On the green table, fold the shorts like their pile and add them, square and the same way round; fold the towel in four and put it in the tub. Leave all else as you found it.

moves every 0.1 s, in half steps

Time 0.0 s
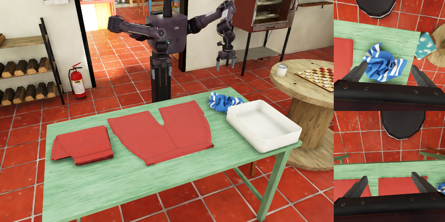C534 R488676624500600500592500540110e417590635 L597667633500600500592500540110e606581706

R499498503 L499498503
B501497500
B505490500
B511481500
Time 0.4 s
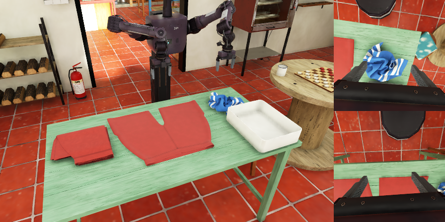C534 R487675623499600500592500540110e416590634 L596666631500600500592501540110e604581705

B516472500
B520463499
B523456499
R496500500 B526451500
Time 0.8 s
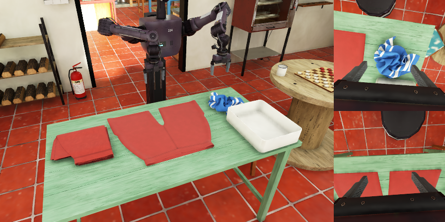C534 R474676606500600501592500540110e404590620 L583667614500600500592500540110e593581690

B529447500
B531444500
B531442500
B530443499
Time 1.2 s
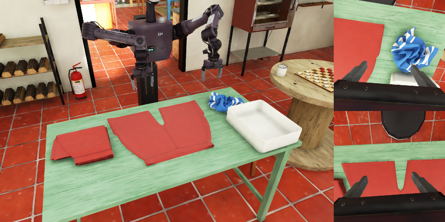C534 R456676583500600501592500540110e387590598 L565667592500600500592500540110e576581668

B529445499
B528448500
B526453500
B522459500
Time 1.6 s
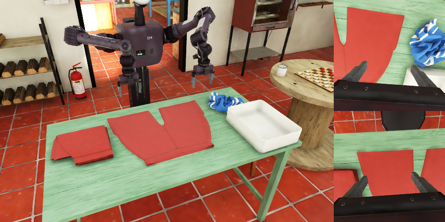C534 R440676563500600501592500540110e371590577 L548666572500600500592500540110e560581648

B518467500
B513475500
B508485499
B503494500
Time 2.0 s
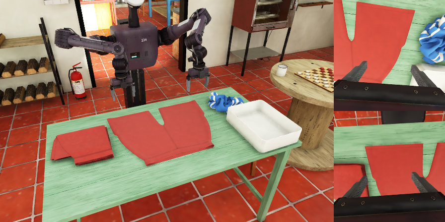C534 R433676555500600501592500539110e362590567 L541666563500600500592500540110e552581637

hold
hold
hold
hold
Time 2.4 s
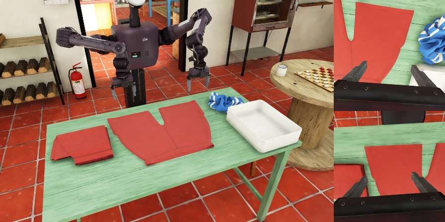C534 R434676556500600500592500540110e362590567 L543666564500600500592500540110e551581637

hold
hold
hold
hold
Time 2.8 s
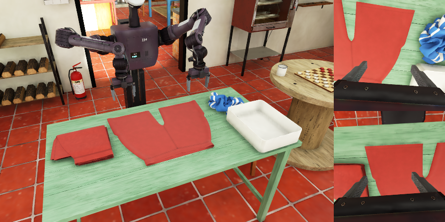C534 R433676555500600501592500540110e362590567 L542666564500600500592500540110e551581637

hold
R485494490e497492506
R468490474503500501500e487488514
R453484457505500502500e479492516
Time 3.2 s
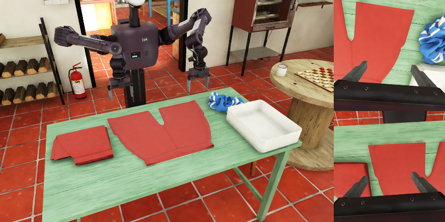C534 R429675551499600502592500540110e360588568 L542666564500600500592500540110e551581637

R442482449505500502500e478500514
R438480447504500503500e482498514
R438480447505500504500e494484514
R439480444506500503500e501482511
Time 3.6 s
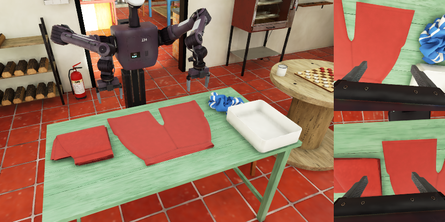C534 R415671539498600506592500540110e355587573 L542666564500600500592500540110e551581637

R439478444506500503500
R440480446505500504500
R440480446505500504500e517484498
R440480446505500504500e528474497
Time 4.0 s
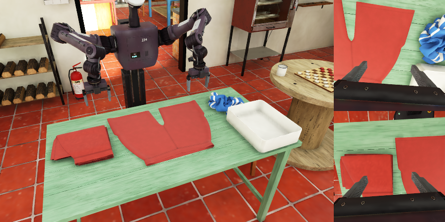C534 R402666526496599511592499540110e356585573 L542666563500600500592500540110e551581637

R446482449e531476495
R469490471501500502500
hold
hold
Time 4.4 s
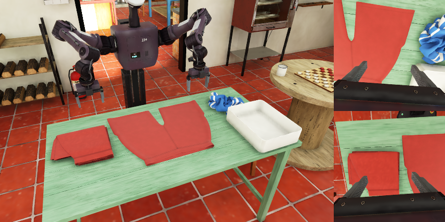C534 R396665520495599513592500540110e359582573 L542666563500600500592500540110e551581637

R500498504
hold
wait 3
R502498504
R501498506
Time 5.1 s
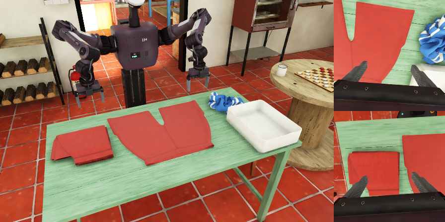C534 R396665520495599512592500540110e359582573 L542666564500600500592500540110e551581637

R501498506
hold
hold
B500499503
B501497512
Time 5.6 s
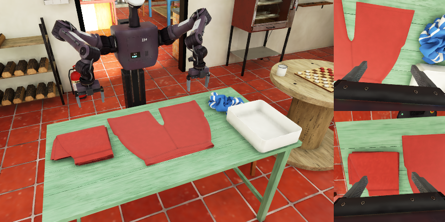C534 R396665520495599512592500540110e359582573 L542666564500600500592500540110e551581637

B502493525
B503489538
B505486550
B506484559
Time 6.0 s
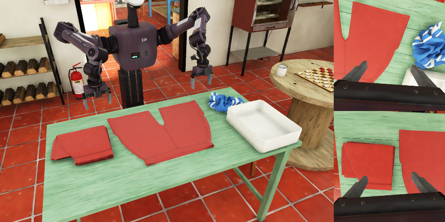C534 R409665514493599512587500550110e366582562 L549666573500600500587500550110e550581647

B506482566
B507480570
B507480573
B507480573
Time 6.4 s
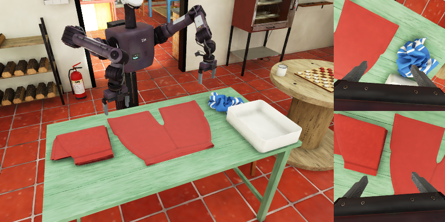C534 R436665504491599510574500567110e384582542 L560666592500600500574500567110e546581665

B507481570
B506482565
B505484558
B504487548
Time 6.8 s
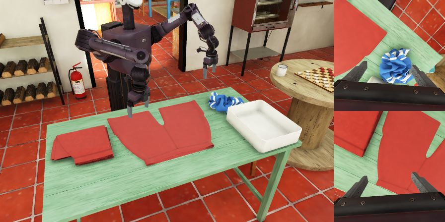C534 R463665501489599508559500581110e404582528 L567667612500600500559500581110e537581680

B504490537
B502493525
B501497512
hold
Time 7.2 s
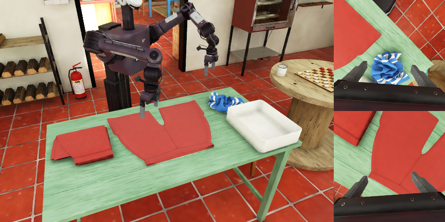C534 R474665501488599507552500585110e413582523 L568666621500600500552500585110e533581686

hold
hold
hold
R517510502496504497496 L492508497500506500496
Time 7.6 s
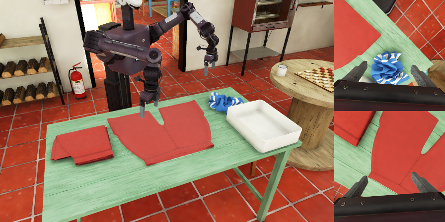C534 R474665501489599507552500585110e413582523 L568666621500600500552500585110e534581686

R538520503492510493489 L486520494500512500489
R556530502488516490500 L479530491500518500500
R571538501485518488482 L475536486500522500482
R576542503482520487500 L472538485500524500500
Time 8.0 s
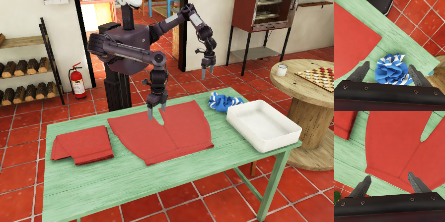C534 R486671501495600499561503579092e419585522 L564673618500600500563500578092e535583685

R576540503484520486493 L472538485500524500493
R575540501484520486500e548536493 L472538485498524501500
R575540501484520486493e551542494 L471538488498524501493
R573540502484520486500e555544498 L473538487500524500500
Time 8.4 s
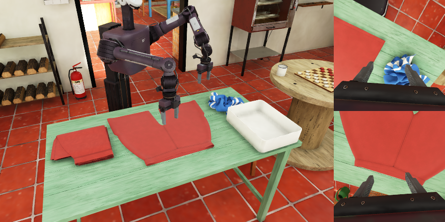C534 R503681501504599487573506568078e429591521 L558681614499600500576500565078e536586682

R573538502481520485492 L472538485499524498492e512528480
R573538502481520485500e564540509 L472538485499522498500
R575538501484520486493e566546513 L473538487500522500493
R572540500484520486500e568550518 L472538485500524500500
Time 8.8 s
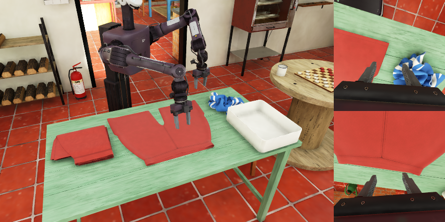C534 R520690501510596473584507555063e442600522 L552690611500600500587500550063e538590678

R572538500484520486493e566560522 L472538485498524501493
R572536500484520486500e567566528 L472538485500524500500
R571538501482520487493e571562540 L472538485500524500493
R572538500482518487500e570558551 L472538485500524500500
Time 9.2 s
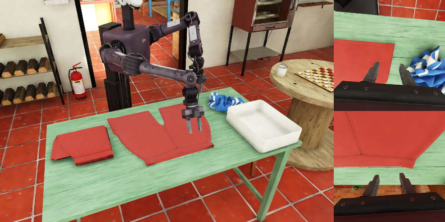C534 R536699501514590459592504540049e456613528 L546699607500600500594500533049e539593673

R571534501484518486497e568564557 L473536487500522500497e502512478
R553526502487514489500e552558552 L478528489498518501500e503520480
R530516502490510494500e535544540 L486518494500512500500e505524488
R512504501 L492508497
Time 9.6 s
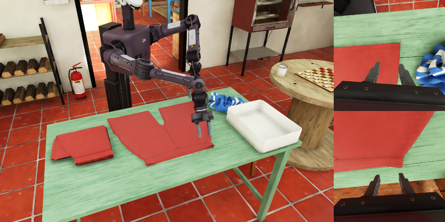C534 R549706500515585449596500529046e467624538 L542706604500600500598500520046e539597669

L496500500
hold
hold
R498498501
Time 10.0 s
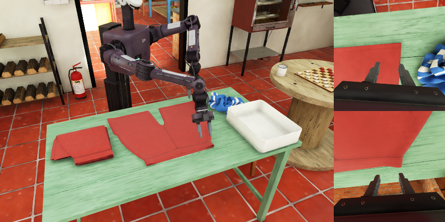C534 R549706500515584448596500529046e467625538 L542706604500600500598500519046e540598669

hold
L499498503
hold
hold
hold
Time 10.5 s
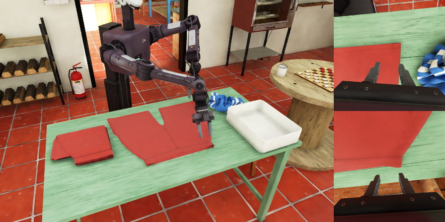C534 R549706500515584448596500529046e467625539 L542706604500600500598500519046e540598669

R498508501 L497508504
R502518499 L497520508
R504528498e513532520 L498532510
R505534497 L498538510
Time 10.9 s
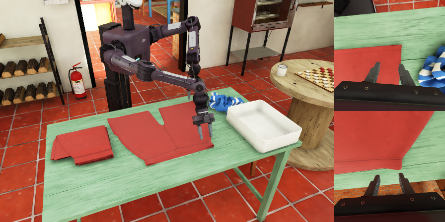C534 R550710500515584448596500529046e468628540 L542710606500600500598500519046e540600669

R503538496 L498542510
R504534495 L499540512
R501526497 L498530510e508534503
R500516500 L498518505e507532505
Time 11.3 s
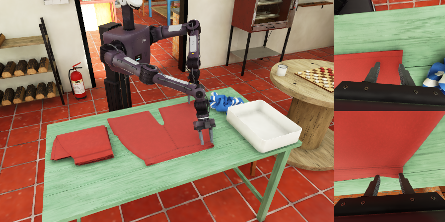C534 R552718499515584448596500529046e471633545 L542719607500600500598500519046e542606669

L497508504
hold
R494496501
L498498501
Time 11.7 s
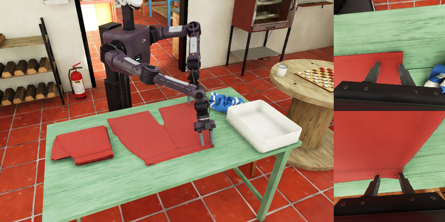C534 R552719498515584448596500529046e471634546 L542720608500600500598500519046e542608670

hold
hold
hold
R492496502
hold
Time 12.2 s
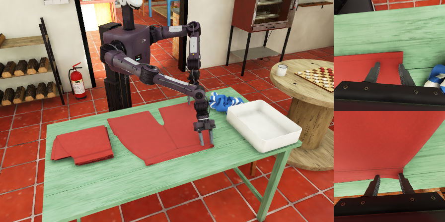C534 R552719498515584448596500529046e471634545 L542720608500600500598500519046e542608670

hold
hold
R495500503 L498502501
R495502503 L498504501
R495504503 L498504501
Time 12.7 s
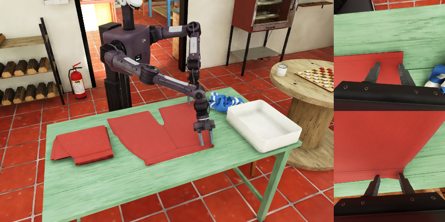C534 R551719498515584448596500529046e471634545 L542721608500600500598500519046e542609669

R496504502 L498504501
R496502502 L498504501
R495502503 L498504501
hold
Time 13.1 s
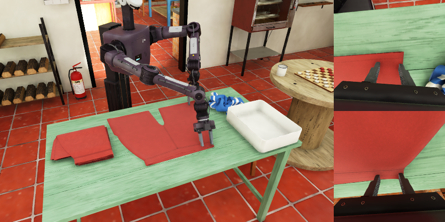C534 R552720498515584448596500529046e471635546 L542722608500600500598500519046e542609669

hold
R495502503500500500492 L498502501500500500492
hold
R495500503
hold
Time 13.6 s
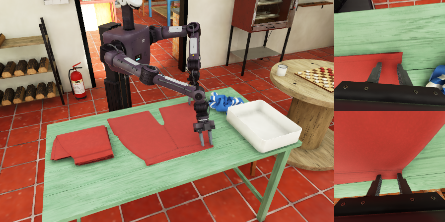C534 R552720498515584448596500529038e471635546 L542722608500600500598500519038e542609669

hold
hold
R494500501500500500494 L497502504500500500494
L495502503
R491500500500500500493 L494502501500500500493
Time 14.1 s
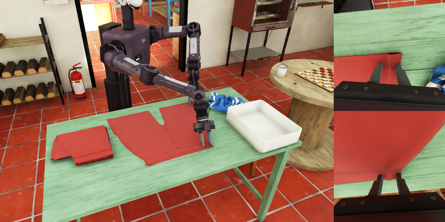C534 R551720498516584448596500529033e471635546 L542722608500600500598500519032e542609669

R488500499 L491502500
R487500498500500500493 L489502501502500499492
R487500498 L489502501
R487500498500500500493 L492502502500500500494
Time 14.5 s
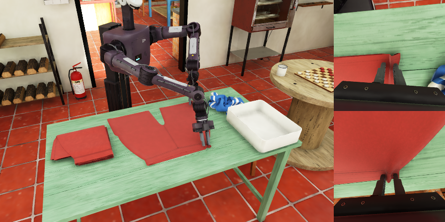C534 R550720498516584448596500529019e470634543 L540722607500600500598500519018e542609669

R487500498 L491502500
R487500498500500500495 L492502502500500500495
R487500498 L489502501
R489502497 L489502501500500500495
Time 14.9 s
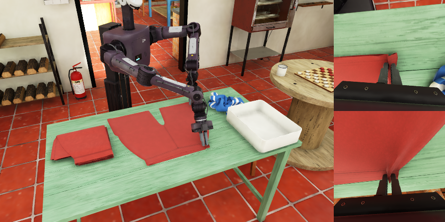C534 R549720498516584448596500529009e468634541 L539722607500600500598500519007e542609669

R489502497 L489502501
R487500498 L492502502
R486500496 L491502500
R486502496 L489502501
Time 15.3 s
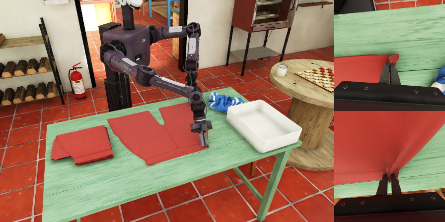C534 R547720498516584448596500529009e466634539 L538722607500600499598500519002e542610668

hold
hold
hold
R492498497 L494488501
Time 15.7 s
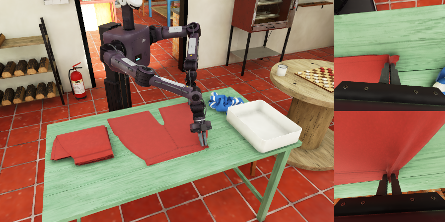C534 R547720497516584448596500529009e466634539 L537722607500600499598500519002e542610668

R490494498e495512498 L487474498497498499500
R489490497501502497500 L481458494495498498500
R487486498 L477448494493498499500
R490482498501500497500 L477444494492498497500e497474515
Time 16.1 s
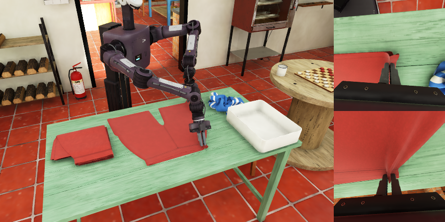C534 R545719497517584448596498528009e463634536 L534713606501600496598500520002e542606672

R491484500501500497500 L476446492492498497500e495472512
R491486500501500497500 L470448491493498499500e495474512
R493484499500500496500 L469450489493498499500e497480511
R492484497500500496500e485506490 L468450490492498497500e495480507
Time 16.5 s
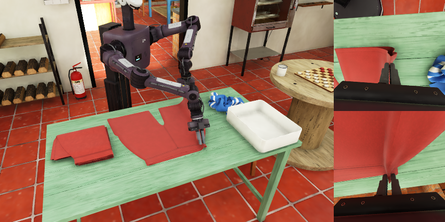C534 R544716496519584449596496529008e460632532 L528702603502599490598500522002e541600675

R491484500500500496500e485510488 L465450489492498497500e495478503
R491486500500498496500 L464454487495496498500
R493484499502498495500 L464454487495496498500
R491486500502500495500 L462456488493496499500
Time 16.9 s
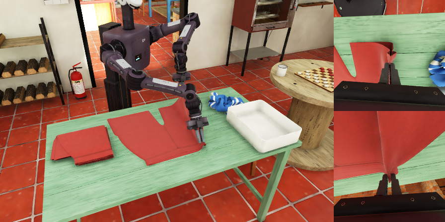C534 R543713496522584450595492529008e455633528 L520691601504599485597500524002e540595676

R492486502500500496500 L459458487493496499500
R494484501500498496500 L457460487495496498500
R494484501502498495500 L456460485495498498500
R491486500502500495500 L456462485493498499500e487478484
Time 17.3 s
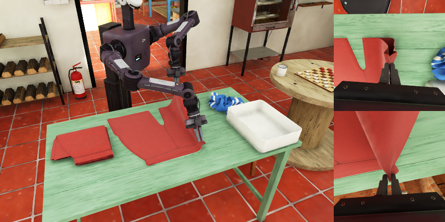C534 R542710496526583450595489530008e451632525 L511682597506598480596500527002e538591674

R492486502502500495500e484506491 L457466487495496498500
R494488501500498496500e488510495 L467472488495496498500
R496492502e491510496 L477482494
R499496503499500498500 L490492498
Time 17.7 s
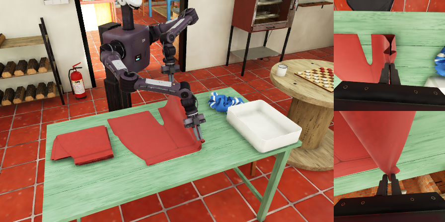C534 R540708495529582451594486531008e447633523 L504677594507597477596500529002e535587671

R499498503
hold
hold
L497498504
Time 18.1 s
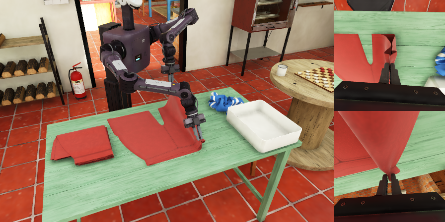C534 R541708496529582451594485530008e447633523 L504677594507597477596500529002e535587670

hold
R499496503 L497498504
R501496502 L497498504
hold
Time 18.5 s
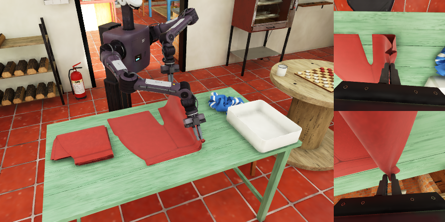C534 R541707495529582451594485530008e447633523 L503676594507597477596500529002e535587670

hold
R499498503
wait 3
B498498500
B492490500
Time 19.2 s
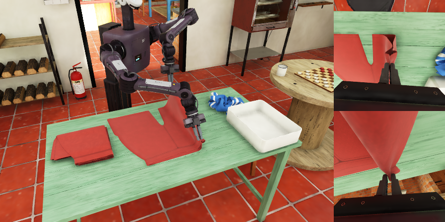C534 R540708495529582451594485530008e447633523 L503677594506597477596501529002e535587670

B484480500
L490496498499500498500 B477470500
B470462500
B465456501
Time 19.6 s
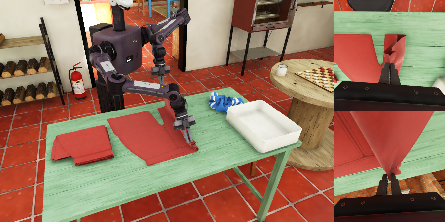C534 R523707489529582451594485530008e432633518 L485676588507597476596500529002e520586665

B463453501
B462452501
B463454500
B467457500
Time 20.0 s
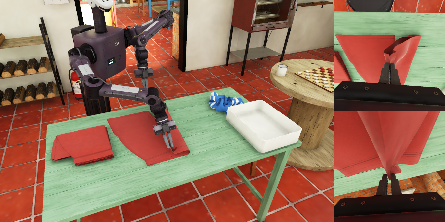C534 R498707480529582451594485531008e407633509 L460676578507597476596500529002e495587656

L500498504 B472463501
B477471501
B485481500
B493491500
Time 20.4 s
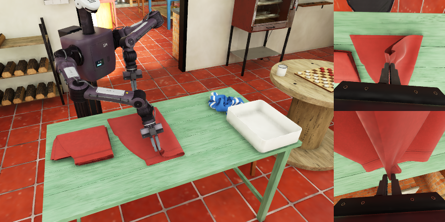C534 R484707475529582451594485531008e392633503 L446676573507597476596500529002e479587650

hold
hold
hold
hold
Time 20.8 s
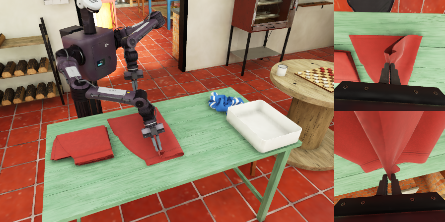C534 R486708475529582451594485531008e391633503 L448677574507597476596501529002e479587650

hold
hold
hold
hold
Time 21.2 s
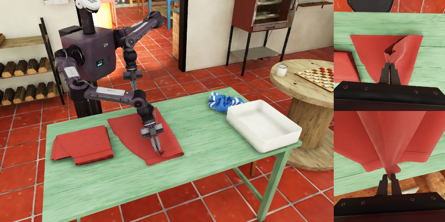C534 R485707475529582451594485531008e391633502 L447676573507597476596500529002e479587650

hold
hold
R496498502501500497500 L485504497
R496500502504498495500 L470510491502498499500
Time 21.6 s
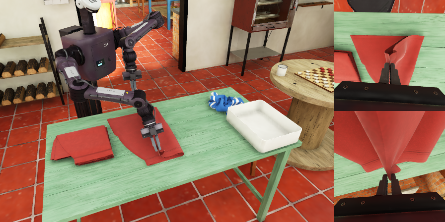C534 R485708475530582452594484531008e390633502 L445677573507597477596500530002e478587649

R496504500508496494500 L458518484504498498500
R495508498511496490500 L451526480504498498500
R496508500511496490500 L449532480504496498500
R496506500511496490500 L451534480503496501500
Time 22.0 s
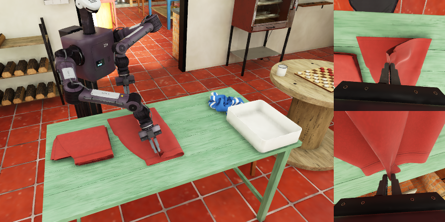C534 R484709475537583459591475532008e385634500 L434684568509598480595498532002e475588635

R496506502511496490500 L453536484503496501500
R495508503511496490500 L457540487504496498500e473516440
R495508503510496488500 L459544487504498498500
R493506499508496489500 L462546488504498500500
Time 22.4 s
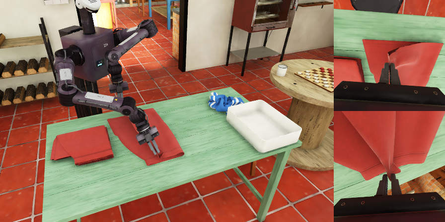C534 R483712474545583467588465532008e379636497 L425693564510598483594496534002e469593621

R496508500509496491500 L466550491505496502500
R496508502508496489500 L470552491503496501500
R496510500508494489500 L473556492503496501500e488556464
R494510501510494488500 L474556493504496500500e489562467
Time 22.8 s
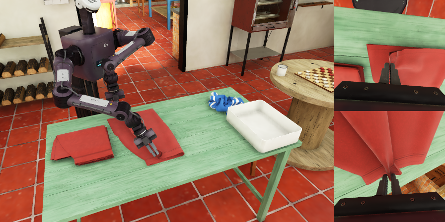C534 R482714474553581474584456533008e373638496 L419706562509599487593496537002e464602611

R494510501510496488500 L478558496504498500500e488558473
R494512501508496489500 L480556497504498500500e492566480
R496506500505496493495 L486542499503498501500
R496504502503496494500 L494528501
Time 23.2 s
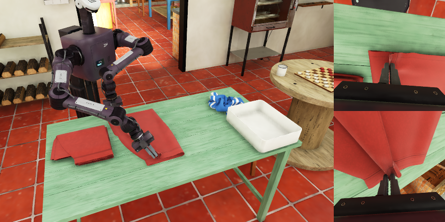C534 R481716473559578480579449533005e369639495 L415717561509599491592495538002e462615606

L497512504
L499502503
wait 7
L501500502
hold
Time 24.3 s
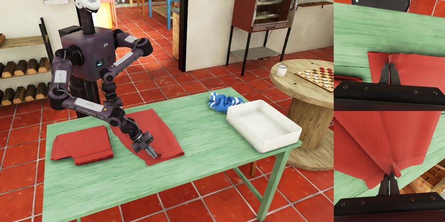C534 R481717473560578481579448533003e368639495 L415718561509599490592495538002e462616606

hold
hold
R500498504500500500525 L499498503500498500525
hold
L499498503500500500500
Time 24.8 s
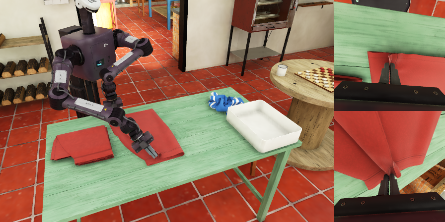C534 R481717474560578481579448533003e368640495 L415718561509599491592495539002e462616606

hold
hold
hold
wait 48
R498498501499500503500 L496500500
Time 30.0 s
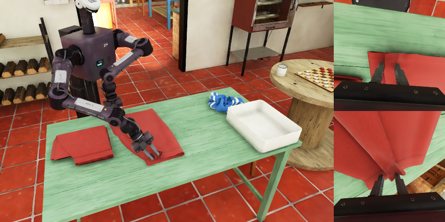C534 R481717474560578481579447533028e368640495 L415718561509599491592495538027e462616606

R498498501497500506500 L492502497499500503500e504516503
R496498500495500512500 L486502496497500506500e510526506
R491500500494500514500 L482504496496500509500e512528510
R488500499493500517500e527490504 L478504496496500509500e506524506
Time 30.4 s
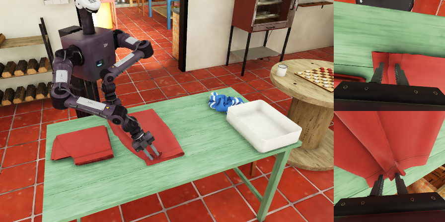C534 R480717473554581478582455534028e371639496 L412719559505599489592500538027e463621607

R485502497491502518500e532486506 L476502492496500509500
R486498494491502518500e529490507 L472498490496500509500e501520502
R483502498493500517500e526496507 L470500491496500509500e500534504
R482500496493500517500 L470500491497500508500e499534503
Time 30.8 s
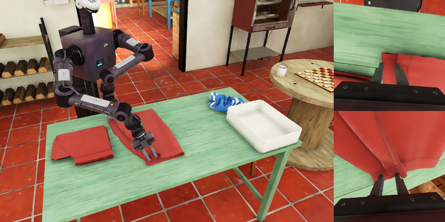C534 R477718472542587473588468536028e375636496 L407719557498599486592507538027e463626608

R480498497491500518500 L470498491497500508500
R476498492491500518500 L470496491496500509500
R469500489491500518500 L473498492496500509500
R467498488493500517500 L481492494495500507500
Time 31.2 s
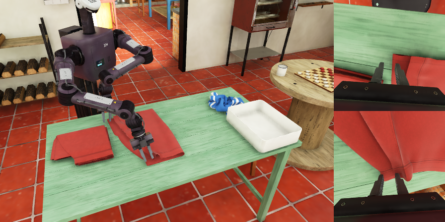C534 R472718470530590468591483538028e379635497 L401719554492598484591514538027e462630608

R464498487493500517500 L487482498494500506500
R465498489493500517500 L491474500
R470496491491500518500 L494472501496500502500
R477484494494500514500 L496470502
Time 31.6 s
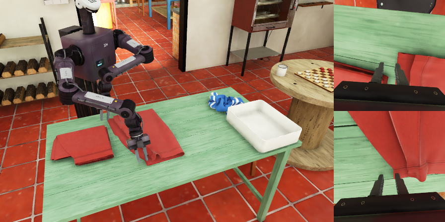C534 R465718466518591463592497538028e380633498 L398714554489597481591518538027e464629609

R483462502 L498468501498500501500
R488446504 L498468501498500501500
R491444505 L497470504498500501500
R494450506 L499474503498500501500
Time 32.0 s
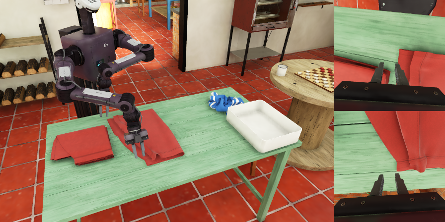C534 R462708466516591462592500538028e378630496 L398707554488597480591519537027e465626609

R497464506 L501480502
R500480504e504488500 L499490503
R499492503 L499496503
hold
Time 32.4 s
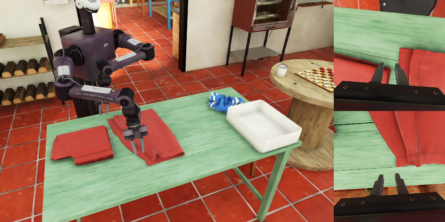C534 R462703467516591462592500538028e378627496 L398705553488597479591520537027e465625610

hold
hold
R507498514 L513500502
R518500525 L529500503503500496500
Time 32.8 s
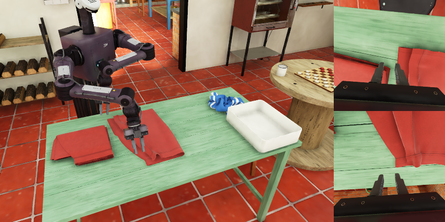C534 R463703468516591463592500538028e379627496 L400705553488597479591519537027e466625610

R528502532503500501500 L545502504506500494500e509486509
R534502539 L556504504508500494500e509482509
R536506542503500501500 L560508502510500493500
R536510542504500503500 L558512503509500491500
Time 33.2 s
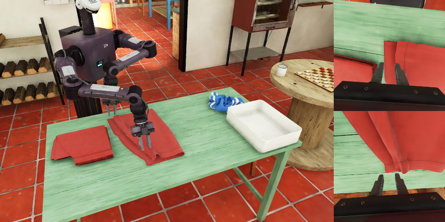C534 R471705476515592465592500538028e386629499 L413707554493599486592512538027e468622612

R535512540504500503500 L557514501509500491500
R532518540504500503500 L556518502511500490500
R529526537504500500500 L554524503511500490500
R524534533503500501500e535512527 L548530502509500491500
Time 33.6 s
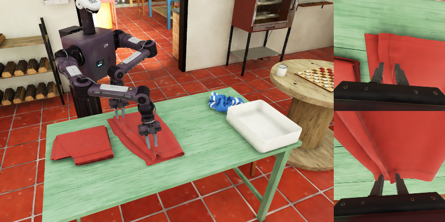C534 R478711484513594468592500538028e395631505 L425712553501600494592502539027e468621613

R516542526e532514526 L538538500506500494500
R510544519500500500500 L529544498
R504536512 L519538501
R501522506 L510524502
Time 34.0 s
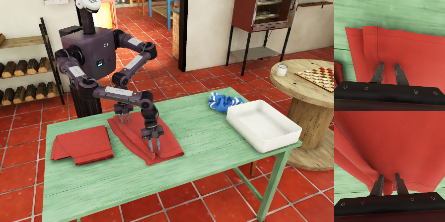C534 R480720487513594468592500538028e399634508 L431720553502600496592500539027e468625612

R499508503 L504510500
hold
hold
R499500503
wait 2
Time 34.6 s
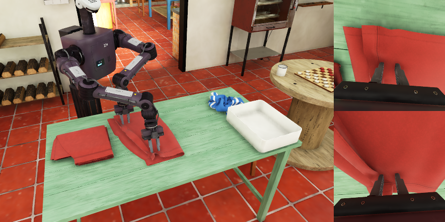C534 R480720487513594468592500538028e400635509 L431721553502600495592500539027e468625612

R494500501 L494502501
R488500499 L490502498
R482500496 L483500498
R478500493 L478500496
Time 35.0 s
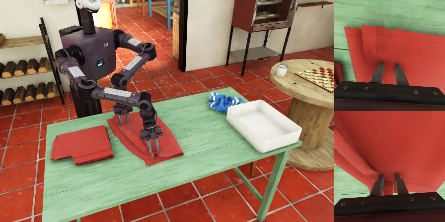C534 R478720487513594468592500538028e398635507 L429721552502600495592500539027e467625611

R477498494 L474502493
R477500494 L476502492
R478500493 L477500494
R481500494 L477502494
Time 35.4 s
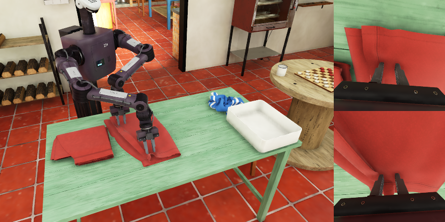C534 R474720485513594468592500538028e393635504 L425721550502600496592499539027e464626609

R484500495 L480502497
R488498499 L486500499
R494500501
hold
hold
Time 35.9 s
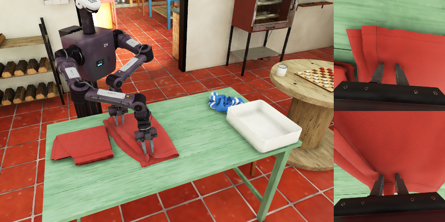C534 R472720484513594468592500538028e391635503 L423721550502600495592499539027e463627607

hold
R498488501500500500503 L495492503
R497476499500500500506 L494482506500500500503
R501464497 L492472506
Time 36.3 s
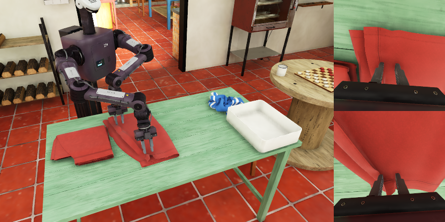C534 R471717483513594468592500538034e391634503 L422719550503600496592499539027e463626607

R504456498502500499505 L491464509e503478501
R507456492503500501500 L488462511e504480503
R509460482504500503500 L483466511e500478500
R510468477504500503500 L476470510e496474493
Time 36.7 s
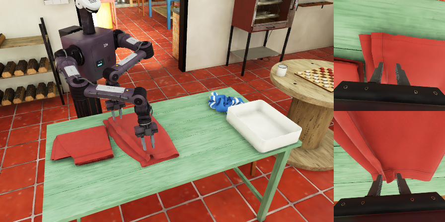C534 R473709480512595471592500538035e392631502 L419711552502600495592500539030e463621608

R513472473504500500500 L473472510e494466494
R508480477503500501500 L478480509e495476496
R506486486501500502500 L486488507e499490498
L494494506
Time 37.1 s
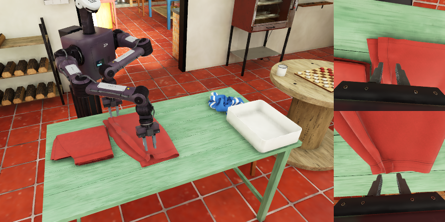C534 R475705475511596473592500538035e395628504 L415707553502600495592500539030e462616606

R501498502
hold
L499498503
R496498502 L498498501
R496502497 L505498493
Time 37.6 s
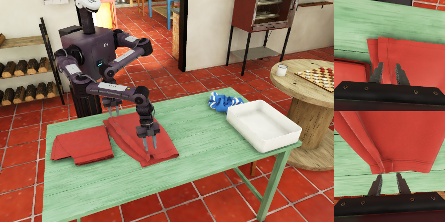C534 R475705475511595473592500538035e395628504 L415707553502600496592500539030e462616606

R495506491 L511500483498496501500
R495512487 L519504472500492500500
R495518482 L523506466500492500500
R496522484 L523510463500490500500
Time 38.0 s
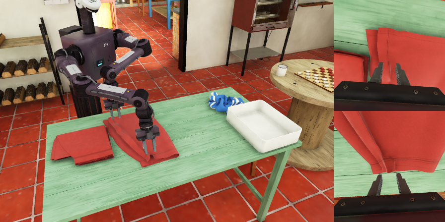C534 R475708472511596473592500538035e396629505 L419708546502600496590500543030e460617605

R497520490 L523514466500490500500
R496512497 L513508482498494501500e491516496
Le503528501
R497498504e507502505 L501500502499500498503e504534503
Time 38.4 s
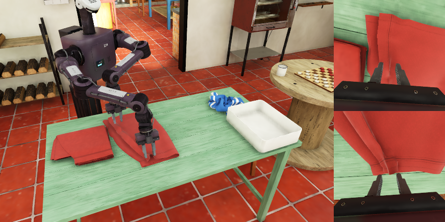C534 R474712470511596473592500538035e396631505 L422710541502600496588500547030e458619603

R497506504e510500506 L508510489499494498500e492538497
R498522501 L516524478500490500500
R498528501 L515534476500492500500
R496530502 L509540482
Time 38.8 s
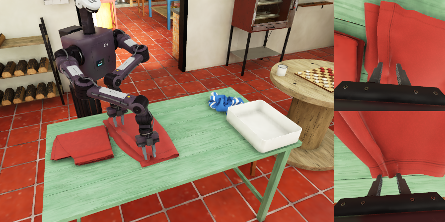C534 R474716470511596473592500538035e397632506 L425715537502600496586500552033e456626602

R496520502 L505532493
R498512505 L502520499
R498504505 L501510502
hold
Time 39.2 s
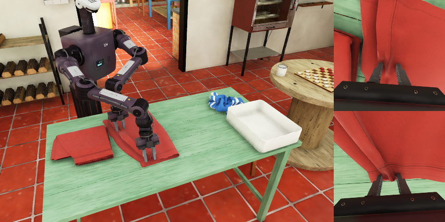C534 R474720470511595473592500538035e397634506 L425721536503600496586500552033e454629601

hold
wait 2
R499498503500500500492 L499500503500500500492
hold
hold
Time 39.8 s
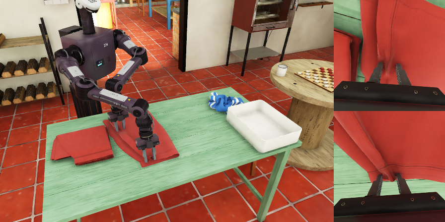C534 R474720470511596473592500538035e397634506 L425721536503600496586500552033e454629601

hold
hold
hold
R497498504500500500493 L499498503500500500493
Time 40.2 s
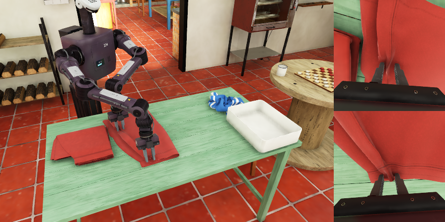C534 R474720470511596473592500538021e397634506 L425721536503600496586500552019e454629601

hold
hold
hold
R497498504500500500493 L499500503500500500494
hold
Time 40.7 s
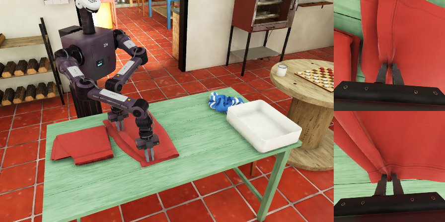C534 R474720470511596473592500538013e397634506 L425721536503600496586500552013e454629601

hold
hold
R499498503498500501495 L499498503497500499495
hold
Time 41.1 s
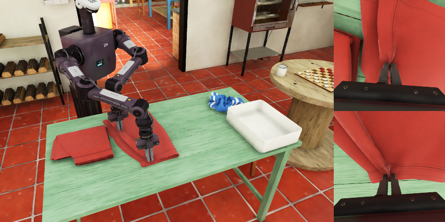C534 R474720470511596473592500538007e397634507 L425721536503600495586500552005e454629601

L502498504500500500500
hold
L499500503
R497498504500500500495 L499500503500500500495
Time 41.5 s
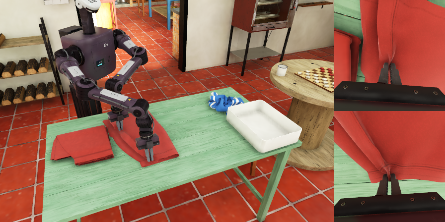C534 R474720470511596472592501538003e397634507 L426721536503600496586500552002e454629601

hold
hold
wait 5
R496492502 L499492503
R496486502 L498482501499500503500
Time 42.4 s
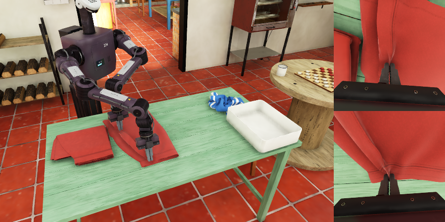C534 R474719470511596473592501538003e397633506 L426720536503600496586500552002e454628601

R498478501 L496474502500502504500
R496472502 L496470502500502504500
R494470501 L493466499498502505500
R493472499501500497500 L488466499498502505500e502476499
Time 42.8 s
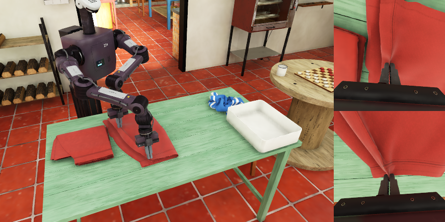C534 R474714469511596472592501538003e396631505 L425714535499600495586503551002e456626602

R491476500502500495500 L485470497499502507500e497470495
R488482499504500491500 L479474495497502508500e499480498
R485486497508500485500 L472480494496502509500e500490500
R483490498509500479500 L469484494493502508500e502496499
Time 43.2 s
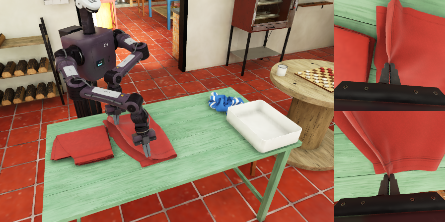C534 R472710468518595476592492538003e388630500 L420709534493600494587509549002e456621602

R483494498508500477500 L469488492493504508500e500506500
R485494497508500477500 L469494492493504508500
R485500497506500486500 L475508495495502507500
R485508497503500494500 L480520497497500506500
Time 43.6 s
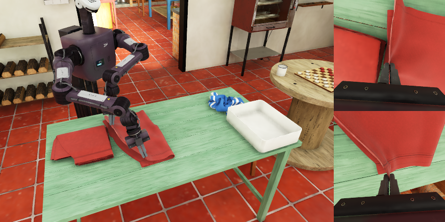C534 R468710467532593481590477537003e374632495 L414708531487599489587516547002e457623602

R488516499501500497500 L488526499498500505500
R491522500 L491528500497500504500e496530500
R491524500 L492530502
R494522501 L495530503
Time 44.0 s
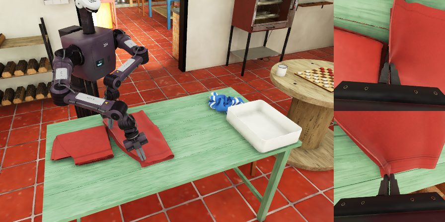C534 R466715466533593482590476537003e372634495 L412715531485598488586519547002e456628602

R496516502 L497522504498500501500
R496510502 L499512503499500503500
R499504503 L499506503
hold
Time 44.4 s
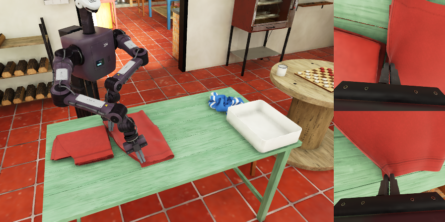C534 R466718466533593482590476537003e372635495 L412718531484598488586520547002e456631602

L499498503
hold
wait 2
R499496503500500500513 L499500503500500500513
hold
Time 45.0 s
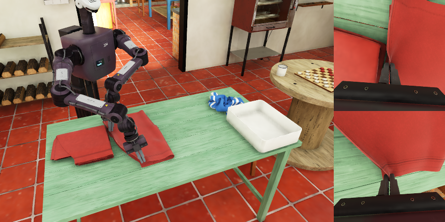C534 R466718466533593482590476537003e372635495 L412718530484598488586520547002e455631602

hold
hold
hold
hold
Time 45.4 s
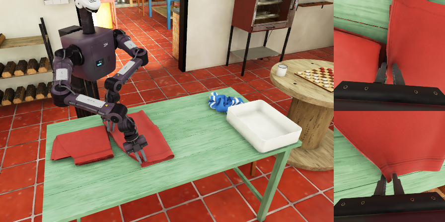C534 R466718466533593482590476537016e372635495 L412719530484598488586520547015e455631602

hold
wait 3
R497494504 L500496504
R496478502 L500484504
R494456501 L499468503
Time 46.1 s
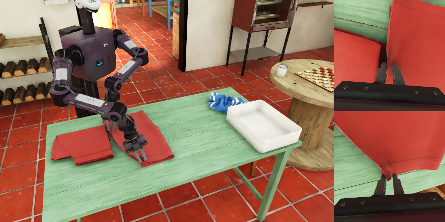C534 R466715466533593482590476537016e372634495 L412716531484598488586520547015e456630602

R491442500500494500500 L499454503
R492438502498488501504 L499446503499502498504
R496448505497478504500e503474496 L500448504499508498500
R497464508497472506507e506478499 L504456507501514497508
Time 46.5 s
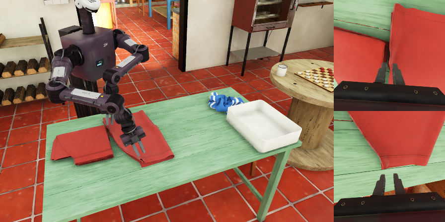C534 R464703466533593484585478548023e369629494 L412705531484598488588519543015e457625603

R497472508495468507500e509482500 L509462509501518497500e498466496
R497474511497468506503 L513464511500522496513e500454500
R496472514497468506500 L517466516500522496500e502450504
R497472515496468505503 L520468521502520495504e504450507
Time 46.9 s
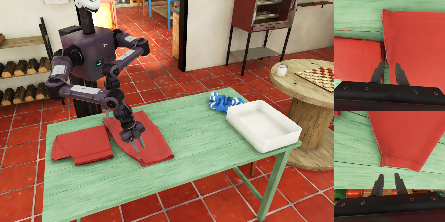C534 R464698468532594490571483568029e370625493 L415698533486599491595516528032e458615603

R496476518496468505500 L526470523502522495500e508462511
R496474518496468505504 L531470524500522496505e512470514
R492478520495468507500 L536472529501520497500e518468522
R493478522495468507503 L540474533501520497504e515456524
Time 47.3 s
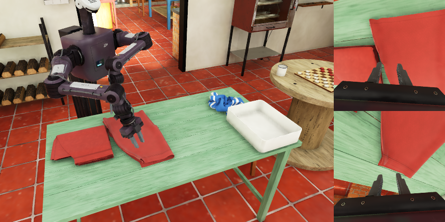C534 R463693471530595494552489584036e370622493 L423692538488599494598513513041e461607607

R492480524497468506500 L543476534500522496500e517460527
R493478526497468506503e510482502 L544476536500520496504e519472528
R493482529496468505500e510474502 L544480536501518497500e519478528
R494482531496470505503e505472502 L546482537500518496503
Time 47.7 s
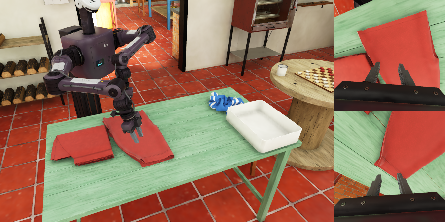C534 R461689477527596498530493595042e371618493 L433687546490599496599510497048e466599615

R492482531497470506500e509470504 L546484537500516496500
R493482533497468506503e512472505 L546486537503516496503
R493484533497468506500e514474506 L546486537503516496500
R494486535497468506503e513470507 L548486536501514497503
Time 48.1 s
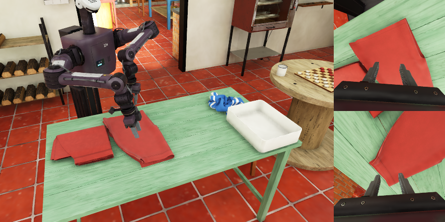C534 R460685483523597502507497600048e371611494 L443684553492600498599507485054e471595622

R493488538494468506500e511468508 L547490538501512497500
R492486540494468506504e514470509 L547490538501514497503
R493486542497468506500e515478508 L546490537500514496500
R492488545497468506503e518482509 L546492537501512497500
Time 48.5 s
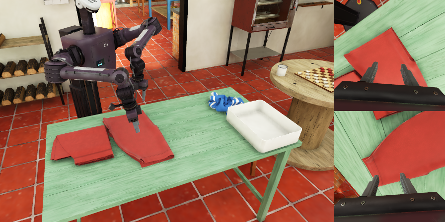C534 R459683492518598504482500598055e373605495 L454682561495600498597505475057e474592631

R493490547497468506500e516480509 L548492536499512498500
R494492548497470506503e520476512 L549494537501512497505
R497490549496470505500 L547494538501512497500
R496490552496468505503e523480513 L546492537501512497500
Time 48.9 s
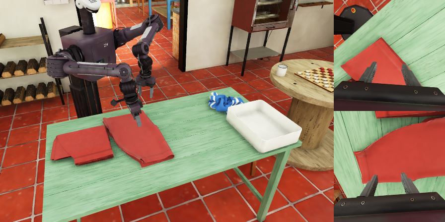C534 R458681502513599504459502591061e375600497 L465681569496600499594504466062e477590639

R495492555497468506500e524478515 L546494537501512497500
R498492556497468506503 L546496537501510497504
R497494558497468506500e531476520 L549496537499510498500
R498494560496468505503e530472523 L549496537498510496500
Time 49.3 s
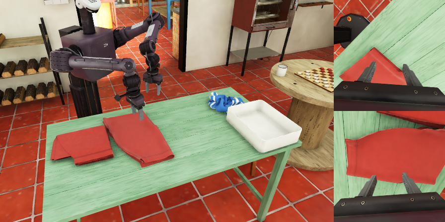C534 R457680514507600504437502578067e380595501 L476680576497600499591502458066e479588647

R499496562494468506500e533478523 L547498538500510496500
R500496564497468506503 L546496537501510497504
R500496564497468506500 L547496534501510497500
R501498563496470505500 L545498533501510497500
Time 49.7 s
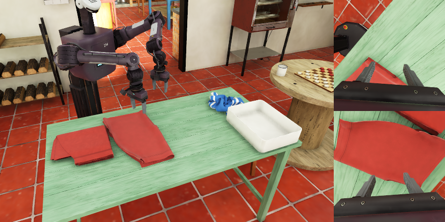C534 R458680528502600501420501560070e386591505 L487680584499600500587500451070e480588654

R500498552497476504500 L535500527
R500498534499484503500 L522498520500504500500
R498498517 L509498509
hold
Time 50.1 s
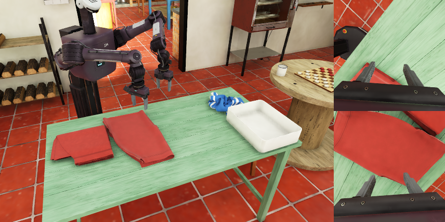C534 R458679535500600500414500552070e391590508 L492680587499600500586500449070e480588658

R497500499500500500500
hold
hold
hold
B500500497
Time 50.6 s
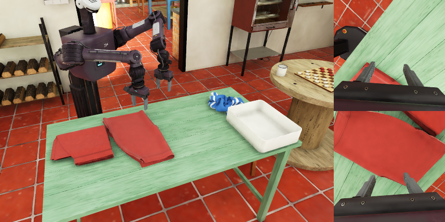C534 R458680534500600500414500552070e391590508 L491680587499600500586500449070e480588658

B499501488
B497502476
B495502464
B494502453
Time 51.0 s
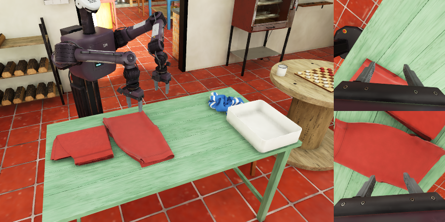C534 R449680529500600500419500559070e382590508 L487680578499600500581500442070e482588651

B494503444
B493504436
B492505430
B491505427
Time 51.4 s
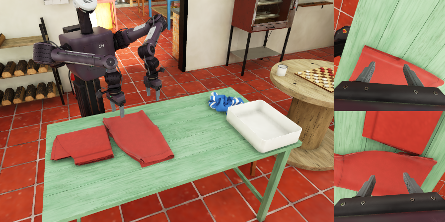C534 R426680517500600500433500574070e358590511 L473680558499600500568500426070e483588632

B491505426
B492505426
L499498503 B492504429
B492504434
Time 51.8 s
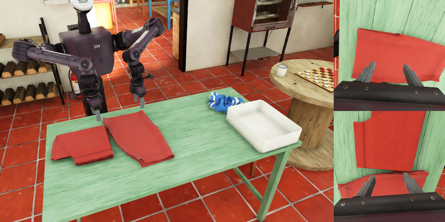C534 R399680511500600500451500587070e331590520 L454680540500600500549500413070e480588610

B493504441
B495503450
B496502461
B496502472
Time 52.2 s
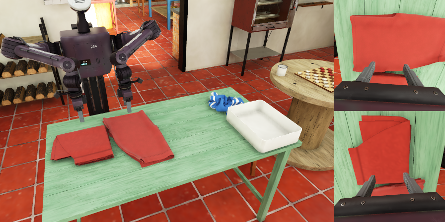C534 R381680510500600500464500593070e313590530 L440680531500600500537500407070e475588595

B498501483
hold
hold
hold
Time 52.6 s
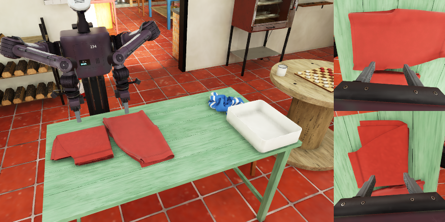C534 R379680510500600500466500594070e310590532 L438680530500600500535500406070e474588592

hold
hold
R517500507 L515500508
R539504509 L535506511
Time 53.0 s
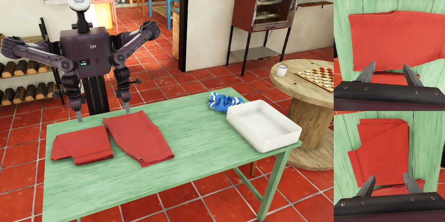C534 R381680510500600500465500594070e312590532 L440680531500600500535500406070e474588593

R559510514 L556512516
R572516516 L568518518
R576522516500498500500 L571522519
R575528517 L568528521
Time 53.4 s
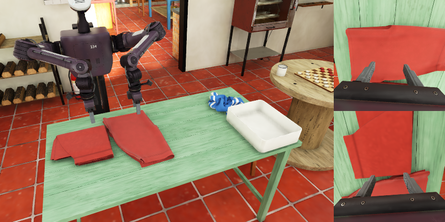C534 R398684513500600501465499594070e326593531 L455685534499600500535500406070e481591599

R569534516e578522506 L561534517499498498500e518514517
R564540514 L558540515e515518512
R558548512497498499500 L552546513e521536509
R553554510 L547554512e521544505
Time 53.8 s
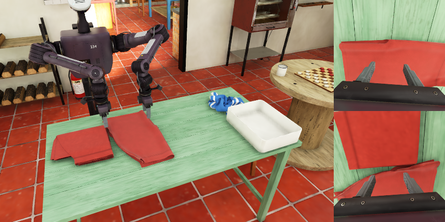C534 R412694516500600500464500593070e342598532 L468695537500600500536500407070e486596604

R546560510 L539560509e515546499
R539566509 L529566507e510548493
R528570506 L521568505e506546490
R522568504 L515566503
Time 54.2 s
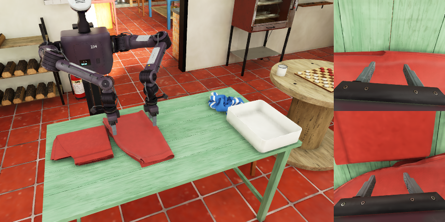C534 R421710517500600500464500593070e353608535 L475710538500600500536500407070e489606604

R513554502 L508552503
R506536503 L501532502
R501516502500500500500 L498514501
hold
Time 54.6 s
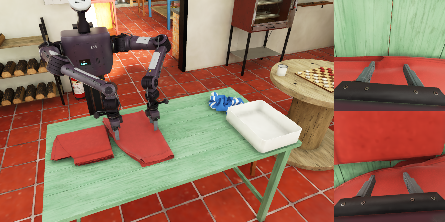C534 R423717517500600500464500593070e357615536 L476717538500600500536500407070e489610602

R496498502
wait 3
R496498500 L496498502
R494498501 L494496501
R494498501
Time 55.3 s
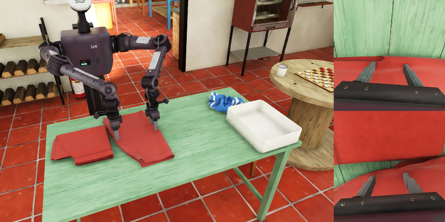C534 R422717517500600500464500593070e357615536 L476717538500600500536500407070e489610602

hold
hold
hold
R498502501 L499502503
R499506503 L498506501
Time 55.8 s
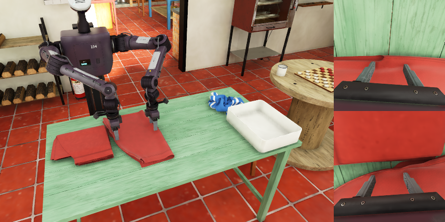C534 R422717517500600500464500593070e357615536 L476717538500600500536500407070e489610602

R499510503 L496510502
R499512503 L496512502
R499514503 L498512501e499522494
R499514503 L496512502e500524496
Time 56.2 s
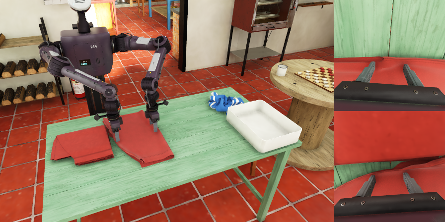C534 R423720518500600500464500593070e358617536 L475720538500600500536500407070e489613601

R499510503 L499512503
R499506503 L499508503
hold
hold
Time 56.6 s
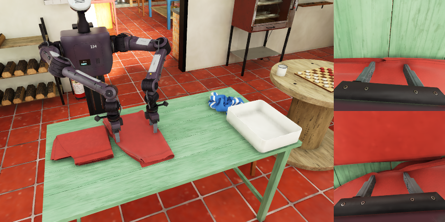C534 R423721518500600500464500593070e358618537 L475721538500600499535499407070e489614601

hold
R497504504500500500494 L499502503502498499494
hold
L497502504500500500500
hold
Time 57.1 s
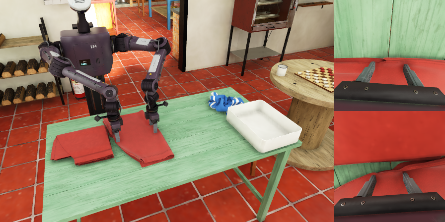C534 R423721518499600500464500593064e359618537 L475721538500600499536499407070e489614601

hold
hold
R498502501499500498493 L499502503502500499493
hold
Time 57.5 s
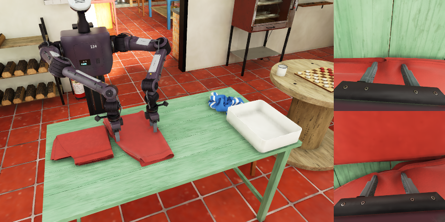C534 R423721518500600500464500593057e358618537 L475721538500600500536500407058e489614601

hold
hold
R496504502500500500494 L499502503500500500493
hold
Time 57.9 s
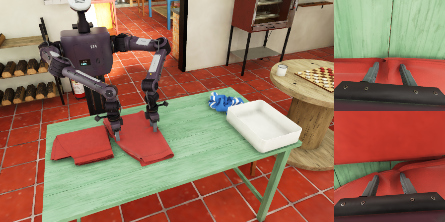C534 R423721518500600500464500593052e358618537 L475721538500600499536499407051e489614601

hold
hold
R496504500500500500492 L497502504500500500493
hold
hold
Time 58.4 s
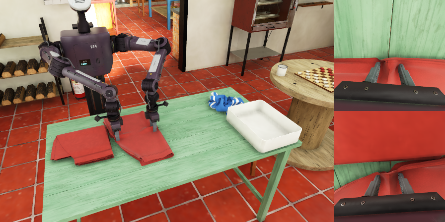C534 R423721518500600500464500593044e358618537 L475721538500600499536499407045e489614602

hold
R496502500500500500494 L499502503502500499493
hold
hold
R496504502
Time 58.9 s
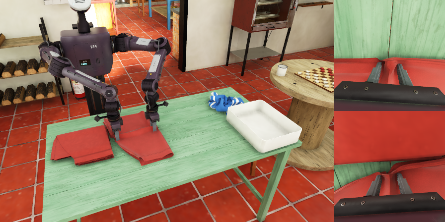C534 R423721518500600500464500593039e358618537 L475721538500600500536500407038e489614601

R496504502498500501492 L497502504500500500493
hold
hold
hold
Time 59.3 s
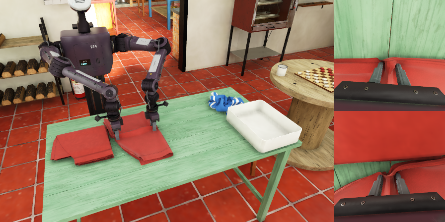C534 R423721518500600500464500593031e358618537 L475721538500600499536499407032e489614601

R496504500500502500494 L498502501502500499493
hold
R496504500500500500500 L497502504
hold
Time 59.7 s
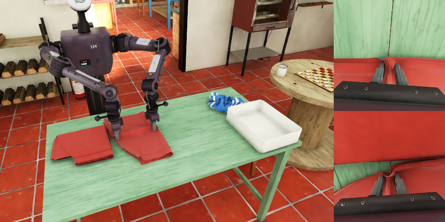C534 R423721518500600500464500593026e358618537 L475721538500600500536500407025e489614601

R496504502500500500492 L497502504500498500493
hold
hold
hold
R494504501500500500492 L499502503500500500493
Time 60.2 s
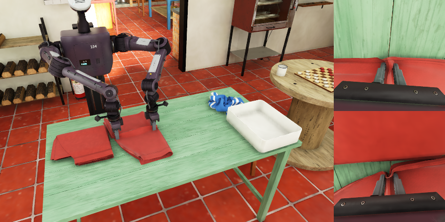C534 R423721518500600500464500593020e358618537 L475721538500600499536499407019e489614601

hold
hold
hold
R496504500501500502495 L499502503502500499495
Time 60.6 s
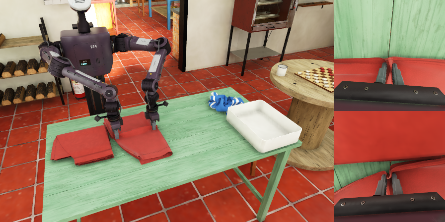C534 R423721518500600500464500593009e358618536 L475721538500600499536499407009e489614602

hold
hold
hold
L499502503500500500495
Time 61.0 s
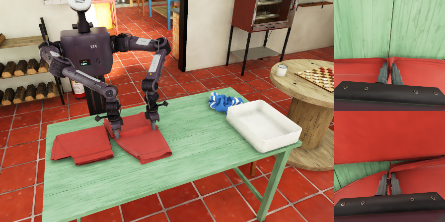C534 R423721518500600500464500593008e359618537 L475721538500600500536500407008e489614601

L499502503500500500495
hold
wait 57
R494488501497500499500 L499488503
R494472501495500498500 L499472503497500499500
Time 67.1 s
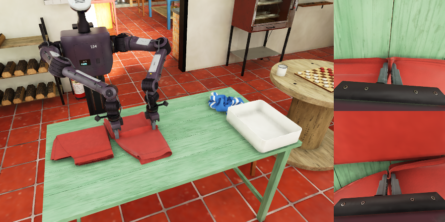C534 R423720518500600500464500593008e358617536 L475720538500600499536499407008e489614602

R496454500495500498500 L498452501495500498500
R496440500495500498500 L496440502494500497500
R496436500494502497500e488456499 L499436503494500497500
R496436500494502497500e489456501 L499436503494500497500
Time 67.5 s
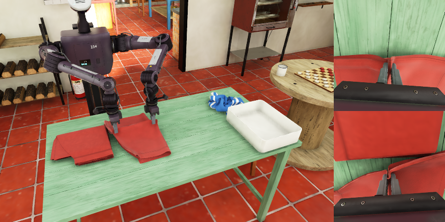C534 R423709517502600495464505593008e354609535 L476709538502600495536494407008e492609607

R496438500492500497500e489464501 L500436500494500497500
R497438499492500497500 L499436498494500497500
R497438499495500498500 L499438498494500497500
R497436499495500498500 L500438500494500497500
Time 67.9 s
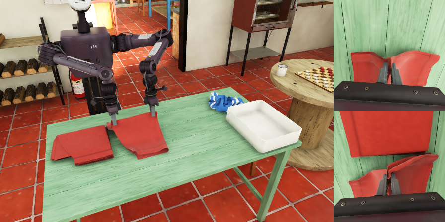C534 R423695517504599490464511593008e350600535 L476695537504599490536489407008e493604613

R498436496492500497500 L499436498492500497500
R498438496492500497500 L499436498492500497500e499476514
R498438496492500497500 L501436497494500497500
R498436496492500497500 L502436495493500495500e493470508
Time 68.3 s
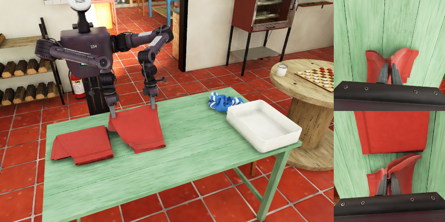C534 R423681516506599484464517592008e348593536 L476681537506599484535483408008e493600617

R499438494492500497500 L501438493491500496500e490466507
R499438494492500497500e500458521 L501436493492500497500e491470509
R501436493492500497500e501450527 L502436495494500497500e490472507
R502436495492500497500e500460525 L503436494493500495500e488466507
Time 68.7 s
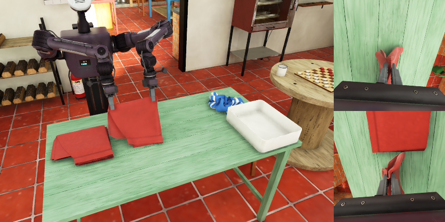C534 R424667514508597478465524591008e346583541 L477667535508597478535477409008e492593621

R501438493494500497500e499472519 L503438492491500496500e488470507
R500440491494500497500e499476516 L501440493492500497500e491478505
R498452492495500498500e501478515 L499452494495500498500
R498470496495500498500e506484515 L500468496496500497500
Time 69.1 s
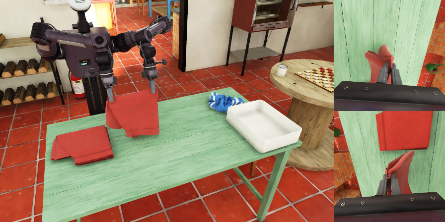C534 R425655513510596474465528589008e345577544 L478655533510596473535471411008e490587623

R499486498 L499484498
hold
hold
hold
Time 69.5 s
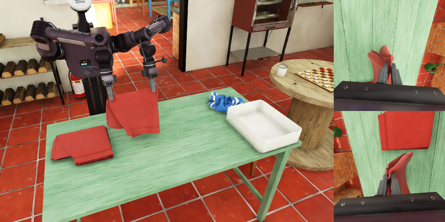C534 R425654512511595472465530589008e345576546 L478653532510596473534471411008e490587623

hold
hold
hold
hold
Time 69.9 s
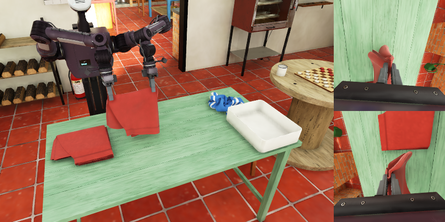C534 R425654512511595472465530589008e345576546 L478653533510596473534471411008e490587623

hold
hold
hold
hold
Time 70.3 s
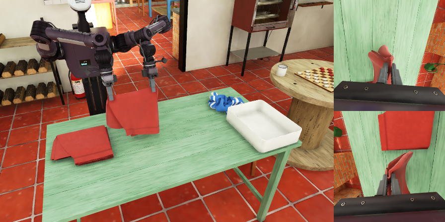C534 R425654512511595472465530589008e345576546 L478654532510596473534471411008e490587623

hold
hold
hold
hold
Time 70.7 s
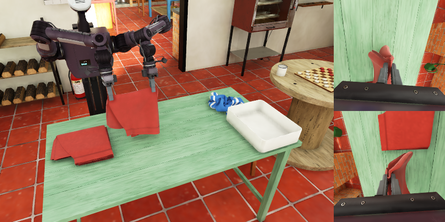C534 R425654512511595472465530589008e345576546 L478654532510596473534471411008e490587623

hold
hold
hold
hold
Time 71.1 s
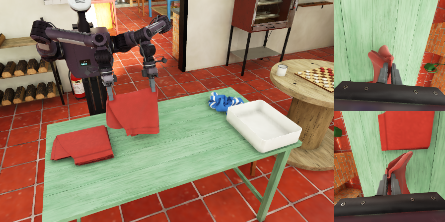C534 R425654512511595472465530589008e345576546 L478654532510596473534471411008e490587623

hold
hold
hold
hold
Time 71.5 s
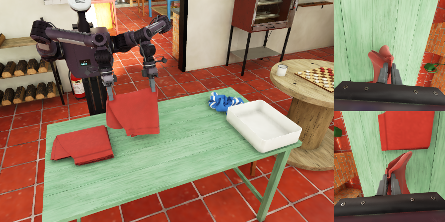C534 R425654512511595472465530589008e345576546 L478654532510596473534471411008e490587623

hold
hold
hold
hold
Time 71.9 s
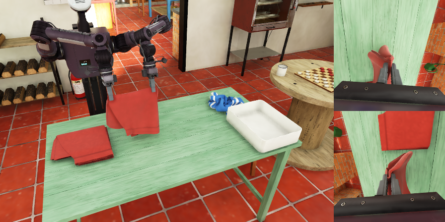C534 R425654512511595472465530589008e345576546 L478654532510596473534471411008e490587623

hold
hold
hold
hold
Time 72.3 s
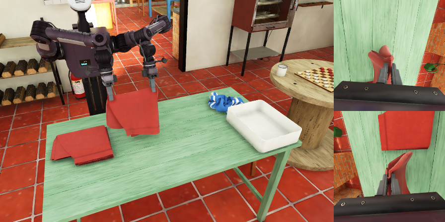C534 R425654512511595472465530589008e345576546 L478654532510596473534471411008e490587623

R486494494 L488494495497500499500
R472490485497500499500 L475488486496500497500
R458486477495500498500 L460484476496500497500e483480473
R450484470495500498500 L452484469494500497500e473468471
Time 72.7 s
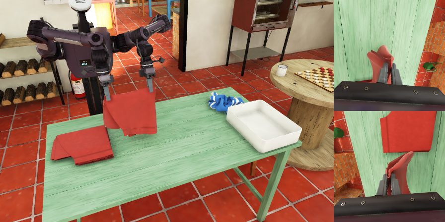C534 R421652509511595471465531588008e340575544 L474652529511595471534469411008e488585620

R448484466494500497500 L450484465494500497500e472472469
R449484468494500497500 L451484467494500497500e475482466
R452486469493500499500 L452486469492500497500e477486465
R452490469493500499500 L452490469492500497500
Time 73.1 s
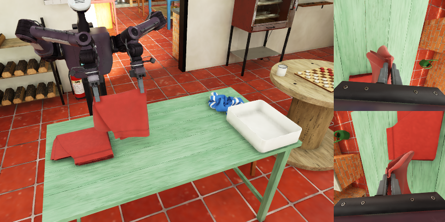C534 R410649501513593466466536587008e329573543 L463649521513593466533464413008e482579613

R449494468495500498500 L452494469495500498500
R447496467494502497500 L450494465494500497500
R448496466492502497500 L448496466492500497500
R449496468493500499500e462502500 L449496468492500497500
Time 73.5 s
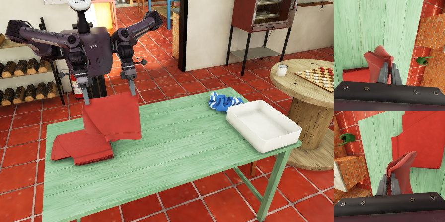C534 R399649493515591462467541585008e318574541 L452649514514591462533459415008e477578605

R449498468495500498500e460502501 L451496467492500497500
R449498468494500497500 L451498467494500497500
R449498468494502497500 L451498467494500497500
R449500468493502499500 L451498467492502497500e463496465
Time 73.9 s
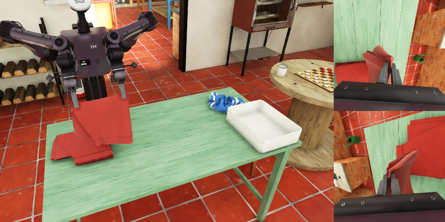C534 R388649486516589458469545583008e308575541 L441648506516589458532455417008e469577597

R450500470493500499500 L452500469492502497500e462496466
R450500470494500497500 L453500471494500497500
R452500469494500497500 L452500469494500497500
R451502467493502499500 L454502468492500497500
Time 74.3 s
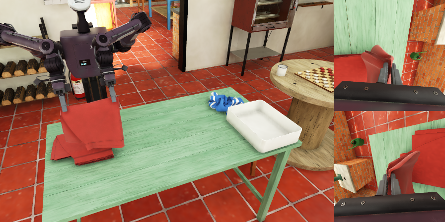C534 R377649478518587454469550581008e298578542 L430649498518587454530450419008e461576590

R451502467493502499500e471510504 L454504468493500499500
R453504471492500497500e467512506 L455506470493500499500
R453504471e464522501 L455504470492502497500
R454506472495502498500e465534494 L456504471494502497500
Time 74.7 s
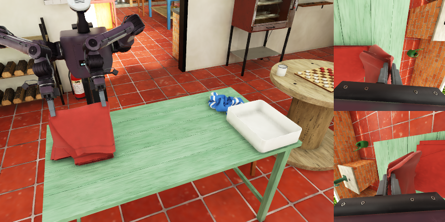C534 R367651471519584450470554579008e289581543 L420650490518584449529446421007e452578583

R464506478495502498500e474530493 L466506479495500498500
R477504487 L480504488
R493498495 L494500497497500499500
R501496502498500501500
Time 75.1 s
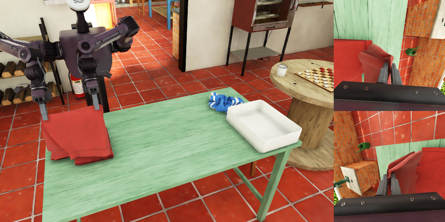C534 R361652467520583448471556578008e285585543 L414652486519583447529444422007e447579580

hold
hold
hold
hold
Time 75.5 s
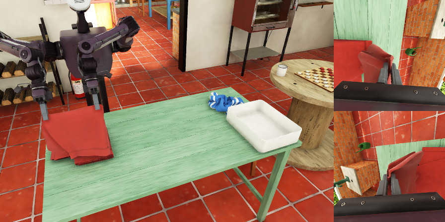C534 R361652467520583447471556578008e285585543 L414652486519583447529444422007e447579580

hold
hold
hold
hold
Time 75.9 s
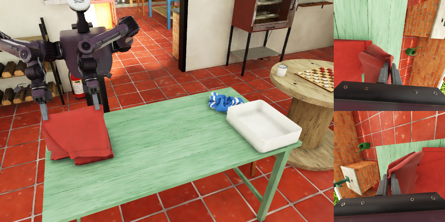C534 R361652467520583447471556578008e285585543 L414652486519583447529444422007e447579580

hold
hold
R503496494497500499500 L506496494497500499500
R508496485 L509496484
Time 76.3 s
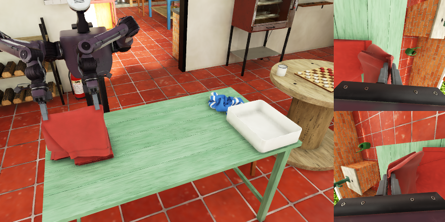C534 R361652466520582447471557577008e285585543 L414652486519582447528443423007e447579580

R512498476496500500500 L512498476496500497500
R515498467495500498500 L515498469495500498500
R514496466495500498500 L515496465495500498500
R514494466495500498500e521518480 L515496465494500497500
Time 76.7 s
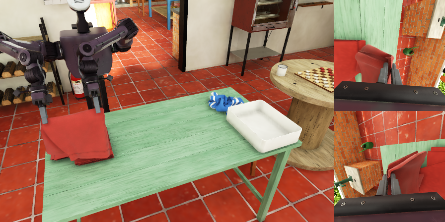C534 R364652459521581445472559576008e289586540 L417652478520581445528441424007e444581577

R514496466492500497500 L516496467492500497500
R514498466492500497500 L516496467492500497500
R515498469489500497500 L515498469489500497500e485512488
R513502473489500497500 L516504474488500495500
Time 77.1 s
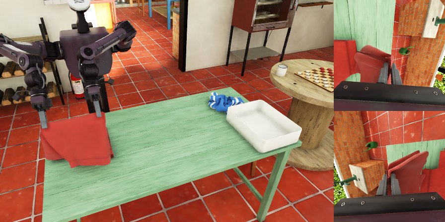C534 R367652450522577440473564572008e292589537 L420652470522577440526436428007e442584575

R508518485492502497500 L509516484491500496500
R503528496495502498500 L504530495495500498500
R501536502495500498500 L502536504496500500500
R500534504 L501536506
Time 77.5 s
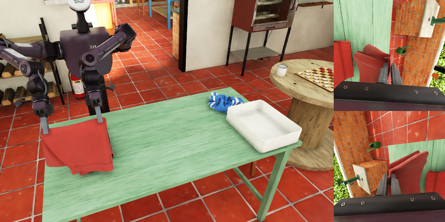C534 R368658448523574436475568569008e292592536 L421658467523574437525433430007e442587574

R495534516500500500500 L499532514
R492528524 L495530525500500500500
R491524530501500502500e494504501 L492524531
R488522533503500501500 L491520534502498499500
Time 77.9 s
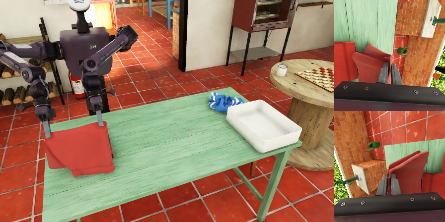C534 R367665452523574437474567569008e289595536 L420665471523574437525433431007e445589573

R488518533503500501500 L491518534503498501500
R488518533 L489518535e503500501
R487516536503500501500 L490518537503500501500e501498502
R488514538504500503500 L488516538503500501500
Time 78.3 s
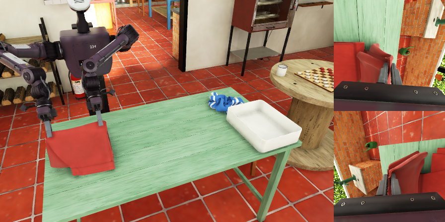C534 R364670459523575439474566571008e285596537 L417670478523575438526434429007e446588574

R488512538504500503500e483520502 L488514538504500503500
R488512538504500503500 L488512538505500502500
R486512537504500503500 L488510538
R487508539503500501500 L489510540503500501500
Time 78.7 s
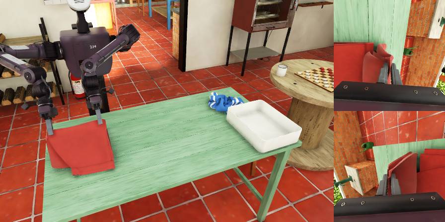C534 R361673467522578441473563573008e280599539 L414673486522577441527437427007e447588575

R487506541503500501500 L489508540504500503500
R488504538504500503500 L489504540505500502500
R491502530 L492502531
R495500521503500501500 L495500521
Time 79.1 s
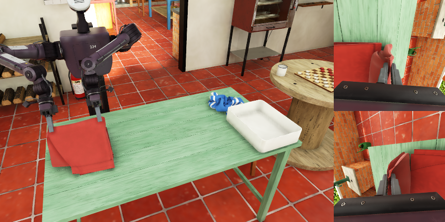C534 R358675474521579443472561574008e277600541 L411674494521579443527439425007e449587576

R497498511 L499500512
Le493496499
hold
hold
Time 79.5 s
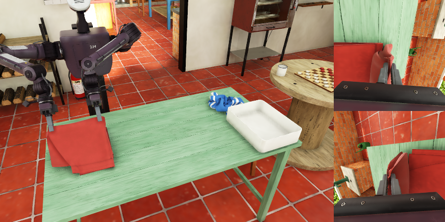C534 R358675475521580444472560575008e276600542 L411675495521579443527439425007e449586576

hold
hold
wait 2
R498502510 L498502510
R494506519 L494506519500500500500
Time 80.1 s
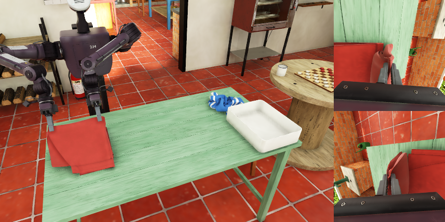C534 R358676476521580443472560575008e276600542 L411675496521580443527439425007e449586576

R492512527 L492510527
R490514532 L492514531501500502500
R488516533503500501500 L491518534503500501500
R490518532e493504504 L491518534
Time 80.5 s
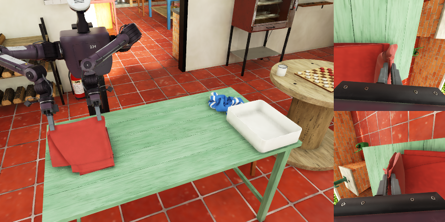C534 R355679482521580444472559575008e272602543 L408679502520580444528441424007e449587576

R490518532e496500505 L490518532
R489518531501502502500e493506504 L490520532
R490518532 L490520532503500501500
R490520532 L492518531
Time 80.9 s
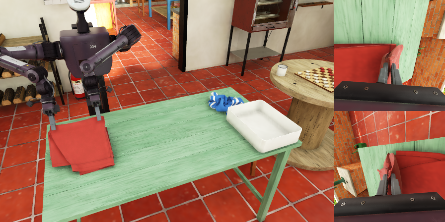C534 R353684489520581445472559576008e270604545 L406684508520581445528442424007e449589575

R489522531e487528505 L492520531
R491520530503500501500 L492522531
R491520530 L491522530
R492522527 L493522529503500501500
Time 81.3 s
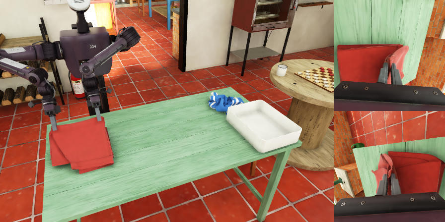C534 R351689495520582446472558577008e267608547 L404689514520581445528442423007e448591574

R490524528 L493524529
R490524528501500502500 L493524529e486510491
R492522527 L493524529
R492524527e490522507 L492524527
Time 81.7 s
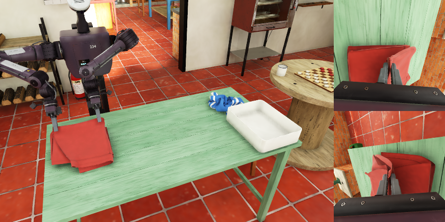C534 R349695500520582446472557577008e265611548 L402695520520582446528443423007e446593572

R490526528e489524508 L492526527
R492524527503500501500 L492524527503498501500
R493524526 L492524527
R492526524 L493526526
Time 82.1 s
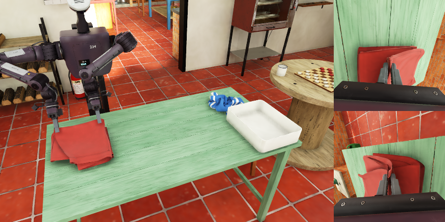C534 R347701506519583447472556578008e263615550 L400701525520583447529444423007e443596570

R491526525 L493528526
R492524524e489522510 L492526524
R494518519 L495518521
R496512514 L499512514
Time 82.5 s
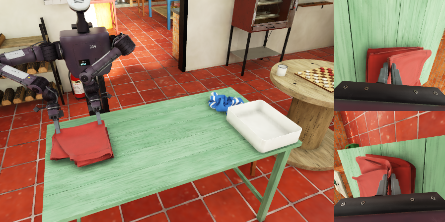C534 R345706510519583447472556578008e261619552 L398706529520583447529444423007e441600568

R499506507
hold
hold
hold
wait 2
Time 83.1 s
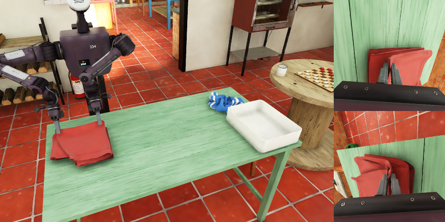C534 R345707510519583447472556578008e260619552 L398707530520583447529444423007e440601568

R503496505
hold
hold
R501498502
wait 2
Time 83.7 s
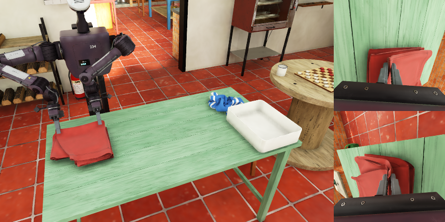C534 R345707510519583447472556578008e261619552 L398707530520583447529444423007e440601568

R501500506497500499500 L499502507497500499500
R498504510495500498500 L498504510495500498500
R498506513492500497500 L498506513495500498500
R497508515492500497500 L498508517492500497500
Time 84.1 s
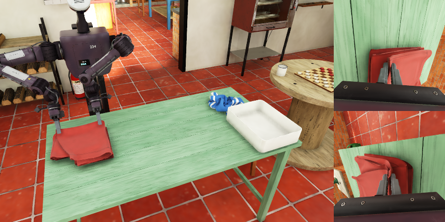C534 R345708511521581444472559576008e259620554 L398708531521581445528441424007e438602567

R498510517492500497500 L498510517491500496500
R497508515492500497500e484518525 L497508515492500497500
R496506514495500498500 L498506513495500498500
R496504509496500497500 L498504510496500497500
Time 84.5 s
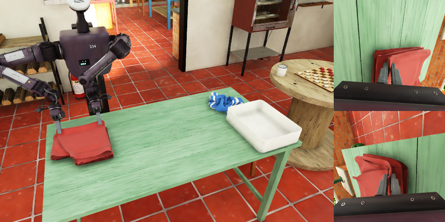C534 R344710514522577440473564572008e256623559 L397710534522577440527436428007e434604566

R500500504497500499500 L501500506497500499500
L502498504
hold
hold
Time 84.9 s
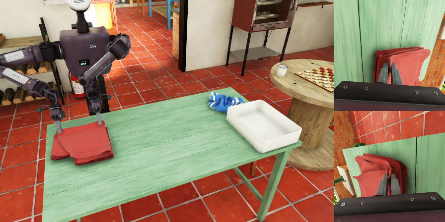C534 R344710515522576439474564572008e255624560 L397710534522576439527435428007e433605565

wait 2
R500498504500500500517 L500498504500500500517
R499496507
L501496506
hold
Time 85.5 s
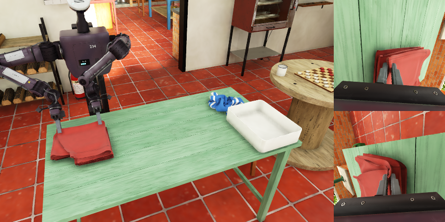C534 R344710515522576440474564572008e255624560 L397710535522577440526436428017e433605565

L499498503
R500498504 L499498503
R496494514504500503500 L496494514504500503500
R493488526508500503500 L492488527508500503500
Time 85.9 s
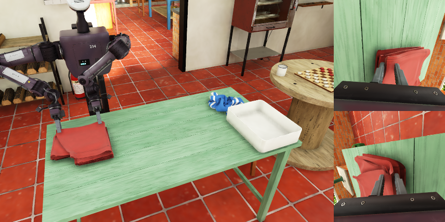C534 R343710516522577441473563573025e255623561 L396709536522577440527437428024e433605566

R492478536514500504500 L490478537514500504500e513480507
R489470540517500507500 L487470541517500507500e515462512
R490466528518500509500 L491468530518500509500e526460516
R496464514520500508505 L496464514520500508505
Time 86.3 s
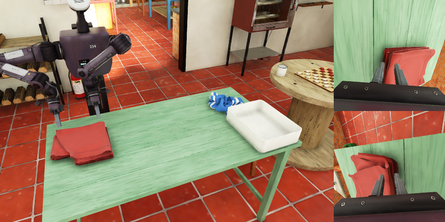C534 R341704523519585450471553579025e255621560 L394704543518585450529447421024e437598568

R499460503520500508500 L502460504519500506500
R501454497518500509508 L502456499519500506509
R503452496518500509500 L503454496520500508500
R504452495520500508507 L504452495518500509514
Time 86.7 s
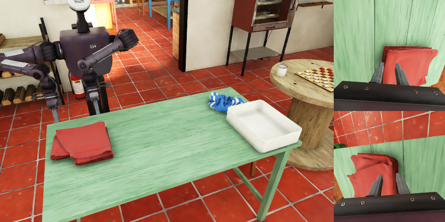C534 R341695523514592463468540586033e260617554 L394694542514592464532461413034e447592572

R506450490520500508500 L506450490517500507500
R508448485517500507505e527464474 L508450485516500505506e519468524
R511450478514500506500e529454478 L509452479514500506500e512468523
R512452476514500506505e532448479 L511452474514500506504e513480516
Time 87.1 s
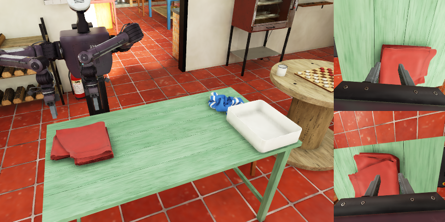C534 R342684519509597476466526591044e265609549 L395683539509596475533474409044e452586578

R513454473514500506500e535446481 L512454471514500506500e508488511
R515456467512500505504e539444484 L515458467514498504505e498480510
R515460465512500505500e540444486 L515460467512498505500e490480507
R515462467512500505500e544444488 L515462467511500503500
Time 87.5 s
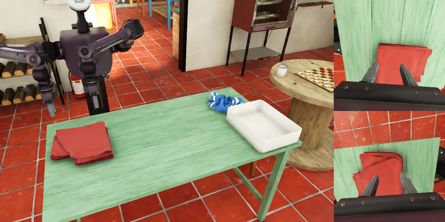C534 R345674511505599486466515593053e273596545 L398674531505599486535485407053e453582580

R510470477508500503500e537456494 L512472476508500503500
R508480485504500503500e525474496 L508480485504500503500e489490501
R503490494e515490494 L503490494e492490502
R502496499500500500500e507498496 L503496501500500500500
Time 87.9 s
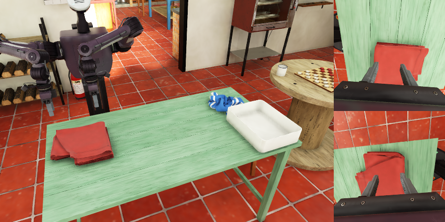C534 R347670507503599491465510593053e278590544 L400669527503599490534490407053e451580581

hold
hold
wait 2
L502500504
L505502504
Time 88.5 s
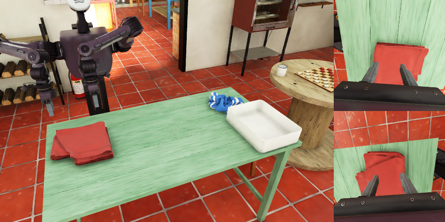C534 R347670507504599491465510593053e278590544 L400670527504599490534490407053e451580581

hold
hold
hold
B500501500
B499504500
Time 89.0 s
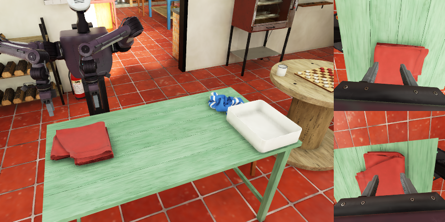C534 R347670507504599491465510593053e278590544 L400670527504599490535490407053e452580581

B498510500
R503496505 B497517501
B496523501
B495528501
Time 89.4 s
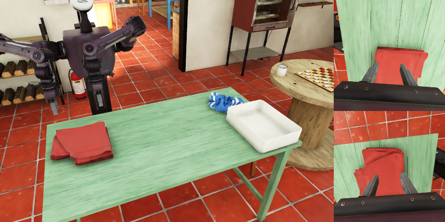C534 R353670510504599491465510593053e285590548 L406670530504599490535490407053e458580585

B495534500
B494539501
B493544501
B491548501
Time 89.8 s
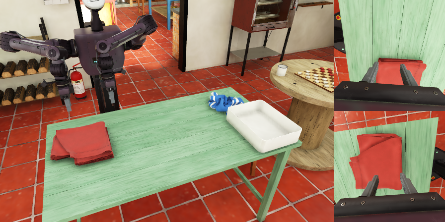C534 R368670519504599491465510593053e300590556 L421670539504599490535490407053e473580594

B491552501
B490556501
B490560501
B489563502
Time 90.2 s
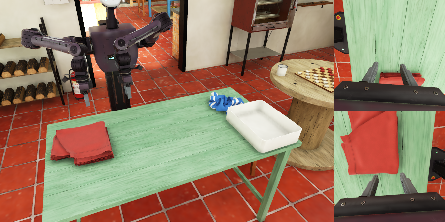C534 R390670532504599491465510593053e322590568 L444670552504599490535490407053e495580607

B489565502
B488568502
B488569501
B488570501
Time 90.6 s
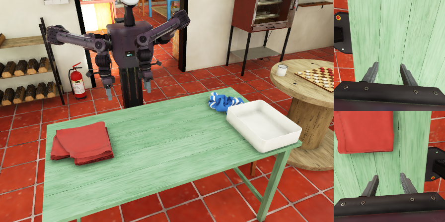C534 R418670547504599491464510593053e349590583 L471670567504599490536490407053e522580622

B488570501
B488571502
B488570502
B488569502
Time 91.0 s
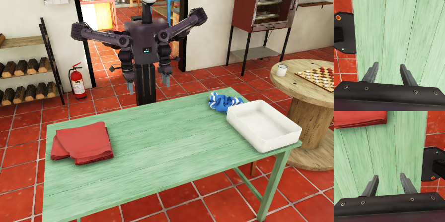C534 R446670563504599491464510593053e377590599 L499670583504599490536490407053e549580639

B488567501
L499498503 B489566501
B489563502
B490560502
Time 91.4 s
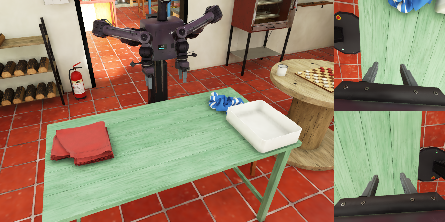C534 R472670578504599491463510592053e403590614 L525670599504599490537490407053e575580655

B490556501
B491553501
B492549501
B493544501
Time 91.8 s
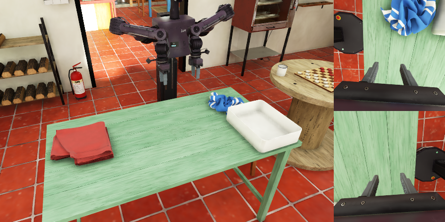C534 R494670591504599491463510592053e424590626 L546670612504599490537490408053e596580667

B493539501
B494534501
B495529500
B496523500
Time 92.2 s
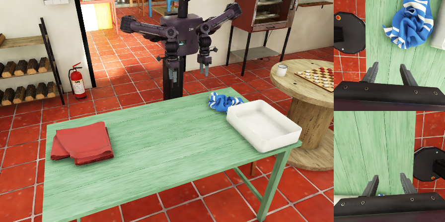C534 R508670599504599491463510592053e438590634 L560670620504599490537490408053e610580676

B497517500
B498511501
B499505500
hold
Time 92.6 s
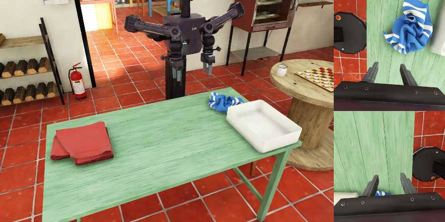C534 R512670602504599491463510592053e442590637 L565670623504599490537490408053e615580679

hold
hold
hold
hold
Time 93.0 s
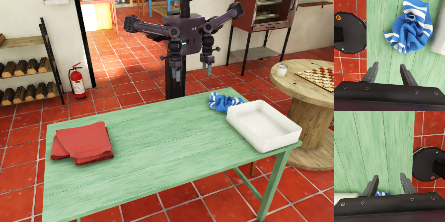C534 R511670601504599491463510592053e442590637 L564670622504599490537490408053e614580679

R512500510500502500500 L519500506500492500500
R520502517501504497500e516490496 L532502506501482502500
R530504523503506496500 L547504507501474502500
R539504527504508495500 L557504510501470502500
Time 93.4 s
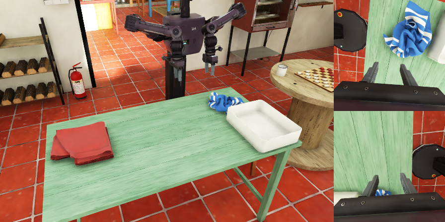C534 R516670604505600491466510593053e444588636 L571670623504600491548490413053e619581680

R543508529504510495500 L560506511502468504500
R542508528504510495497 L559508509502466504497e530504518
R539508527504510495500 L557510510501466502500e524500519
R539508527503508494500 L555508510501466502500e526508516
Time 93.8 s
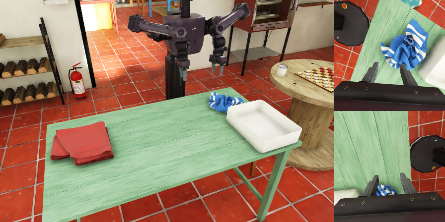C534 R525672610508600494473507596053e449589633 L584672625504600494569493428053e626582685

R540510529503508494500 L552510509502466504500e527514513
R541510526503510494497 L552512509502466504500
R540510524504510495500 L549512508501466502500
R540510524504508495500 L547512507501466502497
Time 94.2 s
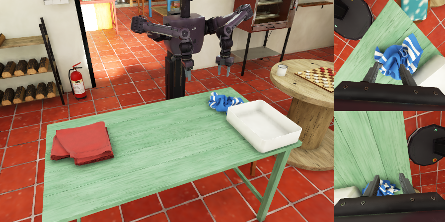C534 R534675615511599497480506598048e454589631 L595675626503600496586495449050e633585689

R543512525504508495500 L544512506501468502500
R540512524503510494500e530502489 L542514507503468501500
R539512522503510494500 L539514506504466503500
R539512522503508496497 L537514505502466504497
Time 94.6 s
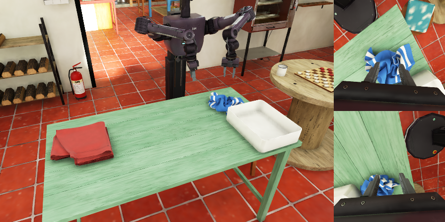C534 R543678620515599499488503599048e460590628 L605678627502600499596498472047e638589691

R541514521504508495500 L534514505501466502500
R541514521503510494496 L533514503501466502500
R541514521503510494500 L529514503501466502500
R540514520503508496500 L527516504501466502500e508512503
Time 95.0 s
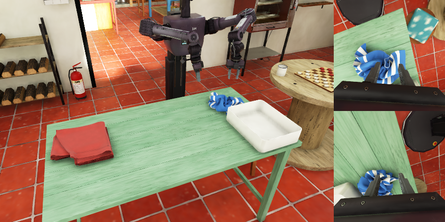C534 R552681624519598500495501600044e467593625 L612682627500600500600500498044e641593693

R537516519501508497500 L527518504500468500500
R539516518499508498497 L526518502499468498497
R539516518500508500500e546506494 L524520503500466500500
R538518516500508500500e550506496 L522520502500466500500
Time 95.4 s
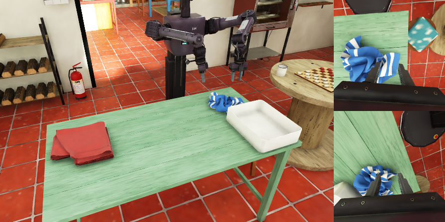C534 R561685628519598500501500600041e477594623 L618686627500600500597500524044e643596694

R536520517500508500500e546510496 L522522502500466500500
R536520517500508500500e546512496 L522524502500466500500
R537520514499508498500e544514497 L519526501499466498500
R537522514499508498497 L516526501499466498496
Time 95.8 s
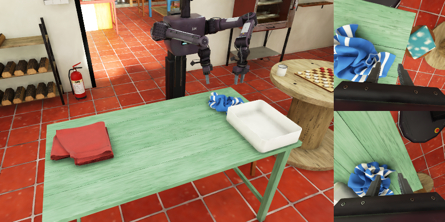C534 R570690631519598498507500600041e487597623 L623692627500600500587499549041e645600694

R534522514500508500500 L514526501498466501500
R534522514500508500500 L514528501498468501500
R536522513500508500500 L513528502500468500500
R533522512500506500500 L510528502500468500500
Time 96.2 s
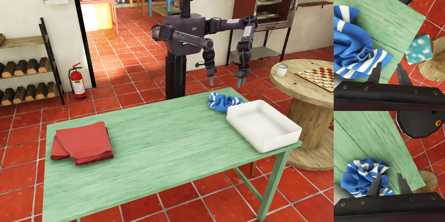C534 R578695634519598497514500599038e497601623 L627699627500600500572500569037e647604695

R524518508499504498500 L506522499499474498500
R514512506499504498500 L500512500500484500500
L497504499500492500500e493498490
R499498503 L498500501e494496492
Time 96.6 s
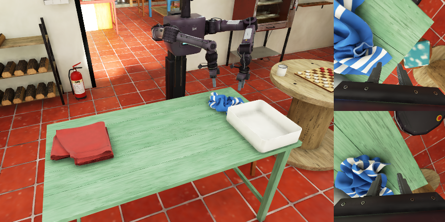C534 R583698635519598497516500599038e501603624 L628702627500600500561500579037e647606694

R498498501
hold
hold
hold
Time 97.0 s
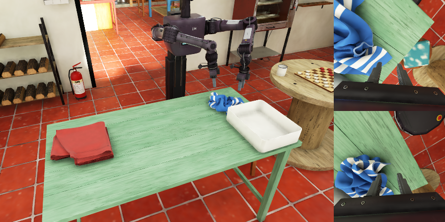C534 R583698635519598497516500599038e501603624 L628702627500600500561500579037e647606694

R496498500 L494496501
R493500499
L494498501
hold
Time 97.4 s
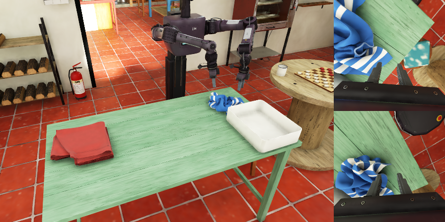C534 R582699634519598497516500599038e501603624 L628702627500600500561500579037e647606694

hold
R498498501500492500497 L498500501
R496498502499484503497e506492503 L497504499
R496498502497476504500 L495508498
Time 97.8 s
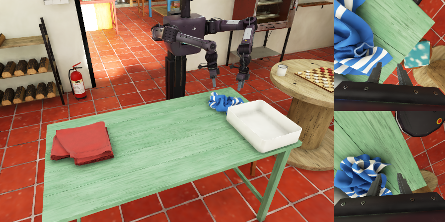C534 R582699634518598498510501599038e501602624 L628703627500600500561500579037e646606693

R499500503497470504500 L495510498
R499500503497468504500 L495512498
R499500503497468504500 L496510497
R499502503498468505500 L496510497
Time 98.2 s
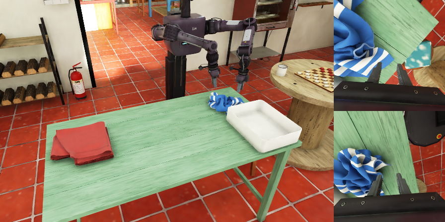C534 R582699635516599500486502599035e503600625 L627706626500600500561500579037e646608692

R496502502497468506500e519488510 L495512498
R496502502496468505500 L495512498
R499502503497468504500 L496510497
R498504501498468505500 L496510497
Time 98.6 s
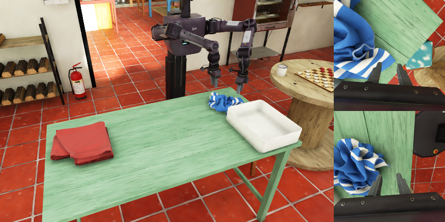C534 R583700635512599501462503592035e507598627 L627709625500600500561500579037e645609691

R498504501497468504500 L495512498
R498504501497468504500 L496512500
R498504501496468505500 L496512500
R498506501497468506500e524490515 L497510499
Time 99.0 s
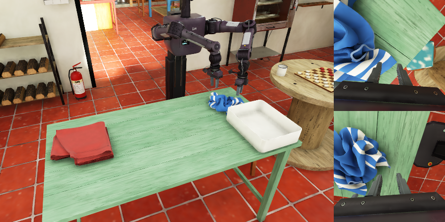C534 R583701635508600502440503580035e511597629 L626712625500600500561500579037e645611690

R498506501498468505500 L497510499
R498506501497466504500 L496512500e500520496
R498508501497468504500 L496512500e501522497
R498510501497468504500 L498512501e497516495
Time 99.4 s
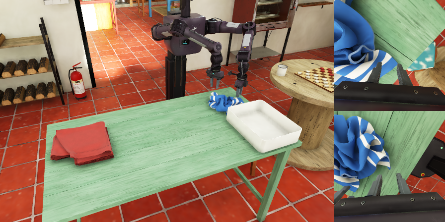C534 R583703635503600501422502562035e515595632 L626715624500600500561500579037e645614689

R498510501497468504500 L498512501
R497512499497470504500 L497510499
R498520501497472504500 L496512502
R500534500499480503500 L496512502
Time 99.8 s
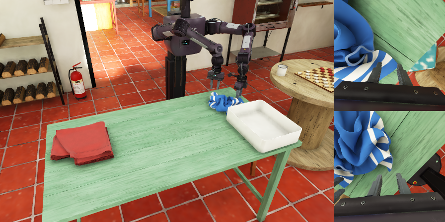C534 R583707635500600500409500542035e519595634 L626718624500600500561500579037e644616689

R500546500500488500500e513546491 L498512501
R499552498499490498500e508558485 L497512499
R499550498500492500500e508556489 L497512499
R499538498500496500500e509544495 L496508502
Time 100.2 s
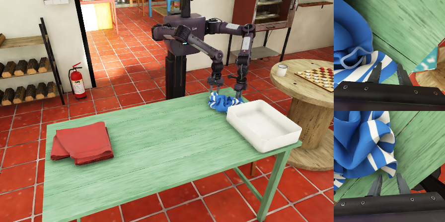C534 R584718634500600500406500534035e521606632 L626721624500600500561500579037e644618688

R500524500499498498500e505532497 L497504504
R498510501e501518497
hold
hold
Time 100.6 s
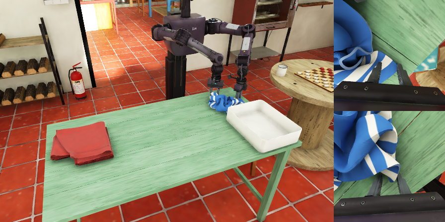C534 R584721634500600500406500533035e521610631 L626721624500600500561500579037e644618688

R496498502500498500493 L496500502500500500494
hold
R498498501
hold
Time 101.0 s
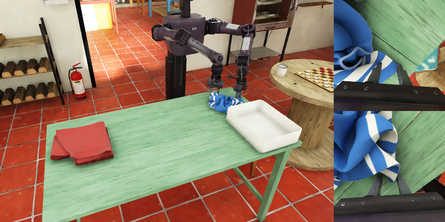C534 R584721634500600500405500532035e521609631 L626721624500600500561500579035e644618688

hold
hold
R498498501500502500495 L499500503502500499493
hold
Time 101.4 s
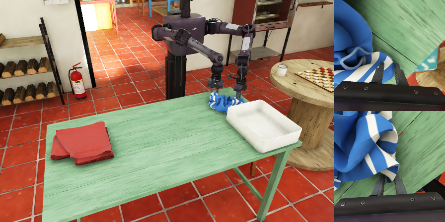C534 R584721634500600500406500533023e521609631 L626721624500600500561500579025e644618688

hold
hold
R496500502500498500494 L496500502500500500494
hold
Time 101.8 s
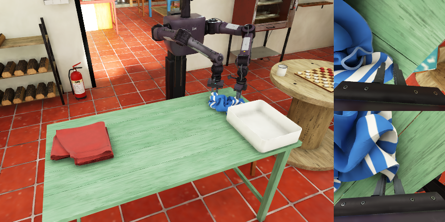C534 R584721634500600500405500533017e521609631 L626721624500600500561500579019e643618688

hold
R498498501
hold
L499500503
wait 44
R498498501500500500493 L497500504500500500493
hold
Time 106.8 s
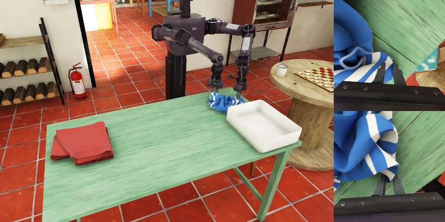C534 R584721634500600500405500532017e521609631 L626721624500600500561500579019e644618688

hold
R496498502500500500504 L498500501500500500504
hold
hold
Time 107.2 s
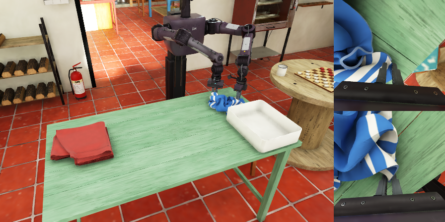C534 R584721634500600500405500532011e521609631 L626721624500600500561500579012e644618688

R498500501499502498497 L498500501501500497496
hold
R497498499500500500496 L496500502500500500495
R497498499
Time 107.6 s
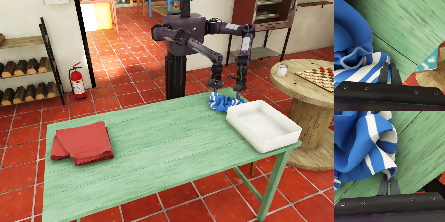C534 R584721634500600500406500533005e521609631 L626721624500600500561500579007e644618688

hold
R497500504500500500495
hold
hold
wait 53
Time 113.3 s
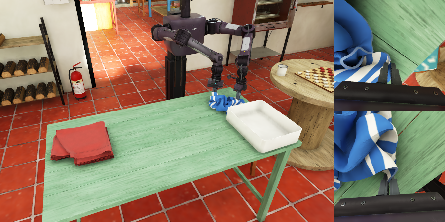C534 R584721634500600500406500533003e521610631 L626721624500600500561500579007e644618688

R496480500497496499500 L498486505499502498500
R491460500497494499500 L497470508
R488442502497492499500 L497452508497504499495
R485432501495490498500 L496440509496504497500
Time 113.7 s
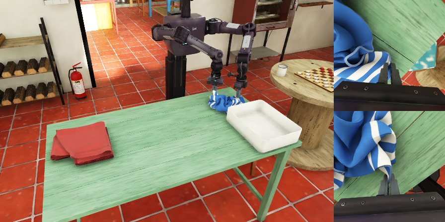C534 R583714634501600498404501529003e518604631 L626716625501600499563501578006e645615690

R482428496495488498500 L495436512496504497500
R480428492495488498500 L494436510495504498500
R476430488492486497500e469446505 L496438509494506497500e508468519
R473432487490484498500 L494438510494508497500
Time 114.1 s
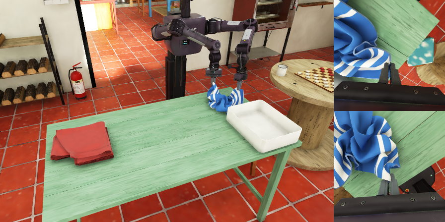C534 R579698632503600493402504520003e511592631 L625702627503600494566503575004e648608696

R467434484490486498500 L493438513493508495500
R463436481490486498500 L493436513492508493500
R461438478490486498500 L491438514493508495500
R460440476488486499500 L492438515493508495500e501464524
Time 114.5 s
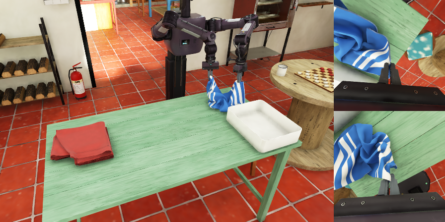C534 R571684628505599486401507508003e500582632 L624688629506599488570504571004e651603702

R460442476490486498500 L492440515493508495500e498454526
R457442475490486498500 L492438515490508494500e499462528
R455442474490486498500 L491438514490510494500e497460529
R456442476490486498500 L491438514493510495500e495462525
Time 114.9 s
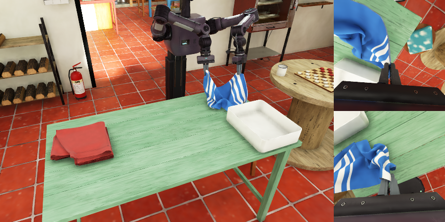C534 R562671622508597479400508497003e487574635 L623675632509598480575506566004e651593709

R457442475490486498500 L491438514493508495500e495466525
R457442475490486498500 L493440513490508494500e491462530
R458442477488486499500 L493438513490508494500e490466528
R457442478488488499500 L492436511492508493500e492474524
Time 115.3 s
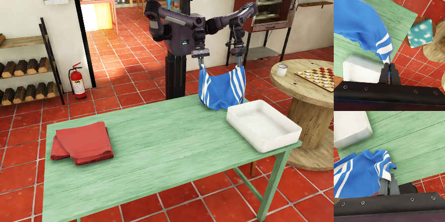C534 R553658616512595472401509486003e473569640 L622661635512596473579507561004e650585717

R457440478489490501500 L494436510492508493500e488470524
R458440477489488501500 L496436509492508493500e486468525
R457442478489488501500 L496438509492508493500e490474523
R457444478489490501500 L495438507492508493500e491480521
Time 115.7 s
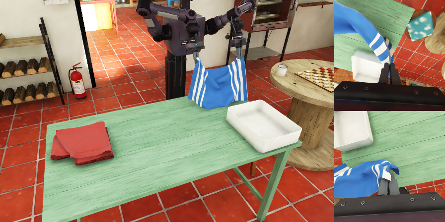C534 R544645611515593466403507477003e461566645 L621647637515593466583507556004e647579723

R456442476489490501500 L495436507492508493500e484472525
R456442476488488499500 L495436507492508493500e482470525
R455442479488488499500 L495436507491508491500e487478523
R457446478489490501500 L497440506492508493500e489486517
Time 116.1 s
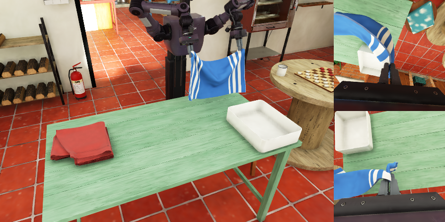C534 R534632605518590459405504468003e449567651 L620633638518590460586505550004e645574730

R468458483492492502500 L498452505494506494500
R478472489494494501500 L499468503495504496500
L501484502
R498496501
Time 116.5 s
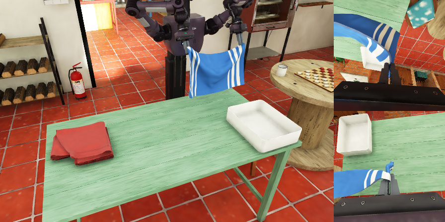C534 R529626602520588456407502464003e444568654 L620626638519588456588505548004e643572732

R499498503 L499500503
hold
hold
hold
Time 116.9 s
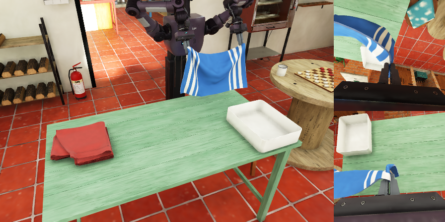C534 R529626602519588456407502464003e444568654 L620626638519588456588505548004e643573732

hold
R500500504
hold
hold
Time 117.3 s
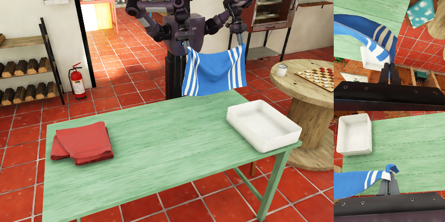C534 R529626603519588456407502464003e444568654 L620626638519588456588505548004e643573732

hold
hold
hold
hold
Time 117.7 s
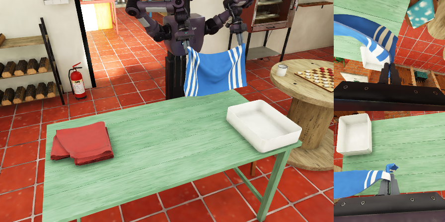C534 R529626603519588456407502464003e444568654 L620626638519588456588505548004e643573732

hold
hold
hold
hold
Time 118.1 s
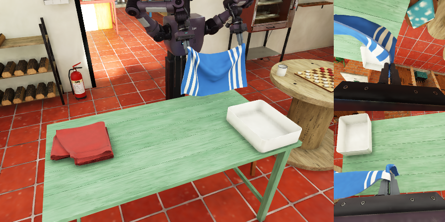C534 R529626603519588456407502464003e444568654 L620626638519588456588505548004e643573732

hold
hold
hold
hold
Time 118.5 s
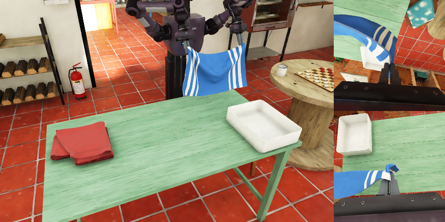C534 R529626603519588456407502464003e444568654 L620626638519588456588505548004e643573732

hold
hold
hold
hold
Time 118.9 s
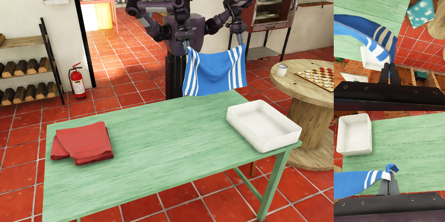C534 R529626603519588456407502464003e444568654 L620626638519588456588505548004e643573732

hold
hold
hold
hold
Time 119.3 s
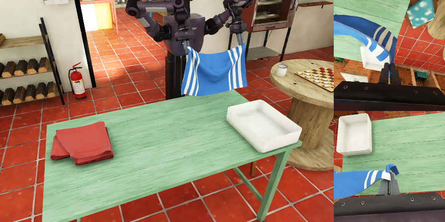C534 R529626603519588456407502464003e444568654 L620626638519588456588505548004e643573732

hold
hold
hold
hold
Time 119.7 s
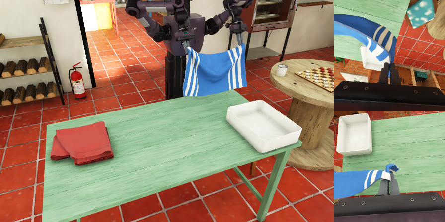C534 R529626603519588456407502464003e444568654 L620626638519588456588505548004e643573732

hold
R488498499 L494498501499500503500
R477500499501500497500 L487498500
R464500496e467532493 L479500500497502504500
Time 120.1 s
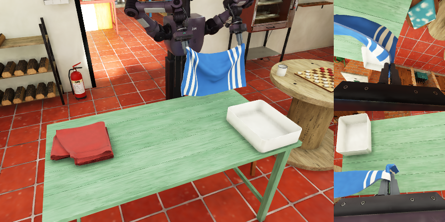C534 R526626602520588456407503464003e442569655 L618626638518588456588506548004e643572732

R455500492502500495500e461538494 L475500500497502506500
R452502491502500495500 L475500500497500508500
R452502491502500495500 L475502500497500508500
R455500492 L475502500495500507500
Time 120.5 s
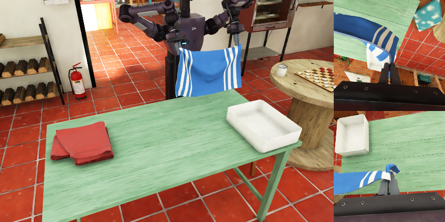C534 R516627600524588458407508464003e432578655 L613627638513588454587512548004e644573731

R455500492501500497500 L475500500495502507500
R455500492503500496500 L475502500497502508500e511516483
R458500493502498495500 L478502500497500508500e520532469
R468500494e479536500 L484500499e523538466
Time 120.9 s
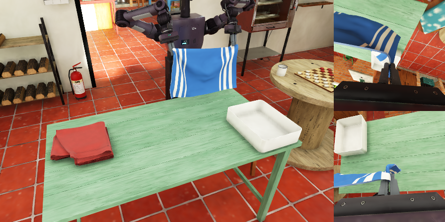C534 R506627598527587459408511463003e425586657 L607627637508587451586518547004e647577728

R478500498501500497500e488526495 L491500500497500504500e517534468
R489500501e495512496 Le510520481
L500498504
hold
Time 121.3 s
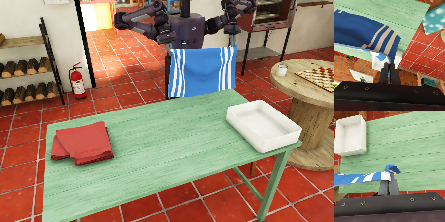C534 R504628597527587459408512464003e423590656 L607627637507587451586520547004e649582724

R499496503
hold
hold
R501498502 L501500502
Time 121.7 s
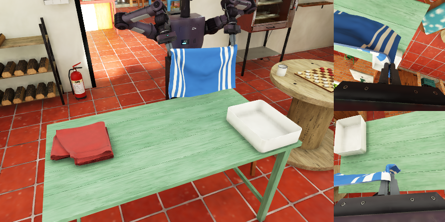C534 R504627597527587459408512464003e423590656 L607627637507587451586520547004e649582725

R503498501 L502500504
hold
L502498504
R499496503
hold
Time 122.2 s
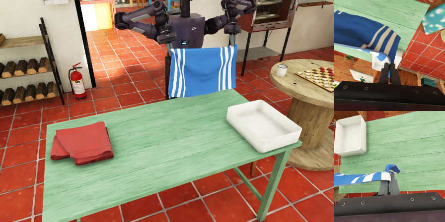C534 R505627597527587459408512464003e423590656 L607627637507587451586520547004e649582725

hold
hold
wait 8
B495497500
B483492500
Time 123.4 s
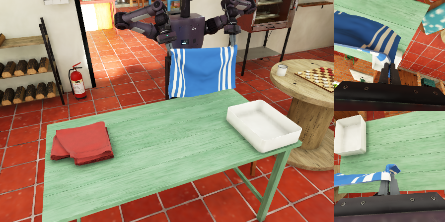C534 R504627597527587460408512464003e423589657 L606628637507587451586520547004e649582725

B469487500
B457482499
B452479499
R492498506 B452480500
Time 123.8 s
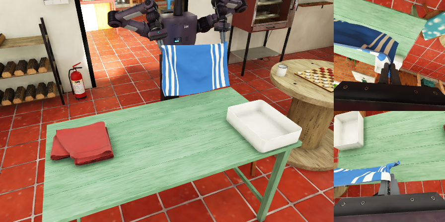C534 R488626614528587459408512464003e409590670 L590626654507586450586520547004e636582739

B459483500
B471487500
B486493500
hold
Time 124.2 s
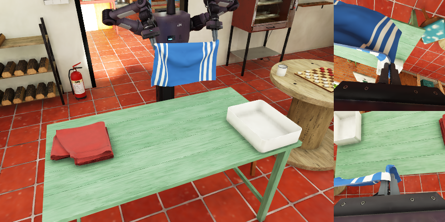C534 R479627622528587459408512464003e399589680 L582627662507587451586519547004e625582749

hold
hold
hold
hold
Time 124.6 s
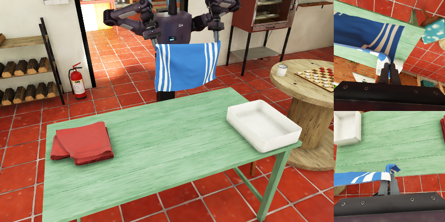C534 R481627620527587459408512464003e400590680 L583627660507587451586520547004e626582748

hold
hold
hold
hold
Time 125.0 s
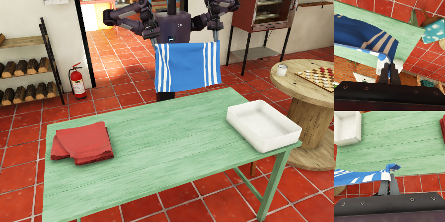C534 R480627621527587459408512464003e399590680 L583627661507587451586520547004e625582748

hold
hold
hold
hold
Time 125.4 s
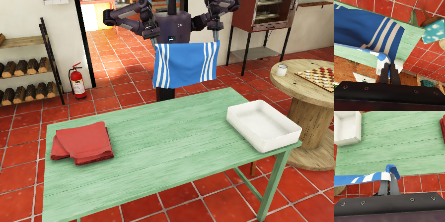C534 R480627621527587459408512464003e399590680 L583627661507587451586520547004e625582748

hold
hold
hold
hold
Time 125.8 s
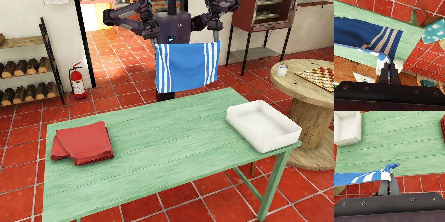C534 R480627621527587459408512464003e399590680 L583627661507587451586520547004e625582748

hold
hold
hold
hold
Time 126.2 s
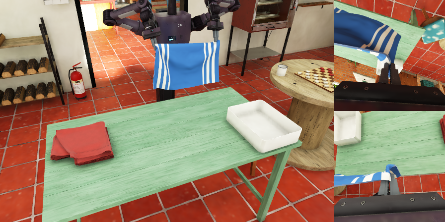C534 R480627621527587459408512464003e399590680 L583627661507587451586520547004e625582748

hold
hold
hold
hold
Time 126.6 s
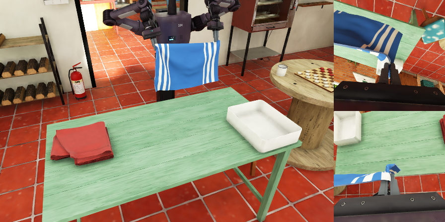C534 R480627621527587459408512464003e399590680 L583627661507587451586520547004e625582748

hold
hold
hold
hold
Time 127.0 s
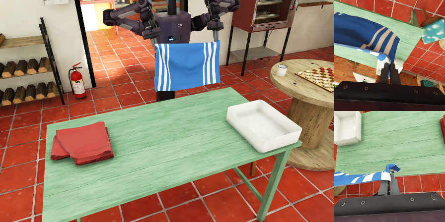C534 R480627621527587459408512464003e399590680 L583627661507587451586520547004e625582748

hold
hold
hold
hold
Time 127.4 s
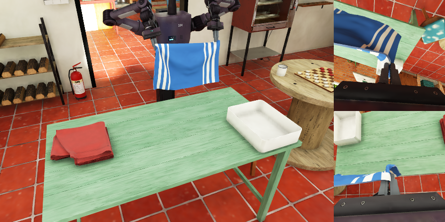C534 R480627621527587459408512464003e399590680 L583627661507587451586520547004e625582748

hold
hold
hold
hold
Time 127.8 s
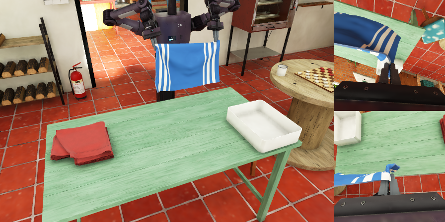C534 R480627621527587459408512464003e399590680 L583627661507587451586520547004e625582748

hold
hold
hold
hold
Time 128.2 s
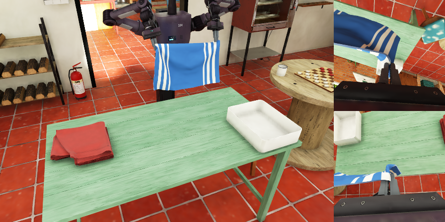C534 R480627621527587459408512464003e399590680 L583627661507587451586520547004e625582748

hold
hold
hold
hold
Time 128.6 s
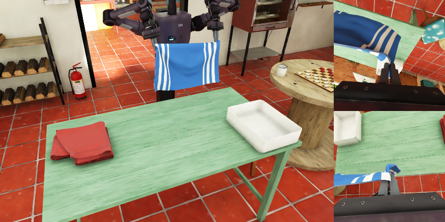C534 R480627621527587459408512464003e399590680 L583627661507587451586520547004e625582748

hold
hold
hold
hold
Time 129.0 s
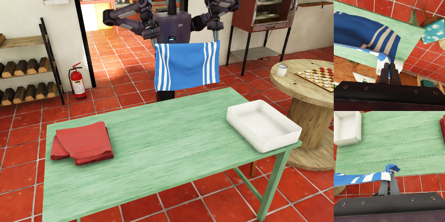C534 R480627621527587459408512464003e399590680 L583627661507587451586520547004e625582748

hold
hold
hold
hold
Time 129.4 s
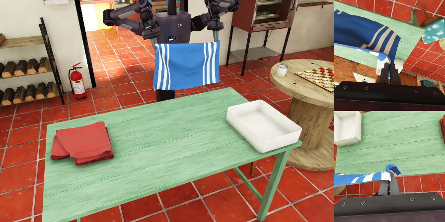C534 R480627621527587459408512464003e399590680 L583627661507587451586520547004e625582748

hold
hold
hold
hold
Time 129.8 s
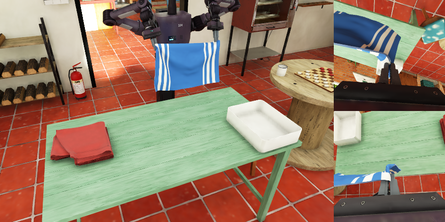C534 R480627621527587459408512464003e399590680 L583627661507587451586520547004e625582748

hold
hold
R499504516503500501500 L499504516503500501500
R500512530505500502500 L502512529505502502500
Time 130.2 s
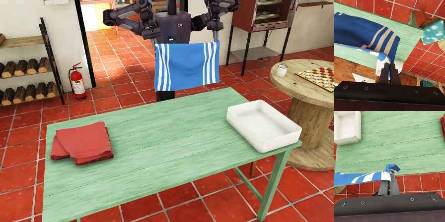C534 R480628623527588461407512464003e399590680 L583628662507588452586519547004e626582749

R499518541508498503500e499494507 L504518541507502505500e509510525
R501524549510498506500e498490510 L504524550510502506500e508510532
R500530552512498505500e501492506 L503530553512502505500e509512529
R500536547514498504500 L503534548512502505500e509516522
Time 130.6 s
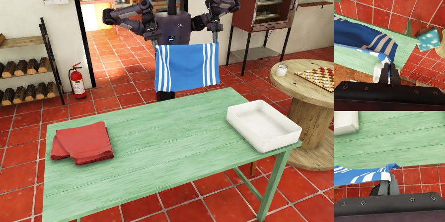C534 R480634633524592468408511464003e398589682 L583634673502591459586519547004e628585755

R500540538514498506500 L500542538514502506500
R498548530515498508500 L496548531516502505500
R499552519514500506500 L497552520514502504500
R498554510512500505500 L498554510512502505500e503506496
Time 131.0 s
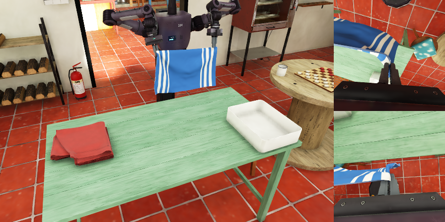C534 R480645638519596478407511464003e399590680 L583645678498595469586518548004e630589756

R498552505511498503500e505516479 L498554505509502504500e499498498
R497552504508498503500 L498552505509502504500e498496496
R497554504508498503500 L498552505509502504500e498496492
R499552503509498504500 L499552503508502503500e501502484
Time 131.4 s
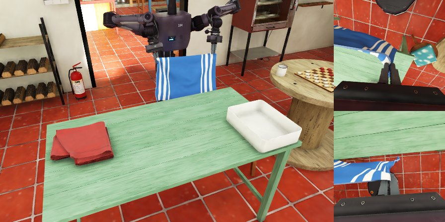C534 R480658638517598486407511464003e400593677 L583657678495597476586517548004e630588756

R503548496509500504500 L504552498508502503500e501506477
R507544487506500503500 L508548489509502504500
R513532473 L513532473
R517520459502500499500 L518518461
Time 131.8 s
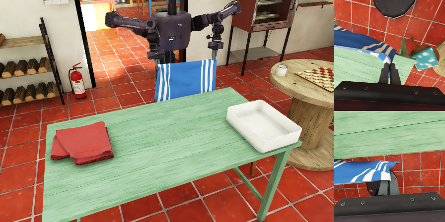C534 R483667633514598490407510464003e405591672 L585667674492598481586516548004e630589750

R519512454 L521510455
R520508453 L521510455
R520506453 L521508455
R521506455 L520508453
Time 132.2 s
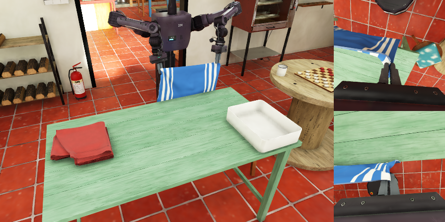C534 R487669622515599491407511464003e412589666 L590669663492598481586516548004e628589743

R521508455497500499500 L520510453
R520510453e535506472 L521510455497500499500
R519512454497500499500 L521510455
R519512454496500497500 L521512455496500497500
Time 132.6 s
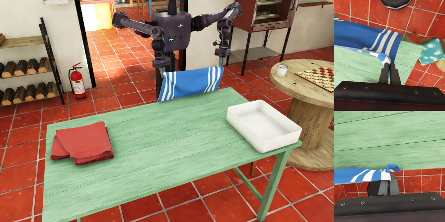C534 R492672612515598490407510464003e419589661 L594672652493598480586517548004e626590736

R520510453495500498500e533510473 L520512453496500497500
R520510453495500498500e532518472 L520510453495500498500e494518463
R520512453 L523512454
R521512455496500497500 L523514454496498497500
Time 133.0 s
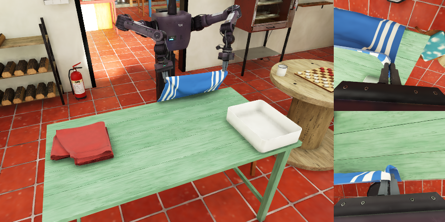C534 R497675601516598487407510464003e426592655 L599675641494597477586517548004e625593728

R521512455 L521512455496498497500
R519512454495500498500 L520512456495500498500
R520514453494500497500 L521514455495500498500
R519514454494500497500 L521516455494500497500
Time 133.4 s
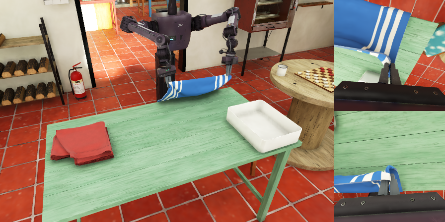C534 R502678590518597484407511464003e434594651 L604678630495597474586517548004e622595721

R520516453491502496500 L520516453491500496500
R520516453488502495500 L522516452488498495500e482510471
R519516454488502495500 L521516455488498495500e483512473
R519518454488502495500 L521516455487498493500e490530473
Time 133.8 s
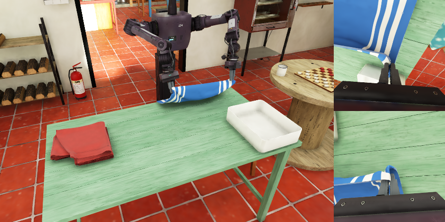C534 R506683579520595476407511464003e440597648 L609683619499594467586518548004e619598716

R521518455486500494500 L521518455486498494500e493536474
R521520455486500494500 L521522455486498496500e489530474
R520522456488502495500 L521522455488498495500e484530470
R519520458488502495500 L519520458488498495500e482526471
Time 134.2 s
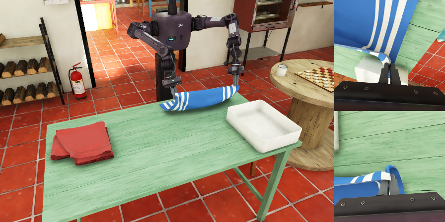C534 R511688568524592468407511464003e445602646 L613688608503591459586519547004e617604711

R513514468490500494500 L515516467491498496500e483520477
R508508480494500497500 L510510481494500497500
R503502492 L503500494496500497500
L501498502
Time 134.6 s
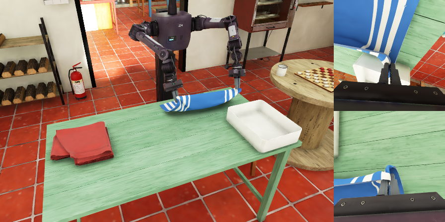C534 R513690564525590464407511464003e448605645 L615690604505589455586519547004e615607708

hold
hold
hold
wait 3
R498498505499500498500
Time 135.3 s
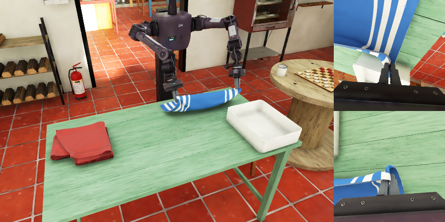C534 R513690564525590464407511464003e448605645 L615690604505589455586519547004e615607708

hold
hold
hold
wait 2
R495498512501498506500 L496500514501500502500
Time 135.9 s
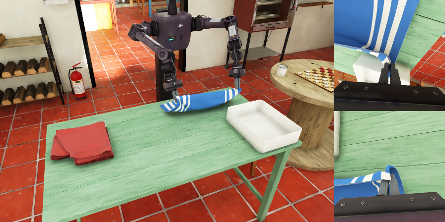C534 R513690564526590464408512464003e447605645 L615690604505589455586519547004e615607708

R490500523502496512500 L491500525503498505500
R485502535502496517500 L486502537506498511500
R482506543502496521500 L482506543507498512500
R480508544501494524500e517498498 L483508545507496512500
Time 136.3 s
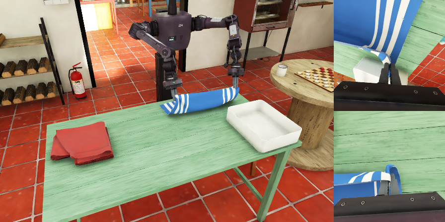C534 R510691571515593466408501461003e448602645 L612691610500591458584523549004e619607712

R480510544502494526500 L483510545507496514500
R479514542503494523500 L482512543506496515500
R479514542503494523500 L482514543504496516500
R479514541503496523500 L484514542503496514500
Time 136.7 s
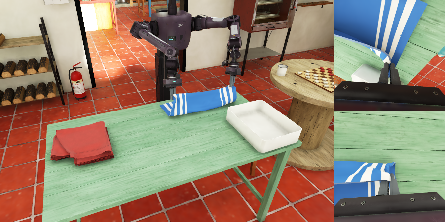C534 R505694580500595468411485457003e451601645 L609694620491592462579530553004e624609718

R480516540503496523500 L483514541503496514500
R479518538503496523500 L482516539502496517500e514510522
R479520538503496523500 L485520540502496517500
R478522536501496524500 L485520540503494514500
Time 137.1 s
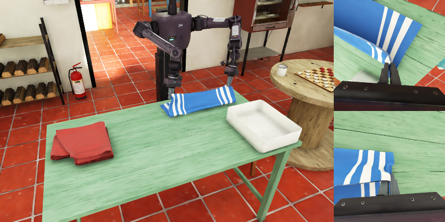C534 R501698588484594470416471454003e456600645 L605698628481591464574537556004e628611725

R480522535500498522500 L484522538502496512500
R479524534500500522500 L485524535501496511500
R479526534500500522500 L484524533501496511500
R480526531500498521500 L485526533502496512500
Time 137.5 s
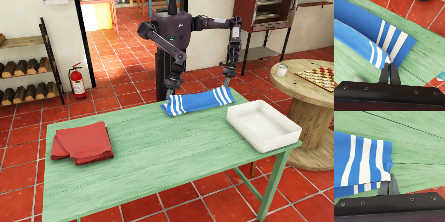C534 R497704595468590470423457453003e463603645 L602704636475590465568542559004e631615731

R481528528500498521500 L487528532502496512500
R481530528500498521500 L486530530501496511500
R483530527499498519500 L487532527500496509500
R484532525498496517500 L489532526498496510500
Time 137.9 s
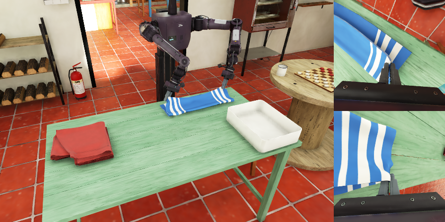C534 R493711601456584469431446452003e470607645 L600711642469588465563547562004e633619736

R483532520497496515500 L490532523497496508500
R488524515498496513500 L491526518498498505500e503510501
R491516509 L493516513500498504500
R494508506499498503500 L496506505
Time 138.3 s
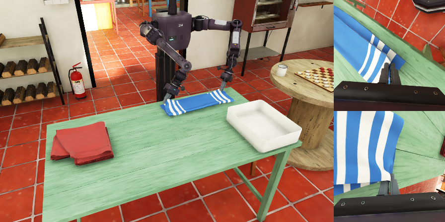C534 R491716604449579467438439451003e475612645 L599717646465586463559551563004e634622739

hold
hold
R498498501
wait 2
L496496502
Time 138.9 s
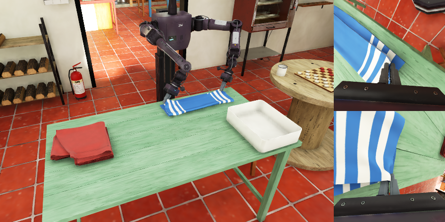C534 R491717604449579467438439450003e475612645 L598717646465586463559551563004e634622739

hold
hold
hold
R495500503 L496500505
R492500506 L494500506
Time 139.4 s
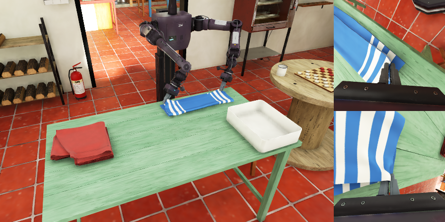C534 R491717605449579467438439450003e475612645 L598717647465586463559551563004e634622739

R488502511 L493500508
R487502514e498494501 L491500509
R486502516 L489500510
R488500515 L490500512
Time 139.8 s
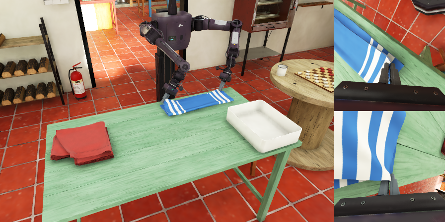C534 R488718608449579467438439450003e474611645 L596717648465586463559551563004e634622740

R489500510 L493500508
R492500506 L494500506
hold
R496500502
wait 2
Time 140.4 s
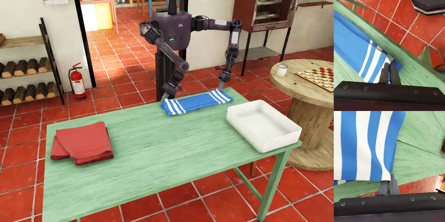C534 R487718609449579467438439450003e473611645 L596718649465586463559551563004e634623741

R498498501500500500514 L498498501500500500514
L498496501
hold
R496498502
hold
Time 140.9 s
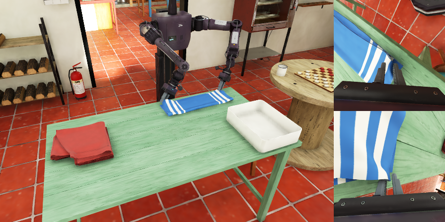C534 R487718609449579467438439450017e473611645 L596717649465586463559551563018e634622741

R497498504 L499498503
R490498512 L502494508
R481496524 L506490515
R473490535501502497500 L513482520
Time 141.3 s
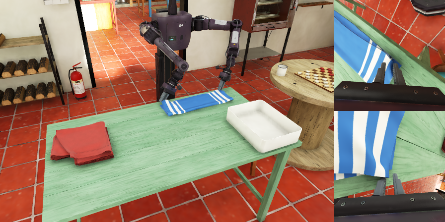C534 R485717611449579467438439450017e471610645 L597717651465586463559551563018e635622743

R474482536500502496509 L517476523499500498503
R483468527502502490500 L513474520501502497500
R492456515505504484517 L509470513501504497509
R497452506506506481500 L506468508502504495500
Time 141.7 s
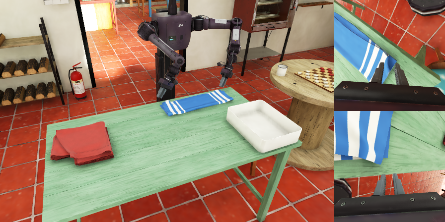C534 R482711617454583469433445451024e460603645 L600711655465587464560550562027e636620748

R499452503506506481515 L505468504504506491507
R503452501504506482500 L505468504505508488500
R505458497504508482505 L504466503503508489507e497474486
R508460494504510482500 L504464503503508489500e497474486
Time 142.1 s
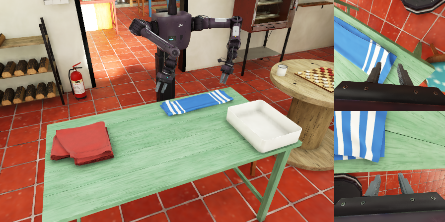C534 R483701617465590474423457453044e448597647 L602704655470590468567544560041e636616748

R510462488505510484505 L503462501504508491506
R514464484507508483500 L504462498504506491500
R517464477506508481505 L504462495503506489506
R520466474504508482500 L504462495503506489500
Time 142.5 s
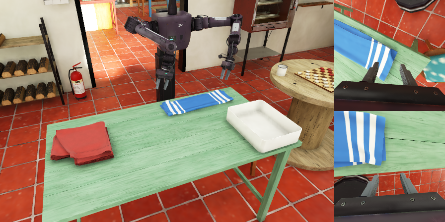C534 R487692613476595480415470457054e441594649 L603696655476593472573537557053e635612745

R519470472502508483500 L504464495503506492500
R517478477502506487500 L503472496503506494500
R512484485503504492500 L501480497
R505492493502502495500
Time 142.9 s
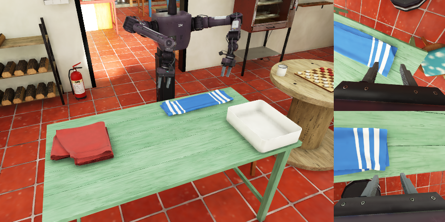C534 R490688607485597483411479460054e439593650 L604690653479594475577532555053e634609743

L499496503500500500503
hold
hold
hold
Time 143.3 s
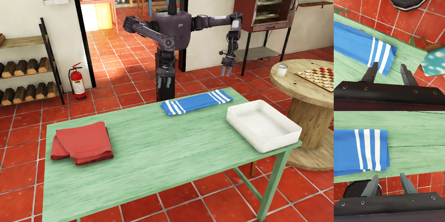C534 R491687607486598483410480461054e438594650 L604690654479594475577532555056e634609743

hold
hold
B502497504
B508489516
B517478533
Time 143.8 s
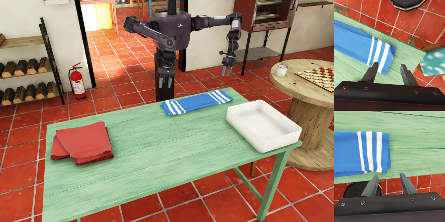C534 R494687604486597482412480458054e439594647 L606689655480594474575532558056e633609743

B525468549
B531462559
B533459563
B533459563
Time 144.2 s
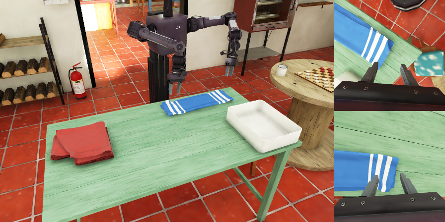C534 R511688584490598481421481442054e449594619 L611690654485595471564532570056e623609747

B530463558
B525470548
B516480533
B508490516
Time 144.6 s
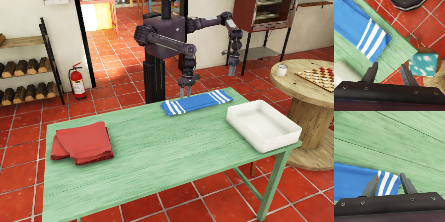C534 R526688573492598480429481432054e461594597 L616690655489595469554532578056e615609751

hold
hold
hold
hold
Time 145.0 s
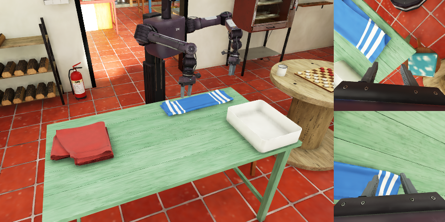C534 R526687575493598479429480432054e462593597 L616689657489594469554532578056e615609751

hold
hold
hold
hold
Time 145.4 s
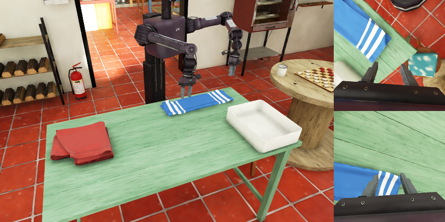C534 R526687574492598479429480432054e462594597 L616690656489594469554532578056e615609750

hold
R506504508502504499503 L478502493501504497500
R515510515504506500505 L457508482502510495503
R522516520509508500500 L438514472505514493500
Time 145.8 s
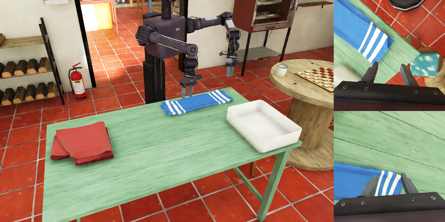C534 R528689576492598482427482434059e464594596 L610691654490595471558530576056e615609748

R529520525511512499503 L423516466504516491505
R532522526510514497500 L416518465504518491500e498494428
R531520529510514497500 L418516464506520490504e496490423
R530518527511512499500 L418516464506520490500e490492417
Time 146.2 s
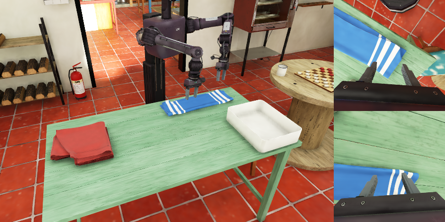C534 R536694582492599491420488441060e472598596 L593695645493597476571522567062e615607734

R530520527511512499504 L417518467504518491500e485498415
R533520528511512499500 L419518466504518491500e480500415
R531520529509512500500 L418516464504518491505e471496411
R531520529508514498500 L418516464503518489500
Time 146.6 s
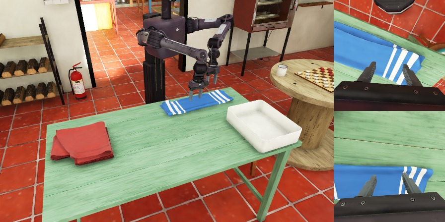C534 R543699587491600499415492448064e479602597 L575699637497598481581514558067e610606715

R533518528510514497504 L419516466503518489500
R533518528511512499500 L418516464504518491500
R533518528511512499500 L420516463504518491504
R533520528510514497500 L421516465504520491500e436504416
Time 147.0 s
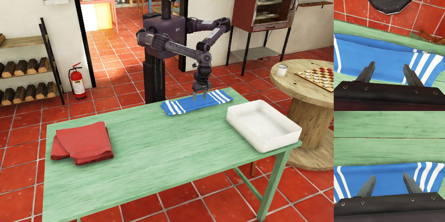C534 R551703593493599508410497457068e486607599 L557703629502599484589506546071e600608696

R530518527508512498503 L422516469504518491500
R523514522506508499500 L440512475503514494500
R516508517504506500500 L460506485503508496500
R509502509 L483500493501504497500
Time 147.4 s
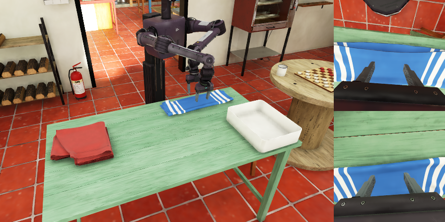C534 R556706597494599513407500462071e490611600 L545706624505599487593500538071e588609683

hold
hold
R497498504
L499500503
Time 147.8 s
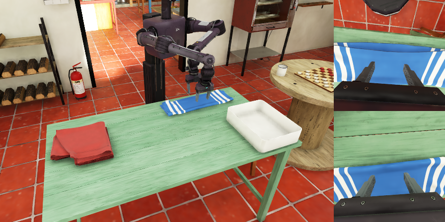C534 R556706597494599513407500462071e491611600 L545706624506599487593500537071e587608683

hold
hold
L502498504
R500498504 L503500505
hold
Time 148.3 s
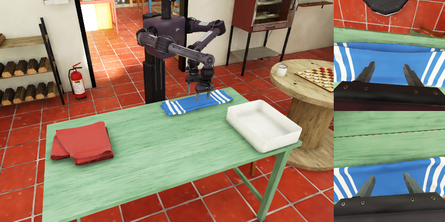C534 R556706597494599513407500462071e491611600 L545706624506599487593500537071e587609683

hold
R499498503
hold
R499502503 L499502503
R499510503 L499510503
R500520504 L500520504
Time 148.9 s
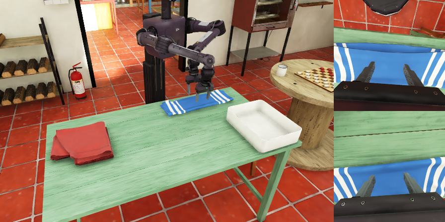C534 R556707597494599513407500462071e491612601 L545707624506599487593500537071e587609683

R500526504 L502526504
R500530504 L501530502
R500532504 L499532503
R498532505 L500532504e501534497
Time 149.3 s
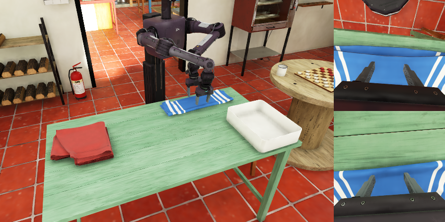C534 R556714598494599513407499462071e492615601 L545714624506599487593500537071e587614682

R498532505 L500530504e505538502
R500526504 L500526504
R500518504 L502518504
R499510503 L501510502
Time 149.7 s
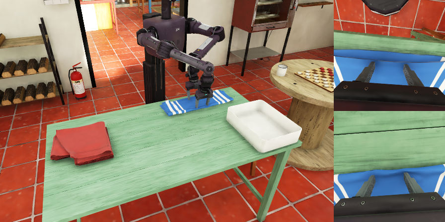C534 R556720598494599513407499462071e494619601 L546720625506599487593500537071e587619682

L499504503
hold
hold
R498502501502500499493 L499502503500500500493
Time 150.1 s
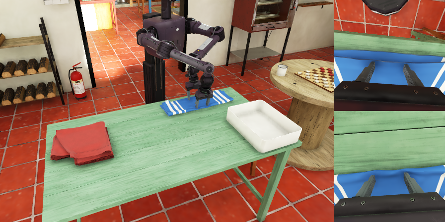C534 R556720598494599513407500462071e494619602 L546720624506599486593500537071e587620682

hold
hold
R496502502498502501504
hold
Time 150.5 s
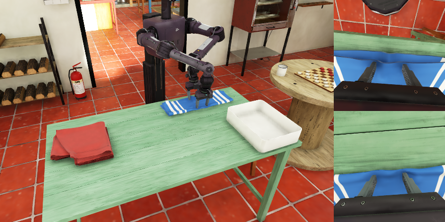C534 R556720598495599513407500463064e493619601 L546720624506599486593500537064e587620682

R498500501500500500500
R498500501500500500493 L499502503500500500493
hold
hold
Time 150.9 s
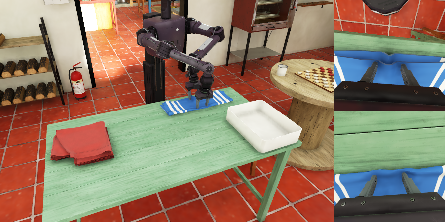C534 R556720598495599514407500463058e493619601 L546720624506599486593500537058e587620682

hold
R499502503500500500493 L499502503500500500493
hold
hold
hold
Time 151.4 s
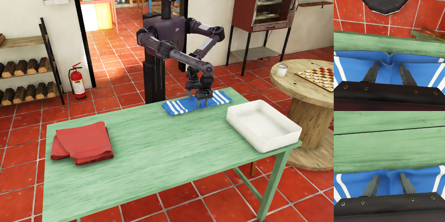C534 R556720598495599514407500463051e493619601 L546720624506599486593500537051e587620682

R498500501500500500494 L499502503500500500494
hold
hold
R499502503500500500493 L499502503500500500493
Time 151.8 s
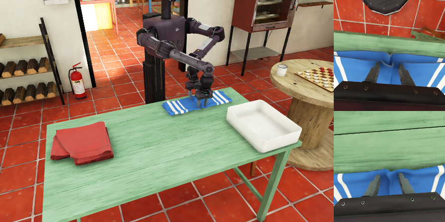C534 R556720598495599514407500462039e493619601 L546720624506599486593500537039e587620682

hold
hold
hold
R498502501500500500493 L499502503501500502493
hold
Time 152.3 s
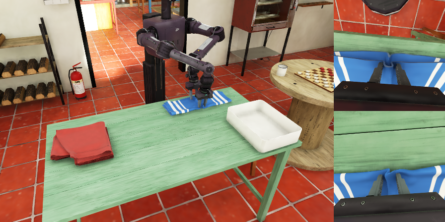C534 R556720598494599514407500462032e494619601 L546720624505599486593500537032e588620682

hold
R499500503500500500493 L499502503500500500493
hold
R499502503
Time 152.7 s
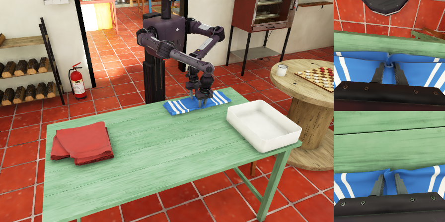C534 R556720598494599514407500462026e494619601 L546720624505599486593500537025e588620682

R499502503500500500493 L499502503500500500493
hold
hold
hold
R497502504500500500492 L499502503500498500492
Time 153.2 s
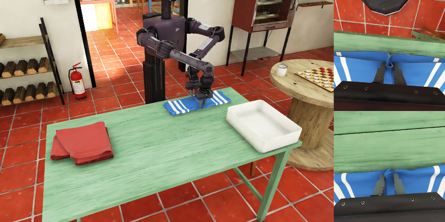C534 R556720598494599514407500462015e494619601 L546720624505599486593500537015e588620682

hold
L502502504500500500500
hold
R499502503500500500493 L499502503500500500492
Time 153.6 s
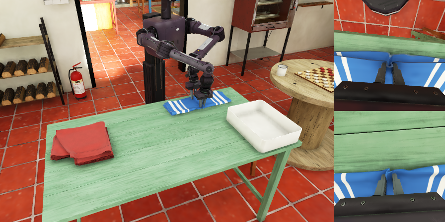C534 R556720598494599514407500462011e493619601 L545720624505599486593500537012e588620682

hold
hold
L502502504
R499504503500500500495 L502502504500500500494
hold
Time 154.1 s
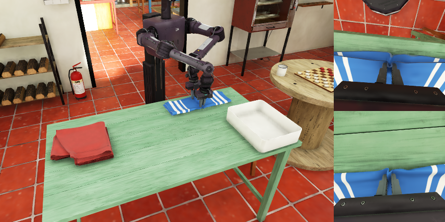C534 R556720598494599514407500462009e493619601 L545720624506599486593500537011e588620682

L502502504500500500495
L502502504500500500495
L502502504502500499495
hold
L502502504500500500500
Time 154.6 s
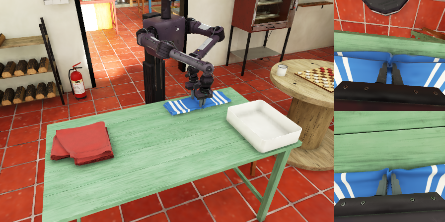C534 R556720598494599514407500462009e493619601 L545720624506599486593500537010e587620682

hold
hold
hold
hold
R501488502 L502486504
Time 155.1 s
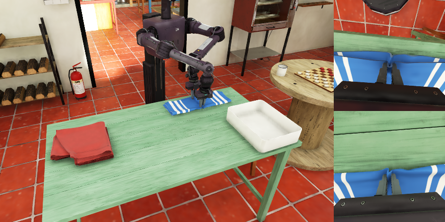C534 R556719598494599514407500462009e493619601 L546720624506599486593500537010e588620682

R501470502 L502468504
R499448503 L499448503
R497432504e496460500 L497434504e503462505
R498426505e496456502 L498428505e501458506
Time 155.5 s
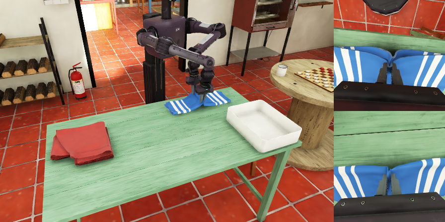C534 R556708598495599514407500462008e491613600 L546708624506599486593500537010e589614684

R497428504e499454507 L499428503e501460506
R499428503e501450511 L501428502
R501428502500502500500e500446513 L501428502e497452508
R498426501500504500500e499446514 L501426502502502499500e492440511
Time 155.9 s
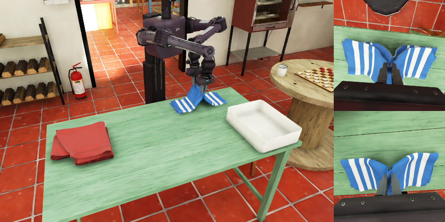C534 R556692598495599514407500463008e489601602 L546692624506599486593500537010e589604686

R498422501502504499500e494452514 L502422504501506497500e484432513
R497422499501506497500e492452515 L502422504501508497500e483432516
R496422497501508497500e491454516 L505424502501508497500e486444516
R496426497501510497500e490460515 L507428501503508496500e485452515
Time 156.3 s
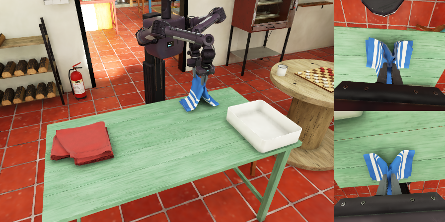C534 R556675597498599515405503468008e486590605 L547675624507599486595498532010e586589690

R497434499501510497500e491462516 L507434501503510496500e477448517
R499442498503510496500e490468515 L506442499501510497500e479452516
R496450497502512495500 L507450501502512495500e486470512
R498456496500514496500 L512456501502514495500e494486506
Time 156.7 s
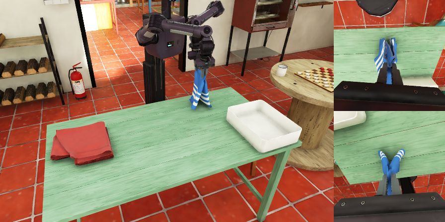C534 R555663596502599516403506476008e481582607 L549663624509599487597494523010e582579693

R498460496502518495500e486486503 L516460501502518495500
R501464497501522493500e480484504 L522464502501520493500
R501466497500524491500e477490499 L523466501502522490500
R502466499502524490500e474498493 L528466501502526490500
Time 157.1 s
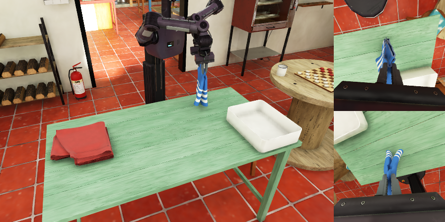C534 R556655595511598515401512492008e476579607 L553655623513598486599488507010e581575696

R502466499502528490500 L530468500502528490500
R504470500499530489500 L533470498499528489500
R504472500499530489500 L535472497498530488500
R505474502499530489500 L536476499498530488500
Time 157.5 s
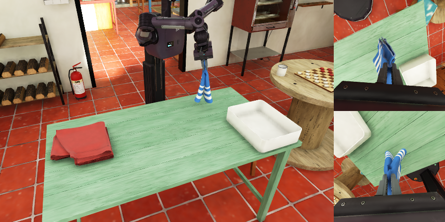C534 R556648594522597512403520514008e468579605 L561649622518597482597480485010e581571700

R506476503499532489500 L535476497499530489500
R506478503496532488500 L534478496497530490500
R508480503496530488500 L534480496497530490500
R508482503497528490500 L534482496497528490500
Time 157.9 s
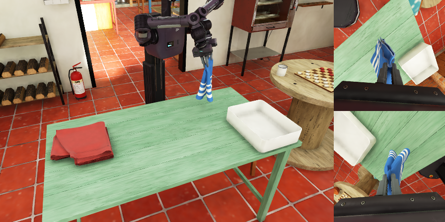C534 R558644594532595503411528536008e462581603 L568644621520595476589472464009e583569705

R507482505495526491500 L533482494495526491500
R508484507495526491500 L533484494495526491500
R510484506495526491500 L531484495495526491500
R510484506495526491500 L531484495494526492500e511494521
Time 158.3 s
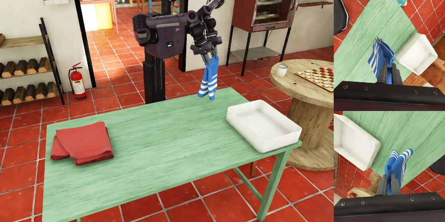C534 R560641595537592493422535551008e459581603 L576641618521593469578465448009e585568710

R510484506494526492500 L532486492494526492500
R513484507494526492500 L532486492494526492500
R514486509494526492500 L532486492494524492500
R515488508494526492500e520486512 L534486491494526492500
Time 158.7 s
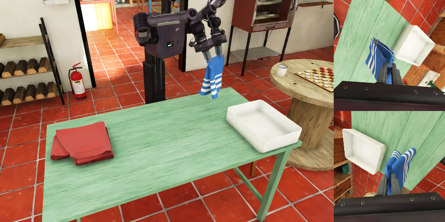C534 R563638596540590481436542564008e461580603 L583638616519590460564458436009e588568715

R515488508493526495500 L534488491492526493500
R516488509492526493500 L532488492492526493500
R517488511492526493500e531478520 L534490491492526493500
R516490509493526495500e534468530 L533490489490526494500
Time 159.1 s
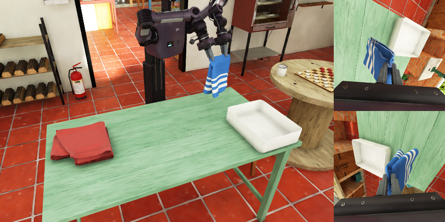C534 R567636597539586468451549572008e466575607 L591636613515586452548451427009e593570720

R518490509493526495500e539466536 L532492488491524496500
R519494510490526494500e543470538 L532494488491524496500
R519496510490526494500e545478535 L530494489491524496500
R515496508494520497500e540486529 L523496492494520497500
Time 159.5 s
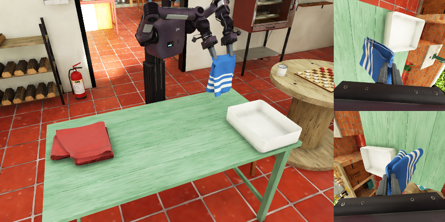C534 R572635599535582455468555577008e474568615 L598635610508583444533445423009e597573725

R510498506495512498500e529490521 L515498494496514497500
R501498502497506499500e515494512 L504498498
hold
L496496500499500498500
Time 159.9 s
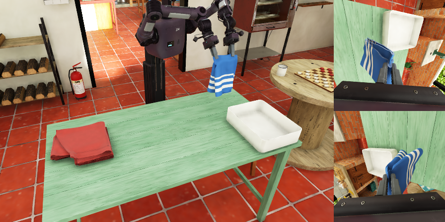C534 R573635599533582453471556577008e478566618 L599635610506582443529444423009e598574726

hold
hold
hold
L496500502
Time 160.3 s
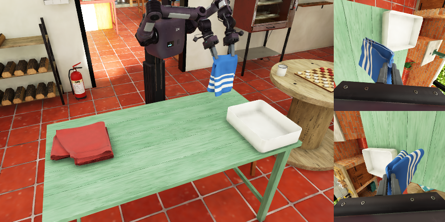C534 R573635599533582453470556577008e478566618 L599635609506582443529444423009e598574726

R496498502
L496498500
hold
hold
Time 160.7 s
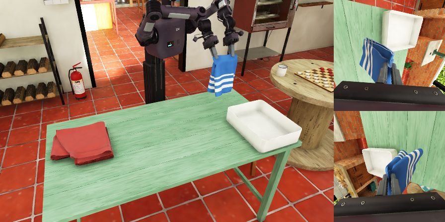C534 R573635599533582453470556577008e477566618 L599635609506582443529444423009e598574725

hold
hold
hold
hold
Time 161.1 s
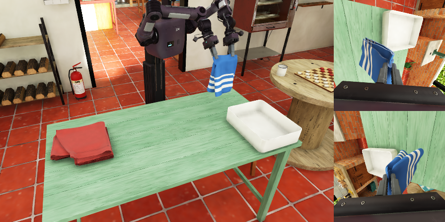C534 R573635599533582453470556577008e477566618 L599635609506582443529444423009e598574725

hold
hold
hold
hold
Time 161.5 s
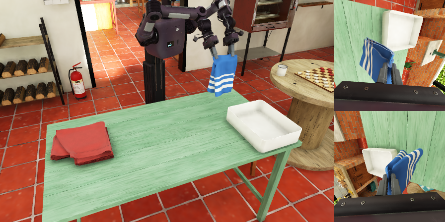C534 R573635599533582453470556577008e477566618 L599635609506582443529444423009e598574725

B501500500
B505499500
B511498500
B519498500
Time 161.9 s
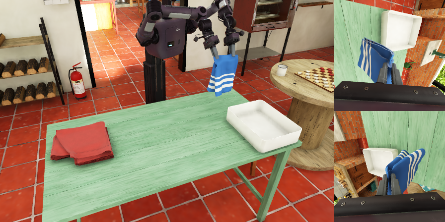C534 R574634597534582453470557577008e479566616 L601634607506582442529443423009e599574723

B526497500
B532496500
B537495500
B540494500
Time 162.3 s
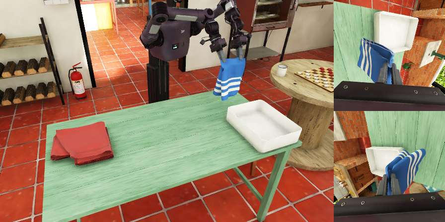C534 R583635584533582453470556577008e487567605 L610635594506582443529444423009e607574712

B543494500
B545494501
B547494501
B546494500
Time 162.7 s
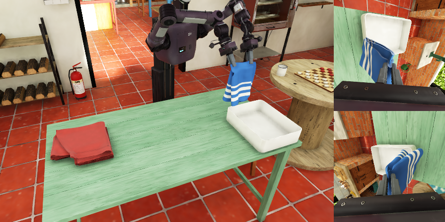C534 R594635567534582453470556577008e498566588 L621635577506582443529444423009e618574695

B545494500
B542494500
B538495500
B533496500
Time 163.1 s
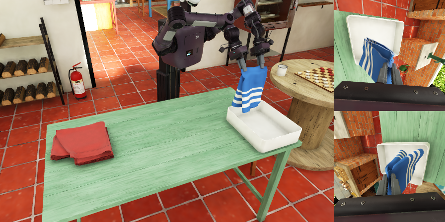C534 R605635552533582453470556577008e508566572 L631635562506582443529444423009e629574680

B528496500
B522497500
B516498500
B509499500
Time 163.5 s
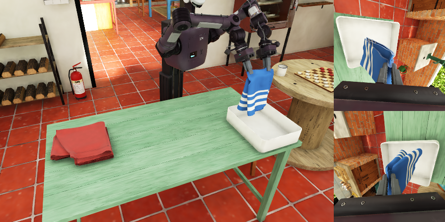C534 R610635544533582453470556577008e514566564 L636635554506582443529444423009e634574671

hold
hold
B500500500
hold
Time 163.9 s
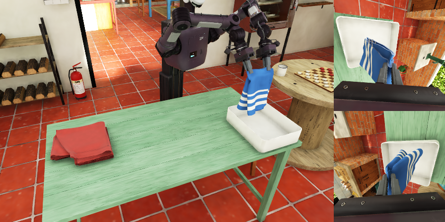C534 R609634545534582453470557577008e514566563 L636634555506582442529443423009e635574671

hold
hold
hold
hold
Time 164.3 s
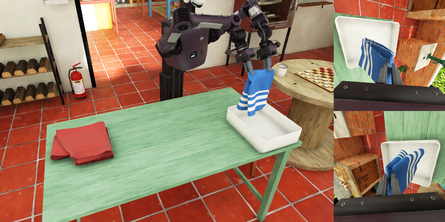C534 R610635544533582453470556577008e515566563 L636635554506582443529444423009e635574670

hold
hold
hold
hold
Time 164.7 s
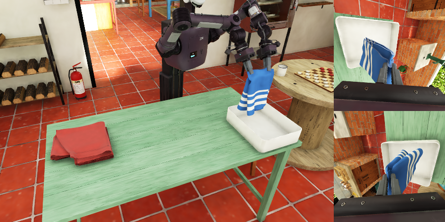C534 R610635544534582453470556577008e515566563 L636635554506582443529444423009e635574670

hold
hold
hold
hold
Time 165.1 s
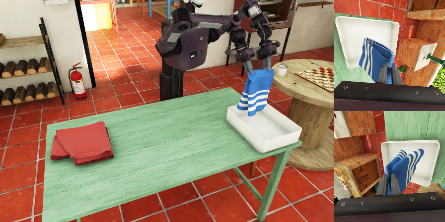C534 R610635544533582453470556577008e515566563 L636635554506582443529444423009e635574670

hold
hold
hold
hold
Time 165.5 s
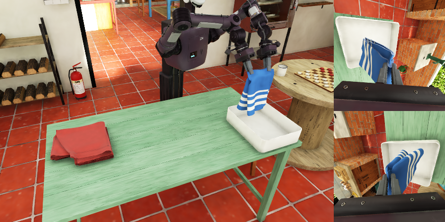C534 R610635544534582453470556577008e515566563 L636635554506582443529444423009e635574670

hold
hold
hold
hold
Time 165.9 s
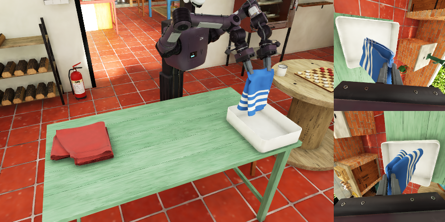C534 R610635544534582453470556577008e515566563 L636635554506582443529444423009e635574670

hold
hold
hold
hold
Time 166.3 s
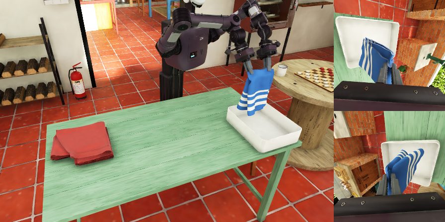C534 R610635544534582453470556577008e515566563 L636635554506582443529444423009e635574670

hold
hold
hold
hold
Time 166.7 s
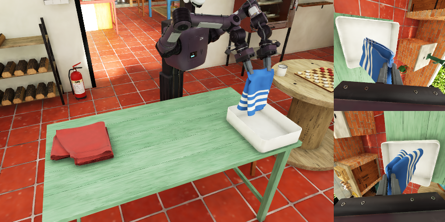C534 R610635544534582453470556577008e515566563 L636635554506582443529444423009e635574670

hold
hold
R504500491497500499500 L504498491497500499500
R512500480495500496500 L512498480495500498500
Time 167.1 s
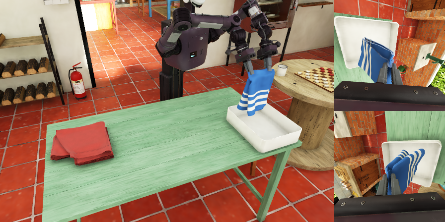C534 R611635543534581452470557576008e515567563 L637635553506581442529443423009e635574670

R520500469493502495500 L519500472492500497500
R522500461491502496500 L524500465491500496500
R523502463491500496500 L525502462491500496500
R523502466491500496500 L522502464491500496500
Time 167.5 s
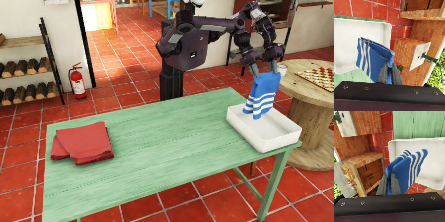C534 R616636535536577447472563573008e518569562 L643636545508577437528438427009e636576665

R520502465491500496500 L521502466491500496500
R518502466491500496500e522510502 L522502468489500497500
R519504467491500496500e522508502 L519504467489500497500
R517504468491500496500 L517506468491500496500
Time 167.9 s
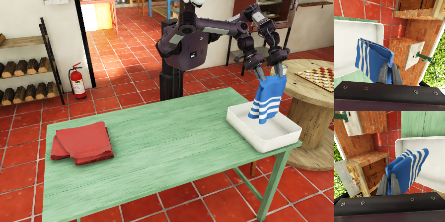C534 R621637527538573443474568569008e522570563 L648637537510572432526432431009e636580661

R517506468491500496500 L517506468491500496500
R514508470491500496500 L515508469492500497500
R512510471491500496500 L512510471492500497500e495516473
R510516472491500496500 L511516474491500496500
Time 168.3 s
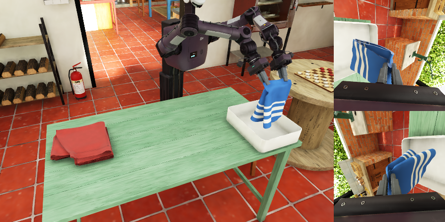C534 R625640520540568438476573564008e525573562 L652640530511568428524428435009e636583656

R511522474491500496500 L509522475491500496500
R510530477492500497500e519534481 L510530477492500497500
R510536477492500497500e518538479 L510534477491500496500
R509534475491502496500 L510534477491500496500
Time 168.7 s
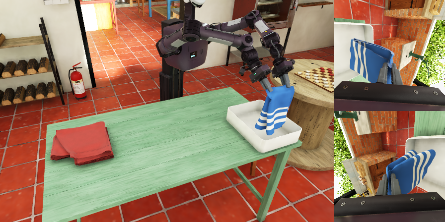C534 R628647514541564435477577560008e528579558 L654647524513563424522423440009e637588652

R508530473491500496500 L510530472492500497500
R509524470491500496500e516534487 L511524469492500497500
R513520464491500496500e516542483 L511520465489500497500
R514520459491500496500 L513518461489498497500
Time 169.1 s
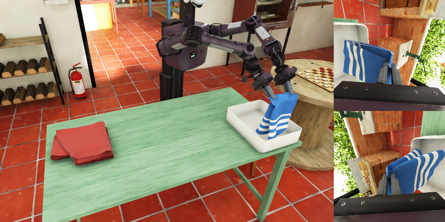C534 R631653506542558431479581555008e530585556 L657653516514558420521419445009e637594647

R513520459491500496500 L513518461491498496500
R511518465491500496500e516536492 L511518465491500496500
R506520477e511540487 L508522476
R501524488496500500500e508536489 L502526490497500499500
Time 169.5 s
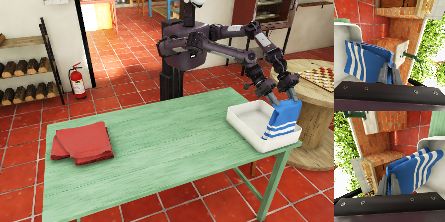C534 R634658499543554428481584552008e532592553 L660658509515554417519416449009e635601640

R496532502498500501500e509528495 L497532504500500500500
R494538514503500501500e508522498 L494536514503500501500
R492532523505500502500e506516499 L492532523506500503500
R490524528508500503500 L490524528509500504500
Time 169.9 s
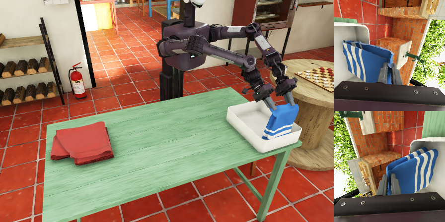C534 R633666502542557430480582554008e533596552 L659666512514557419521419446009e635604640

R486516534511500503500 L486518537511500503500
R483514541514500504500 L484514542514500504500
R482512543514500506500 L482512543514500506500
R481514542514500506500 L482514543514500506500e501486506
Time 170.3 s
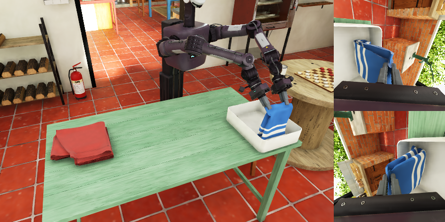C534 R629669510540565436477575562008e531596551 L656669520512565425523425438009e638601645

R482518539514500504500 L483518541514500506500
R484520538514500504500 L486518537514500504500
R485520535513500507500 L485520535514500504500
R485522535513500507500e505504502 L485520535512500505500
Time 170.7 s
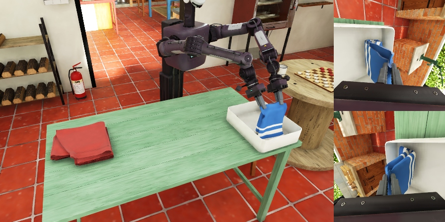C534 R626674518537573443474568569008e530596550 L653674528510573432526432431009e639598647

R486524537514500504500e505504502 L486522537512500505500
R486522534514500504500 L486522534512500505500
R488516524509500504500 L489518526511500503500
R491512516506500503500 L491512516
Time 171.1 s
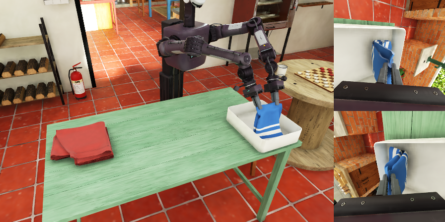C534 R624678524535578448472561574008e530597550 L650678534508578438528438426009e639598649

L496506509503500501500
R497500504
hold
hold
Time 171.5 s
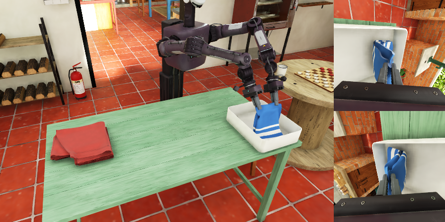C534 R624679525535579449472561574008e530597550 L650679535507578438528439426009e640598650

L496498502
hold
R496498500
L496496502
hold
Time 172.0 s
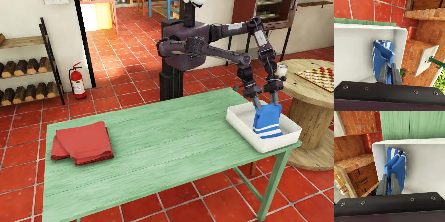C534 R624679525535579449472561574008e530597550 L650679535507578438528439426009e640598650

hold
hold
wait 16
R494506510504500500500 L494506510505500502500
R491514518508500503500 L491512518508500503500
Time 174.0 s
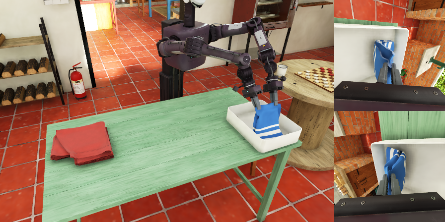C534 R623680526535580451472559575008e530597550 L650680536507580440528441424009e640598649

R488520524509500504500 L488520524509500504500
R486524530512500505500 L487526532512498505500
R485528533514500504500 L486528534514498504500
R486528534514500504500 L485526533514500504500e503518494
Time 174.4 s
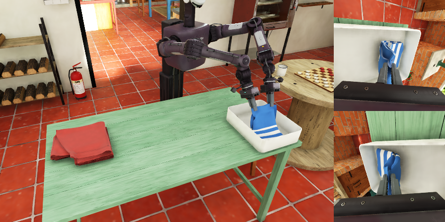C534 R621686532532585458470551580007e530600549 L647686542505585447530448420008e640598650

R485528533514500504500 L487528532514500506500
R487530532514500504500 L487530532512500505500
R486532530512500505500 L486530530512500505500
R486530530512500505500 L487530532514500504500
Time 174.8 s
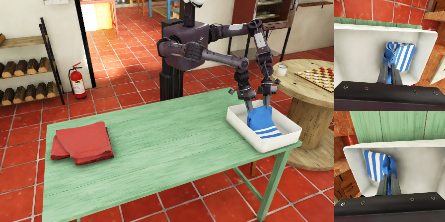C534 R618693539529589466468543585007e530603548 L645693549501590456532458415008e641601650

R487530532512500505500 L486528530514500504500
R486530530512500505500e507516501 L486530530512500505500
R488530529514500504500e507516501 L488530529512500505500
R488532529514500504500e504516500 L488532529511500503500
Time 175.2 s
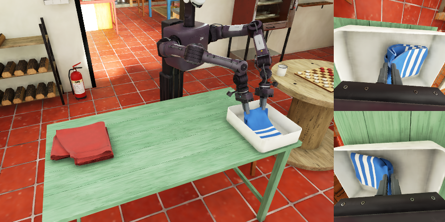C534 R616700545526593474467534588007e531606548 L642700555498593464534466412008e641603650

R487532527512500505500 L488532529511500503500
R487532527511500503500 L488532529512500505500e503530494
R487532527511500503500 L487532527512500505500
R487534527512500505500 L488534529511500503500
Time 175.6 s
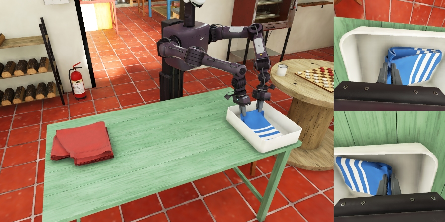C534 R614708551523596482466525591007e531610547 L640708561495596472534475410008e642607649

R489534526511500503500 L489532526511500503500
R488532524509500504500 L491530525509500504500
R490524519508500503500 L491524521508500503500
R493514513505500502500 L494516514505500502500
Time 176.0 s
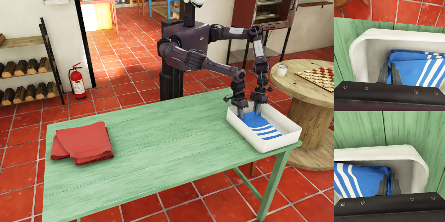C534 R612714555521597488465519592007e532615547 L638714566493597478535482408008e642610648

R494506506 L497506506
hold
R496500502
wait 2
R498500501
R498498501503500501517 L496498502503500501516
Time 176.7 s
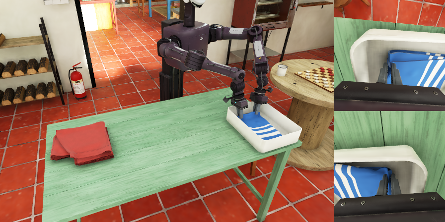C534 R612715556520597488465518592007e532615547 L638715566492597478535482408008e642611648

R498496501505500502500 L496496502505500502500
R498496501505500502500 L498496501505500502500
hold
hold
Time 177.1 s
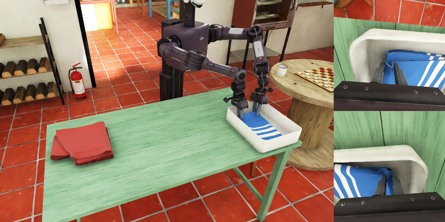C534 R612714556520598491465515592021e532615547 L638714566491598481535485408024e641610647

hold
R498490501 L496488502
R496474502501500502500 L497474504503500501500
R497454504504500503500 L497456504
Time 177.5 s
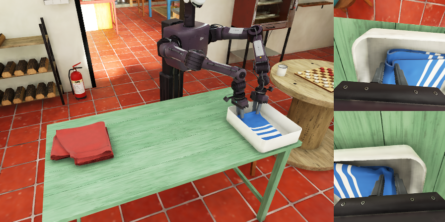C534 R612712556519598492465515593024e532614547 L638712566491598482535486407024e641609647

R497438504505500502500 L497440504504500500500
R496430505505500502506e494464501 L497432506505500502505e489462497
R494428506e496460505 L496428505505500502500
R493428504501500502522 L499430507504500500521
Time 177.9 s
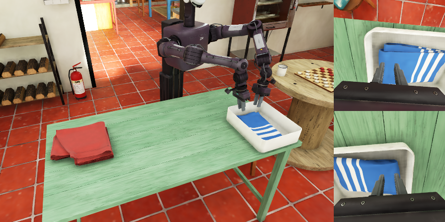C534 R611697557518598495465511593024e529606547 L638698567490598485535489407029e640601648

R490430503501500502500 L500432509
R486432503500500504528 L503430510501500497519
R482430500e490460507 L507430510
R477430499499500503517e483446511 L508432511501500497518
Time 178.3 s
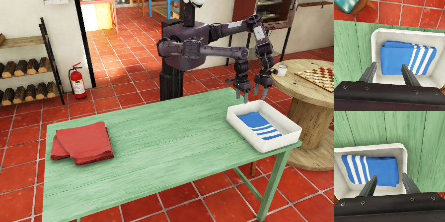C534 R609682557516599495465510593062e526598547 L639682568491599486535489407062e639593652

R471434497e480442513 L509432513
R470436498499500503517e476444515 L512434514503500496517
R467436497499500503500e475446518 L515434515
R469446496499502503508e477460512 L512444514502500499508
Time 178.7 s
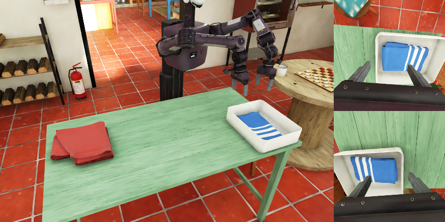C534 R602668556514599494464510593093e520585550 L642668571494599487535490407092e637585655

R478460498e487474509 L508460511
R488478499e496482509 L506478506
L504492503
R496498502
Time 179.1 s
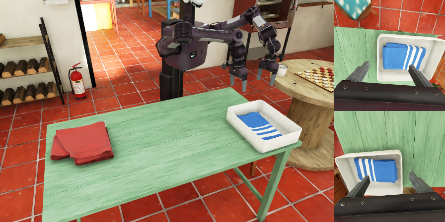C534 R599662556513599494465510593099e517580552 L644662572494599487535490407099e636583656

L496498502499500498500
hold
hold
B497500500
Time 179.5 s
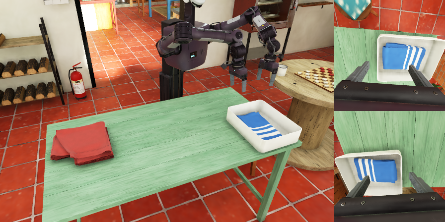C534 R599662556513599494465510593099e516580552 L643662573494599487535490407099e636582657

B489500500
B478500500
B466500501
B455500501
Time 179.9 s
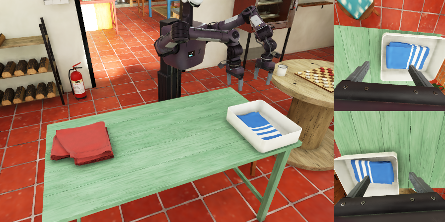C534 R594663562513599495465510593099e510580558 L638662578494599487535490407099e630582664

B447500500
B441500500
B438500501
B436500501
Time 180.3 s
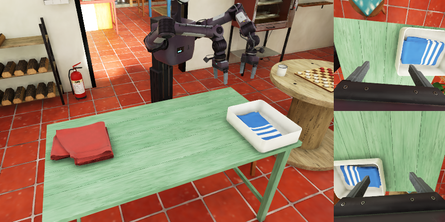C534 R576662582513599494465510593099e494580578 L621662599494599487535489407099e613582683

B437500501
B441500501
B446500501
B453500500
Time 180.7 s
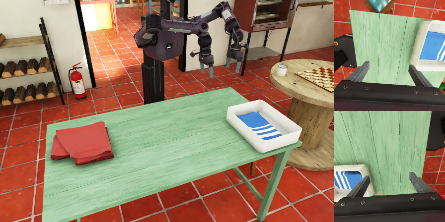C534 R559662602513599494465510593099e477580598 L603661619494599487535489407099e595582703

B462500500
B472500500
B483500500
hold
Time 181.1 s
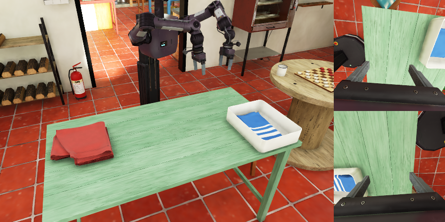C534 R550662612513599494465510593099e468580608 L594662629494599487536489407099e586583712

hold
B500500500
hold
hold
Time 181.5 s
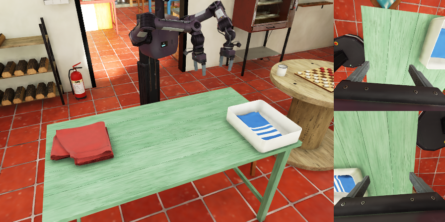C534 R551663611513599495465510593099e468580608 L595663628494599487535490407099e587583713

hold
hold
hold
hold
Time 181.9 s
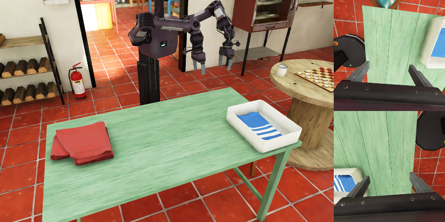C534 R550662612513599494465510593099e467580608 L594662629494599487535490407099e586582713

hold
hold
hold
hold
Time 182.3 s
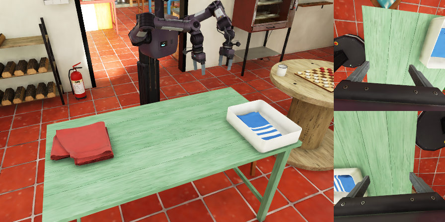C534 R550662612513599494465510593099e467580608 L594662629494599487535490407099e586582713

hold
hold
hold
hold
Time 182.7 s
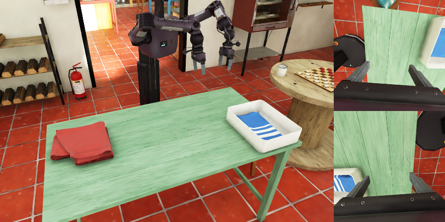C534 R550662612513599494465510593099e467580608 L594662629494599487535490407099e586582713

done
